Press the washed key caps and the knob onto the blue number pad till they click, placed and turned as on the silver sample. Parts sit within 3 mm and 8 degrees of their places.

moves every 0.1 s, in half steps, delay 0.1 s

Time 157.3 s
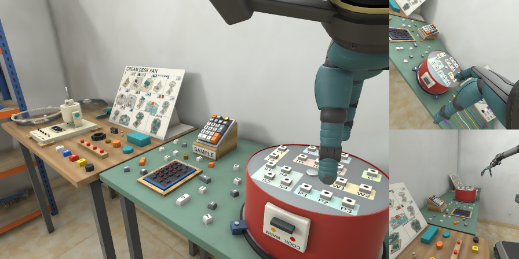C521 R531524300500600500551500586080t513490603i518589604m503590605e446460259

hold
B503502499
B509509495
R500500503 B519518490
B529527484
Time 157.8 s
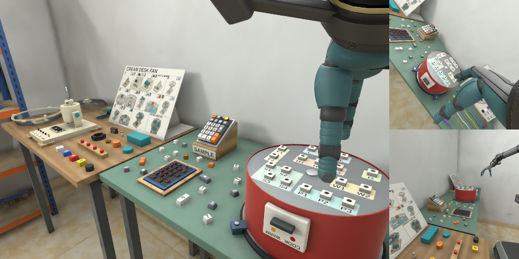C521 R532524301500600500552500585080t513490603i518589604m503590605e446460260

B538534480
B545540477
B549545475
B551547473
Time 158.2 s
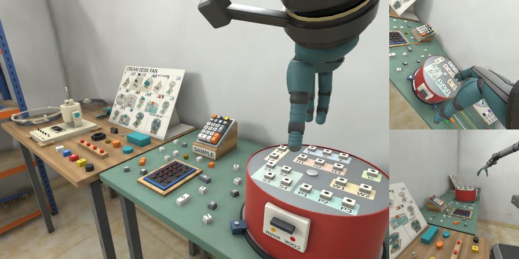C521 R531524316500600500557500582080t513490603i518589604m503590605e444460278

B551546473
B549544474
B544540477
B538534480
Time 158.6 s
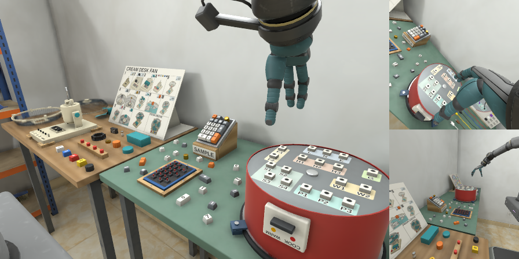C521 R532524335500600500563500578080t513490603i518589604m503590605e442460303

B529526484
B519518489
B509509495
hold
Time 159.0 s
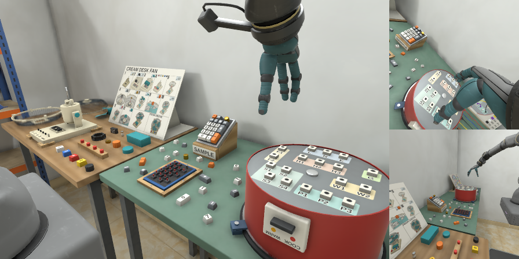C521 R533524345500600500566500575080t513490603i518589604m503590605e441460318

hold
hold
hold
R499500504500498500500
R494500511500494500500
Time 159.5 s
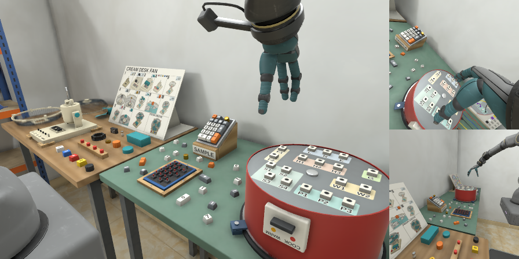C521 R533524344500600500566500575080t513490603i518589604m503590605e441460319

R485500529500482500500
R473500553500470500500
R457500581500452500500
R444500604500440500500
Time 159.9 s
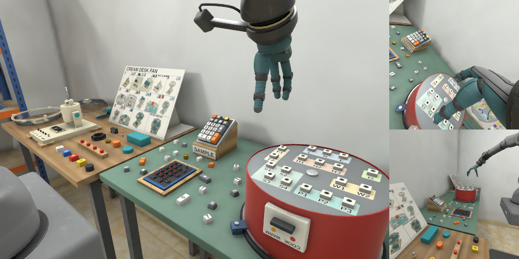C521 R530524349500600500559500581080t513490603i518589604m503590605e441460319

R433500621500430500500
R430500628500426500500
R429504633502424501500
R430510628500424503500
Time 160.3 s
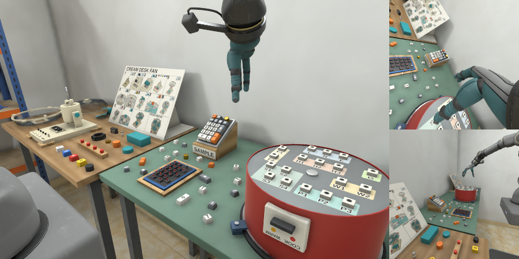C521 R519524368501600500523500597080t513490603i518589604m503590605e442461323

R435526615500432503500
R446538598500442500500
R461542571502458501500
R475536547502472501500
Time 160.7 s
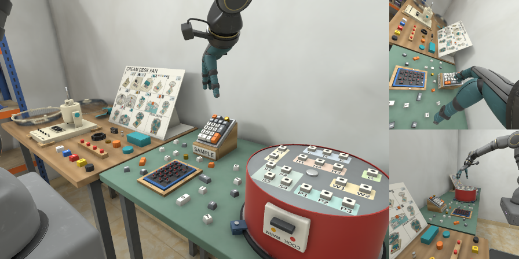C521 R507528389500600499480501598080t513490603i518589604m503590605e447465331

R487522523502486501500
R495510509
hold
hold
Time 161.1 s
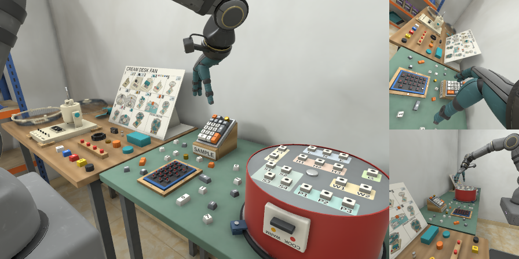C521 R504533396500600500467500594080t513490603i518589604m503590605e450467334

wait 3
R503500500
hold
hold
R501498498
hold
hold
R500504500
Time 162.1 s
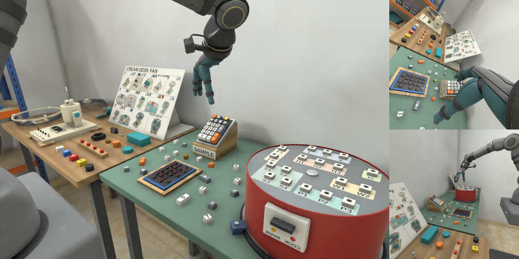C521 R504533396500600500467500595080t513490603i518589604m503590605e450467334

R500514500e497514503
R500530500e497530503
R500546500e499546502
R503558500e502552501
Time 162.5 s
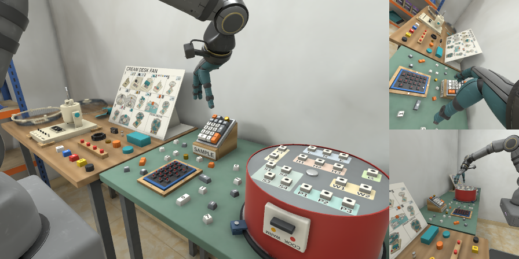C521 R504536396500600500467500595080t513490603i518589604m503590605e450469335

R503560500e502552501
R501556498e502550501
R500550500e500548500
R500546500e498548499
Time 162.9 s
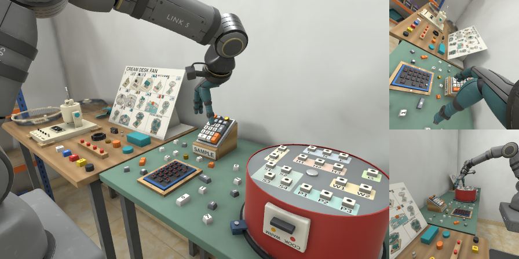C521 R504547396500600500467500595080t513490603i518589604m503590605e450478335

R500548500e500550500
R501548498e498550499
R501548498e500550500
R503546500e500550500
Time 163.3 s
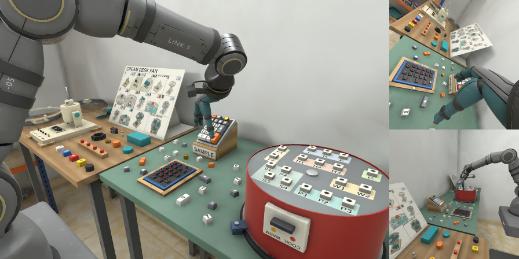C521 R504556396500600500467500595080t513490603i518589604m503590605e450487335

R502540501e498548499
R500528500e497540497
hold
hold
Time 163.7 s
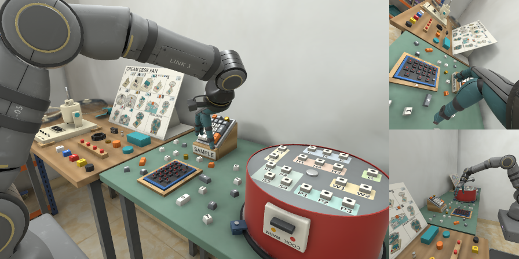C521 R504562396500600500467500595080t513490603i518589604m503590605e450495335

hold
hold
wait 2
Ri499500500m500496500
Ri498500500m500476497
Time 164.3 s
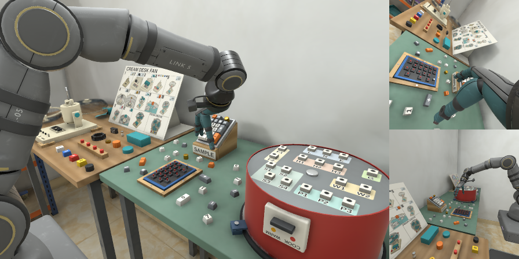C521 R504562396500600500467500595080t513490603i518589604m503589605e450496335

Ri496500500m501455480
Ri496500500m501456466
Rm501473463
Rm500492478
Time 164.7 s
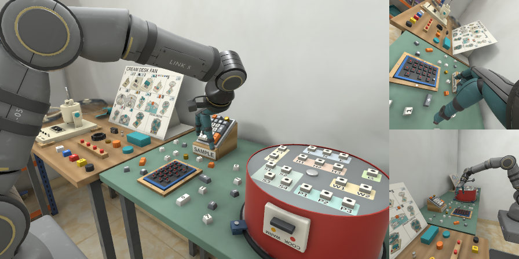C521 R504562396500600500467500595063t513490603i514589604m504541580e450496335

Rm501498490
Rm501499496
Rt500502501i500498501
R502500501500502500500t500507501i500492501
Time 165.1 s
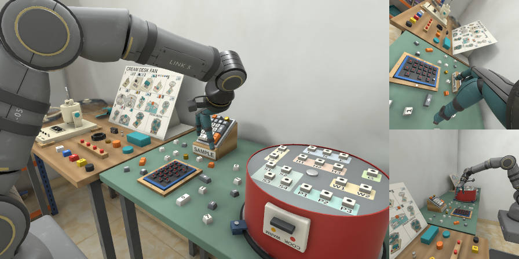C521 R504562396500600500467500595060t513489603i513588604m505537563e450496335

R502500501500508500500t500512501i500488501
R502500501500524500500t500512501i500488500
R500500503500544500500i500489500
R500508503500570500500t500505499i500489500
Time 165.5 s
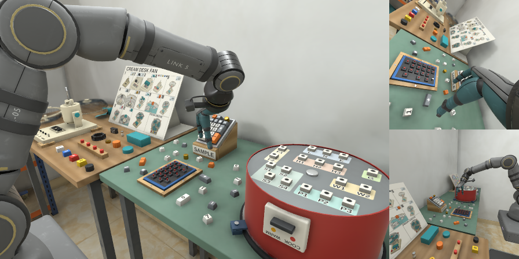C521 R504562396500600500475500597041t513502606i513574605m506536563e449496334

R501518506498592499500t500503498i500488500
R501536506498608499500t500507499i500490500
R502552507498612499500t500510500i500494500
R502568507501602498500t500511500
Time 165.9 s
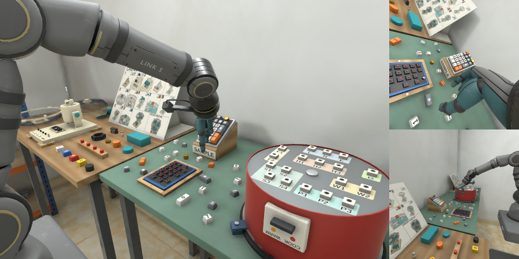C521 R504566397499600499531501595027t513508604i513561606m506536563e441491330

R502576507501586498500t500501500i500497499
R501578506501558498500t500510498i501487497m500500498
R502574504500536497500t500503500i499500500m499500500
R502560501498518499500t500504500
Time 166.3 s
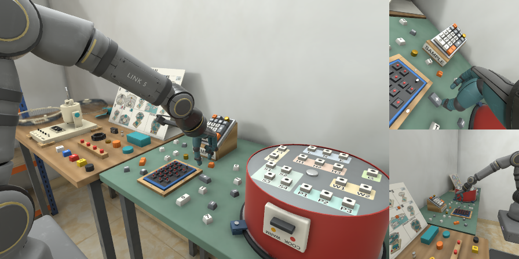C521 R504579398499600500572500570014t513518604i513552604m506536562e436492333

R500544500i499507501m500500501
R500524500
hold
hold
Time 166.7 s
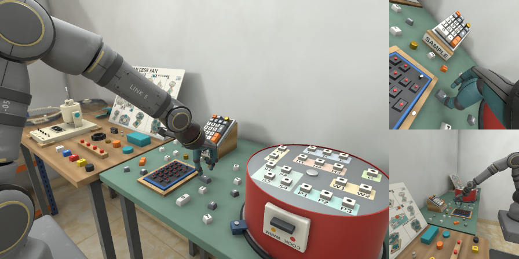C521 R504587398500600499576501565016t513519604i512559605m505536562e437494339

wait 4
R501502498
R497506497501498498500
R495508496
R494510495
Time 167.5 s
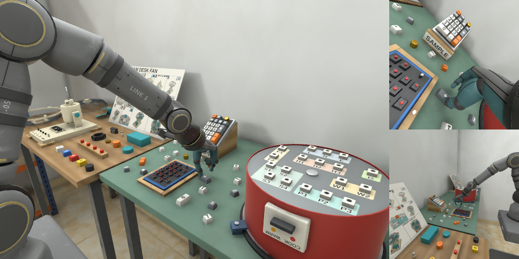C521 R504588398500600500575500566016t513519604i512559605m505536562e437494339

R497512495502498501500
R497514497
R498512499
R498512499
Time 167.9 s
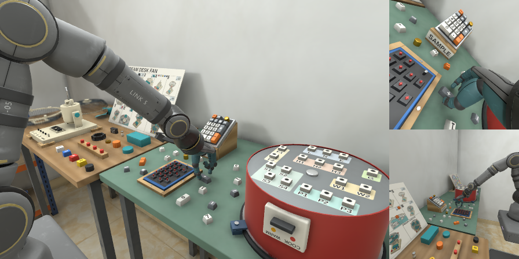C521 R503590397500600500574500567016t513519604i512559605m505536562e439494338

R500510500
R501510498
R502508501
R500508500
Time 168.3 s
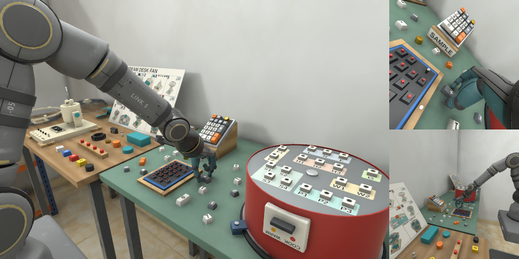C521 R503592397500600500574500567016t513519604i512559605m505536562e440494338

R500508500
R500500500
hold
hold
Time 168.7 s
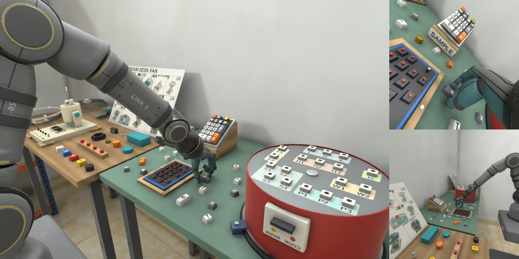C521 R503592397500600501574500567016t513519604i512559605m505536562e440494338

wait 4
R501496498500496500500t499505500i500495500
R503492497498494499500
Rt500505500i500495500
Rt500504500i500495500
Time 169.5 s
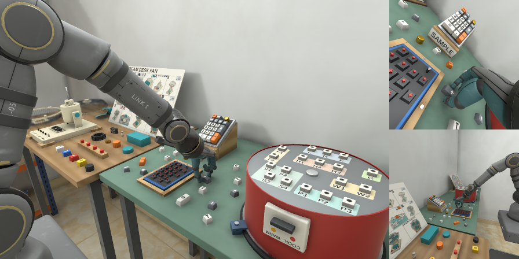C521 R503592397500600500573500568011t512523604i513556605m505536562e441494337

Rt500504500i500495500
Rt500504500i500495500
Rt500501500i500498500
R502498501t501504499i501496499m500500499
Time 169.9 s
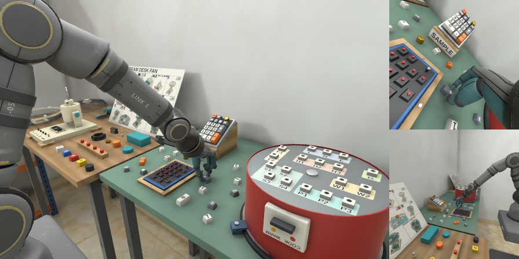C521 R503591397501600500573500569005t512526605i513552606m505536562e441494337

R500486500t501508498i502492497m500500498
R500470500t501510497i502489496m500500497
R497454500500506500500m500500497
R494448501500514500500t501512497i501490497m500500497
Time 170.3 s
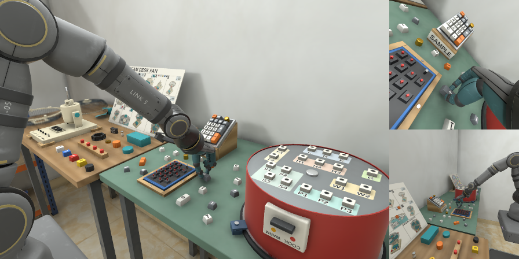C521 R503588397501600500573500569003t513527604i514550605m506537560e439494337

R484460500499534502500m500500497
R476478501499554502500e423508535
R465494502499580502500m500500497e399526562
R459496503498600499500
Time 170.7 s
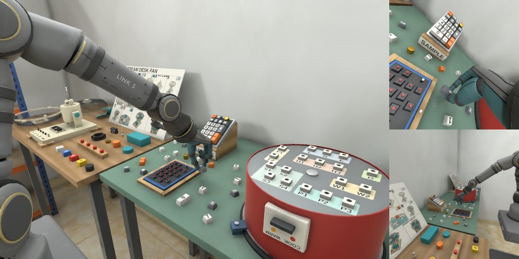C521 R500582397499600500586501551003t513528605i513550605m506537557e429493338

R452496502500612497500
R448494504500616497500t501510496i502489496m500500498
R449498503500614497500
R453502504498608499500
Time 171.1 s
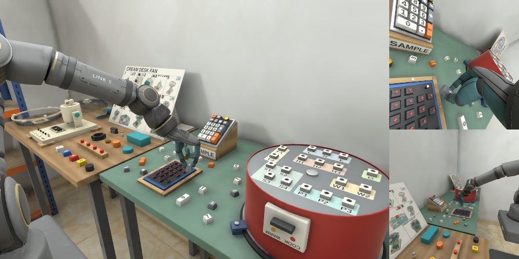C521 R491581397500600501599500486003t513528604i513550605m506537554e409503352

R460506501497590500500m500501499
R470508502499568502500
R483510499499542502500
R491508498499522502500
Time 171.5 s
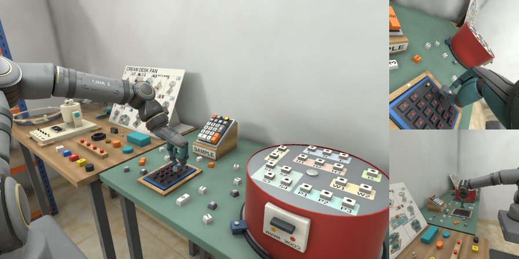C521 R485581398501600500579500439004t513527604i514550605m506538553e404515361

hold
R500502500
hold
hold
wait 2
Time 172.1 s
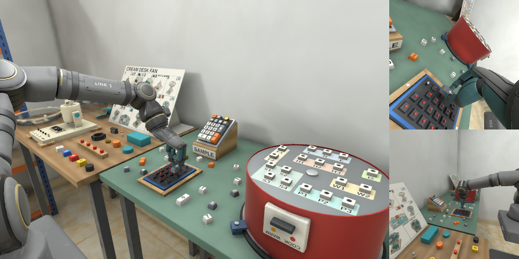C521 R484582398500600500575500434004t513527604i514550605m506538553e404517363

hold
R501502498500502500500
R500510497502506501500
R498520499
R498528499
R501530498500502500500
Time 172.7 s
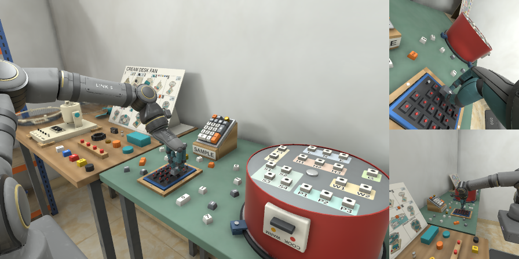C521 R483584398500600500574500432004t513527604i514550605m506538553e405517364

R501526498
R501524498
Rt503512497i501491497
Rt501511497i501490497
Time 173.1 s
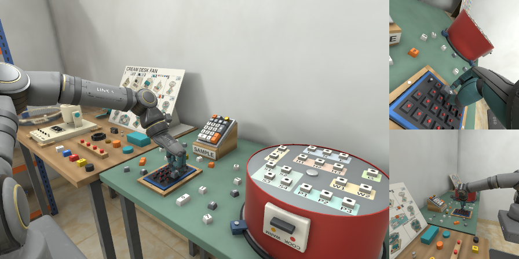C521 R484587397500600500573500432005t512526604i514549605m506538553e405519365

hold
R502514501
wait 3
R502500501t501506499i501495499
R500502500t501500500i500499500
Rt500499500i500501500
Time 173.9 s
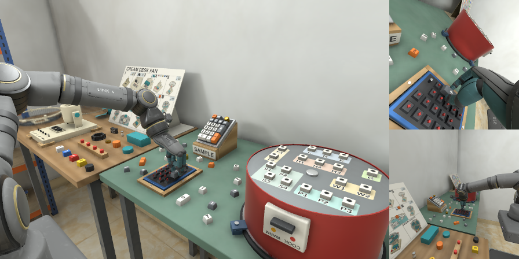C521 R484587398500600500573500432005t512526604i513550605m506538553e405519365

R500504500t500498500i500501500
R500494500t500498500i500502500
R501484498t500497500i500502500
R507474495t500495500i499507500m500499503
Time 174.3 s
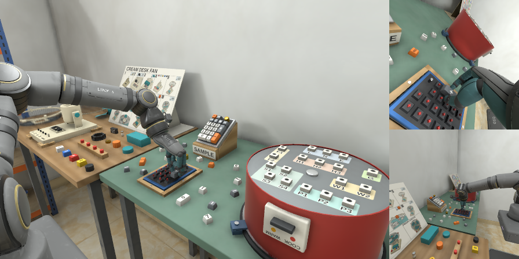C521 R483587398500600500573500432009t512523604i513552605m506538553e405519365

R513470490500498500500t501497500m500498504
R529476477499496502500i500505500m500499506
R546486462499494502500
R567496446500492500500
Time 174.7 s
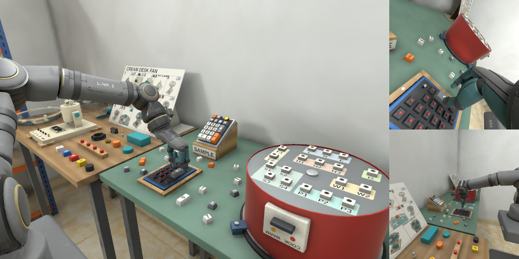C521 R486582395500600500574500433015t513520604i513559605m506536558e405516363

R575506439500490500500m499500503
R571516441500492500500
R556524453498492499500m500500502
R535526472
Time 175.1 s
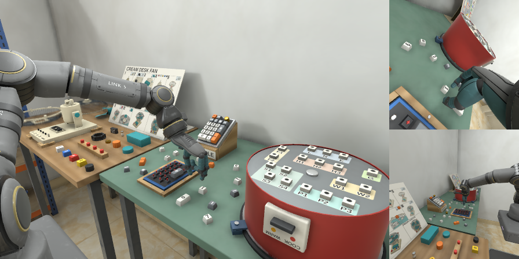C521 R498584385499600500577501437015t513520604i513559605m505536561e411513363

R518522487
R507514495
hold
R501502498
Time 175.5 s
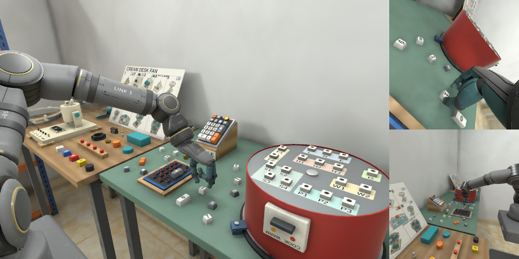C521 R502587383500600499579500438015t513520604i513559605m505536562e413514364

hold
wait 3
R500514500502498501500t500504500i500495500
R500526500
R500526500t500504500i500495500
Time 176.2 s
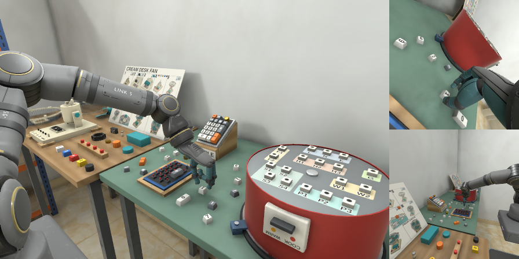C521 R502589383500600500579500438012t513522604i513557606m505536562e413514364

Rt500504500i500494500
Ri500495500
Rt500503500i501494500
Rt499500500i500498499
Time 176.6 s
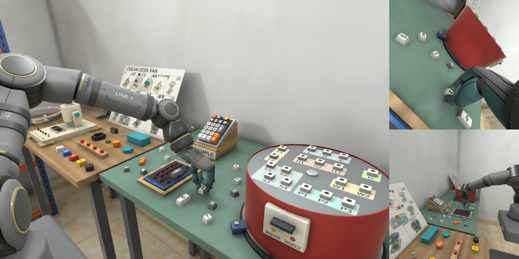C521 R502591383500600500579500439006t513525604i513552606m506536562e414515365

R502498501t500504499i501495498
R500486503500496500500t501508498i501492497m500500498
R499470504500492500500t501511497i501490497m500500497
R497454513500476500500
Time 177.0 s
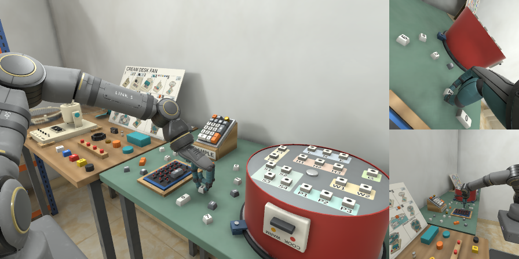C521 R502590383500600500580500440004t513526604i513549605m506536561e414515365

R494448523500458500500t501511497m500500497
R488458537500432500500
R483474543500412500500i501490497m500500497
R478490549500398500500i502490497
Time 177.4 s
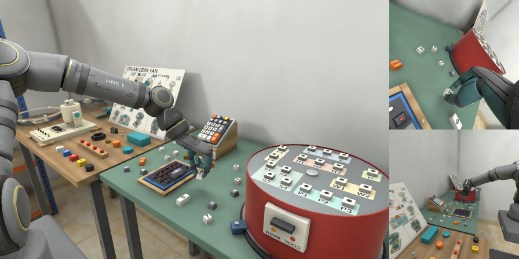C521 R500582388500600500594500465004t513527604i513549605m506536558e412508359

R475498550502392501500
R471502546502388501500i502490496m500500498
R469502539502390501500
R469500532502398501500
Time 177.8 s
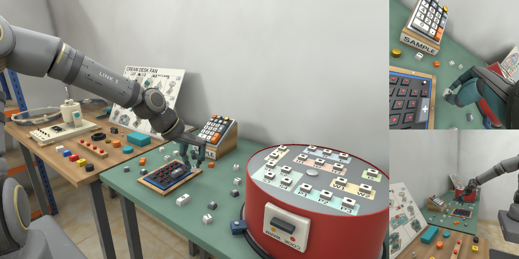C521 R495582396499600499595501530004t513526604i514549605m506537555e417497346

R471496526502410501500m500501498e577472431
R472494521502416501500e562484445
R471496517502418501500
R470496515502418501500
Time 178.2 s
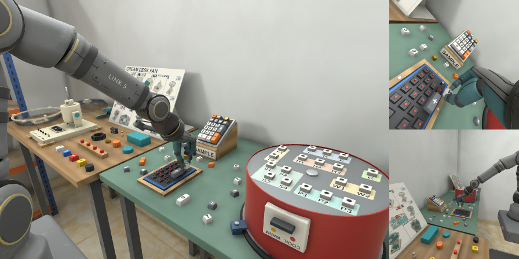C521 R490582401500600498564501577004t513526604i514549605m506538553e430491333

R466496514502412501500
R457498514502402501500
R450500511502392504500
R445500507502388504500
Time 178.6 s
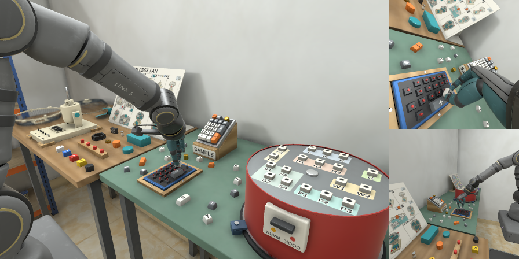C521 R483581403502600498514501599004t513526604i514549605m506538553e437491329

R444500499502390504500
R444500496500394503500t502511497
R449502493499406504500
R458504492499424504500
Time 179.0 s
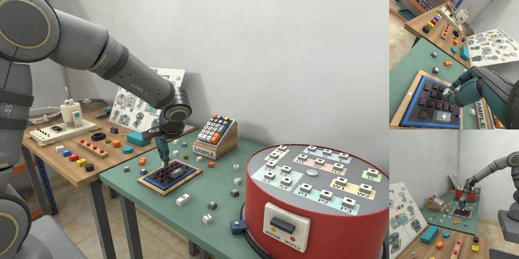C521 R473581403502600500450501587004t513526604i514549605m506538553e442493333

R471506492499448504500
R484504495500470503500
R493502497499486502500
R498502499
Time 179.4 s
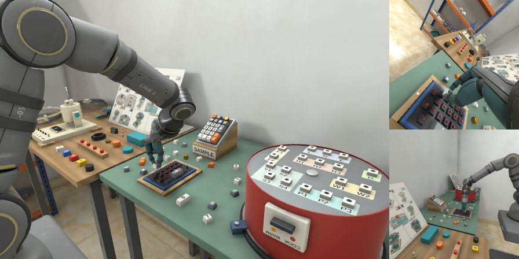C521 R468582402501600500426500567004t513527604i514549605m506538553e445495336

hold
hold
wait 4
R500502500
R498510499502504501500
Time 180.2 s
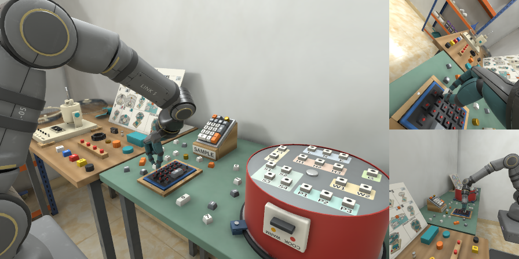C521 R468582402500600500425501567004t513527604i514549605m506538553e445495336

R498518499
R500526497
R501530498
R500530500
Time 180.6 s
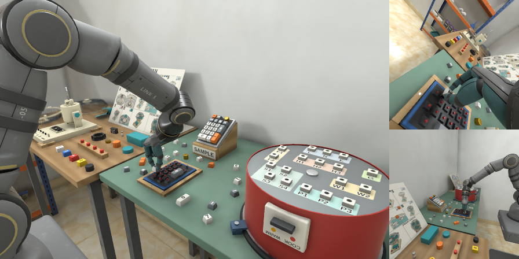C521 R468585402500600500427500568004t513527604i514549605m506538553e446496337

R500526500
R500524500
Rt500510497i501489496
hold
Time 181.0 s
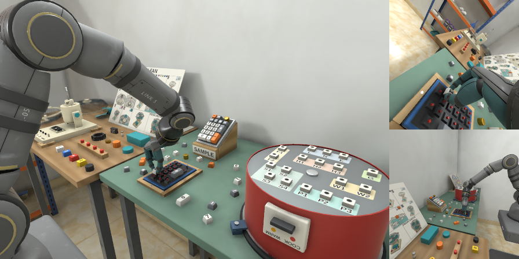C521 R468587402500600501427500568004t513527604i514550605m506538553e447496338

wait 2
R502500501t500505499i501494499
Rt500500501i500500501
R502502501t500499500i500501500
R501504498t500499499i500502499
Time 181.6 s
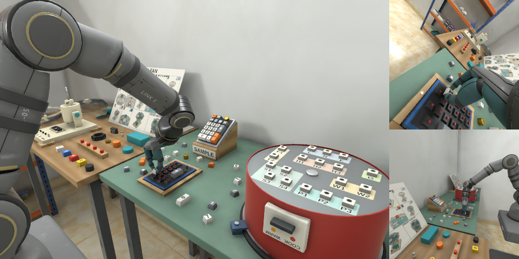C521 R468587402500600500427500568005t513526604i513550606m506538553e447496337

R501496498t500498499i500502499
R501488498500502500500t500497500i500503500
R507476495500506500500t500493501i499507500m500499504
R514470489500514500500
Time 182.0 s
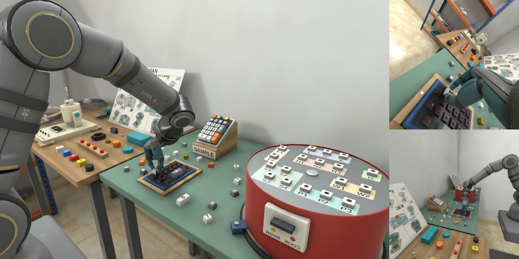C521 R468586402500600500427500568008t513524603i513553605m506538553e446496337

R533476472500532500500t500497500i500504500m500499506
R552486455500554500500t500499500m500500505
R576494435500578500500m500500505
R592496420500596500500
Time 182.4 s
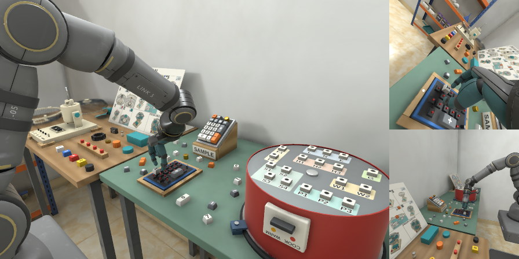C521 R472582398500600500439500580015t512520604i513559605m506536559e444493332

R604498409499606502500
R608500405499610502500
R605504408500608500500
R598508414500602500500
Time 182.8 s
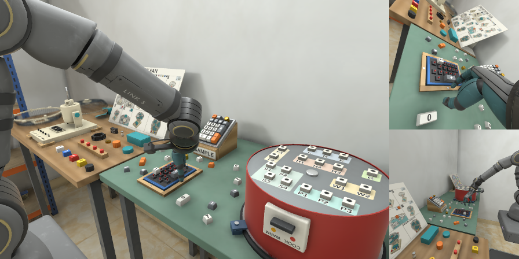C521 R490582383499600500497500600015t512519604i513559605m506536562e440490323

R582516430500586500500
R564524446500566500500
R539528467498540499500
R519524482498522499500
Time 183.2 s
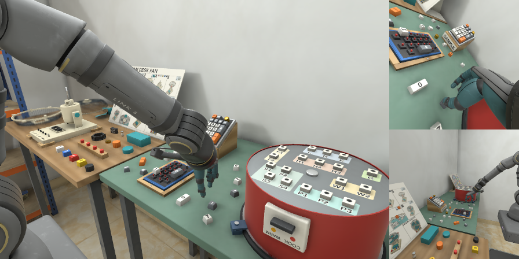C521 R505584370499600501550500587015t512519604i513559605m506536562e438489320

R508514493
hold
hold
hold
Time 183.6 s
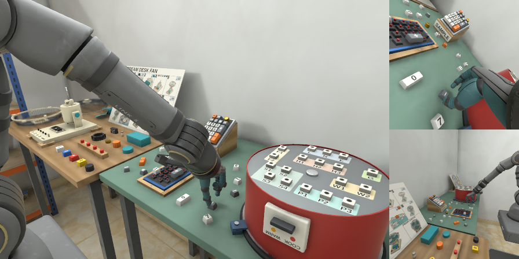C521 R507587367499600500558500581015t512519604i513559605m506536562e440490321

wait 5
R500500503
hold
hold
hold
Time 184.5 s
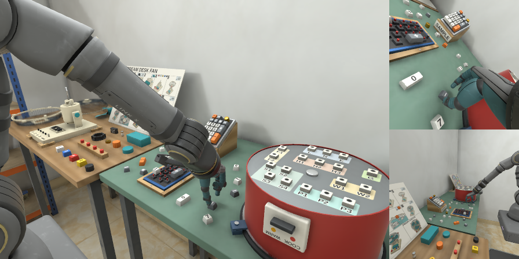C521 R507587368500600500558500581015t512519604i513559605m506536562e440490321

R498506499t500502500i499499500
R496512499t500504500i499496500
R496520499t500504500i500496500
R497522500t500504500i500496500
R498518499t500504500i500496500
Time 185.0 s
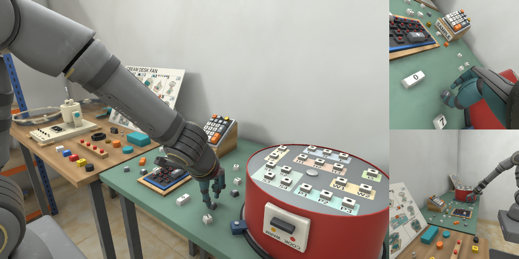C521 R507589367500600500558500581011t513522604i512556605m506536562e441490322

Ri500496500
Rt500503500i500496500
Rt500503500i501496500
Rt500501500i500498500
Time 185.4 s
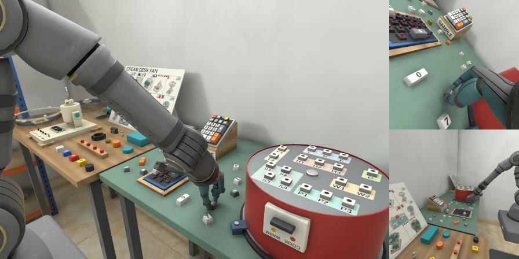C521 R507591367500600500558500581006t513526604i513552605m506536562e442490322

R502498501t501505498i501495498m500500499
R499486504500504500500t501509497i501491496m500500497
R497472507500508500500t501510497i502490497
R492460514498520499500m500500497
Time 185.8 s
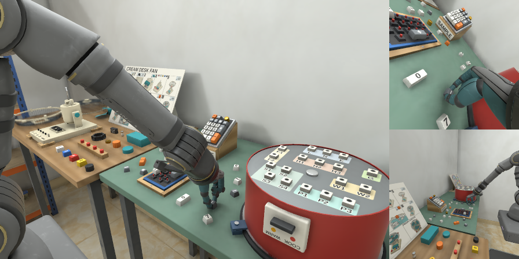C521 R506590368500600500559500581004t513527604i513550605m506536560e441490322

R488456521498530499500m500500497
R487460528500538500500t501510497i501491497
R487472528500536500500m500500497
R489486527500536500500
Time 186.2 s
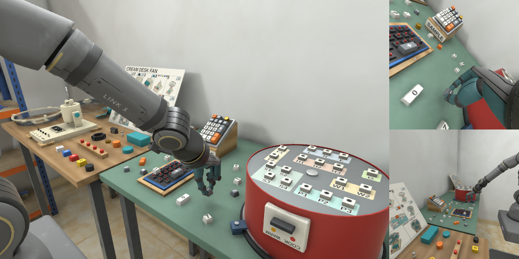C521 R504583371500600500572500569004t513527604i514550605m506536557e435488319

R490494525500534500500
R490496525502534501500m500500498
R490496525500532500500
R489498527500536500500
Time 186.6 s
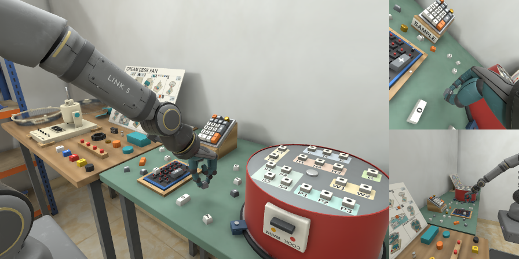C521 R502582376499600500585501553004t513527604i513550605m506537554e433488320

R485498537500550500500m500501499
R479498548501568498500
R474498561500582497500
R469498570500596497500e493526597
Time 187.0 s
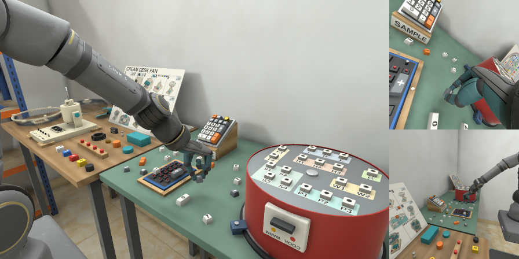C521 R499581383499600500597501524004t513527604i513550605m506537553e432489324

R464500576500604500500
R460500578500606500500
R463502571500596500500
R469504557500578500500
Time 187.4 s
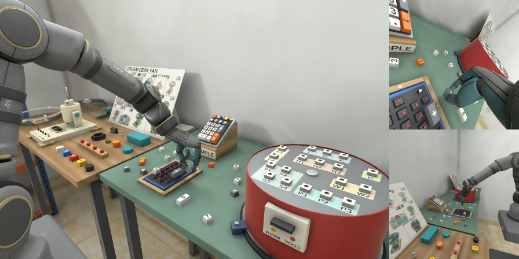C521 R492581396500600500593500462004t513527604i513550605m506538553e431495342

R477506541500556500500
R487506523500534500500
R497504510500516500500
hold
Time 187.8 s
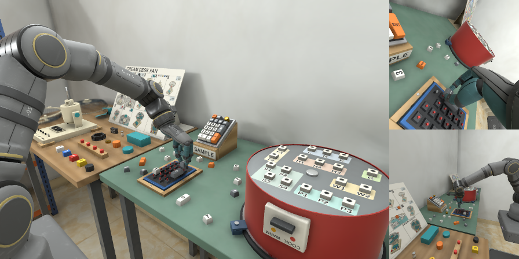C521 R488582403500600500575499434004t513527604i513550605m506538553e432503355

hold
hold
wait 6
R500506500
R500512500502498501500
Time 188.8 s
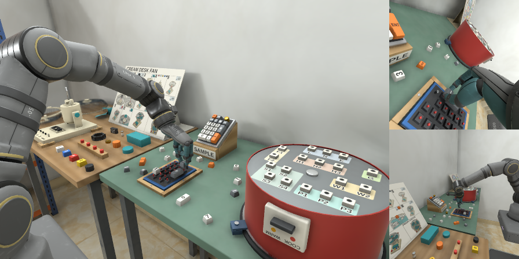C521 R488582403500600500575500433004t513527604i513550605m506538553e432504356

R500520500
R501522498
R501526498
R500526500
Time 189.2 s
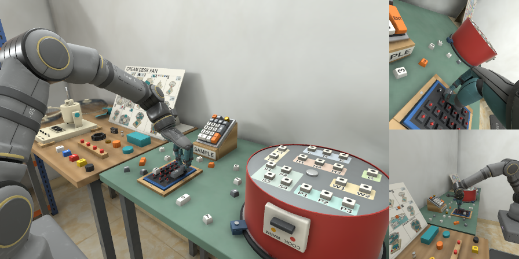C521 R488586403500600500575500434004t513527604i513550605m506538553e432505357

R500524500
R500524500499500502500
hold
hold
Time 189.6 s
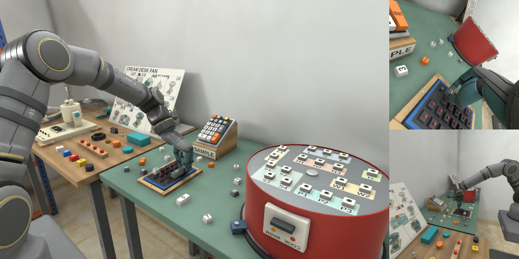C521 R488587403500600501575500434004t513528603i513551605m506538553e432505358

R502502501t501507498i502491497
R500502500t500503499i500496499
Rt500499500i500501500
hold
R501496498t500498500i500502500
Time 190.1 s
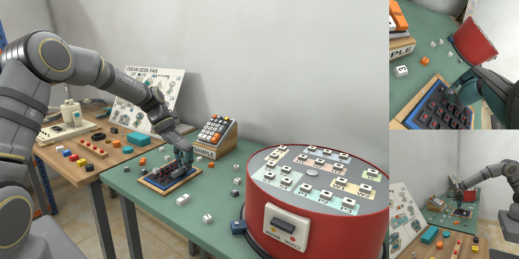C521 R488587403500600500575500434005t513527603i513552605m506538553e432506357

R501488498t500497500i500502500
R508476496t500494501i500505500
R518470494t500494501i500505500m500499504
R541474487500502500500t500496501m500499506
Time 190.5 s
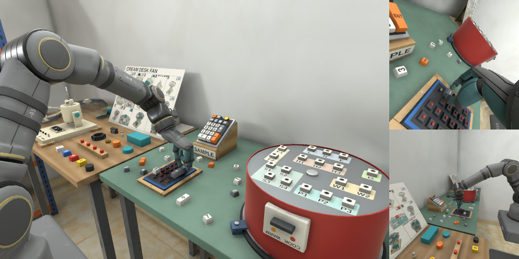C521 R488585403500600500575500434009t512524603i513555605m506538553e432505357

R566484479500504500500m499499506
R596494470500506500500m499500505
R617500463500506500500
R628504459
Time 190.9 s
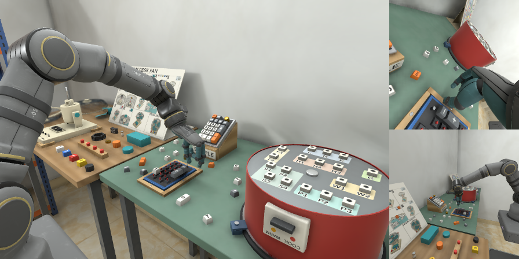C521 R498582400499600500574500433014t512520604i513559605m505536560e436505356

R625506460500504500500m500500501
R604516466500504500500t501499500m500500501
R581524476500504500500
R550526486t500499500
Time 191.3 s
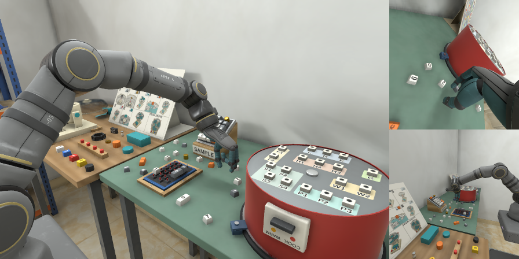C521 R520583394499600500572501430015t512520604i513559605m505536562e446511358

R528522491
hold
hold
R500502500
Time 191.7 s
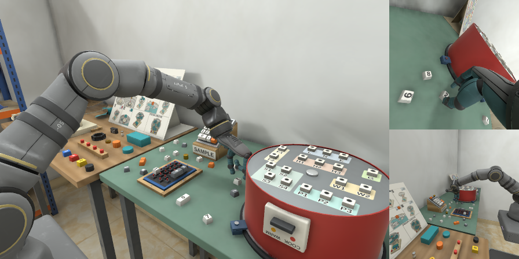C521 R527587392499600499571500430016t513519604i513559605m505536562e451515359

R500500500
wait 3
R497514500t500503500i500498500
R496524502501500498500t500505500i500495500
R496524502t500505500
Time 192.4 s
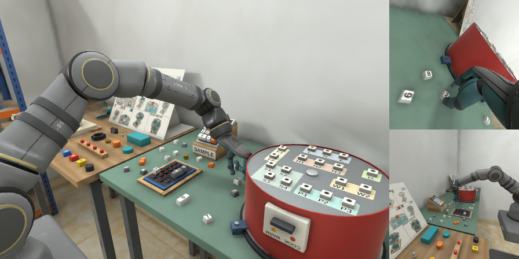C521 R527588392499600500571500430015t513520604i513559605m505536562e451515359

Rt500504500i500495500
Rt500504500i500495500
R501500498t500504500i500495500
Rt500504500i500495500
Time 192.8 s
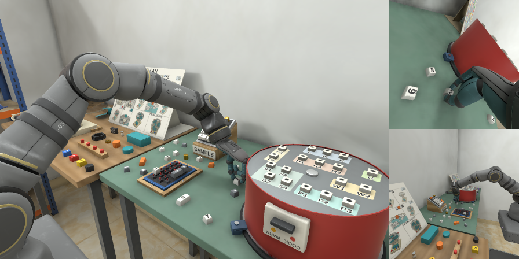C521 R526591392500600500571500430006t513525604i513553605m505536562e450516360

R500498500t500501499i500497499
R497486500500498500500t500506498i501494498m500500499
R492470501500492500500t501510497i502491497m500500497
R473452501500476500500t501511497i502490497
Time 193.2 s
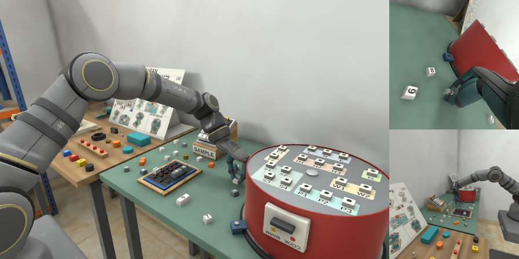C521 R526590392500600500572500430004t513526604i513550605m505536562e450515360

R452446505500458500500t501511497m500500497
R423458510500434500500i501489496m500500497
R403474512500416500500
R388490515500402500500m500500497
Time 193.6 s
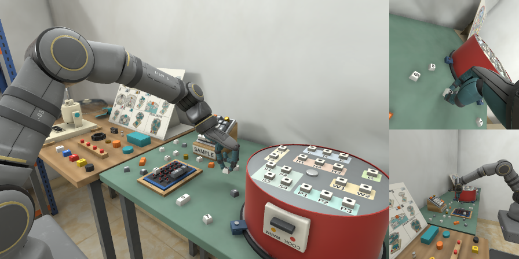C521 R516582393500600500588500453003t513527604i513550605m505537558e443505354

R379496516499398502500
R377500516499394502500
R377502516499394502500i502490497m500500498
R382502515499398502500
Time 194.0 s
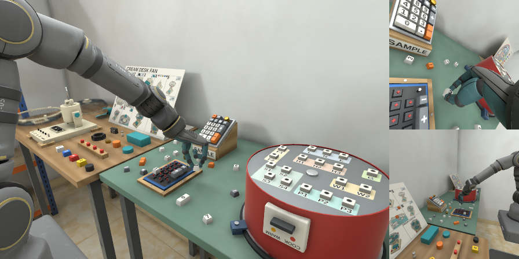C521 R495581396500600500599500515003t513527604i513549605m505537555e432493338

R389502513499404502500
R409502511500420503500m500501499
R431504509502440501500
R459504506502464501500
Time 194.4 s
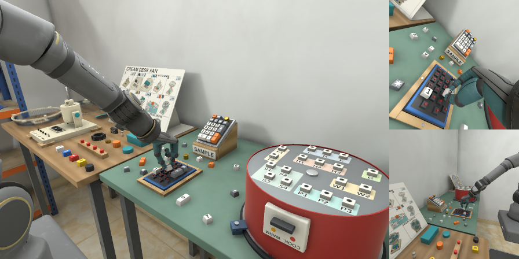C521 R476581399500600500575500566004t513527604i514550606m505537554e429488324

R480506502499482502500
R494504501499492502500
hold
hold
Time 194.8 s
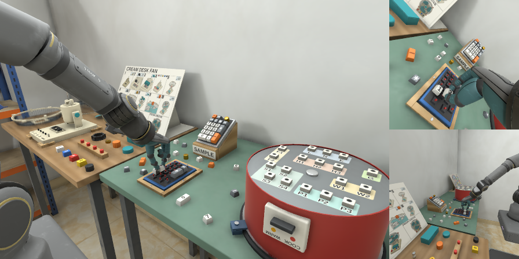C521 R472582399500600500567500575004t513527604i514550606m505538553e429488322

hold
hold
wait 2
R500504500502502501500
R500510500502506501500
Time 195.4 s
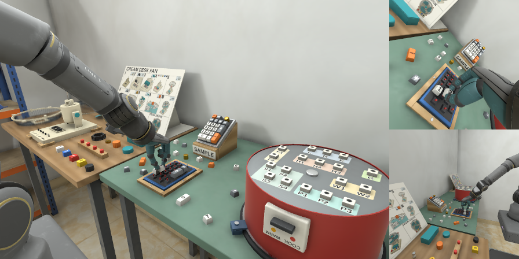C521 R472582399500600500567500575004t513527604i514550606m505538553e429488322

R500520500500508500500t502511496i501490496m500500499
R500526500500506500500
R501530498
R501528498
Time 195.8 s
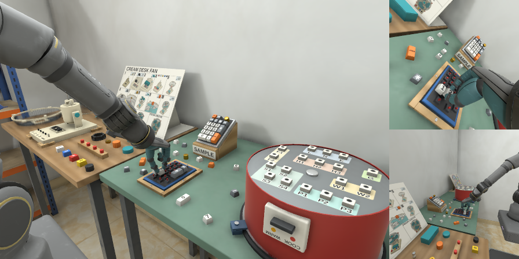C521 R472586399500600500569500572004t513527604i513550605m505538553e429488324

R501526498
hold
Rt501511498
hold
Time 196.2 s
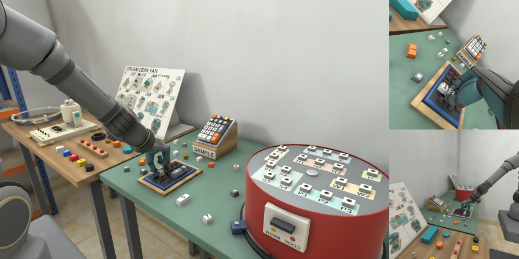C521 R472587399500600501569499572004t513527604i513550605m505538552e429488326

hold
R502500501t501505499i501495499
R503498500t500499500i500499500
Ri500501500
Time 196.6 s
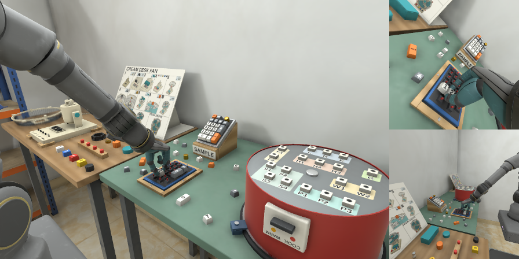C521 R471587399500600501569500572005t513527604i513551605m505538552e429489326

Rt500498500
R501494498t500498500i500502500
R502486501499500502500t500497500i500503500
R504474511t500495500i499508500m500499504
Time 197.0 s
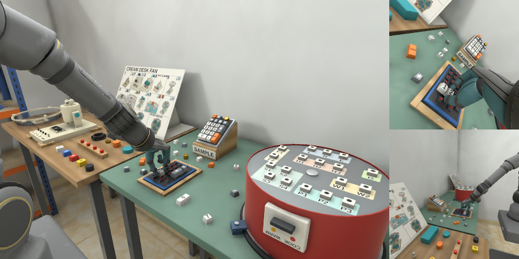C521 R472586399500600500569500572008t512524604i513552605m505538552e429488325

R506470525499498502500t500497500m500499503
R504474549499492502500t500498500m500499506
R496486569497488500500i500501500m500500505
R474498567498484499500m500500505
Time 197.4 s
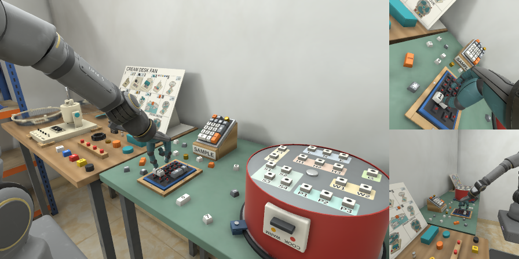C521 R472582404499600499568501574015t512520604i512559605m505536557e429488325

R447506547500482500500m500500504
R430516513501482498500m500500502
R429524489500484500500m500500501
R447526480500490500500
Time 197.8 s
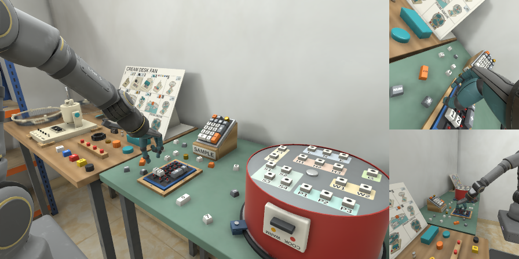C521 R463583412500600499559501580015t512520604i513559605m505536562e429490330

R470522483
R488514493m500501501
hold
hold
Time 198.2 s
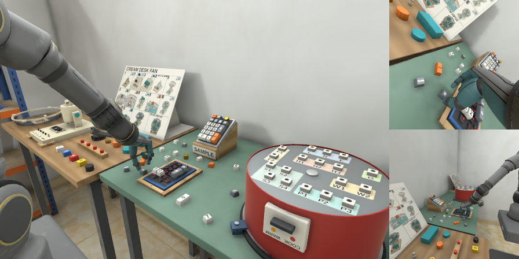C521 R457587409500600499557501582015t512520604i513559605m505536562e427489329

hold
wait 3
R500516500503502500500t500504500i500496500
R498530499
R497530500503502500500t500504500i500496500
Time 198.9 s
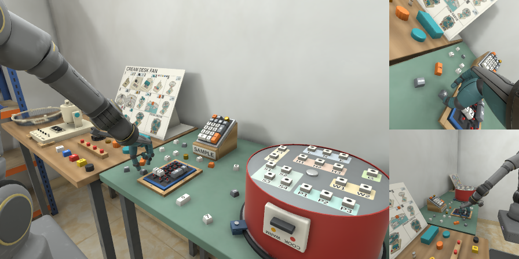C521 R457587409500600499557501582014t512521604i513558605m505537562e427489330

Rt500504500i500496500
Ri500496500
Rt500504500i500496500
Rt500504500i500496500
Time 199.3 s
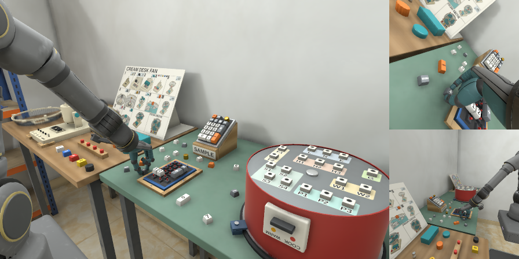C521 R457591409500600500558500581007t513526604i513553605m505537563e426490332

R500496500t500501500i500499500
R501484498t501504498i501495498m500500499
R501470498t501508497i502491497m500500497
R510454498500502500500t501510497i502490497
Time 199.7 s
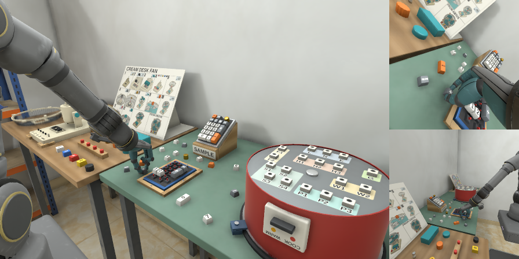C521 R457590409500600500558500582005t513527604i513551605m505537562e426490332

R520448498t501510497m500500497
R547458496500506500500m500500497
R572474494500508500500t501510497
R600490491500510500500m500500497
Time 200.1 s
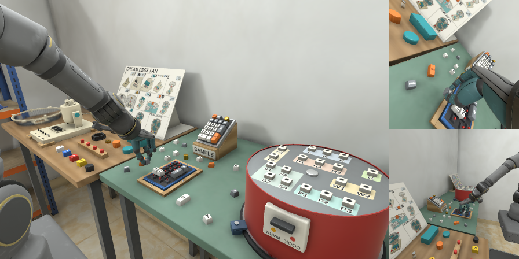C521 R461582409500600500560500580004t513528604i514551605m505537558e427489326

R614498489500512500500
R608502490500510500500
R589504492500508500500m500500498
R556504494500506500500
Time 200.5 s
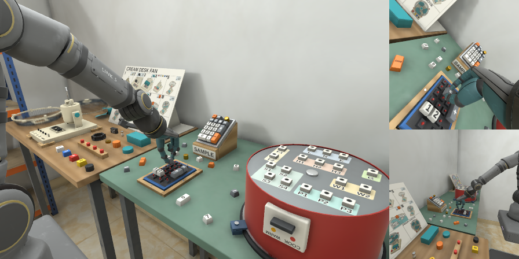C521 R480582407500600500565500576004t513528604i514551605m505537556e431490329

R531504497
Rm500501498
hold
hold
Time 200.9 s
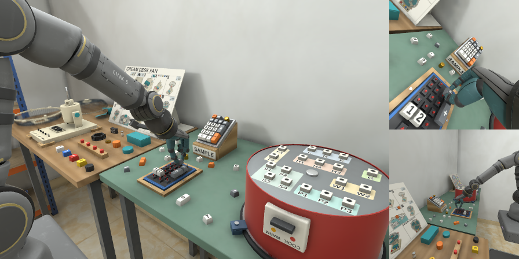C521 R485582407500600500567500575004t513528604i514551605m506538553e434491331

hold
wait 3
R500504500500502500500
R498510499500506500500
R497520497
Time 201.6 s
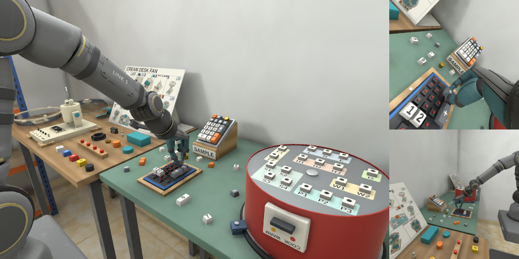C521 R485583407500600500567500574004t513528604i514551605m506538553e434491332

R497526497500506500500
R500530497
R501528498
R501526498
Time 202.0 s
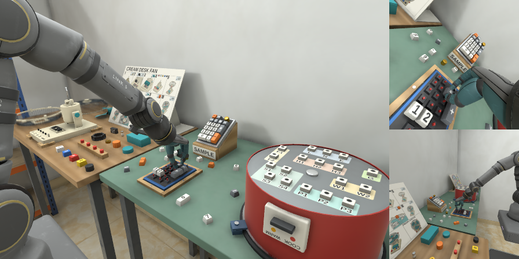C521 R485587406500600500569500572004t513528604i514551605m506538553e433491334

R501524498
hold
R501520498
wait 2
R503502500t501505499i501495499
Rt501500500i500499500
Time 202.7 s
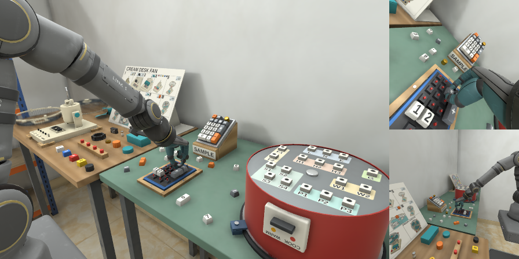C521 R485587406500600501569499572004t512528603i514551605m506538553e433492335

R501504498t500499500i500501500
R501504498t500499500i500502500
R501496498t500498500i500503500
R503488500t500496500i500503500
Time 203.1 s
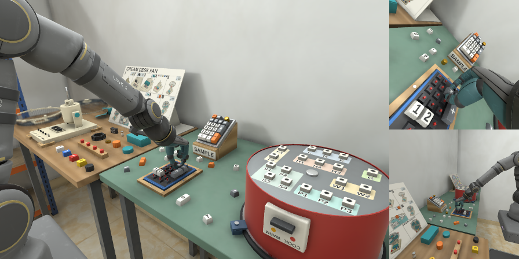C521 R485587406500600500569500572006t512527603i514553605m506538553e433492335

R510476500499496502500t500492501i500505500m500499503
R522470502497492500500t500492501i499504500m500498506
R547476505497484500500t500496501i499503500m500498506
R575486509500474500500m500500505
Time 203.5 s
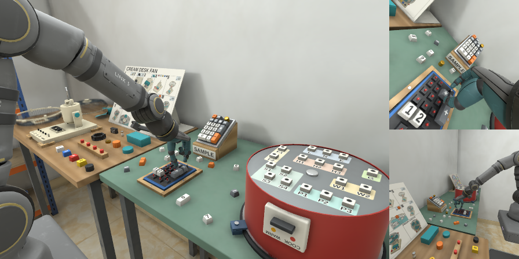C521 R487583406500600499567501574015t512520604i513558605m506536557e435491333

R609496511500464500500m500500504
R635498514500454500500m500500502
R648500514500450500500m500500502
R645504514503450500500
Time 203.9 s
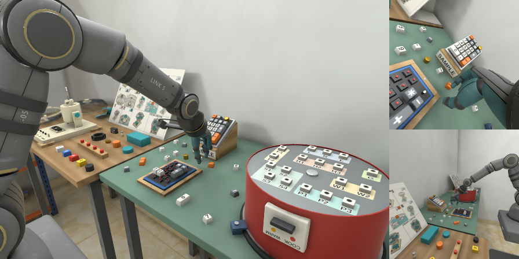C521 R506582409500600498549502587015t512519605i513559605m506536561e449495332

R623516510503458500500
R595526507503468500500
R557528505501480498500
R529524503501490498500
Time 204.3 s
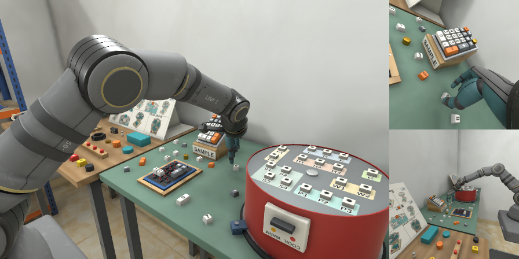C521 R526585411500600499527501596015t512520605i513559605m506536562e470509332

R509514502
hold
hold
R500500500
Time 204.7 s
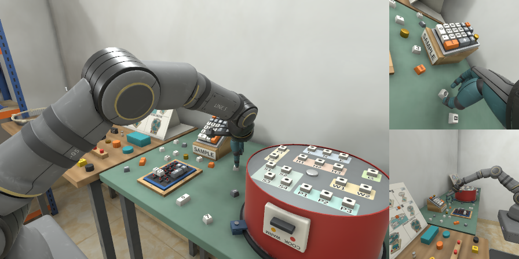C521 R529588411501600499524501597015t512520605i513559605m506536562e474514332

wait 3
R497514500502500501500t500506500i500494500
R496526499503502503500
R496526499t500506500i500494500
Rt500505500i500494500
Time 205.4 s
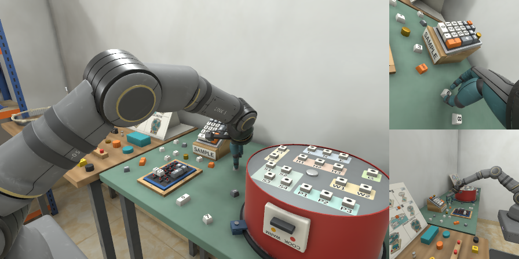C521 R528590411500600500524500597008t512524605i513554606m506536562e474514332

Rt500505500i500494500
Rt500501499i500498499
Rt501505498i501494498m500500499
R498498499t501509497i502491497m500500498
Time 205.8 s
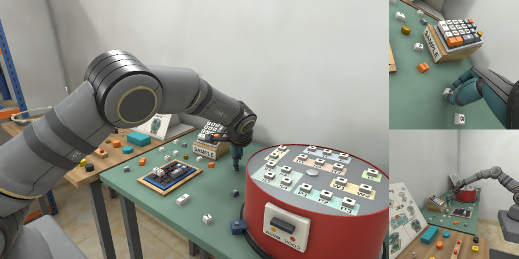C521 R528591411500600500525500597005t512526605i513551606m506536562e475515332

R496486499t501512496i502489496m500500497
R490470497500504500500t501511497m500500497
R469454493500508500500m500500497
R446446487500516500500m500500497
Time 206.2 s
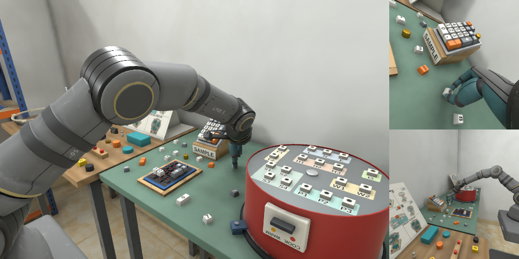C521 R527588411500600500526500597003t513527604i513550605m506536559e474513332

R413456481499524502500
R388472474499532502500m500500497
R370490470499536502500
R364496468500538500500
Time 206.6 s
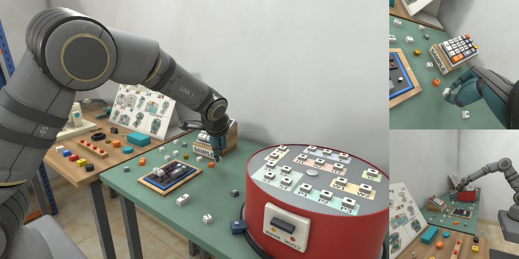C521 R511581407500600500540500591003t512527604i513550605m506537556e461501329

R367500470498536499500m500500498
R375500471497534500500
R395502477499530502500
R417504482500524503500t502511497m500501499
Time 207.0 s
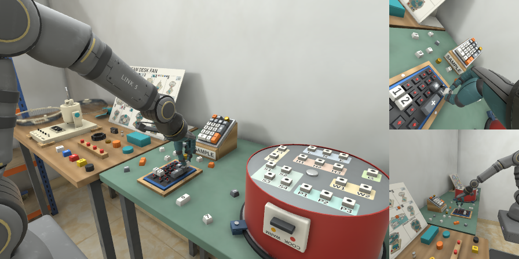C521 R488581402500600500559500580003t512527604i513550605m506537554e439490327

R449504490500516500500
R474504494
hold
hold
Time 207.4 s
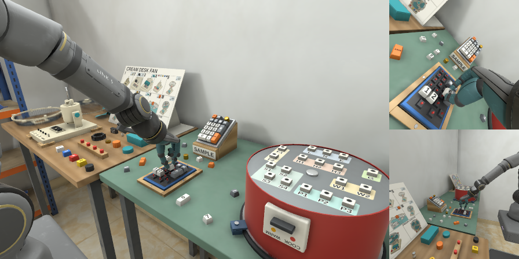C521 R479582399500600500567499575004t513527604i513550605m506538553e431488324

hold
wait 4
R500504500
R500510500
R498518499
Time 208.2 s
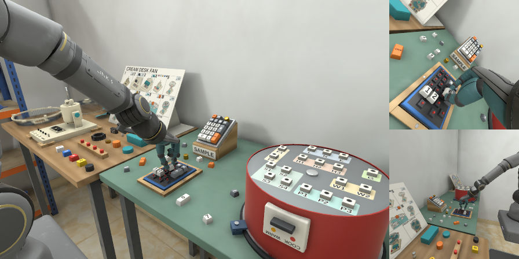C521 R479583400500600500567500575004t513527604i513550605m506538553e431488324

R500526500
R500530500
R501530498
R501526498
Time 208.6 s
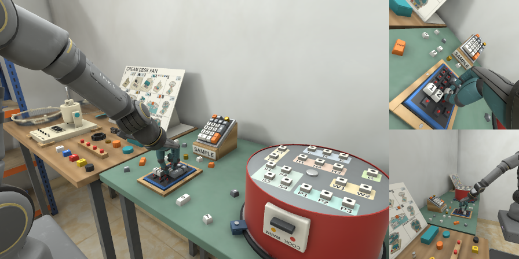C521 R478587400500600500567500575004t513527605i513550605m506538553e432489327

R501524498499500502500
hold
hold
hold
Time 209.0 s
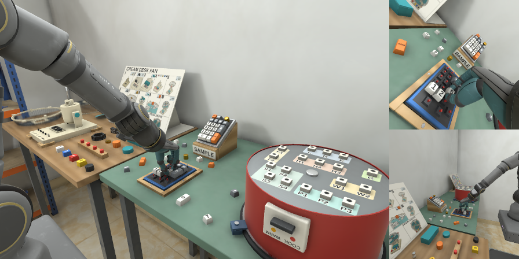C521 R478587399500600501567499575003t512528604i513551605m506538553e432489328

R504500501499500502500t501505499i501494499
R504498501t500501500i500499500
Rt500499500i500501500
R503500500t500499500i500502500
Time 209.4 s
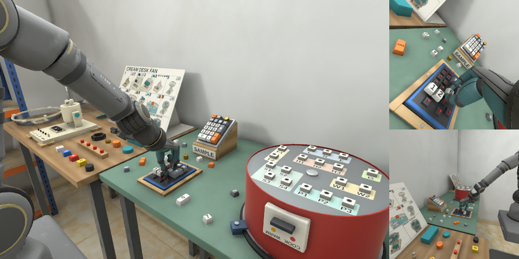C521 R478587400500600500567500574005t512527604i513551605m506538553e432489327

R503494500t500499500i500503500
R504486498499500502500t500498500i500504500
R506476492t500491500i499510500m500500502
R509470482t501485500i500514500m500499506
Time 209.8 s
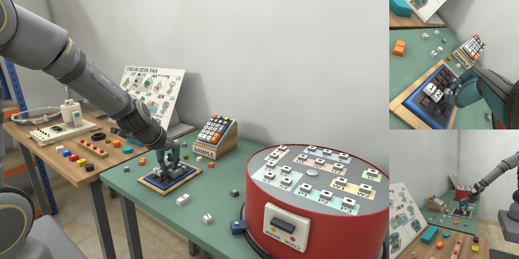C521 R479585399499600500567500575009t512525604i513555605m506538553e432489326

R517476460i500512500m500499507
R529486436500502500500m499499506
R540498409m499500504
R547504397498504499500
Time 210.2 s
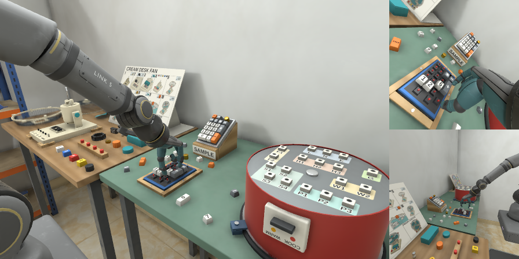C521 R482582392499600500567500574028t513511604i513568605m505536560e430488320

R544516404
R536524424
R523528452499500502500
R514524473
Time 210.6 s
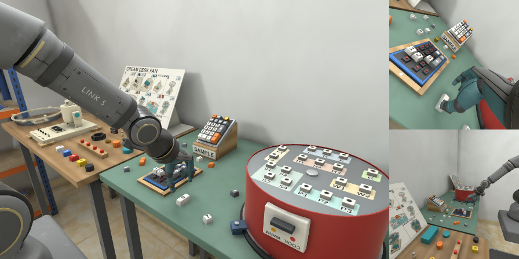C521 R489584376500600500568500573029t513510604i513568605m505537562e429487314

R506516489
hold
hold
hold
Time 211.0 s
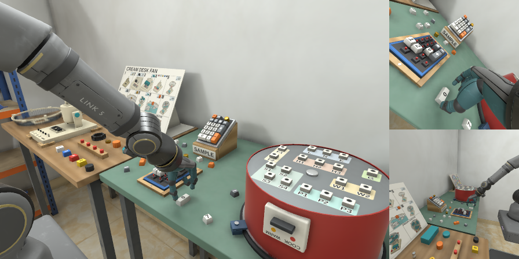C521 R490587373499600499568501573029t513510604i513568605m505537562e430487315

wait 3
R499508502t500506500i500495500
R496518502501500498500
R496526502i500495500
R497522500t500504500i500495500e506500518
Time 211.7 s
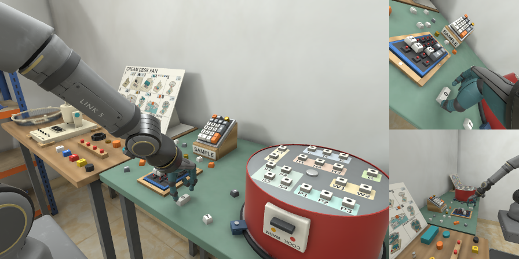C521 R489588374499600499568501573024t513514604i513565605m505537562e431487316

R500514500t500504500
R500504500501500498500i500496500
Rt500499500i500499500
Rt500504499i500496499
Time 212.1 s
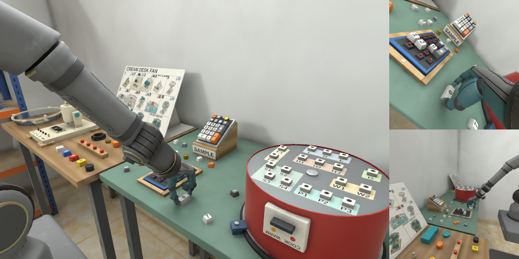C521 R489591374500600500568500573019t513517604i513561605m505536562e432487318

Rt501508498i501492498m500500498
R502498501t501511498i501490498m501500497
R503492503500502500500
R503484505i501490498m500500497
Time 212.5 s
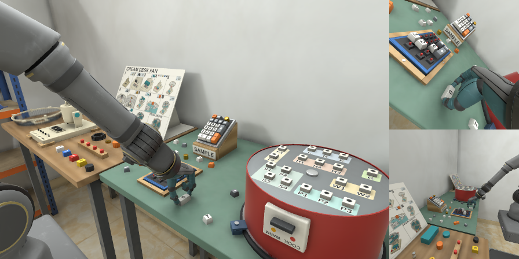C521 R489591374500600500568500573017t513518604i513560605m505537560e431487318

R505478509499504502500e494498488
R507476513499508502500m500500497
R512476520500512500500
R517470524500516500500
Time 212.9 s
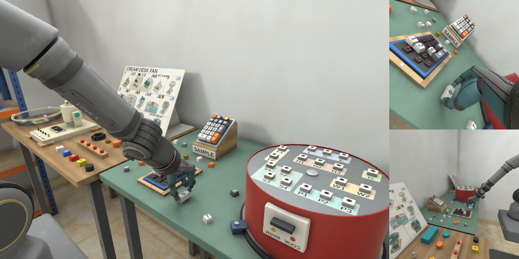C521 R489589375500600500569500572017t513518604i513560605m505537557e431487317

R517474527498518499500t500510498m500500498
R514480527498518499500
R514480527498518499500
R515482530500520500500m500501498
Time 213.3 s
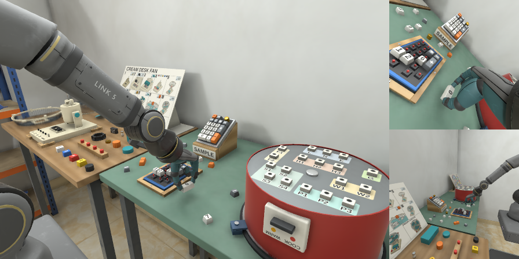C521 R492584379500600500576500565017t513518604i513560605m505537554e431487318

R518486545500532500500
R522490562500546500500
R521492576501558498500e523516570
R510494580501574498500
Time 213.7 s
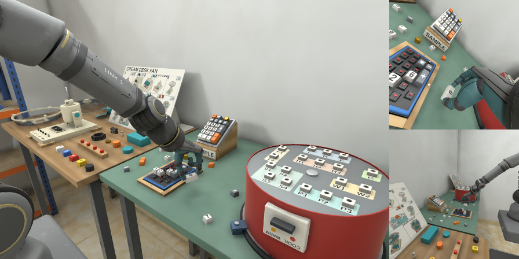C521 R494582387500600499586501551018t513518604i513560605m505538553e432488323

R494496577501590498500
R464500564501600498500
R436500541501602498500
R407500510500600500500
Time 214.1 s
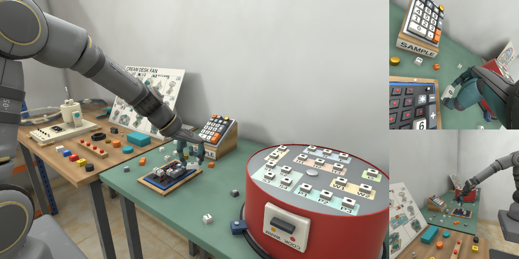C521 R494581400500600500600500503018t513518604i513560605m505538553e435493338

R392500487500594500500
R392502472500578500500
R405504467500562500500
R435506473499540502500
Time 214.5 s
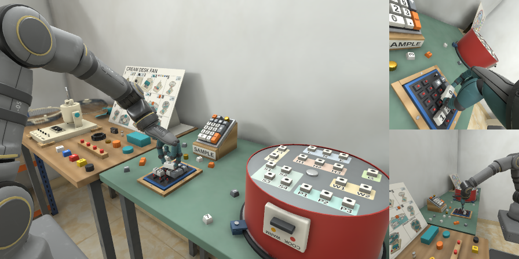C521 R476581400501600501585500448018t513518604i513560605m505538553e431496346

R464504484497522503500
R486504492
R498502496499502502500
R501500498
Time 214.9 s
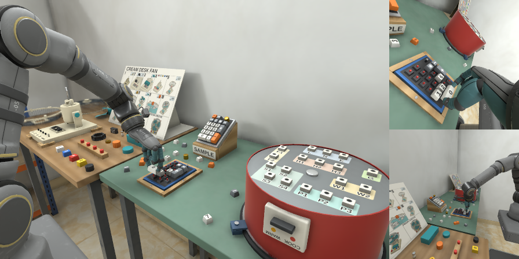C521 R467582397500600500574500433018t513518604i513560605m505538553e429496346

hold
hold
R501500498
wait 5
Rt502510498
hold
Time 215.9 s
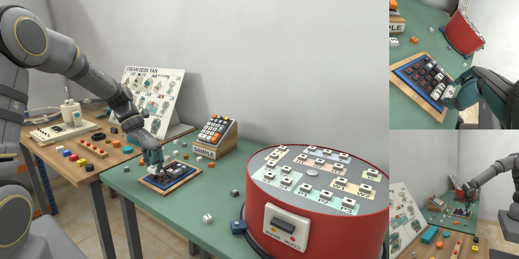C521 R467582397500600500574500433018t513518604i513560605m505538553e429496346

hold
R501502498
R500510497
R500518497502498501500
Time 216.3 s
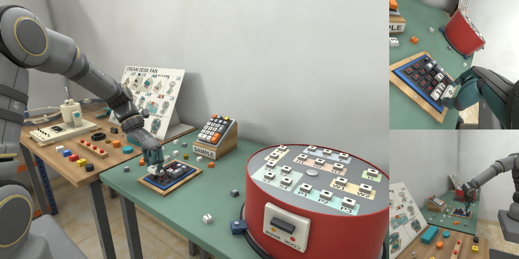C521 R467582397500600500574500433018t514518604i513560605m505538553e429496346

R498526499
R500530500
R500528500
R501524498
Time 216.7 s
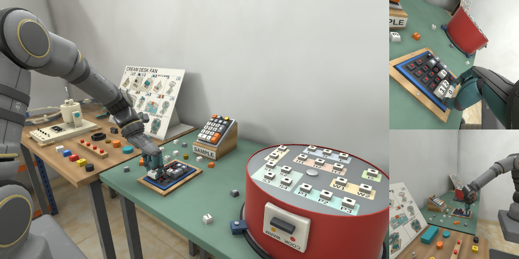C521 R467586397500600500575500434018t514518604i513559605m505538553e429497348

R501520498
hold
hold
R503500500t500506499i501495499
Rt500501500i500499500
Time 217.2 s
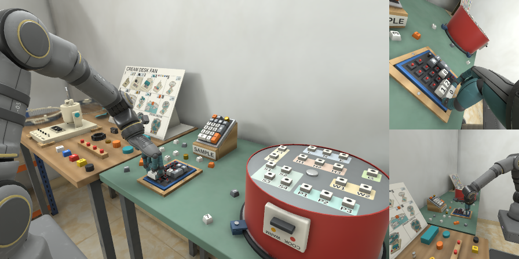C521 R467587397500600501575500434019t514517604i513559604m505538553e429497348

R503500500t500499500i500501500
R501500498t500499500i500502500
R500494500t500498500i500502500
R500484500t500498500i500503500
R498474506500496500500t500495500i500507500m500499503
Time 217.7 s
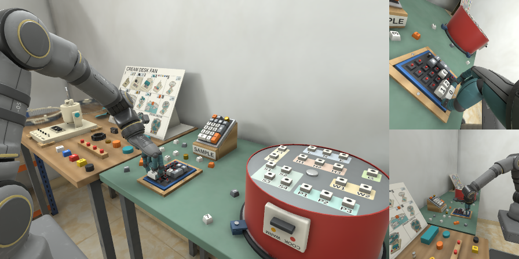C521 R467587396500600500575500434022t513515604i513561604m505538553e429497348

R495470516500488500500m500499506
R483476540498472499500i500504501m500499507
R471486564498454499500i500502501m500500505
R456494593500434500500m500500504
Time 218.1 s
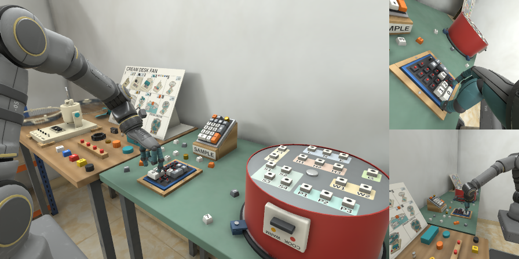C521 R466582399500600500579500439029t513511604i513568605m505536558e428496346

R448498609499422502500t499500500
R450502606500424500500
R457508591500434500500
R471516564502454501500
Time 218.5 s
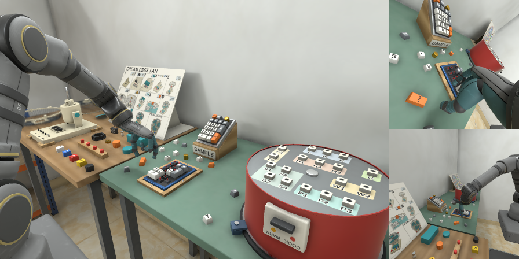C521 R457582417500600499597500478030t513510604i513569605m505536562e426499351

R483524540502472501500
R493526518502486501500
R498524506
hold
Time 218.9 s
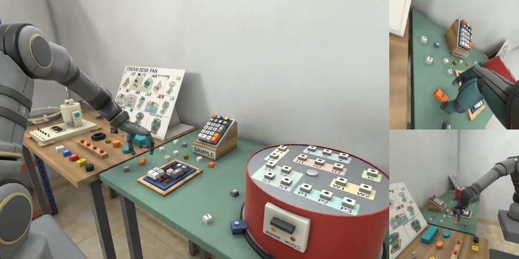C521 R453585426500600499600500499030t513510604i513569605m505536562e425502354

hold
hold
hold
R501500498
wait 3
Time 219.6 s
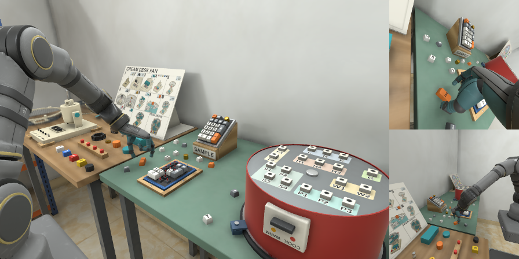C521 R453587426500600499600500500030t513510604i513569605m505536562e425502355

Rt500506501i500495500
R501502498
Rt500505500i500495500
R500504500t500505500i500495500
R500502500t500504500i500495500
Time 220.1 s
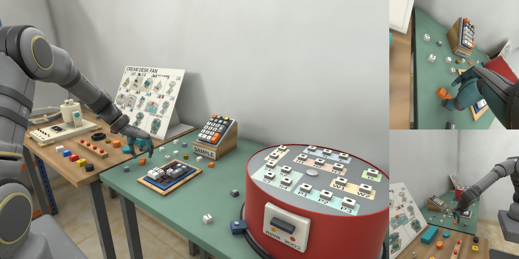C521 R453588426500600499600500500021t513516605i513563605m505536562e425502355

R500504500t500504500i500495500
R498504499501500498500t500505500i500495500
R498506499t500505500i500495500
R500512500t500505500i500494500
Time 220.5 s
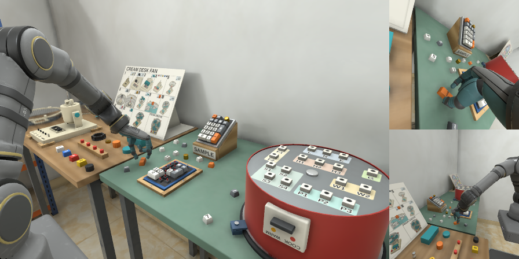C521 R452588426500600500600500500013t513521605i513557606m505536562e425502355

R501518498t500505500i500494500
R501516498t500505500i500494500
R501508498t500505500i501494500
Rt500501499i500498499
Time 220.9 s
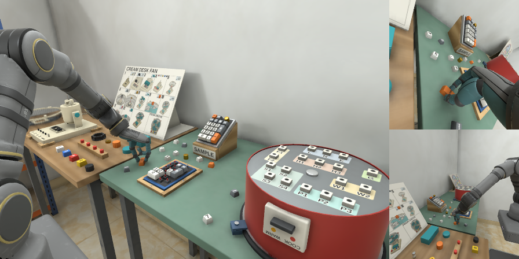C521 R452591426501600500600499500005t513526605i513551606m505536562e424503356

Rt500505498i501494498
Rt500509497i501491497m500500498
R501498498t501512496i502489496m500500497
R503486497502498501500t501511497
R505470494502492501500t501511497i502489496m500500497
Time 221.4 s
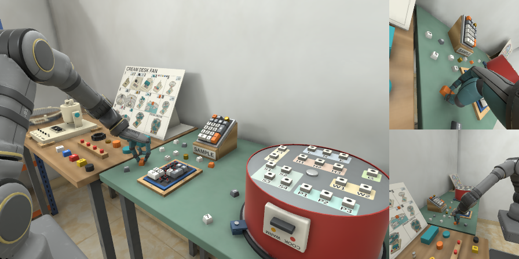C521 R452591426501600500600499500003t513527604i513550605m505536560e424503356

R511452486500476500500
R518446478500456500500m500500497
R526456465500430500500
R535474454500412500500
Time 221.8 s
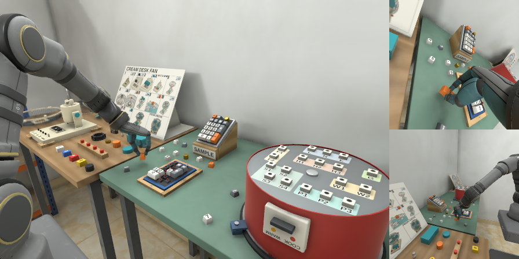C521 R454583423500600500598500518003t513527604i514549605m506537557e425498350

R540490445499398502500m500500498
R540498445499394502500
R532500454499410502500
R525498466500432500500m500501498
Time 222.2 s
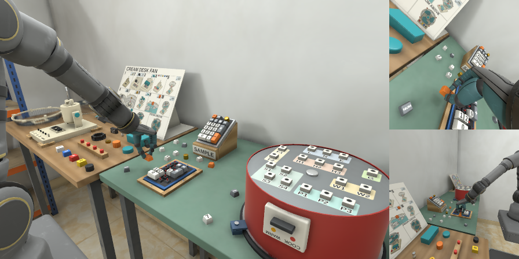C521 R461581414500600499570501571003t513527604i514549605m506537555e429490333

R520498475500448500500
R518500478500454500500
R520500478500454500500e530498478
R519502477500452500500
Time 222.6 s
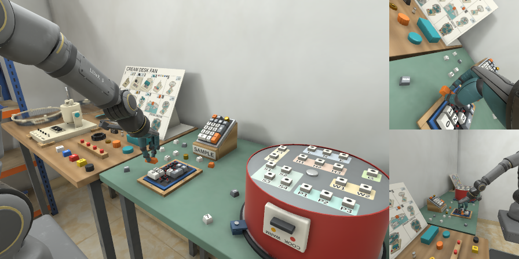C521 R464581409500600500543500590004t513527604i514549605m506538553e431488326

R520500475500450500500
R523498475502446501500
R519498477502448501500
R524498470502436501500
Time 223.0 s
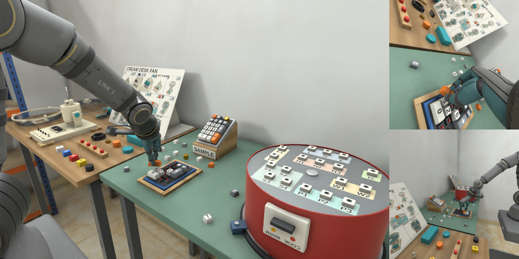C521 R467581405500600500515500599004t513527604i514549605m506538553e437489322

R531498458500416500500
R540498450500400500500e596534470
R541500446500394500500e600542475
R537504450499406502500
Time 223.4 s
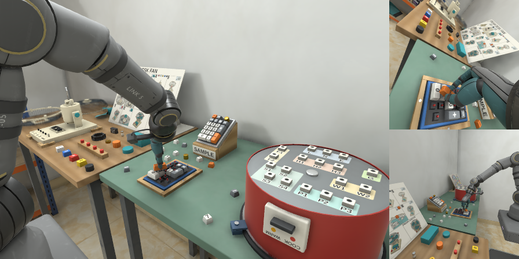C521 R472581398500600500465500594004t513527604i514549605m506538553e449491318

R530506460499422502500t502511497i501490497
R521506471497446500500
R514506483497470500500
R505504491498486499500
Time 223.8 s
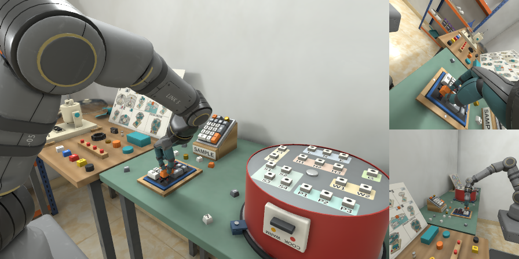C521 R477582391500600501428499569003t513528604i513550606m506538553e462498316

R501502498
hold
hold
hold
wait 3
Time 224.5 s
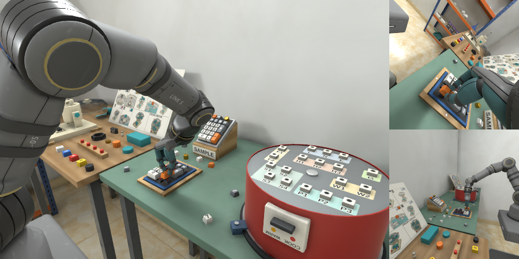C521 R478582391500600500425500566003t513528604i513550606m506538553e463499316

R500504500
R497512500499500502500
R497520500
R497526500
R500530500
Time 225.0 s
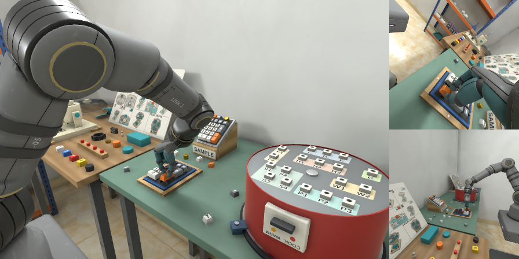C521 R477584391500600500425500567003t514528604i513550606m506538553e464500317

R500530500
R500528500
R500522500
R500516500
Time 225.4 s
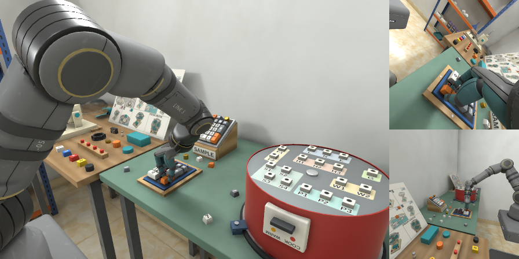C521 R477587391500600500425500567005t513526605i513550606m506538553e466501317

hold
hold
R502500501t500506498i501494498
R502498501t500499500i500499500
Ri500501500
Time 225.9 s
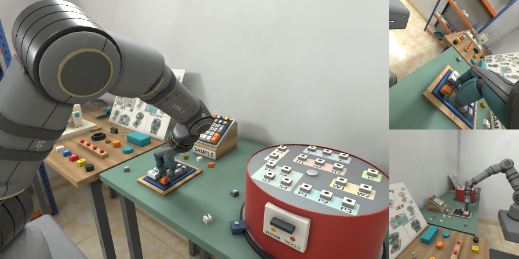C521 R477587391500600500425500566006t513525604i513550605m506538553e466501317

R501500498t500499500i500502500
R501494498t500498500i500503500
R501484498t500497500i500503500
R505474494t500494500i500508500m500499503
R513470484500504500500t500497500i500506500m500498504
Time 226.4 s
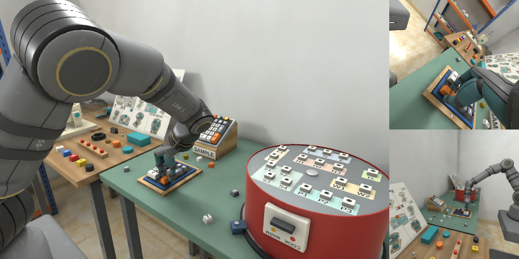C521 R477586391500600500425500566010t513523605i513553606m506538553e465501317

R529476464500510500500m500499506
R546484440500516500500m500500505
R568494413500522500500m500501505
R581498393500528500500
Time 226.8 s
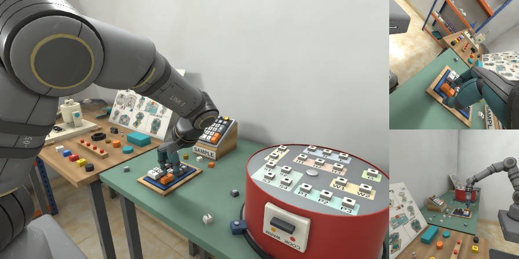C521 R481582386500600500429500570015t513520605i513559606m506536559e462498313

R589504384500532500500
R585508386500530500500
R572516404500524500500
R556524427498518499500
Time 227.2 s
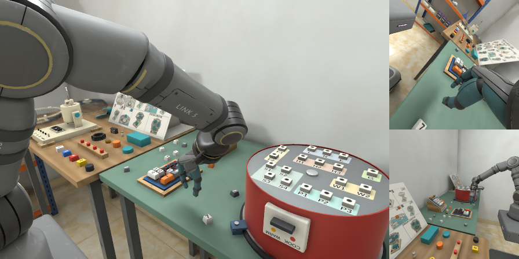C521 R496582366500600500442500582016t513520605i513559606m506537562e459497305

R534526455497512500500
R516524477
R506514492500502500500
hold
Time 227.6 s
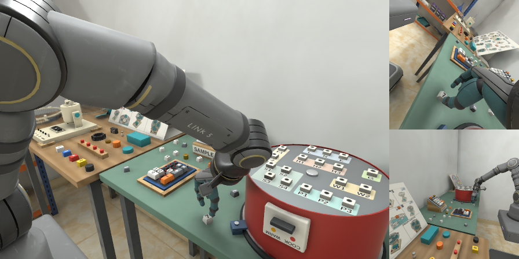C521 R503586356500600500450500586016t513520605i513559606m506537562e462499301

hold
hold
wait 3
R497516500500498500500t500506500i500494500
R496530499500496500500
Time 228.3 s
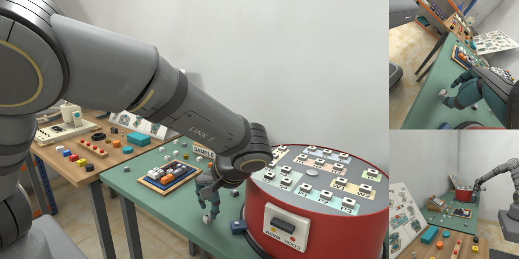C521 R504587356500600500450500587016t513520605i513559606m506537562e462499301

R496530499t499505500i500494500
Rt499505500i500493500
Rt499505500i500494500
Rt500501500i500497500
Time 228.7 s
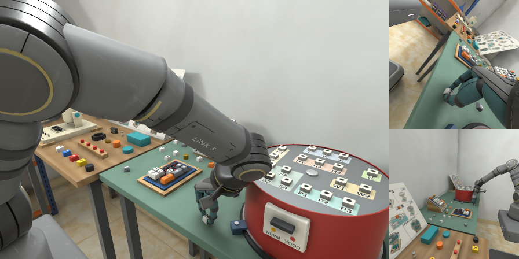C521 R503591356500600500448500586006t513526605i513552606m506537562e464501301

Rt501504499i501494498
R502498501t501509497i502490496m500500498
R499486504500502500500t501512496i502488495m500500497
R494470511500506500500i502490496
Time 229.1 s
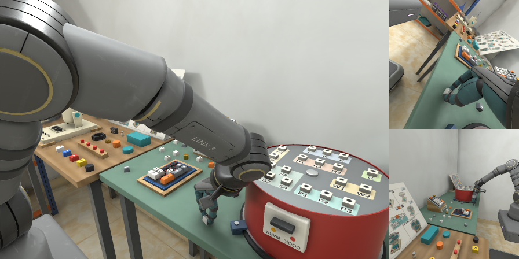C521 R503591356500600500448500586005t513526605i513550606m506537562e464501301

R486454527500518500500t501513496i502489496m500500497
R475448550500532500500
R461458577500552500500m500500497
R449474598500566500500
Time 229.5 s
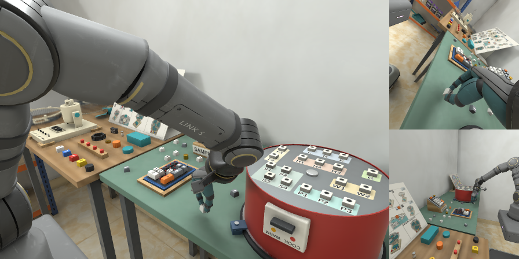C521 R501584360500600500457500590004t513527604i514550605m506537558e458497303

R441490614500576500500
R437498619500582500500m500500498
R441502614500578500500
R444502604500574500500
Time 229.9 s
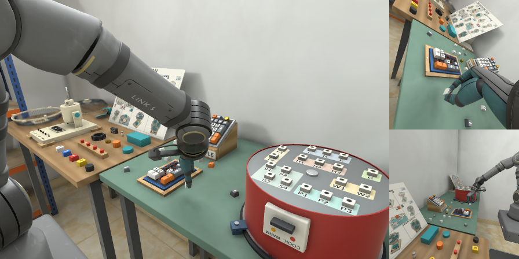C521 R491581378500600499499501600004t512527604i514550605m506537556e445490312

R454500592500564500500t502512496m500501498
R461498577501552498500
R468498565503542500500
R472500557503536500500
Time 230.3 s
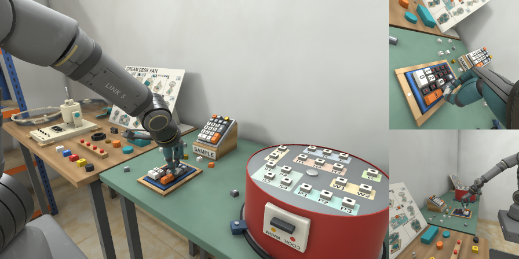C521 R482582395499600498539502592004t513527604i514550605m506538553e437488319

R472500557503536500500
R472502557501538498500
R474502551501534498500
R484502536501526498500
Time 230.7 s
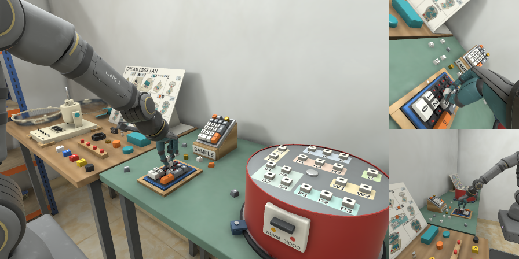C521 R477582405499600499558501582004t513527604i514550605m506538553e435489326

R493500518
hold
hold
R502500501
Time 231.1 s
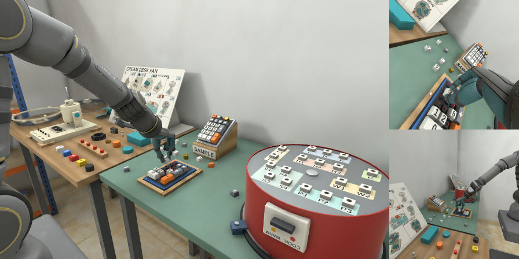C521 R475582410500600500567500575004t513527604i514550605m506538553e434490329

hold
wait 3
R501502498500502500500
R500510497500504500500
R498518496500506500500
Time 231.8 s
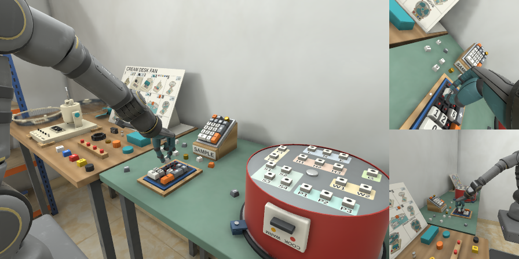C521 R475582410500600500567500574004t513527604i514550605m506538553e434490330

R497526497
R498528499
R500530500500502500500
R501526498
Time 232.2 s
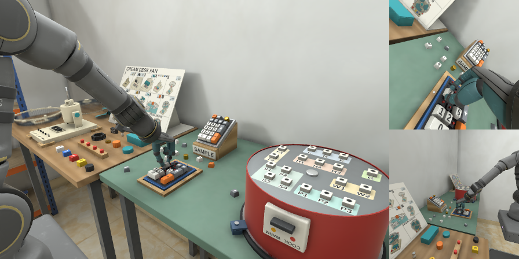C521 R474586409500600500569500573004t513527604i514550605m506538553e435490332

R501526498
R501522498
hold
hold
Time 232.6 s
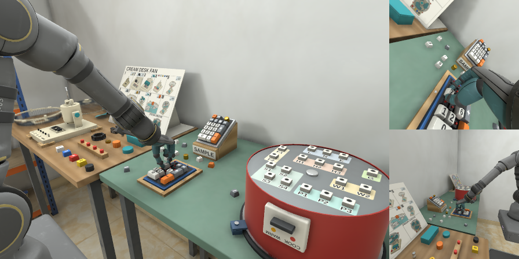C521 R474587409500600501569499572004t512527604i514550605m506538553e434491333

R503500500499500502500t501507499i501492498
Rt500501500i500499500
Rt500499500i500501500
R501502498t500499500i500502500
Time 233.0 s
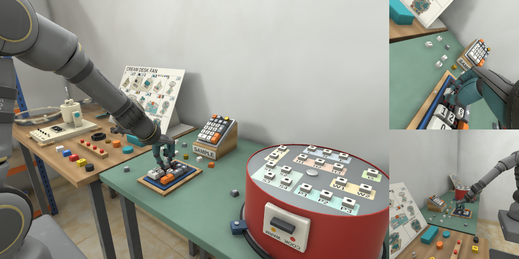C521 R474587409500600501569500572005t512527604i513551606m506538553e434491332

R501496498t500498500i500502500
R503486500t500497500i500503500
R502476507499500502500t500492500i499508500m500499502
R503470518499498502500t500493500m500500505
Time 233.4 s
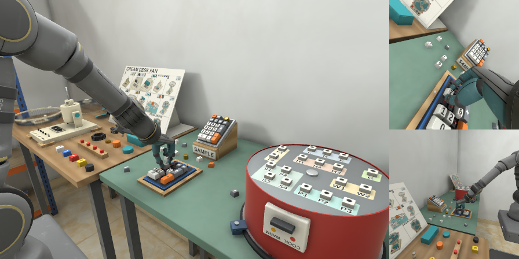C521 R474586409500600500569500572007t512525604i514553605m506538553e434490332

R503476544t501496500m500500505
R506486572499496502500i500501500m499500505
R508494604500494500500m499499504
R512498628500492500500m500499503
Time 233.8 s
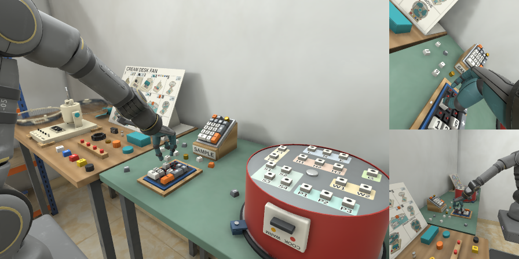C521 R475582416499600500569501573016t513519604i513559605m506538558e436491334

R513498644501492498500m500500503
R512500651500492500500
R510502647501492498500m500500501
R510508637501492498500
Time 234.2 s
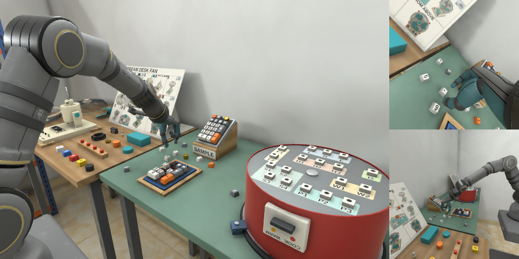C521 R476582440499600498565502576016t513519604i513559605m505537562e444502350

R509516613
R508524586503496500500
R506526553
R503522528
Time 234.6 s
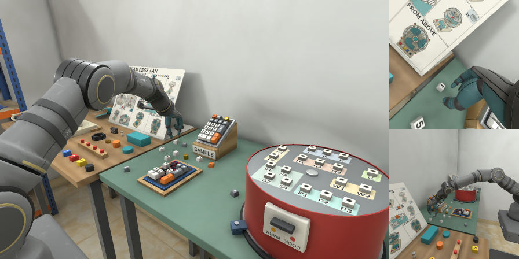C521 R478584461499600498562502578016t513519604i513559605m505537562e447519365

R501514511
hold
hold
hold
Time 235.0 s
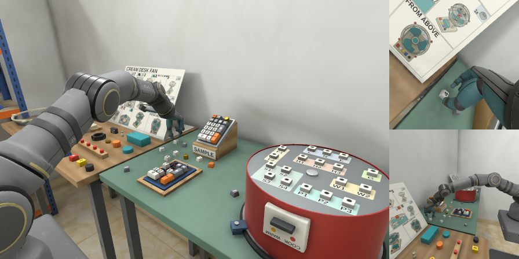C521 R478587465499600499562501578016t513519604i513559605m505537562e447525368

R501498498
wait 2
R498512499501496498500t500504501i500495500
R498526499501492498500
R498526499t500504500i500494500
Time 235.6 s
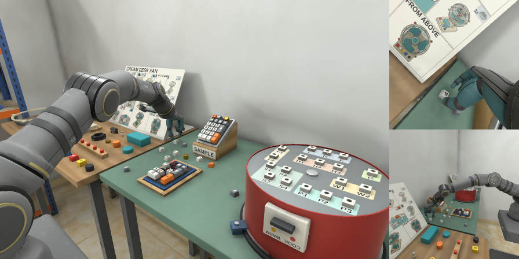C521 R478588465499600499562501579015t513520604i513558606m505537562e447525367

Rt500505500i500494500
Rt500505500i500494500
Rt500505500i501494500
Rt500501499i501497499
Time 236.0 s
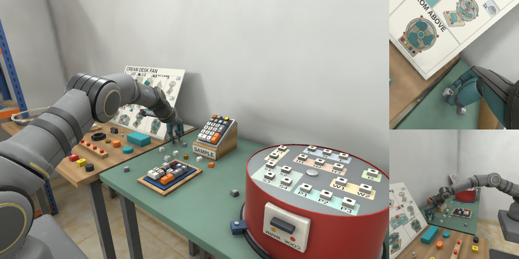C521 R478591465500600500559500581006t513525605i513551606m505537562e448525368

R500496497t500505498i501494498m500500499
R499484494500502500500t500510497i501490496m500500497
R500468487500508500500t501512496i501489496
R498452470500524500500m500500497
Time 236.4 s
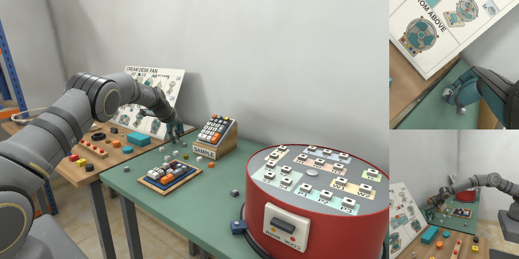C521 R478591464500600500559500580005t513526604i513549605m505537561e448524367

R494446447500542500500m500500497
R491456416500568500500
R490472392500586500500m500500497e445428463
R489488373500602500500e445440466
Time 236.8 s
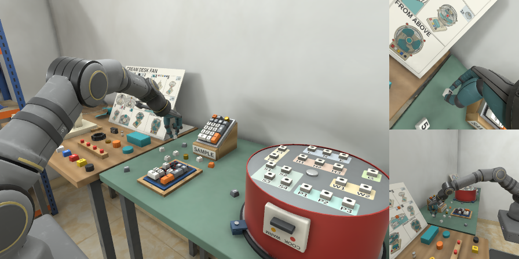C521 R477582457500600500576500566004t513526604i513549605m505537557e442514363

R488494365498608499500e454454471
R487498361497612500500m500500498
R485500362497612500500
R487500366497608500500
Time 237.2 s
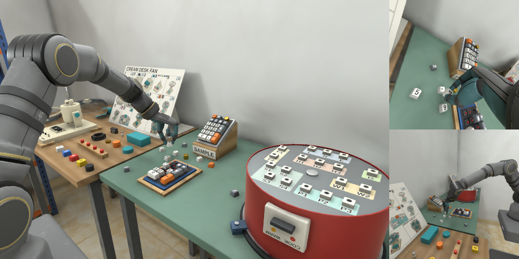C521 R474581434500600501600500508004t513526604i513549605m505537555e434505357

R488502375497602500500t502511497m500501498
R490502397497584500500
R493504420497566500500
R496504451497540500500
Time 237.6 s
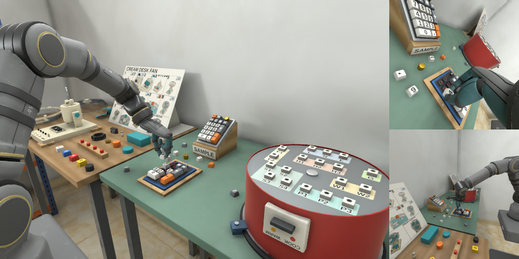C521 R472581412500600501586501449004t513526604i513549605m506538553e431501353

R499504473497522500500
R500502490
hold
hold
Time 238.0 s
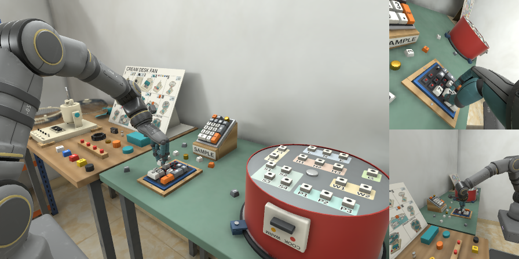C521 R472582405500600500575500434004t513526604i513549605m506538553e431501353

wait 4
R500504500500502500500
R498512499
R498520499502502501500
R500528497
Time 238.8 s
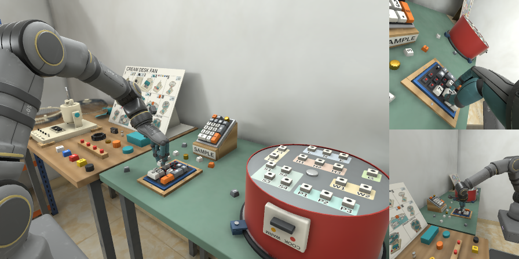C521 R471583405500600500574500433004t513526604i513549605m506538553e431501353

R501530498
R501530498
R500526500
R501524498
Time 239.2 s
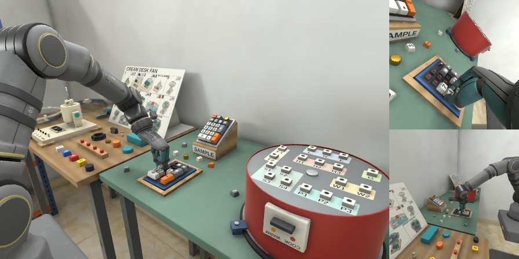C521 R471587405500600500574500433005t513526604i513549605m506538553e431502354

hold
R500520500
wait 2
R502502501t500506499i501495499
R500502500t500499500i500499500
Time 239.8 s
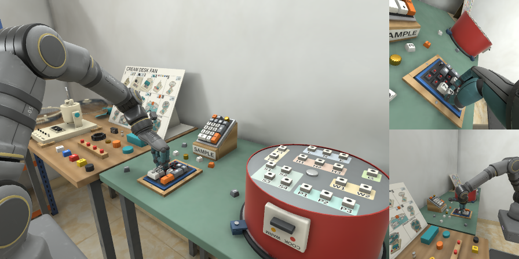C521 R471587405500600501574500433005t513526604i513549605m506538553e431502355

Ri500501500
Rt500498500i500501500
R500496500t501498500i500502500
R500488500t500497500i499503500
R503476505500498500500t500495500i499509500m500499504
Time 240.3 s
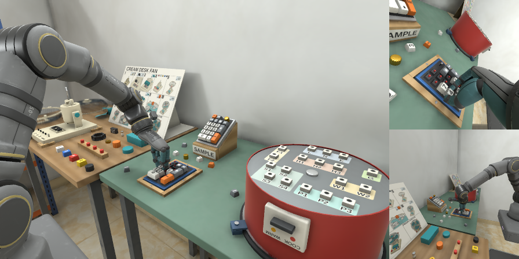C521 R471587405500600500574500433008t513523604i513550605m506538553e431502354

R511470514500492500500t499497500i499509500m500499503
R526476534500478500500i500506500m500499506
R542486557499466502500i500502500m500500504
R557494582497450500500m500500505
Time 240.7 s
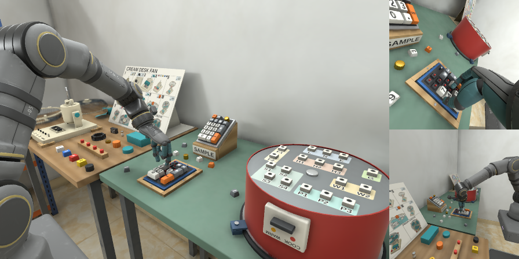C521 R473583408500600500577500437016t513520604i512559605m506537556e432502354

R567498598500442500500m500500502
R567502595500440500500m500500502
R557508582500448500500m500500502
R540516555500464500500
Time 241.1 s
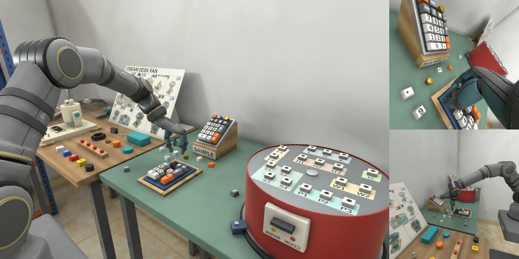C521 R483582423499600499593500464016t513519604i512560605m506537560e436508360

R525524536501478498500
R513526516503490500500
R505522507
R502512501
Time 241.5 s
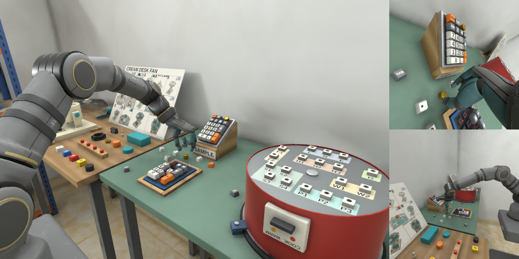C521 R489586431500600498598500481016t513519604i512560605m506536562e439514364

hold
hold
hold
hold
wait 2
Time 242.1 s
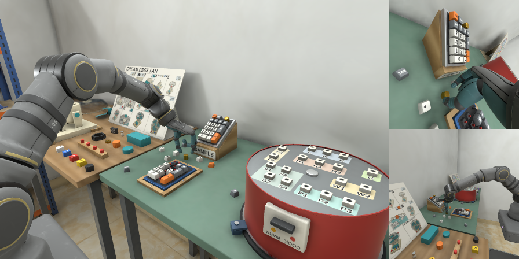C521 R489587431500600499598500481016t513519604i512560605m506537562e439514364

R500514497501500498500t500504500i500495500
R498526496503498500500
R498524496t500504500i500495500
Rt500504500i500495500
R501502498i501495500
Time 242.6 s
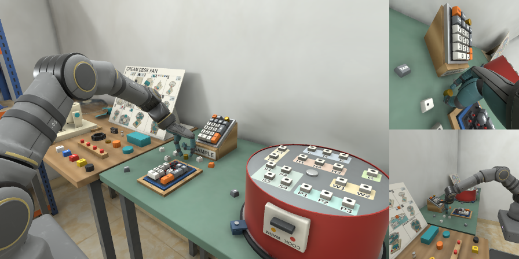C521 R488591431500600500598500482010t513523604i513555605m506537562e438514364

Rt500503500i501495500
Rt500499500i500499500
R501496498t500503499i500495498
R501486496500504500500t501508498i501492497m500500498
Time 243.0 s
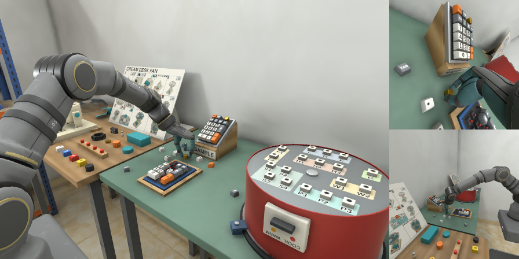C521 R489591431500600500598500482007t513525604i513552606m506537562e438514364

R502470488500508500500t501511497i502490497m500500497
R505454468500520500500
R507446447500534500500t501511497m500500497
R508458419500552500500i501490497
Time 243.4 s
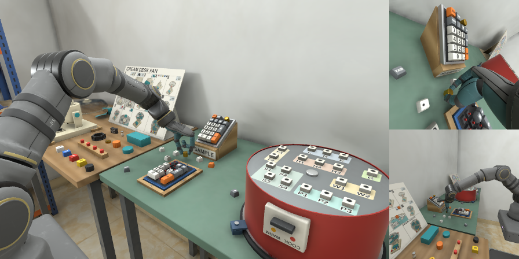C521 R489587429500600500597500477005t513526604i514550605m506537560e438512363

R510476405500562500500t501510497m500500497
R509494407500560500500
R509502422497548500500
R505504450497532500500m500500498
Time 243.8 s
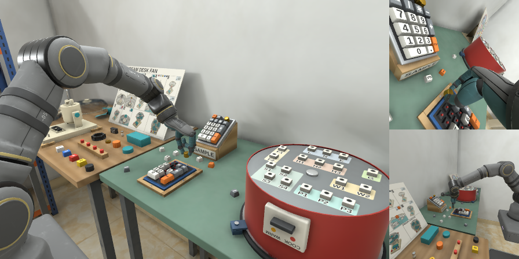C521 R490581414500600501585500447005t513526604i513551605m506537557e437507358

R504504473
R502502491500506500500
R503500497500502500500m500500498
R501500498
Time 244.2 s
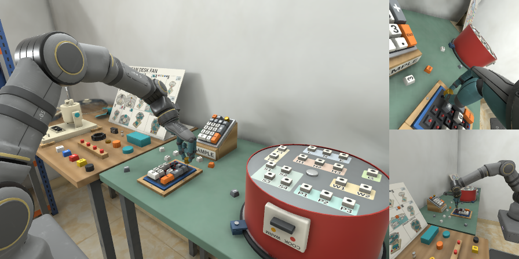C521 R491582408500600500576500435005t513526604i513551605m506537555e438506357

hold
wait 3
R498502499
R496506499
R496514499
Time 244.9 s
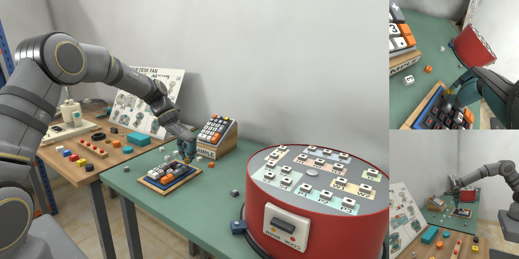C521 R491582408500600500576500435005t513526604i513551605m506537553e438506357

R497520500
R500520500
R500514500
R500510500
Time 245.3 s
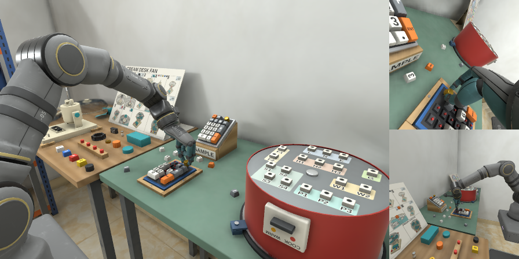C521 R490585408500600500576500435004t513527604i513551606m506537553e438506358

R500504500
hold
hold
Rt500507498i501492497m500501499
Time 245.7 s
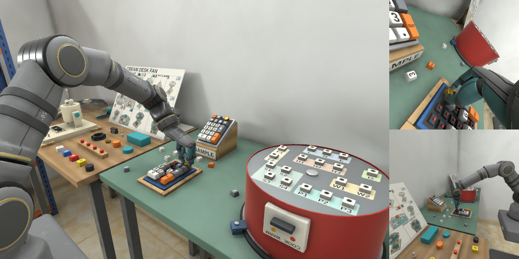C521 R490586408500600500576500435004t513527604i513551606m506537553e438507358

Rt500502499i500497499m500501500
Rt500499500i500501500m500499500
Rt500499500i500501500m500499501
Rt500498500i500501500
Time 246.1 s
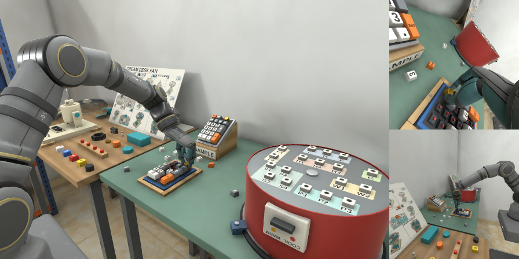C521 R490586408500600500576500435006t513526604i513552606m506537553e438507358

Rt500497500i500502500
Rt500496500i500504500
Rt500498500
Ri500503500m500500502
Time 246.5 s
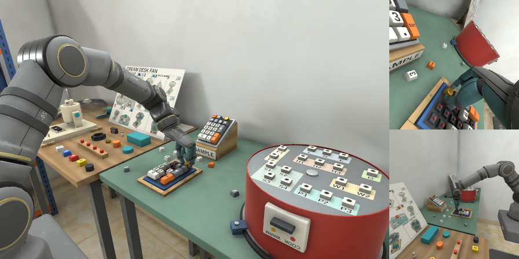C521 R490586408500600500576500435010t513523604i513555606m506537554e438507358

Rt500499501m500500505
R501498498
R501492498m499500505
R501484498m499500504
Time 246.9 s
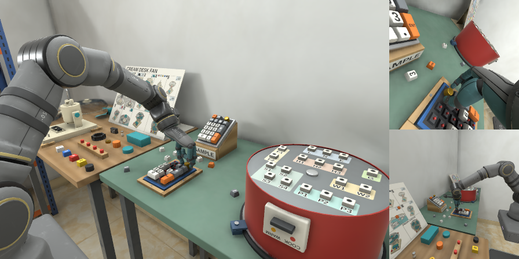C521 R490586408500600500576500435013t513522605i513558606m506536558e438507358

R500480497
R498482496500500503500m500500502
hold
hold
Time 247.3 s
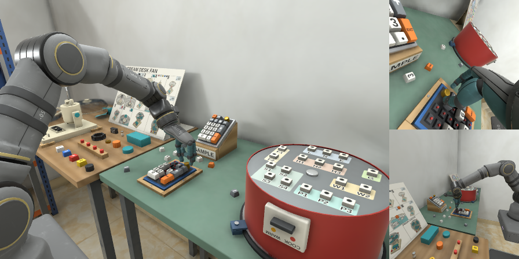C521 R490584407500600500576500435013t513521605i513558606m505536561e437506357

hold
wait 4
Rt504504501i502497501
hold
R501498498t504505500
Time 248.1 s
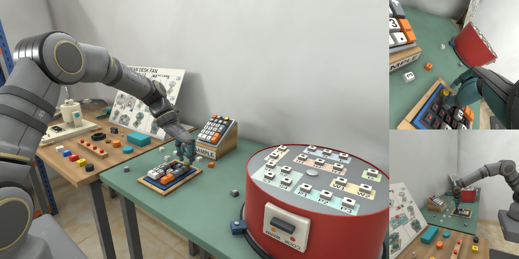C521 R490583407499600500576501435011t515523605i514557606m505536562e437505357

Rt503507499i502497500
Rt502507499i501497500
Rt502506499i502497500
Ri501496500
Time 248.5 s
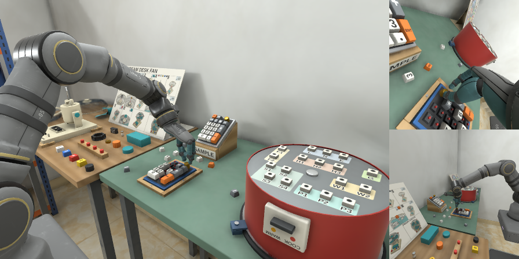C521 R490583407499600500576501435002t518530605i516554607m505536562e437505357

Ri501496499
Ri501495499
Ri501495499
hold
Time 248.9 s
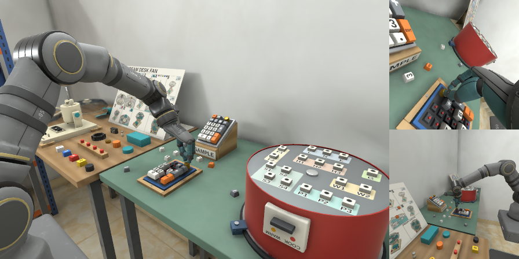C521 R490583407499600500576501435000t519532604i517548606m505536562e437505357

hold
hold
R501506498
R501512498500500497500
R501518498
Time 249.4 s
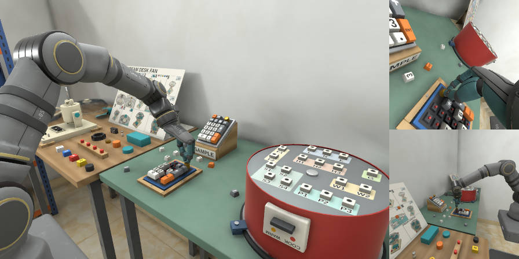C521 R490584407499600500576501435000t519533604i518546606m505536562e437505357

R500522500t500499501
R500522500
hold
Rt500498501
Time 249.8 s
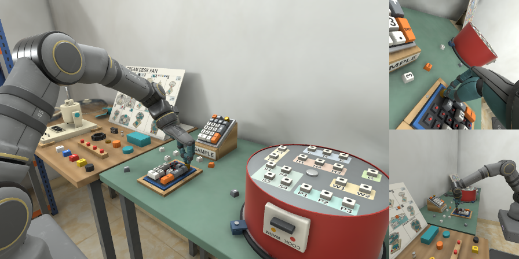C521 R490584407501600500576499435000t519532605i518545605m505536562e437506357

hold
Rt500498500
Rt500496500
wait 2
Rt499502500
Rt500502500
R499512502t500501500i500501500
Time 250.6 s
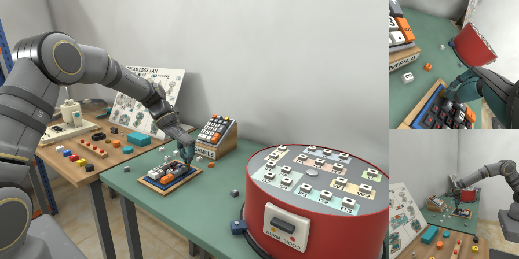C521 R490584407501600500576499435000t519531605i518544605m505536562e437506357

R499506502t500499500
R499502502t500498500i500501500
R499498502500500503500t500496500i500502500
R502492501t500496500i500503500
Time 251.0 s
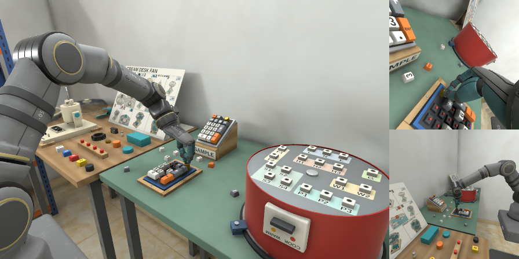C521 R490584407501600500576499435000t519531605i518545605m505536562e437506357

R504488501500498503500t499494500i500507500
R518488507502492501500t497491500i498512501
R534494515499484502500t495492500i497511501
R563500527500472500500i497507500
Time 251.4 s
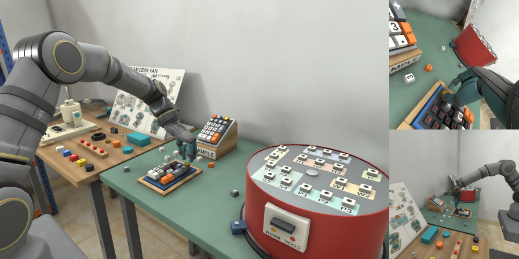C521 R491582408500600500578501437010t517523605i517555605m505536562e437505357

R582506538499464502500t497498500i497502500
R587516539500462500500t498499500i498501500
R575526535500468500500
R549528522500478500500
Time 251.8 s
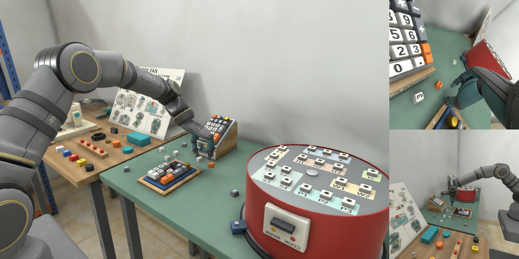C521 R504584414499600499589501454015t513520605i513559606m505536562e443510359

R527524511500488500500
R510514503
hold
hold
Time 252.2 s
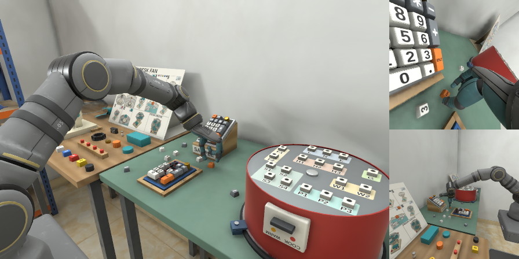C521 R509588416499600499592501461016t513519605i513559606m505536562e446514361

R500500500
hold
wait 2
R501512498501500498500t500504500i500497500
R500522497t500506500i500494500
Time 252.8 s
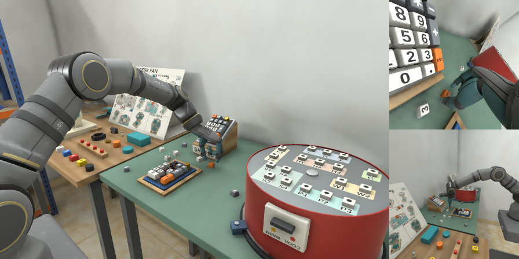C521 R509588417499600499592501461015t513519605i513559606m505536562e446514362

R500522497501500498500t500506500
Rt500505500i500494500
Rt500505500i500494500
Rt499505500i500494500
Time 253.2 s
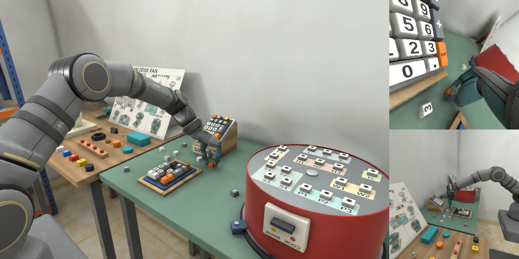C521 R509591416500600500592500461006t513526605i513553606m505536562e446515362

R500500500t500502499i500497499
R500498500t500506497i501493497m500500499
R496486499t501511496i502489496m500500497
R488470498500504500500t501512496e499484489
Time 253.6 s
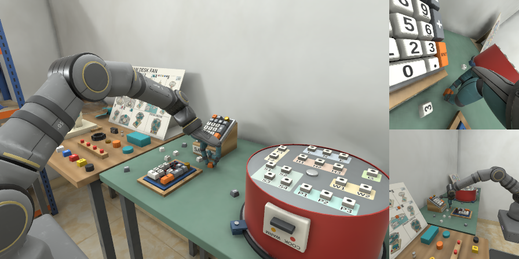C521 R509591416500600500592500461004t513527604i513550605m505536562e446515362

R464454500500512500500m500500497
R439446499503522500500m500500497
R405458500502532501500
R386474498500538500500m500500497
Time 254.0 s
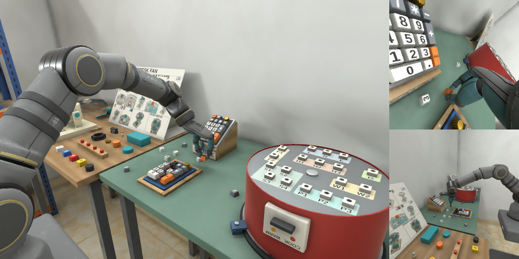C521 R502583416500600501588500453003t513528604i513550606m505537558e444511360

R389494498499536502500
R409502498499530502500
R443504498499520502500i501489496m500500498
R470504499
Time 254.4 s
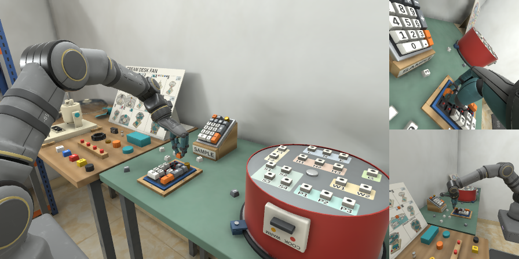C521 R483582416500600501577500436003t513528604i513550606m505537555e437509361

hold
Rm500501498
hold
R501500498
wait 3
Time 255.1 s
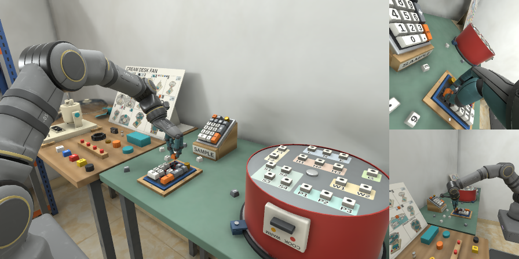C521 R481582416500600500575500434004t513528604i513550605m505538552e435509361

R500502500500502500500
R500510500
R500520500500504500500
R500528500
R500530500
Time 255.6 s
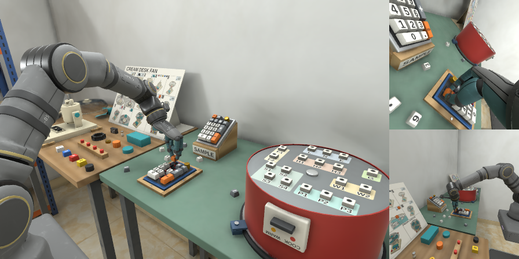C521 R481585416500600500574500433004t513528604i513550605m505538552e436510362

R500528500
R501524498
R501522498
hold
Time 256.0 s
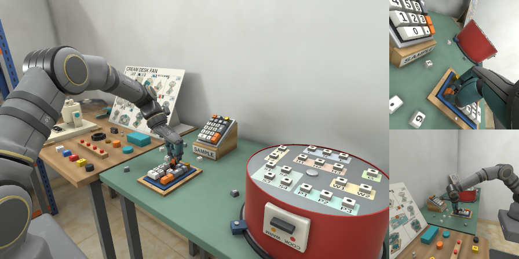C521 R481587416500600501574500433004t513527604i513550605m505538552e436511363

hold
R502502501t501506499i501495499
R500502500t500501500i500500501
R500504500t500499500i500501500
Rt500498500i500501500
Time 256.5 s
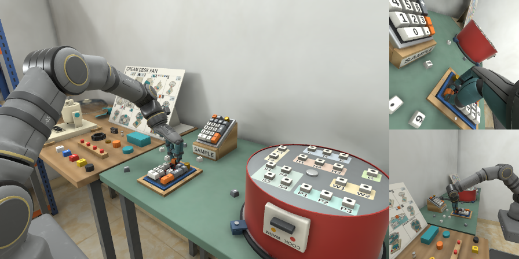C521 R481587416500600500574500433005t512526604i513551606m505538552e436511363

R501498498t500498500i500502499
R501488498t500497500i499503500
R508478496500496500500t500494500i499509500m500499504
R519470495500492500500t501496500m500499503
R544476487500480500500i500505500m500499506
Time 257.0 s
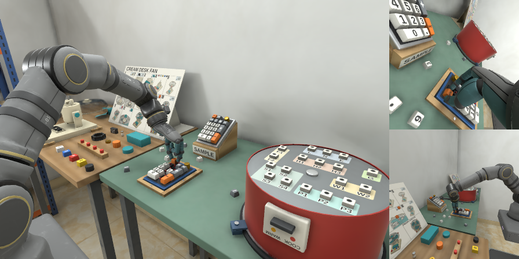C521 R481585416500600500574500433011t512522604i513555605m505537553e436511362

R571484482500468500500t500499500i500501500m500499505
R604494473500454500500m500500505
R628498469500442500500m500501504
R643500463500436500500m500500502
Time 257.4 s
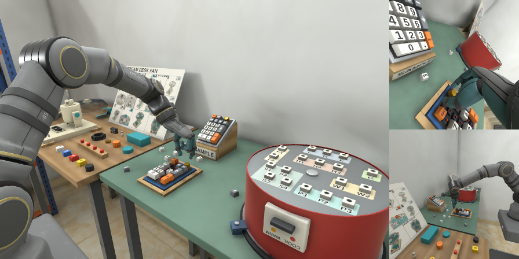C521 R492582414500600500585500447015t513520604i512559605m505536560e438507358

R649500461500432500500m500500501
R649498461501432498500m500500501
R644498462501434498500
R627500466501442498500
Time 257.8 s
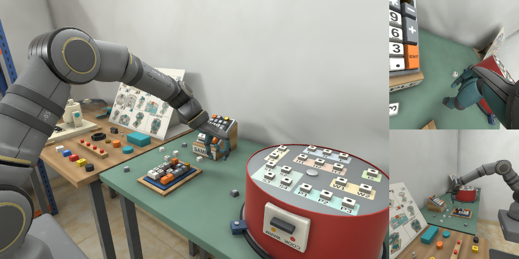C521 R517582408499600499599500484016t513519604i512559605m505536562e447504352

R604506473501452498500
R572516484501468498500
R544524490501480498500
R519526495
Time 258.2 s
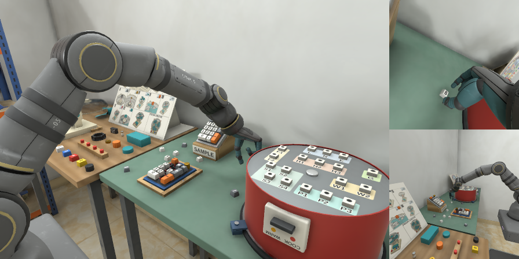C521 R537583403500600499599500515016t513519604i512559605m505536562e458507347

R507522498
R503514500
hold
hold
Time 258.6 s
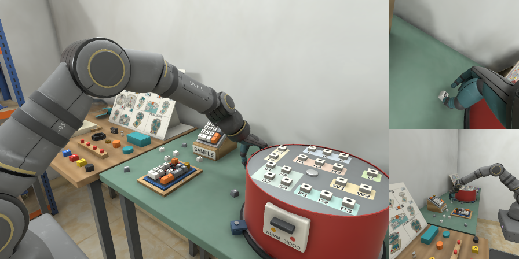C521 R539588402501600499598500519016t513519604i512559605m505536562e460509347

hold
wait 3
R496512499502498501500t500505500i500495500
R493524499
R493524499i500495500
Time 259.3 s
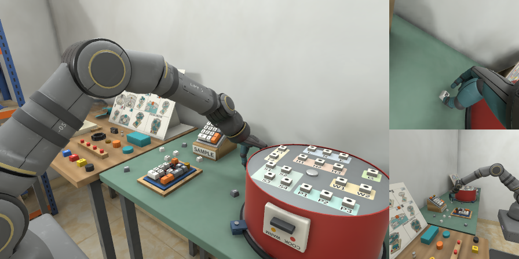C521 R539589402500600500598500519012t513522604i512557605m505536562e460509347

Rt500504500i500495500
Rt500504500i501495500
Rt500504500i501495500
Rt500502500
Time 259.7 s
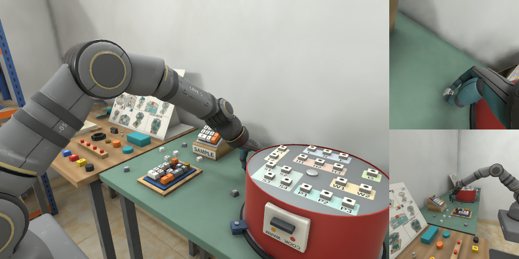C521 R538591402500600500598500519005t513526605i513552606m505536562e460509348

R500498500t500503499i500496499m500500499
R497486500t501507497i501492497m500500498
R490470500499498502500t501511496i502490496m500500497
R470454502499490502500m500500497
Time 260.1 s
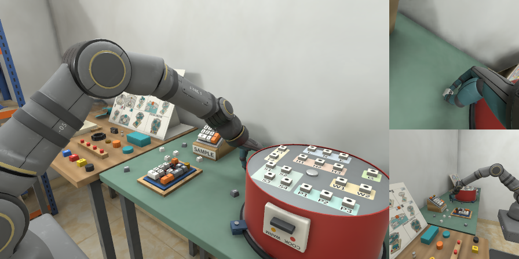C521 R538590402500600500598500519004t513527604i513550605m506536561e460509347

R446446503500482500500i501491497m500500497
R415456506502474501500m500500497
R391474507500466500500
R374490509499460502500i502490497m500500497
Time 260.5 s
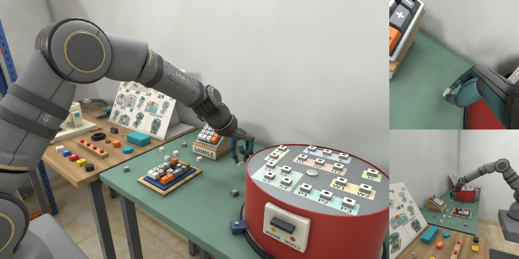C521 R527582403500600500595500530003t513527604i513550605m506537557e455502343

R366498510499458502500
R363498510499458502500
R363500510499456502500m500500498
R367500508499458502500
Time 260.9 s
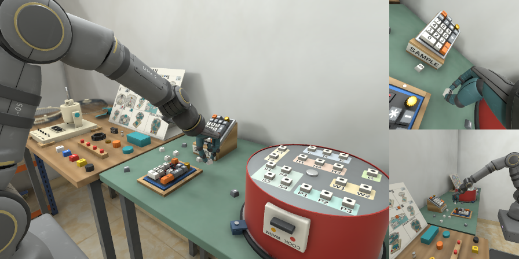C521 R504581405500600500585500553003t513527604i514550605m506537555e444494336

R376502508500460503500
R397504507500468503500m500501499
R421506506499474502500
R452506505500484500500
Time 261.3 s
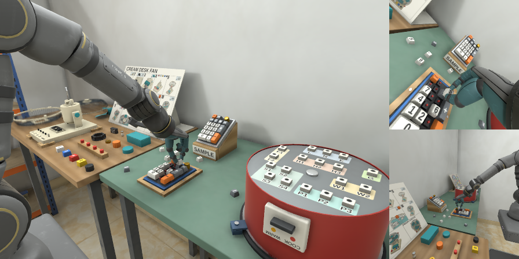C521 R483581406500600500570500571003t513527604i514550605m506537553e436489329

R475506503
hold
hold
R502500501499500502500
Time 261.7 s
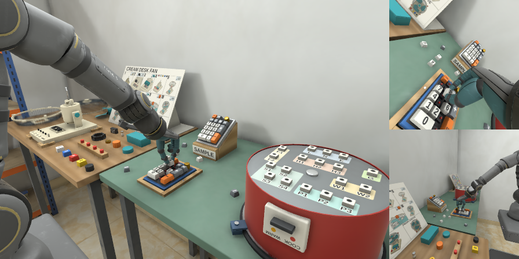C521 R478582406500600500566500575004t513527604i514550605m506538553e434489328

hold
hold
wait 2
R500504500502502501500t502510498
R500512500503506500500
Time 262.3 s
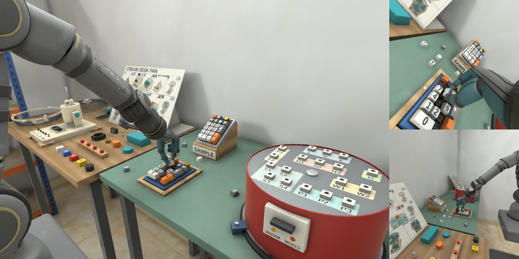C521 R478582406500600499566501575004t513527604i514550605m506538553e435489328

R500520500503508500500
R500528500
R501530498500504500500
R501530498
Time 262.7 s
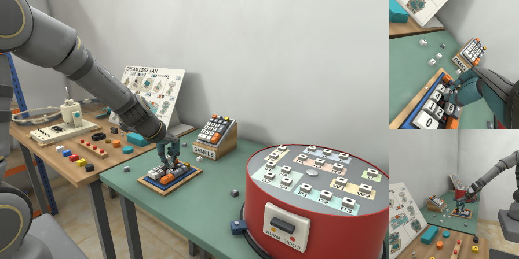C521 R478585406500600501569500572004t514528604i514550605m506538553e435489330

R501528498
R503522500
hold
hold
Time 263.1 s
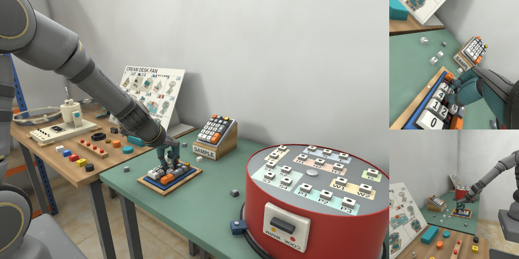C521 R478587406500600502569499572004t513527604i514550605m506538553e434490332

hold
R503500500t501508498i501492498
Rt500503499i500497499
R503500500t500499500i500501500
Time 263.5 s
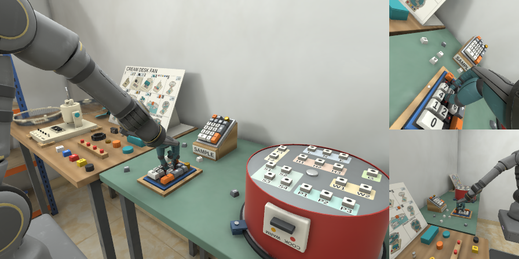C521 R478587406500600501570499572004t513527604i514550605m506538553e435490332

R501502498t500499500
R501494498t500499500i500502500
R503486500497500500500t500497500i500503500
R499476507499498502500t500494500i500507500m500500501
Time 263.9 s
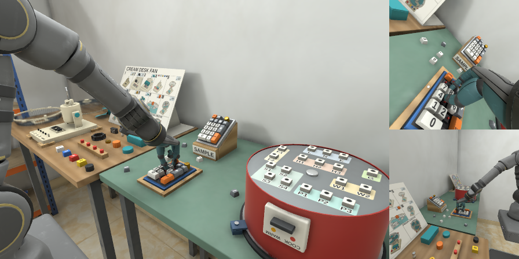C521 R478587406500600501570500572006t513525604i514552605m506538553e435490331

R492470519499494502500m500499505
R482476545499488502500i499505500m500500505
R473486571499480502500m500500505
R472496601500472500500m500500505
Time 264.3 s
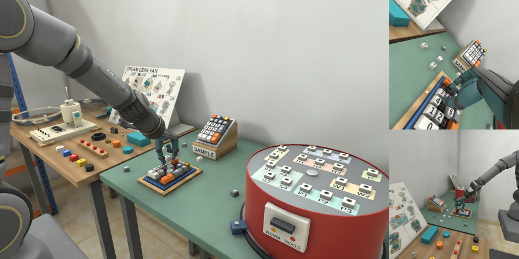C521 R477582409499600500567501574015t513520604i513558605m506537557e435489330

R479498622500466500500
R497498634501460498500
R519500636500460500500
R542502629501460498500
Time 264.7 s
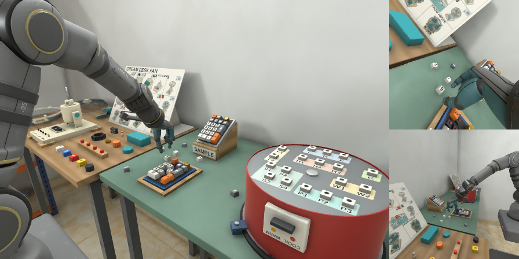C521 R472582429499600498552502585016t513520604i513559605m506537562e442495341

R559506617501462498500
R567516592503468500500
R563524569503476500500
R544528541503486500500
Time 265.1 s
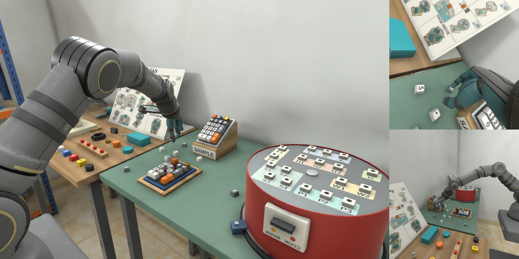C521 R481583451500600498531502595016t513520604i513559605m506537562e456511353

R525524520
R509514508
hold
hold
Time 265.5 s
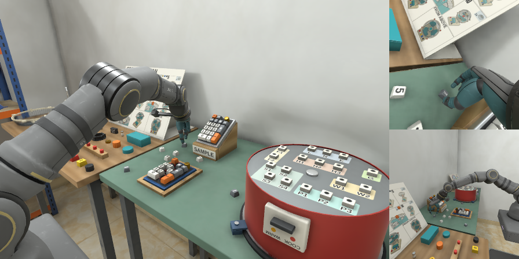C521 R486587456500600498525501597016t513520604i513559605m506537562e461521358

R501500498
hold
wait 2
R498514499502496501500t500503500i500497500
R496526499503494503500t500505500i500495500
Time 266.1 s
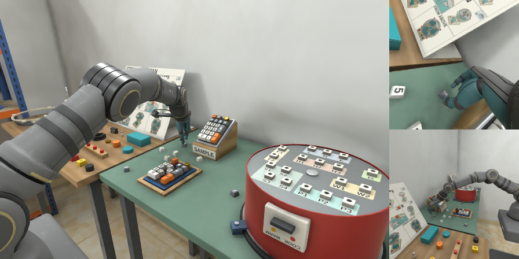C521 R487587456501600499525501597016t513520604i513559605m506537562e461521358

R497526497
Rt500504500i500495500
Rt500504500i501495500
R501500498t500504500i501495500
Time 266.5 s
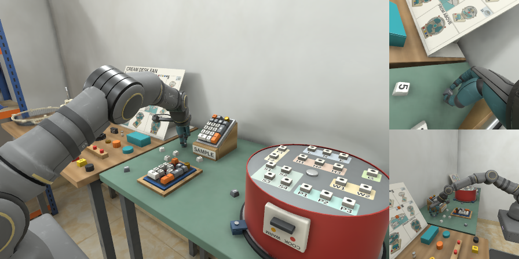C521 R486591456500600500522500597008t513525604i513554605m506537562e462522357

Rt500504500i501495500
R500498500t500501499i500498499
R500484500t500505498i500494498m500500499
R501464498t500510497i501490496m500500497
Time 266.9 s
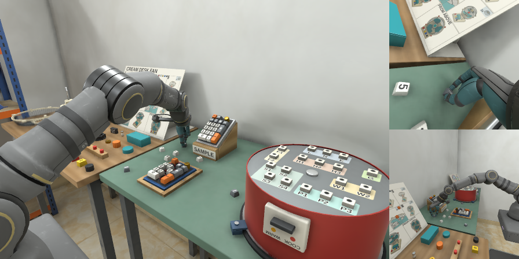C521 R486591456500600500522500597005t513526604i513551606m506537562e462522357

R500436490500502500500t501511497
R501420480500506500500i502490497m500500497
R498420455500514500500m500500497
R497434428500524500500
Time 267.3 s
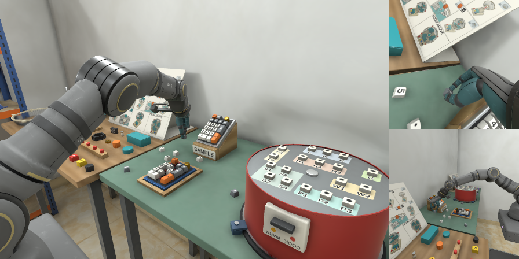C521 R486580454500600500525500597003t513527604i513550605m506537558e461517355

R497458392500534500500m500500497
R496482368500544500500
R497500357499548502500
R497510361499548502500m500500498
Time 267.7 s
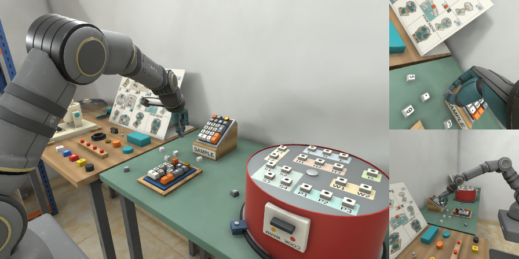C521 R485573436500600501544499590003t513527604i514550605m506537555e453501343

R497526382497540500500
R497538408497530500500
R498544445497518500500
R500538472499510502500
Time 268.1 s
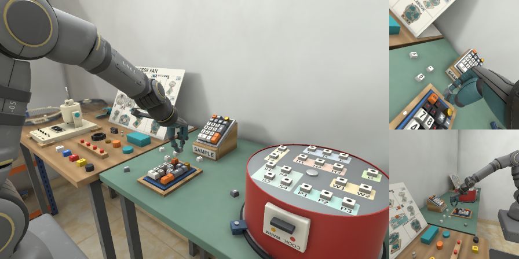C521 R485578416500600501564499577003t513527604i514550605m506537554e441492333

R500524490
hold
hold
hold
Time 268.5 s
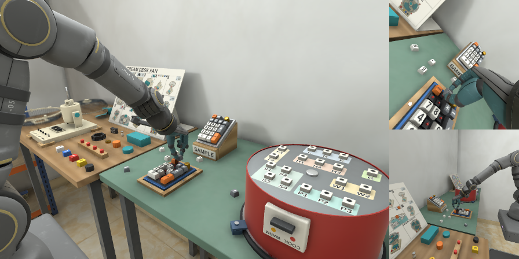C521 R484582413500600500566500575003t513527604i514550605m506537553e440491333

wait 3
R500504500498502499500
R500512500498504499500
R500520500
R500526500
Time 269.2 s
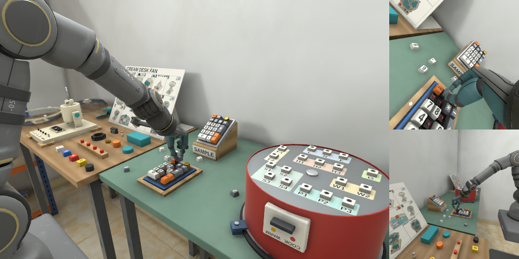C521 R484583414500600500567500574003t513527604i514550605m506537553e440492334

R500530500t503510497m500501499
R500530500
R501526498
R501524498
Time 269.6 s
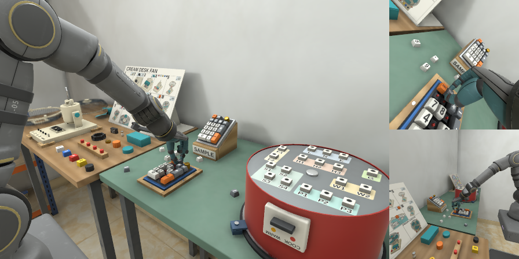C521 R484587414501600500567499574004t513527604i514550605m506538553e440493337

Rt500510497
hold
hold
R503502500t501505499i501495499
R503502497t501500500i501500500
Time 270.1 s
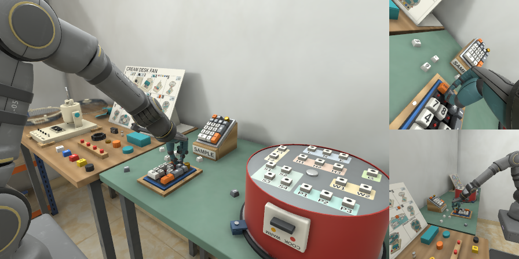C521 R484587414501600501567499574004t513527604i514550605m506538553e440493337

Rt500499500i500501500
Rt500499500i499502500
R501498498t500498500i499502500
R500490500499500502500t500496501i500502500
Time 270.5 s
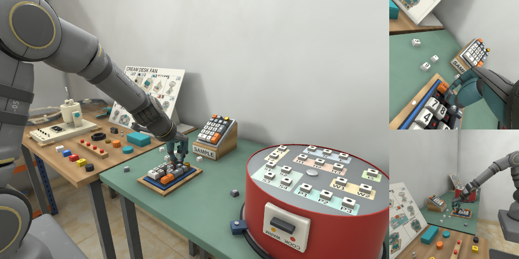C521 R484587414500600500567500574006t513526604i514552605m506538553e440493337

R498478506499496502500t500492501i500507500m500499504
R494472513499486502500t500491501m500500505
R484476533499468502500t500495500i499504500m499500505
R473488553499448502500t500499500m499500505
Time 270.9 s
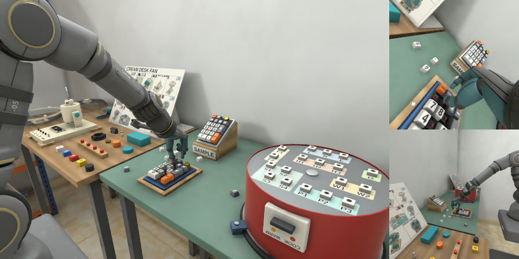C521 R483584414500600499565501576015t513520605i513558605m506537556e440492335

R460496578500424500500t500501500m500499504
R452500598500406500500m500499503
R446498608502394501500t500501500m500500502
R446496611502394501500
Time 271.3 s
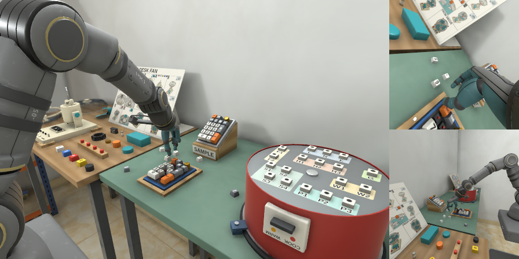C521 R477583426501600497530502595016t513519605i513559605m505537561e452497336

R452498598503404503500m500500501
R462504579503422503500
R473518553502446501500
R483526530502468501500
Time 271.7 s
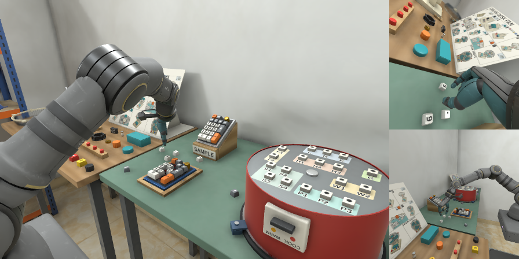C521 R468582444501600498472502596016t513519605i513559605m505537562e468515345

R493528512
R499524504502494501500
R500514500
hold
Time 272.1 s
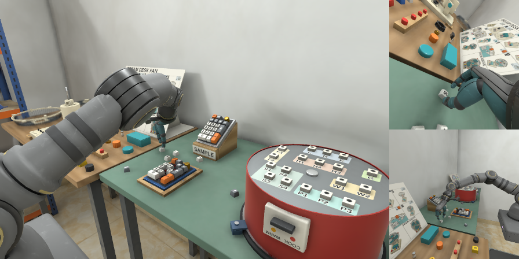C521 R466587448500600499458501591016t513519605i513559605m505536562e470523350

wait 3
R500500500
hold
hold
R498512499t500505500i500494500
R497524500502498501500
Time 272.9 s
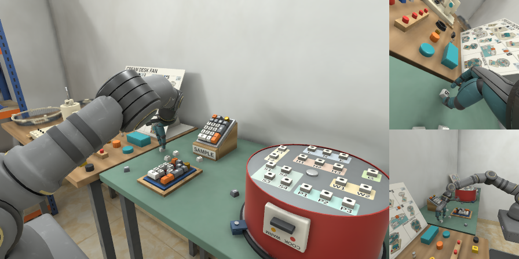C521 R466588448500600499458501591016t513519605i513559605m505536562e470523350

R497524500t499505500i500494500
Rt500504500i501494500
R501502498t500504500i501494500
Rt500505500i501494500
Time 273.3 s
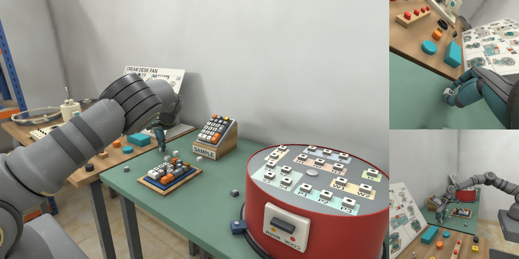C521 R466591448500600500457500590007t513525605i513552606m505536562e471525351

Rt500503499i500496498
R501498498t501507498i501492497m500500498
R501486496500498500500t501511496i502488495m500500497
R502468488i502489496
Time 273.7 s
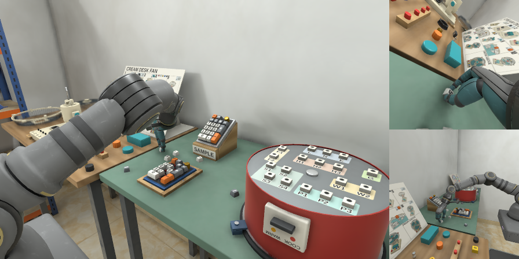C521 R466591448500600500457500590005t513526605i513550606m505537561e471525351

R507450469500492500500t501512496i502488496m500500497
R511444448500488500500e517470450
R517456419500480500500m500500497
R522474397500474500500
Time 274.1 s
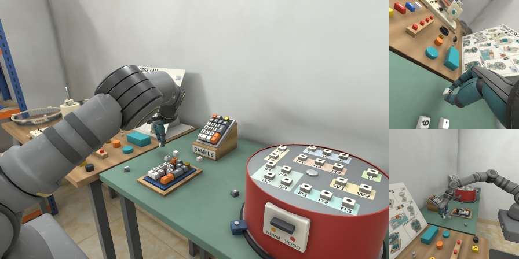C521 R467583442500600500452500588004t513526604i514549606m505537558e472521346

R526490379500470500500
R526498372499468502500t501511497m500500498
R526500372499468502500
R524500381499470502500
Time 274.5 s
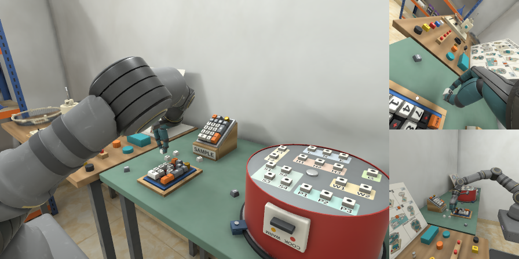C521 R471581422501600501438500578004t513526604i514549606m505537555e478517329

R521502401499474502500m500500498
R515504424497480500500
R509506453497486500500
R504504475
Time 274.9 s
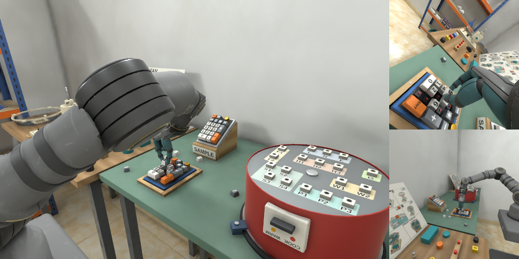C521 R474582405501600500427500568004t513526604i514549606m505537553e480516315

R502502491
hold
R501500498
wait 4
R499502502502502501500
R497506500502504501500
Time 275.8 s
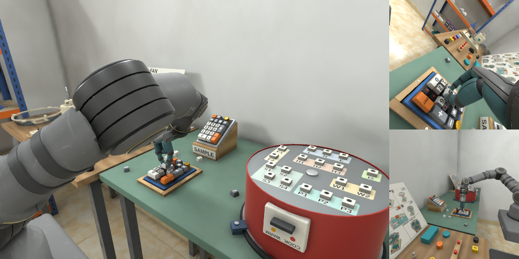C521 R475582403501600500425501567004t513526604i514549606m506537553e480516313

R497510500502506501500
R500512500
R500510500
hold
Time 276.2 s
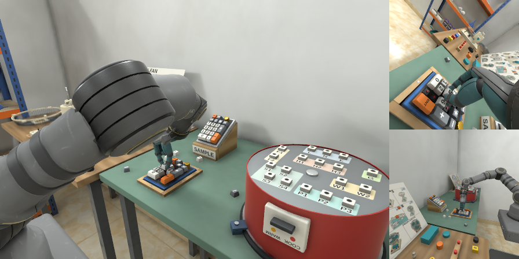C521 R474584403500600501427500569004t513526604i514549606m506537553e480517313

hold
R500500500t502509498i501492498m500501499
R500498500t500503499i500497499m500501500
Rt500499500i500501500m500499500
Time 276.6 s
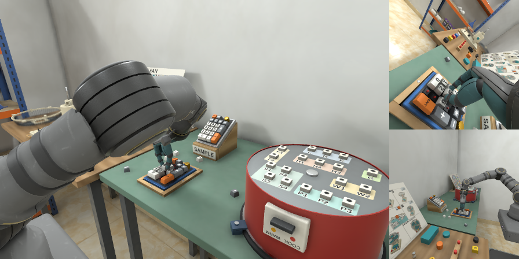C521 R474584403500600501427499569005t513526604i514549606m506537553e480517313

Rt500499500i500501500m500499501
Rt500499500i500502500
R503498500t500498500i500502500
R506496499499500502500t500495500i500507500m500500501
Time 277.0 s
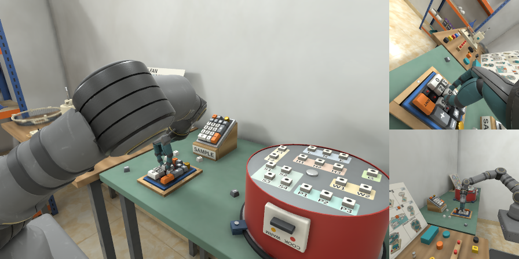C521 R474584403500600501427500569007t513524605i513551606m506537553e480517313

R509496502t500496500m500500504
Rt500499500m500500503
Rm500500505
Ri499500500m500500505
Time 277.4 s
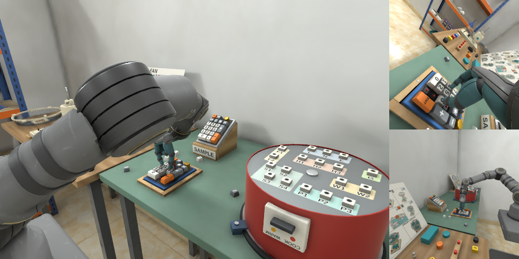C521 R475583403499600500427500569014t512520605i513557606m506536556e480517313

Rm500500505
Rm500500502
Rm500500501
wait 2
Rt504503501i502497501
hold
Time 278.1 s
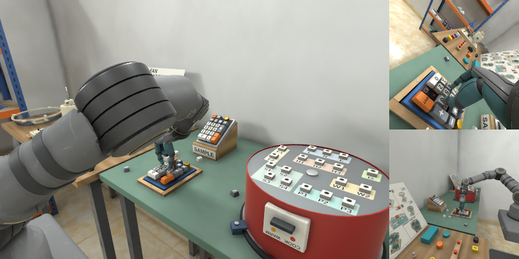C521 R475583403499600500427500569013t513521605i512558606m506536562e480517313

Rt504504500
Rt503506500i501496500
Rt503506500i502496500
Rt502506499i502495499
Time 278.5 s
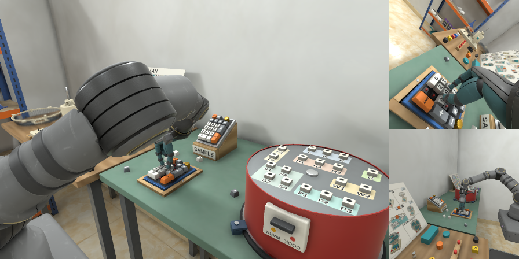C521 R475583403499600500427500569007t517525605i515554607m506536562e480517313

Rt501505500i501494499
Rt500503500i501495499
Ri501496499
hold
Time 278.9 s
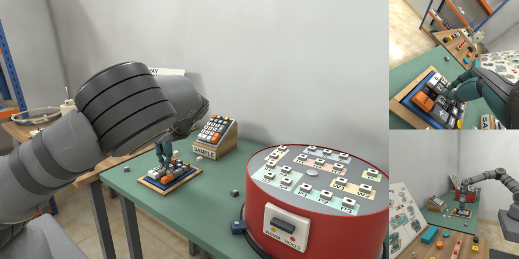C521 R475583403499600500427500569000t519531605i516548606m506536562e480517313

hold
R502504501498500499500
R502510501
R502516501
R500520500i501501500
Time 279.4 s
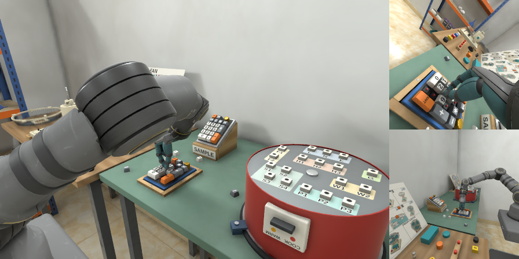C521 R475584403500600499427500569000t519532605i517545605m506536562e480517314

R501520498
Rt500498500i501501501
Rt500497500i500499500
Rt500496500i500498500
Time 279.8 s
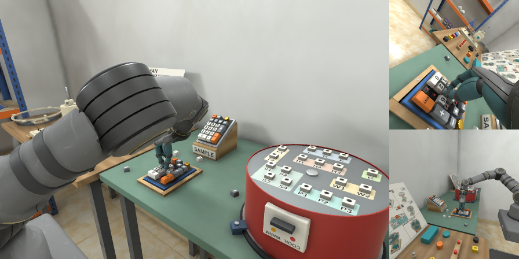C521 R475584404500600500427500569000t519532605i518545605m506536562e481517314

Rt500498500i500500501
Rt501500500i500501501
hold
hold
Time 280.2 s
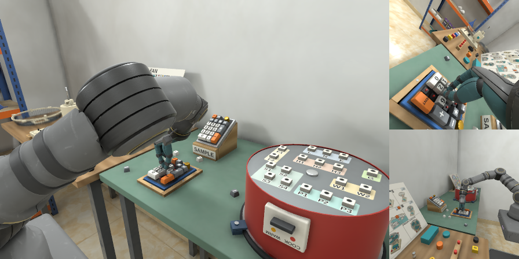C521 R475584404500600500427500569000t519530605i518543605m506536562e481517314

R504510498t500501500i500501500
R504504498t500499500i500499500
R504498498i500501500
R503494497t500497500i500502500
R501490498t500496500i500502500
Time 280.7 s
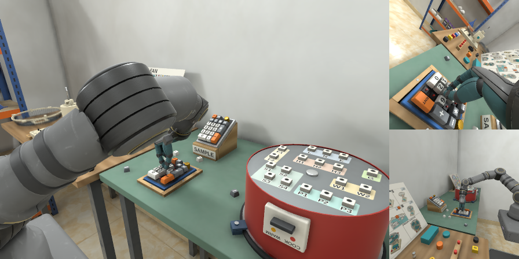C521 R475584404500600499427500569000t519530605i518544605m506536562e480517314

R500486503t500496500i500503500
R503488518501500498500t498492500i499510500
R504492539t496491500i498512500
R509498572500502500500t495494500
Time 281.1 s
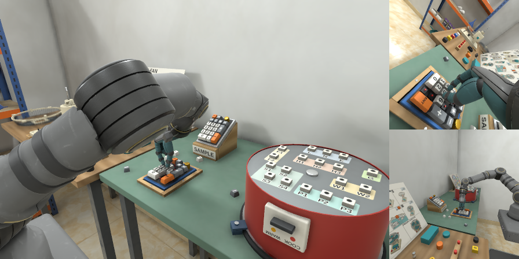C521 R476582404500600499427500569004t518525605i517549605m506536562e480516315

R512500603500504500500i497506500e507538593
R516504626i497502500
R517508632501504498500t499500500
R514516617501504498500t499500500
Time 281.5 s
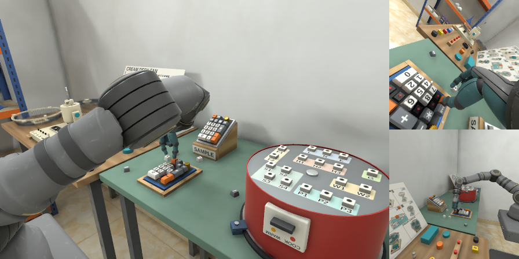C521 R478582420500600499428501570015t514520605i514559605m506536562e481522329

R511524591501504498500
R508526558
R505522529
R502514510
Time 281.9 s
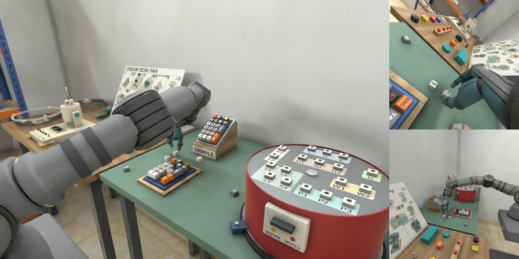C521 R479586438500600499429501571015t513519605i513559605m506536562e477532347

hold
hold
hold
hold
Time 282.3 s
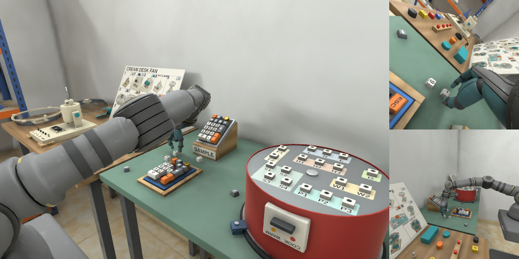C521 R480588439501600499430501571015t513519605i513559605m506536562e476533349

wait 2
R500512500t500506500i500495500
R497524500502498501500
R497524500i500495500
Rt500505500i500495500
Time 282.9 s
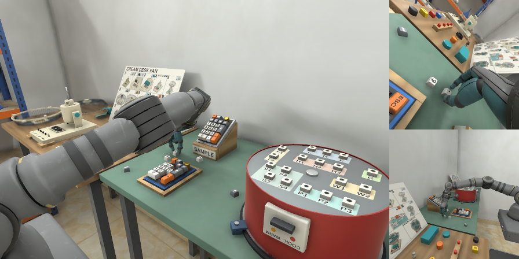C521 R479590439500600500429500571009t513524605i513555605m506536562e477534349

R500502500500498500500t500505500i500495500
Rt499505500i500495500
Rt500503499i500497499
R501496498t500507497i501493497m500500499
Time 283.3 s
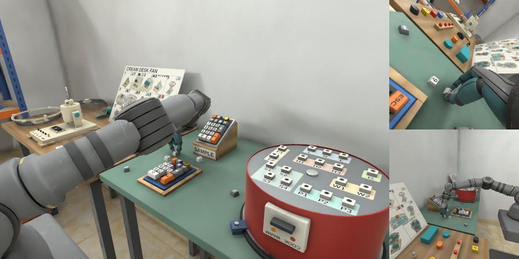C521 R479591439500600500429500570004t513527605i513552606m506536562e477535349

R501484496500498500500t501511496i502489496m500500497
R499468492500492500500
R496452476500476500500m500500497
R494448457500458500500m500500497
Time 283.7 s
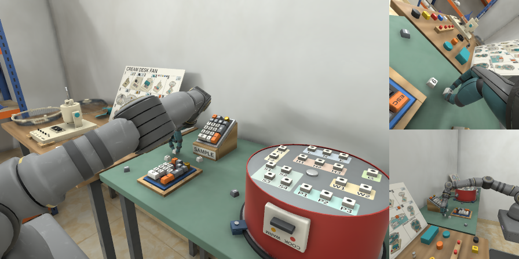C521 R479588438500600500427500568003t513528604i513551605m506536559e477534349

R490458433500436500500
R488474413500418500500m500500497
R485488401499402502500
R486496393499394502500e508504486
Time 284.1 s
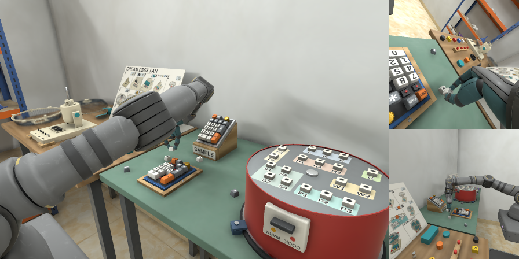C521 R477581427501600501406500534003t513528604i513551605m506536556e477532347

R484500392497392500500m500500498e510502485
R484500392497392500500
R485500395497396500500
R485500401497402500500m500501499
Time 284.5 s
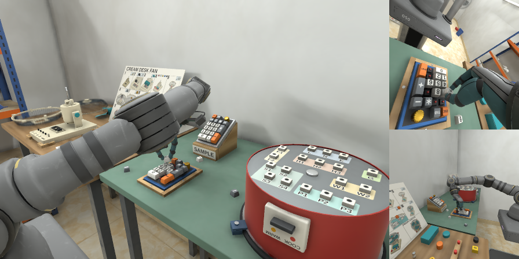C521 R475581408500600501405501470003t513528604i513551605m506537554e479531343

R488502416497418500500
R490504436497436500500
R493504461499460502500
R496504479500480500500
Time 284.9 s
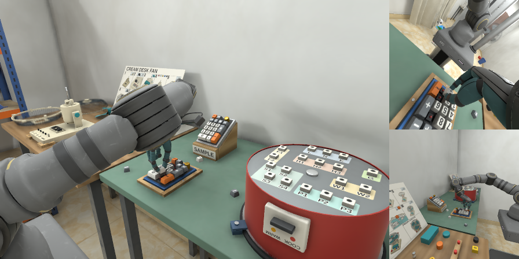C521 R473582394500600501429500430004t513528604i513551605m506537553e480527338

hold
R500500497498498499500
R501500498
hold
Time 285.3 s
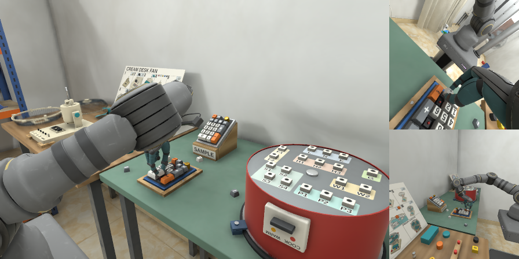C521 R472582392500600500433500426004t513528604i513551605m506537553e480526336

hold
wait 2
R500502500
R500510500500502503500
R500520500
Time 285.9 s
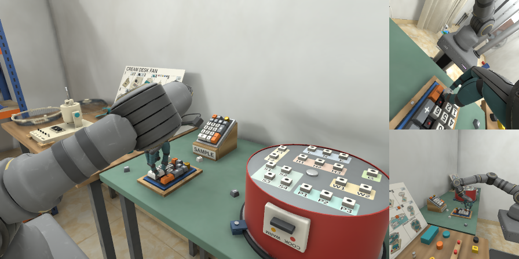C521 R472582392500600500433500426004t513528604i513551605m506537553e480526336

R500528500t502511497
R500530500
R500528500
R501524498
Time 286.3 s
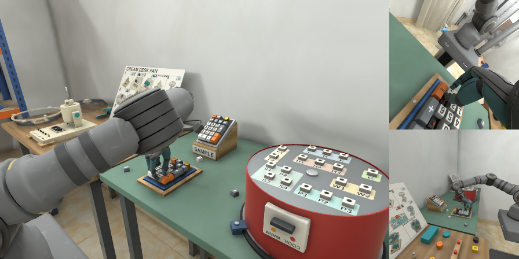C521 R472587392499600500432499426004t513528604i513551605m506537553e481528337

hold
hold
hold
R502500501t500505499i501495499
Rt500499500i500499500
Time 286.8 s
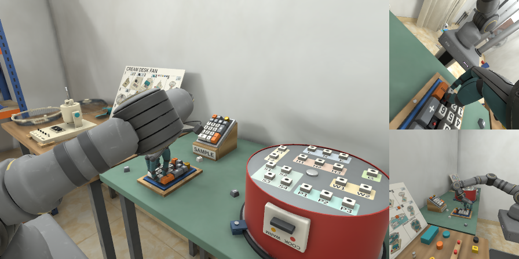C521 R472587392499600501432500426004t513528604i513551605m506537553e481529337

Ri500501500
R501502498t500498500i500501500
R501496498t500497500i500502500
R500486500t500496500i500503500
R496476505500504500500t500492500i500506499m500500502
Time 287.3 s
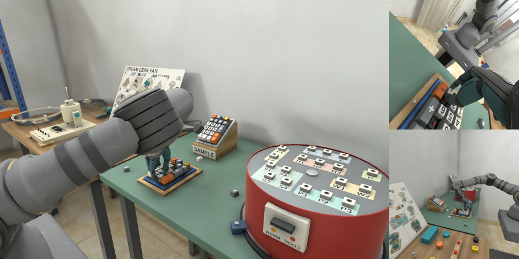C521 R472587392499600500432500426006t513527604i513553606m506537553e481528337

R487470510500506500500t500493500m500500505
R470476522500516500500t500496500i500504500
R450486537500524500500m499500505
R426494553500534500500m499500504
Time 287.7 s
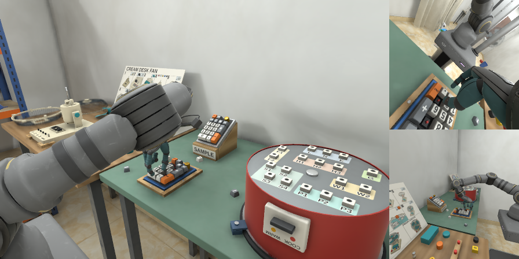C521 R470582394499600500430500429016t513519604i513559605m506537557e480527337

R410498566498542499500m500499504
R401502572500546500500m500500502
R404508571500546500500m500500501
R419516558502538501500m500500501e486510530
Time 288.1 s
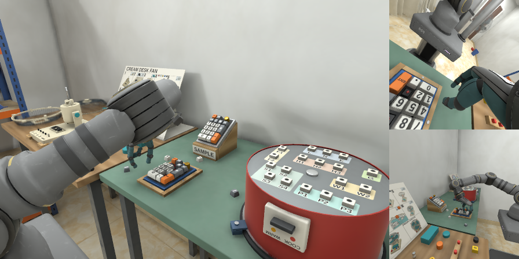C521 R455582405500600499415500447016t513519604i513560605m505537562e477526344

R438524545500530500500e490514525
R463526527502518501500
R482524513500510500500
R493514505
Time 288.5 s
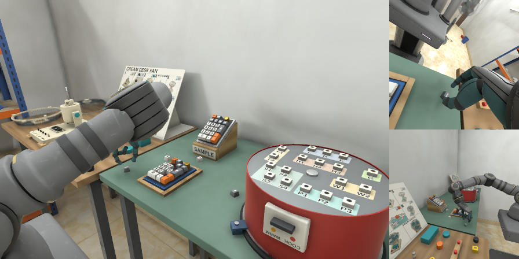C521 R443586413500600499406500465016t513519604i513560605m505536562e474528349

hold
hold
hold
hold
hold
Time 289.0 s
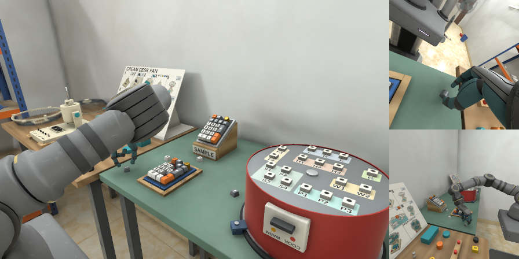C521 R442587414500600499406500467016t513519604i513560605m505536562e474529349

hold
R501504498502498501500t500504500i500495500
R500510497
R500518497502498501500t500504500i500495500
R498522499t500503500i500495500
R500518500t500503500i500495500
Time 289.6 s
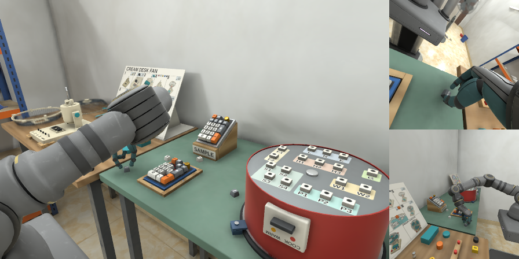C521 R442590414500600500406500466010t513523604i513555605m505536562e474529349

Rt500503500i500495500
Rt499503500i500495500
Rt499500500i500498499
Rt500504499i501495498m500500499
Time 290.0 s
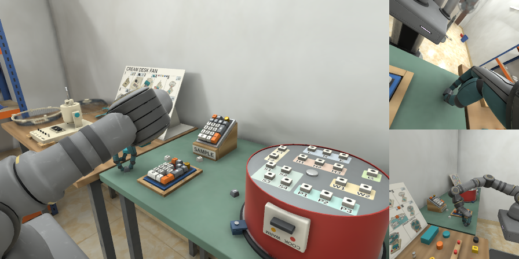C521 R442591414500600500406500466006t513525604i513550606m505537562e475530350

R501498498t501509498i501491497m500500497
R501484498t502511497i502490497
R501468498t501510497m500500497
R507452501500506500500t501511497i502490497m500500497
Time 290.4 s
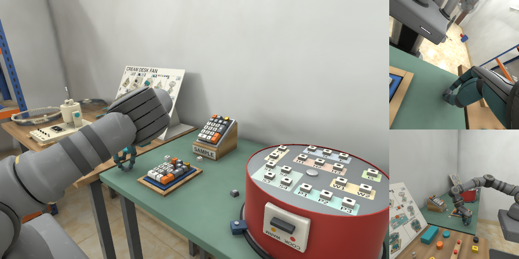C521 R442590414500600500406500466004t513526604i514549605m505537560e475530349

R516446500500514500500
R537456499500532500500i501489496m500500497
R562474496500552500500
R591490496500578500500
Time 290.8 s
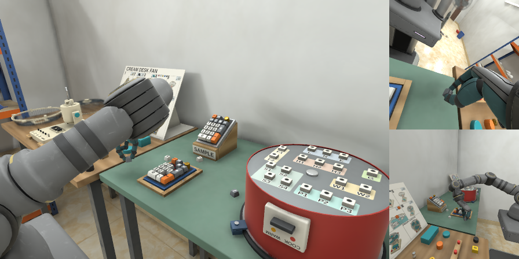C521 R446582414500600500403500477004t513526604i514549605m505537556e475526347

R611496497500594500500m500500498e532480413
R619498496500604500500
R616500496502600501500
R598502497501586498500t502511497m500501498
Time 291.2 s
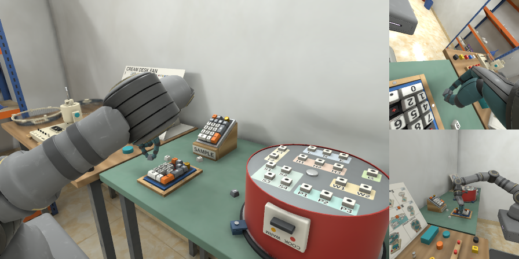C521 R465581414500600500406500533004t513526604i513549605m505537554e480522333

R575504496501564498500
R545504498501540498500
R524504499500520500500
R508502499500508500500
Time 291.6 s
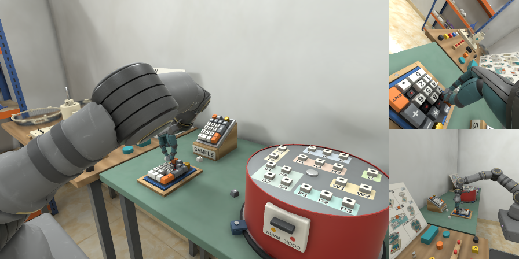C521 R477582413500600500425500566005t513526604i513549605m505538553e480518324

hold
hold
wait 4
R500504500500498500500
R497510500500496500500
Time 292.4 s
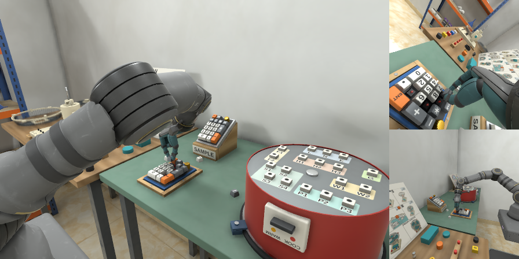C521 R478582413500600500426500567005t513526604i513549605m505538553e480518324

R497520500499494502500
R497526500
R499528502
R500528500
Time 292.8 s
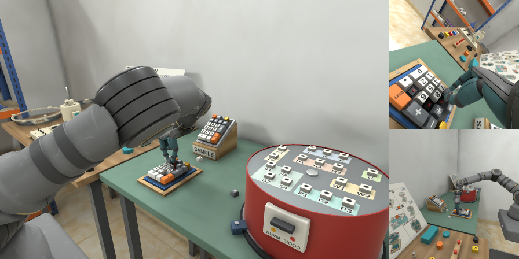C521 R477585413500600500424500565005t513526604i513549605m505538553e481520325

R500526500
R501524498
hold
hold
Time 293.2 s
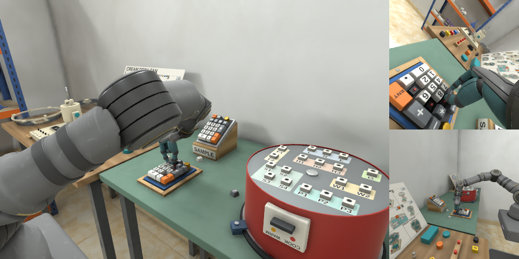C521 R477587413500600500424500565005t513526604i513549605m505538553e481521325

R502502501t500505499i501494499
R500504500t500499500i500499500
Ri500501500
R501506498t500499500
R501498498t501498500i500502500
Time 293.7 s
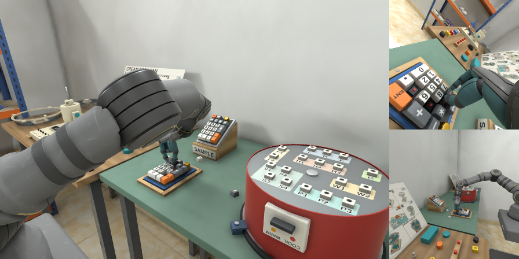C521 R477587413500600500424500565007t513524604i513550605m505538553e481520325

R503490500t501497500i500503499
R507480503503502500500t500492500i499509499m500499504
R515472507505506497500t499492500i499508500m500499503
R533476516510512490500t499496500m500499506
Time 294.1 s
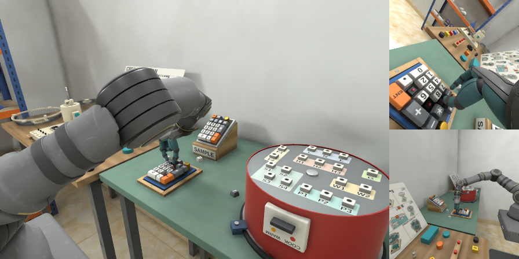C521 R478585414500600500424500565014t513520604i513556605m506537555e481520325

R551484529515520484500t500501500m500500505
R574498542522528476500m500500505
R583506549524532473500m500499503
R579518546521530474500m500500502
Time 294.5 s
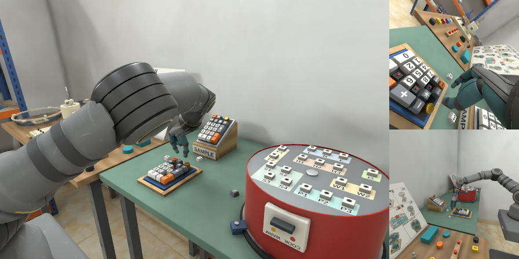C521 R487583419511599509433500575016t513519604i512559605m506536561e480518324

R562526537518526478500
R541528523513516484500
R521524512508508491500
R507516503
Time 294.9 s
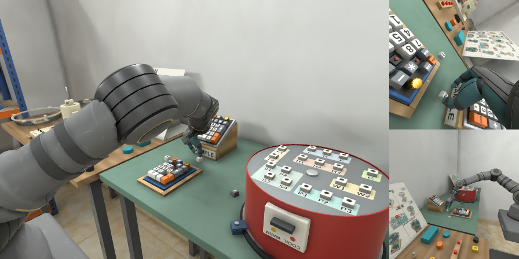C521 R498587426524596516444500583016t513519604i512559605m506536562e480519326

hold
hold
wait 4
R504502501t499504500i500495500
R506508502
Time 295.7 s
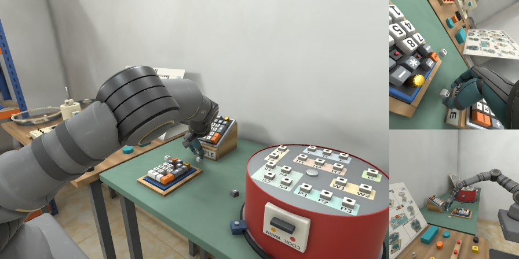C521 R499588426526595517445500583016t513519604i512559605m506536562e480520327

R506514502i501495500
R503518503t500503500i501495500
R502514501t500503500i500495500
R500508500t500503500i500495500
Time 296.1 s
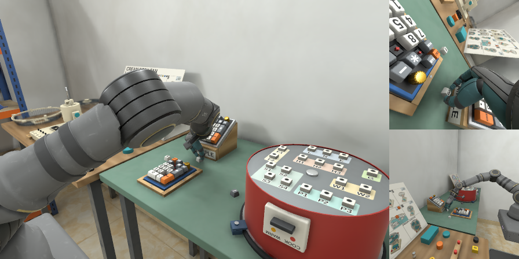C521 R500590426526595517445500583009t512523604i513554605m506536562e481521327

Rt500503500i500495500
Rt500501500i500498499
Rt501505499i501494498m500500499
R501498498t501509497i501491496m500500497
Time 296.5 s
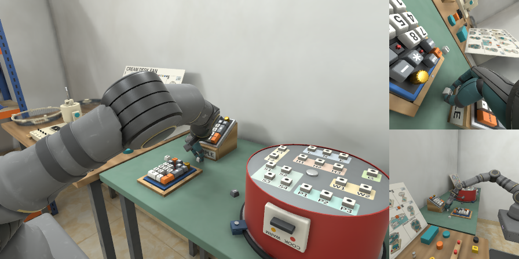C521 R499591426526595517445500583006t512525604i513550606m506536562e481521327

R498486496500502500500t502510497i502490497
R495468493500508500500t502511497i502490497m500500497
R484450482500524500500t501510497m500500497
R473444470498542499500
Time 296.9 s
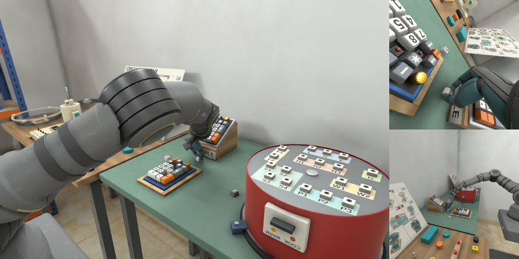C521 R499589426526595517446500584004t513526604i514549605m506537559e480520327

R455458451498566499500m500500497
R445478438498582499500
R448492437500580500500
R460494447500568500500i501490496m500500498
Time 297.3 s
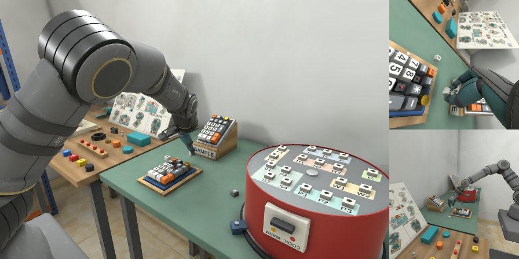C521 R492582418530595506478501597004t513526604i514549605m506537556e464500325

R468496456500558500500
R469496459500554500500e397470520
R466496460500556500500m500501499e415480506
R466496457500558500500
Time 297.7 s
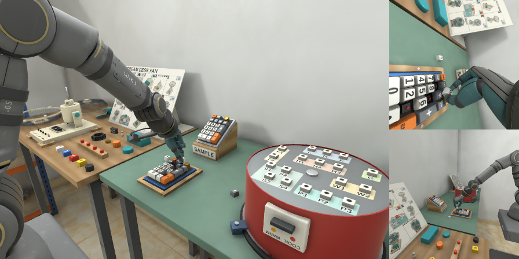C521 R486582409530595494517501599004t513526604i513549605m506537554e440490329

R466498457500562500500
R467500458500560500500
R470502461498556499500
R477504468498544499500
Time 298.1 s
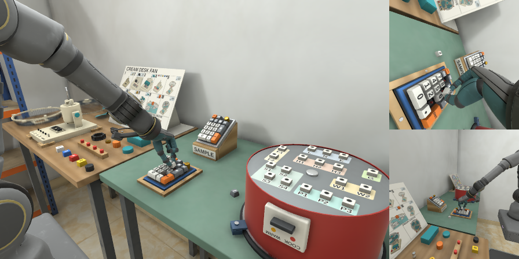C521 R479581401526595485550500586004t513526604i513549605m506538553e431488327

R485504480498528499500
R495504491
hold
hold
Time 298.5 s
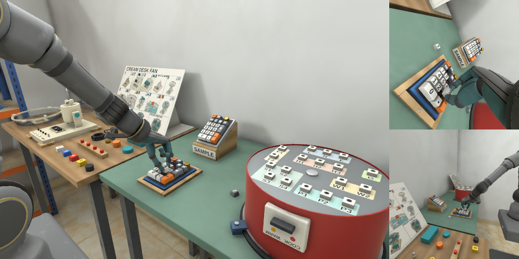C521 R476582396523595479567500574004t513526604i513549605m506538553e429487327

hold
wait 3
R502502501
R502506501502498501500
R502512501
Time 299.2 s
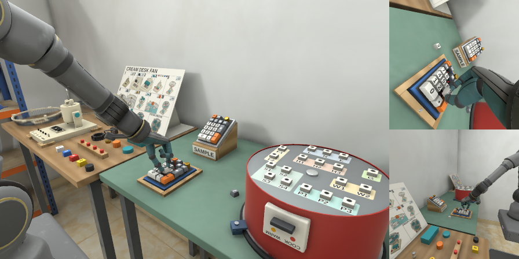C521 R476582396523595479567500574004t513526604i513549605m506538553e430487327

R501514498
R500512500
hold
hold
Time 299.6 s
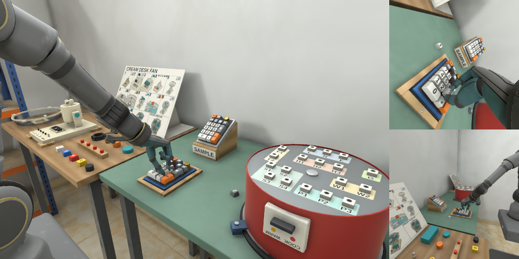C521 R476584396523595480566500575005t513526604i513548605m506538553e430488328

hold
R500500500t501505499i501495499
R500498500t500501500i500500501
Rt500499500i500501500
Rt500499500i500502500
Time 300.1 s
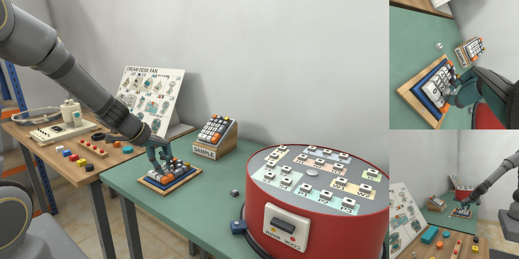C521 R475584396523595480566500575006t513525604i513549606m506538553e430488328

R503500500t500498500i500502499
Rt500497500i500503500
R503498500503500503500t500496500i499503500
R503496497505500507500t500498500i499505500m500499503
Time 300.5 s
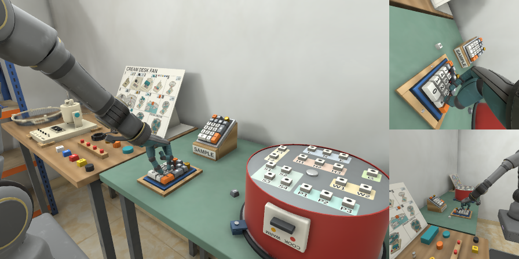C521 R476584397523595480566500575010t512522604i513552605m506538553e430488328

R505496494515500517500m500498504
R506498489523500529500i500503500m500498504
R507498488529500534500i500502500m500500505
R508498491529500531500
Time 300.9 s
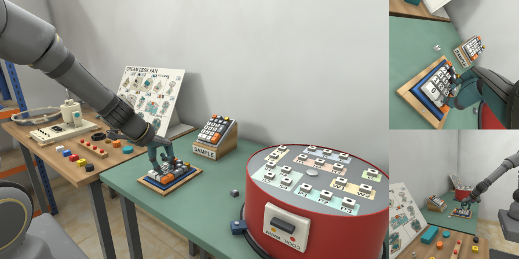C521 R476584396511599489566501575013t512521604i513557605m506536557e430487325

R507496495521500519500
Rm499500502
hold
Rm500500502
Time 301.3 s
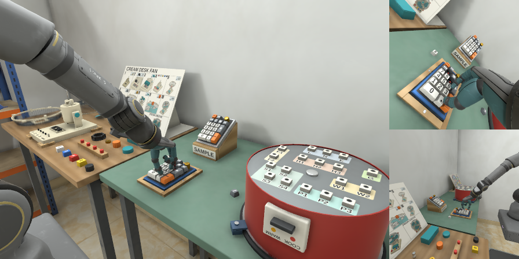C521 R476583395500600500566500575013t512521604i513558605m505536561e430486321

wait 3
Rt504502501i502497500
hold
Rt504503501
Rt503504500i501497500
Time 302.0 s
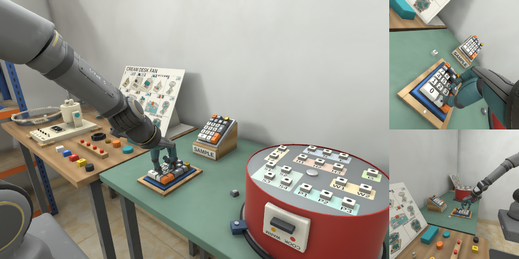C521 R476583395500600500566500575011t515522605i514556605m506536562e430486321

Rt502505500i501497500
Rt502506500i502497500
Rt501506500i501497500
Rt501506499i501497500
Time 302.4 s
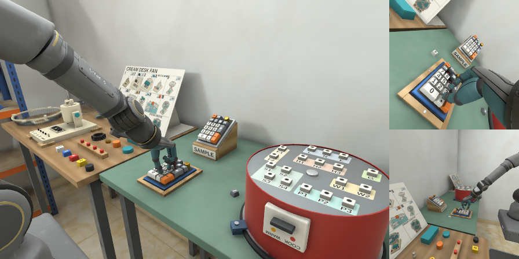C521 R476583395500600500566500575005t518527605i516552605m506536562e430486321

Rt501503499i501497500
Ri501497500
Ri501497500
Ri501497500
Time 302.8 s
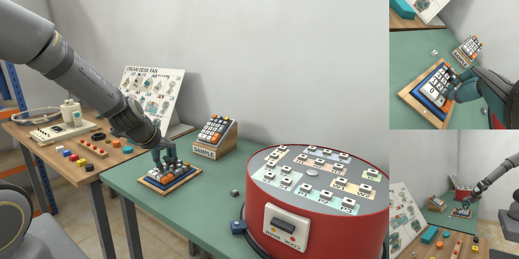C521 R476583395500600500566500575000t519532604i517549605m506536562e430486321

hold
R503502500
R503506500i500499500
R503512500499500502500
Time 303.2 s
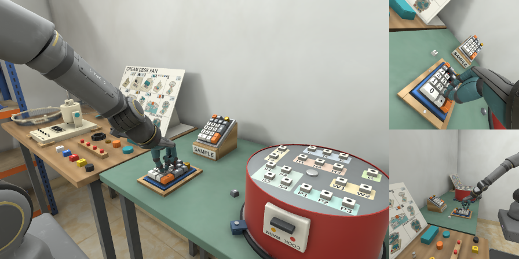C521 R476583395500600500566500575000t519532604i518546605m506536562e430486322

R502518501
R500522500t500500501
R501522498t501501501
Rt502501500i500501500
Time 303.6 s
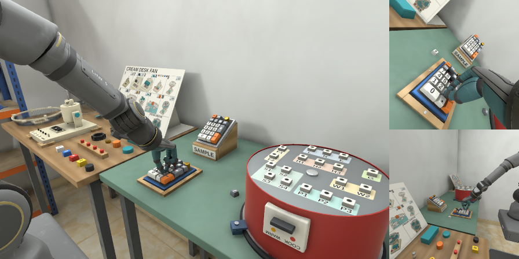C521 R476584395500600501566499575000t519532604i518545605m506536562e431487323

Ri500501500
hold
hold
hold
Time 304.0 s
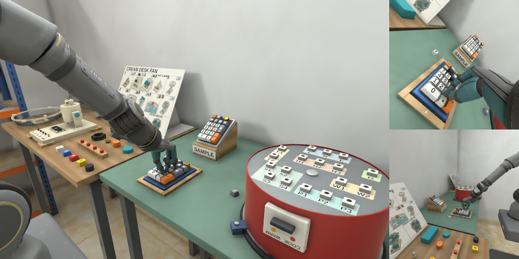C521 R476585395500600501566499575000t519533604i518546605m506536562e431487323

R504508498t501500500
R504498498t500501500
R504492498t500499500i500501500
R501488498t500498500i500502500
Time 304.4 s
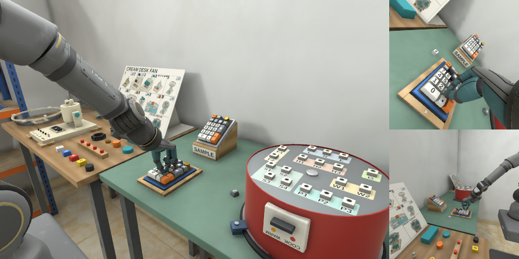C521 R476584395500600500566500575000t519533604i518546605m506536562e431487323

R501484498t500495500i500504500
R506484499499500502500t497490500i498510500
R521486494499502502500t496489500i498511500
R538492487499506502500t495492500i497508500
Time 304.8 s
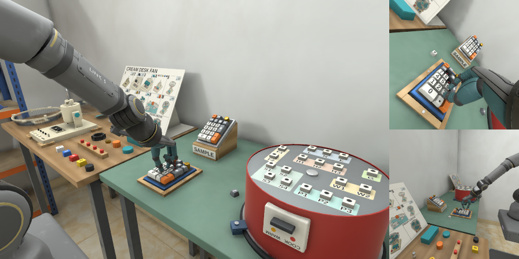C521 R477582395499600499566501575006t517526604i517553605m506536562e430486321

R569496476500512500500i497504500
R594500466500518500500t498498500
R623500456500524500500
R638500450500526500500
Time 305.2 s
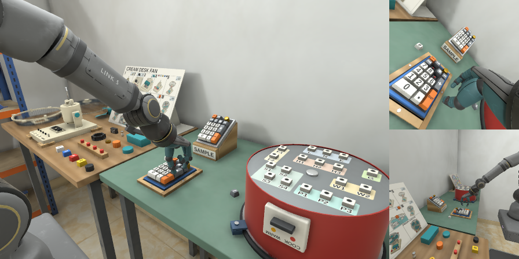C521 R489581391499600499572501570015t513520604i513559605m506536562e432487322

R645502448498526499500
R637508448498524499500
R614518458498522499500
R586526469500516497500
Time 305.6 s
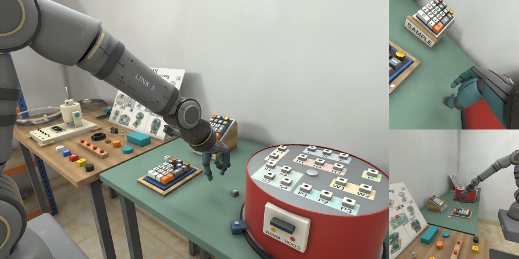C521 R513582382498600499582502558015t513520604i513559605m506536562e441489326

R553528481500510497500
R527522489
R509514495500502500500
hold
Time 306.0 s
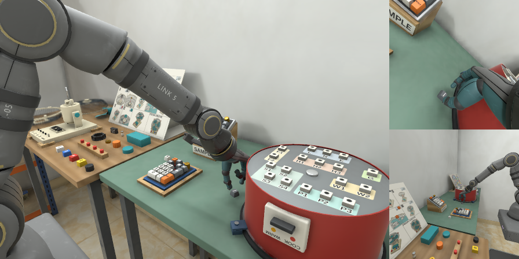C521 R523586378499600499585501552015t513520604i513559605m506536562e449492329

hold
hold
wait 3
R499516502501500498500t499505500i499497500
R495530503504500498500
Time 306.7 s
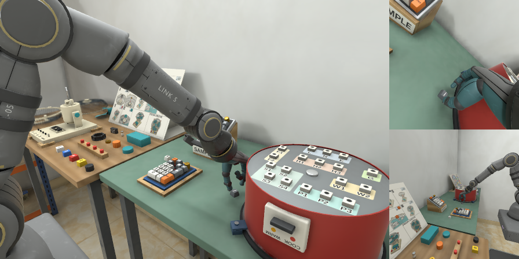C521 R523587378499600499585502552015t513520604i513559605m506536562e449493329

R493530502t500505500i500496500
R497516500t500504500i500496500
Rt500503500i500496500
Rt500504500i500496500
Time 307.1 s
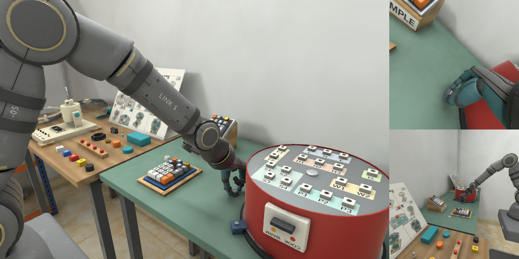C521 R522591379500600500585500552007t513526604i513554605m506536562e451494330

Rt500504500i500496500
R500498500t500501500i500499500
R497486503t501504498i501495498m500500499
R491470508t501509497i502491497m500500497
R475452521500496500500t501510497i502491497
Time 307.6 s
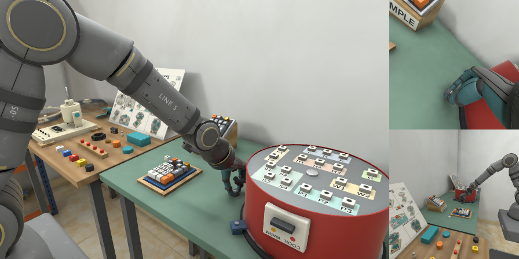C521 R522591379500600500585500552004t513527605i513552605m506536562e450493330

R455446536500490500500i501491497m500500497
R430458554500484500500t501510497m500500497
R409474571500480500500
R394490584500478500500m500500497
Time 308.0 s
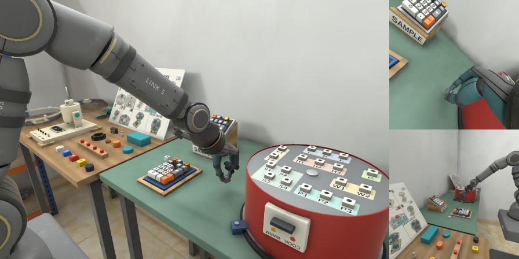C521 R515582384500600501583500556003t513528604i513551605m506536559e443490329

R388496587500476500500
R390500586500476500500
R396502581500478500500m500500498
R413504569500482500500
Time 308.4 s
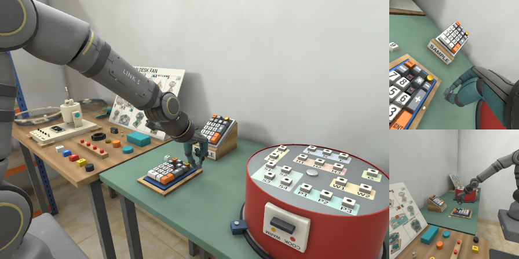C521 R496581399501600500574499567003t513528604i513551605m506537556e436489331

R433504551499486502500
R459504531m500501498
R479504516502494501500
hold
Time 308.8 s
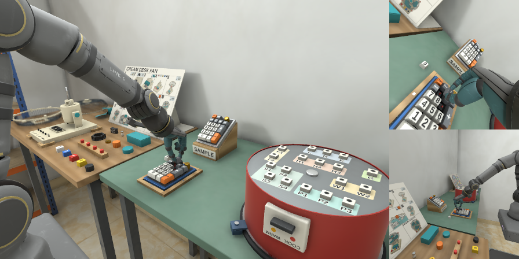C521 R482582409500600500567500574003t513528604i513551605m506537554e433490334

hold
hold
hold
hold
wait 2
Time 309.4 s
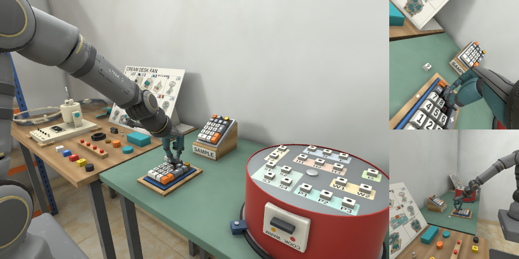C521 R481582410500600501566499575003t513528604i513551605m506538553e433490334

R500502497497500500500
R497506497
R497510497
R498514499
hold
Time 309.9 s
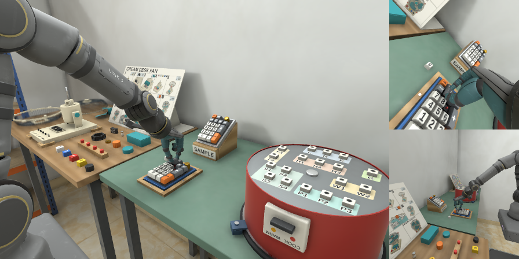C521 R481583410500600499566500575003t513528604i513551605m506538553e433490334

hold
R501502498
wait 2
R501500498t500505499i501495499
R501498498t500499500i500499500
Ri500501500
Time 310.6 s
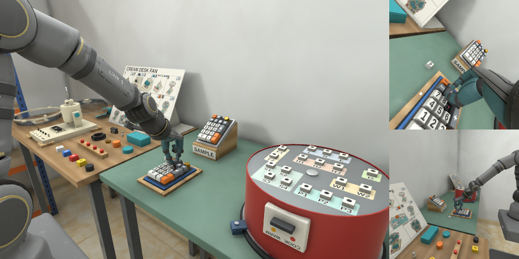C521 R481584410500600500566500575003t513528604i513551605m506538553e432490335

Rt500498500i500502500
R502498501t500498500i500502500
R503498500t500498500i500503500
R505496497t500496500m500500502
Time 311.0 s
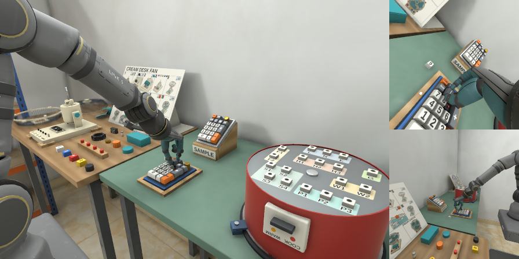C521 R481584410500600499566500575007t513526604i513554605m506538553e432490335

R508494493502500501500i500502500m500500505
Rt500497500i500502500m500498506
R504498498m499499506
Rm499500504
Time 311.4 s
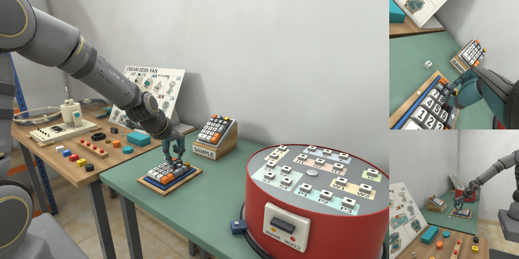C521 R482583409500600500566500575012t513522604i513556605m506537557e433490334

Rm500501503
Rm500500502
hold
Rm500500501
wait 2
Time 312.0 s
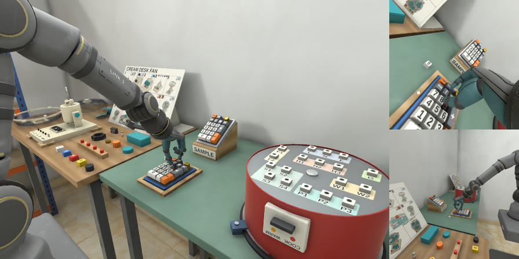C521 R482583409500600500566500575013t513521604i513557605m505536562e433490334

Rt504502501i502497500
hold
Rt504503501
Rt503504500i502497500
Rt502505500
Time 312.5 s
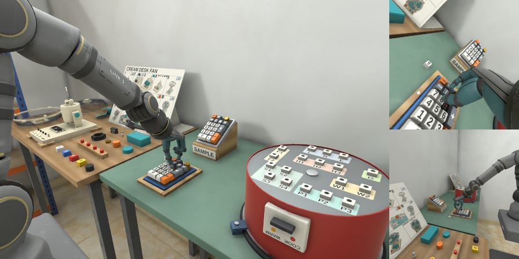C521 R482583409500600500566500575009t517524605i515555605m505537562e433490334

Rt501506499i501497500
Rt501506499i501497500
Rt501505499i501497500
Rt501503500i501497500
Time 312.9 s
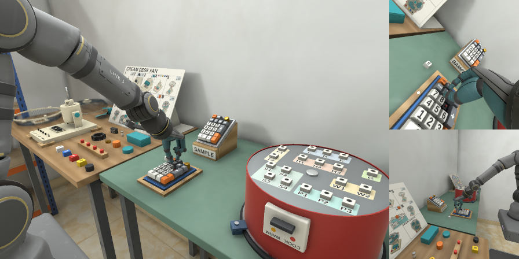C521 R482583409500600500566500575001t518530605i517551605m505537562e433490334

Ri501497500
hold
Ri500497500
Ri500497500
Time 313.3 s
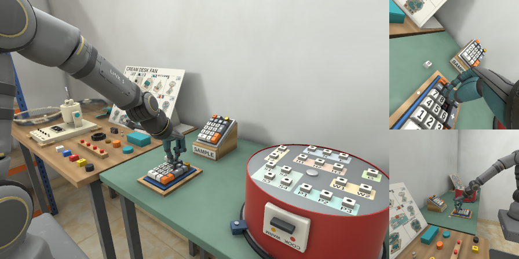C521 R482583409500600500566500575000t519532605i518548605m505537562e433490334

Re498510493
R503504500i500499500
R502510501
R502516501
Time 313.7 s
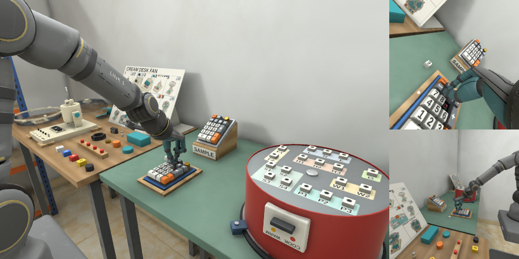C521 R482584409500600500566500575000t519532605i518545605m505537562e433491333

R500522500
R500522497i500502501
Ri500503501
Ri500504501
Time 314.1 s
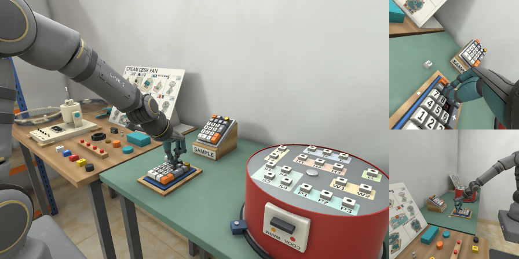C521 R482584409500600501566499575000t519532605i518544605m505537562e433491334

hold
Ri500505501
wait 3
R501512498t501500500i500499500
R501506498t500499500i500499500
R501500498i500501500
R501496498497500500500t500498500i500502500
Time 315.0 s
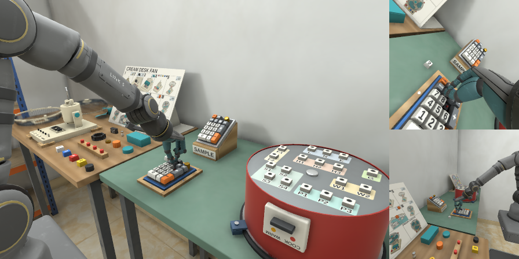C521 R482584409500600501566499575000t519533604i517545605m505537562e433491334

R499492504497500500500t500497500i500504500
R496486515t500496500i500504500
R488488534499498502500t498490500i499510501
R480494553499496502500t496490500i498510501
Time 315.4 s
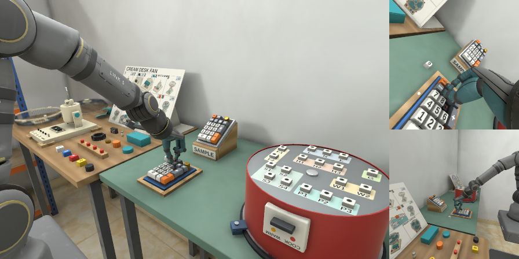C521 R481583410500600499566501575000t519530604i517548605m505537562e433491334

R474500574498492499500t495492500i497508501
R467506586498492499500i497504500
R469516580500492497500
R474526564500494500500t499499500
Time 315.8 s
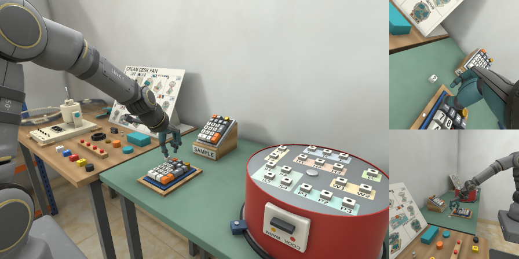C521 R477583421500600498563501577014t514520604i514559606m505537562e433494341

R487528538i499500500
R495522519
R499512507
hold
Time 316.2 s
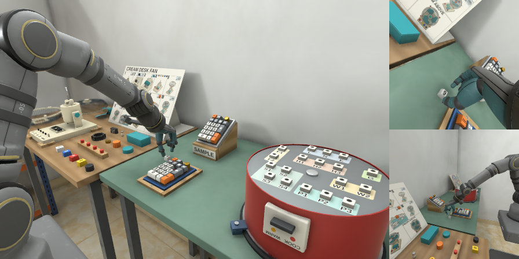C521 R473587430500600498561502579015t513520604i513559605m505537562e433498348

hold
R501500498
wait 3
R498512499503500500500t500505500i500495500
R496524499
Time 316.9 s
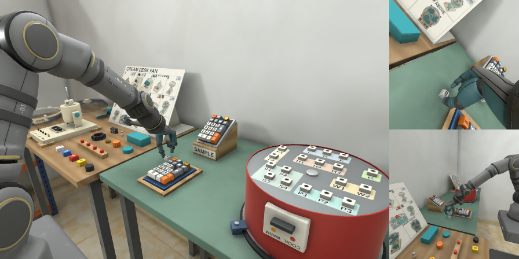C521 R473588431500600498561501579015t513520604i513559605m505537562e432498348

R496524499503500500500t500505500i500494500
R498512499503500500500t499504500i500494500
Rt499504500i500494500
Rt500504500i501494500
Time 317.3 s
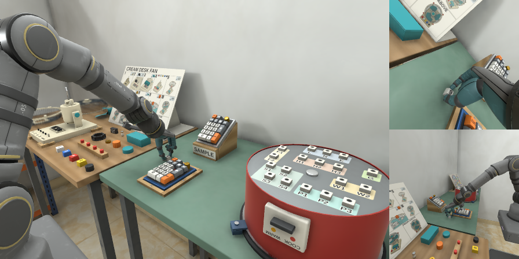C521 R473591431500600500561500579007t513525605i513553606m505537562e432499350

Rt501502499i501496499
R500498500t501506498i501493497m500500498
R500486500t501511496i502489495m500500497
R501470498
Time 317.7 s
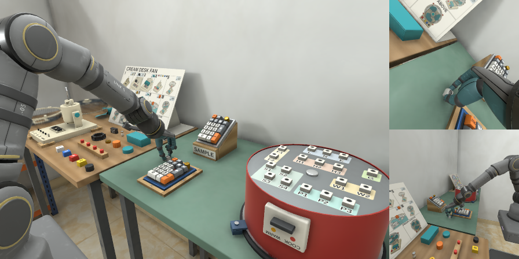C521 R473591430500600500561499579005t513526605i513550606m505537562e431499350

R505452491t501512497m500500497
R508446481500502500500t501511497i501490497
R517456457m500500497
R524474432500504500500
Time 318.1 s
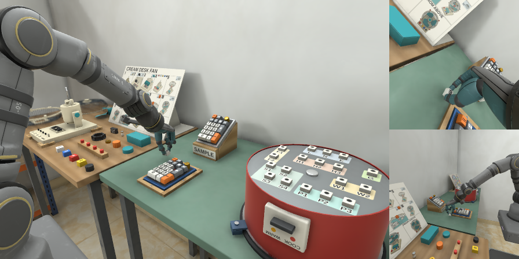C521 R473584429501600501562499579004t513527604i514550605m505537558e432497346

R535490405499506502500
R538498392499508502500m500500498
R536502398499508502500
R528504417500506500500
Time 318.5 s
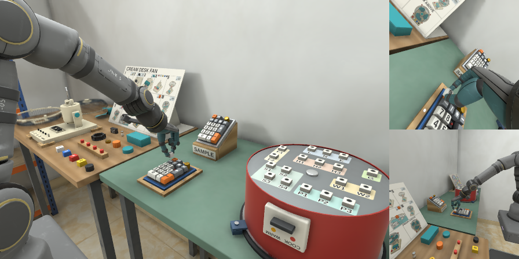C521 R478581415500600500564500577004t513527604i513550605m506537556e432492335

R519506448m500500498
R511504473
R505502491
hold
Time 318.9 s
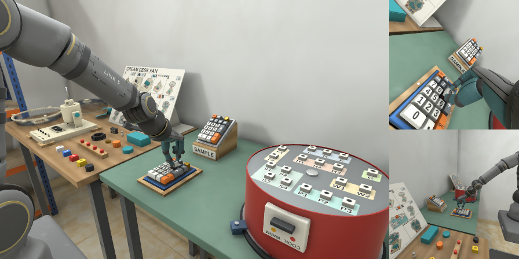C521 R482582403500600501566499575004t513527604i513550605m506537554e432490328

hold
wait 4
R500502500499502502500
R499506502
R497512500
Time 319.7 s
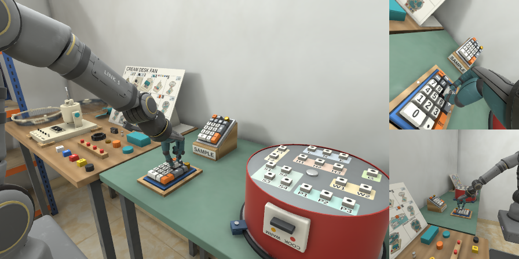C521 R482582403500600500566500575004t513527604i513550605m506537553e432490328

R500514500
R500510500
hold
hold
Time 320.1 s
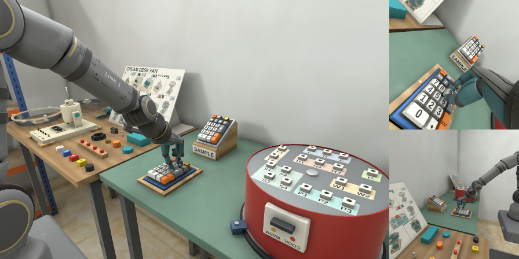C521 R482584403500600500567500575004t513527604i513549605m506537553e432490330

hold
R501500498t501506499i501495499
R501498498t500501500i500500501
Rt500499500i500501500
Rt500499499i500502499
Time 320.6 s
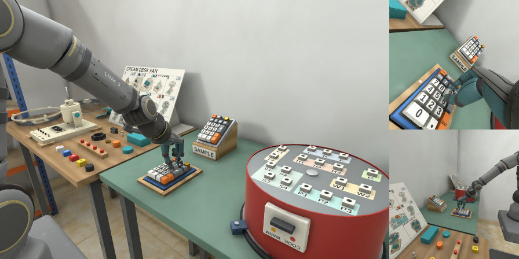C521 R481584403500600500567500575005t513525605i513550606m506537553e432490329

Rt500498499i500502499
Rt500497500i499503500
R505496497t500495500i499506500m500500503
R506496492t500497500
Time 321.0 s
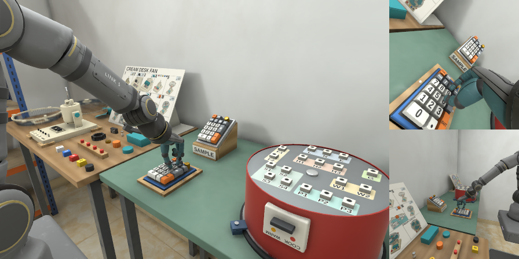C521 R482584403500600500567500575009t513523604i513553605m506537553e432490329

Rt500499500m500498504
R503498497m500500505
hold
Rm500501503
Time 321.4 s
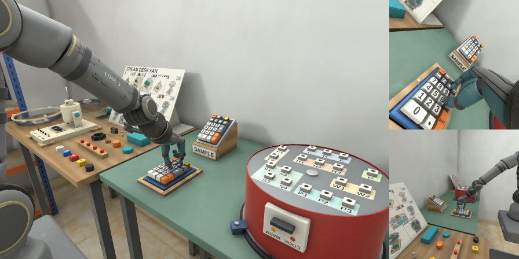C521 R482583402500600500567500574013t513521604i512558605m506536559e432490329

hold
Rm500500502
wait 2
Rt504502501i502497500
hold
Rt504503501
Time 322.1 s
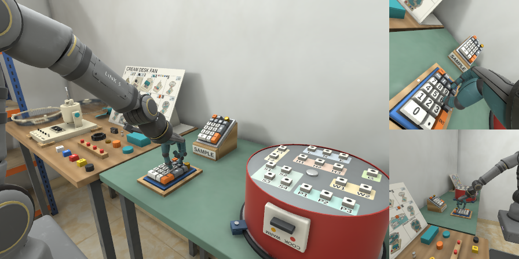C521 R482583402500600500567500575013t514521604i513557605m506536562e432490329

Rt503504500i502497500
Rt502505500
Rt501506500i501497500
Rt501506500i502497500
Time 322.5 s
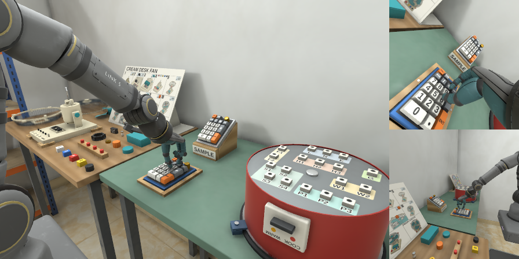C521 R482583402500600500567500575007t518525605i515554605m506536562e432490329

Rt501505499
Ri501497500
Ri501497500
hold
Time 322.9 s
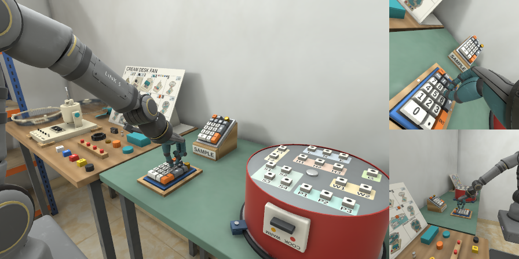C521 R482583402500600500567500575000t519532605i517550605m506536562e432490329

Ri501497500
Ri500497500
hold
R500506500
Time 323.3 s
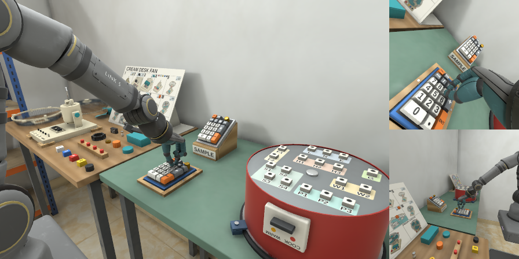C521 R482583402500600500567500575000t519532604i518547605m506536562e432490329

R500510500498498499500
R500512500498490499500
R503508500498482499500
R503514500500482500500t500500501
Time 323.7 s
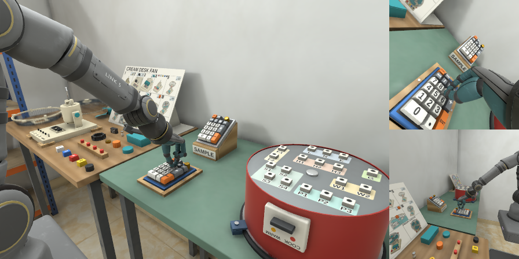C521 R482584403500600500565500576000t519532604i518545605m506536562e432490329

R501520498
R501522498t500501501
Rt500500501
Rt502500500
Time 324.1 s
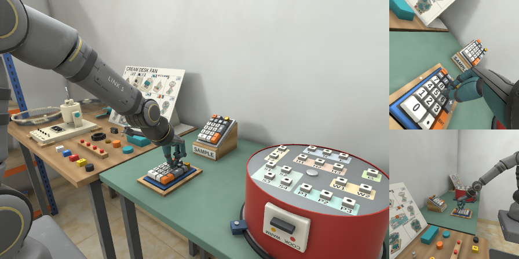C521 R482584403501600501559499580000t520533605i518545605m506536562e434490329

hold
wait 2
R501512498t501500500
R501502498
R501488498t500499500
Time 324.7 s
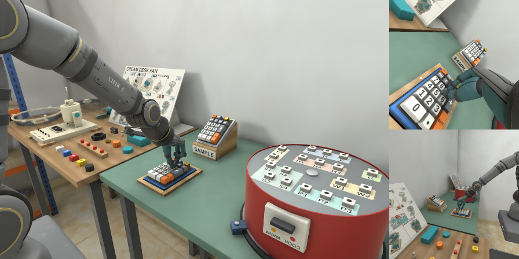C521 R482584403501600501559499581000t520532605i518545605m506536562e435490328

R501468498t500498500i500501500
R504436498t500497500i500502500
R508412499500502500500t496492500i498508500
R517398501500506500500t495488500i498514501
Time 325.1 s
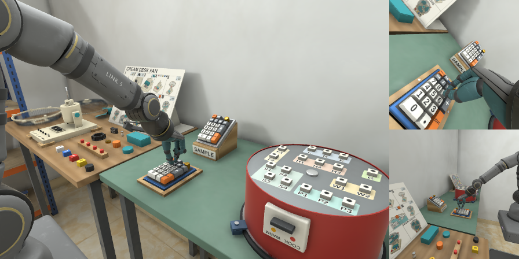C521 R482580403500600500559500581000t520531605i518546605m506536562e433489326

R525400504500508500500t495484499i498518500
R530416504500510500500t496483500i497519500
R530436504500510500500i497512500
R524464502500508500500t498493500
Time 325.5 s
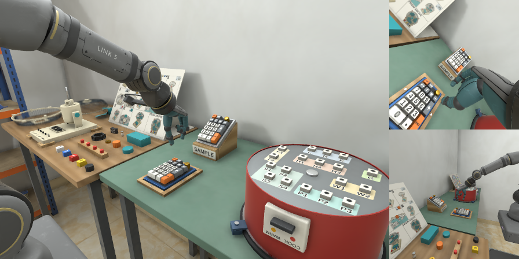C521 R486562403501600500562500578023t515515605i515565606m506536562e430488320

hold
R507498501
hold
hold
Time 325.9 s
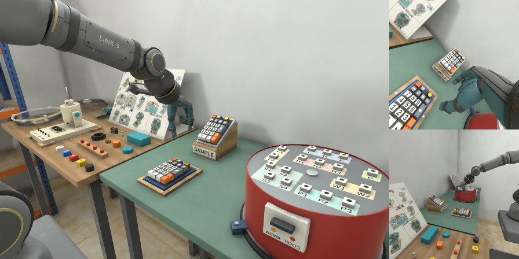C521 R489558403501600500565500576032t513508605i513571606m506536562e430488320

hold
hold
hold
hold
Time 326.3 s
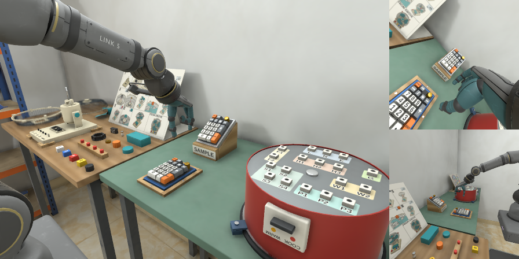C521 R489558403501600500565500576033t513508605i513571606m506536562e430488321

hold
hold
hold
hold
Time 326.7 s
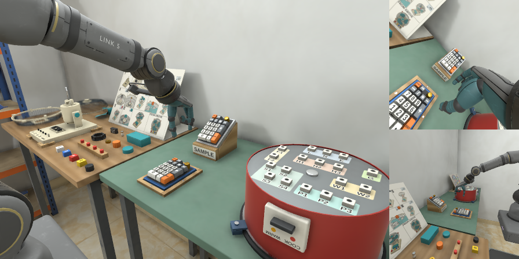C521 R489558403501600500565500576033t513508605i513571606m506536562e430488321

done
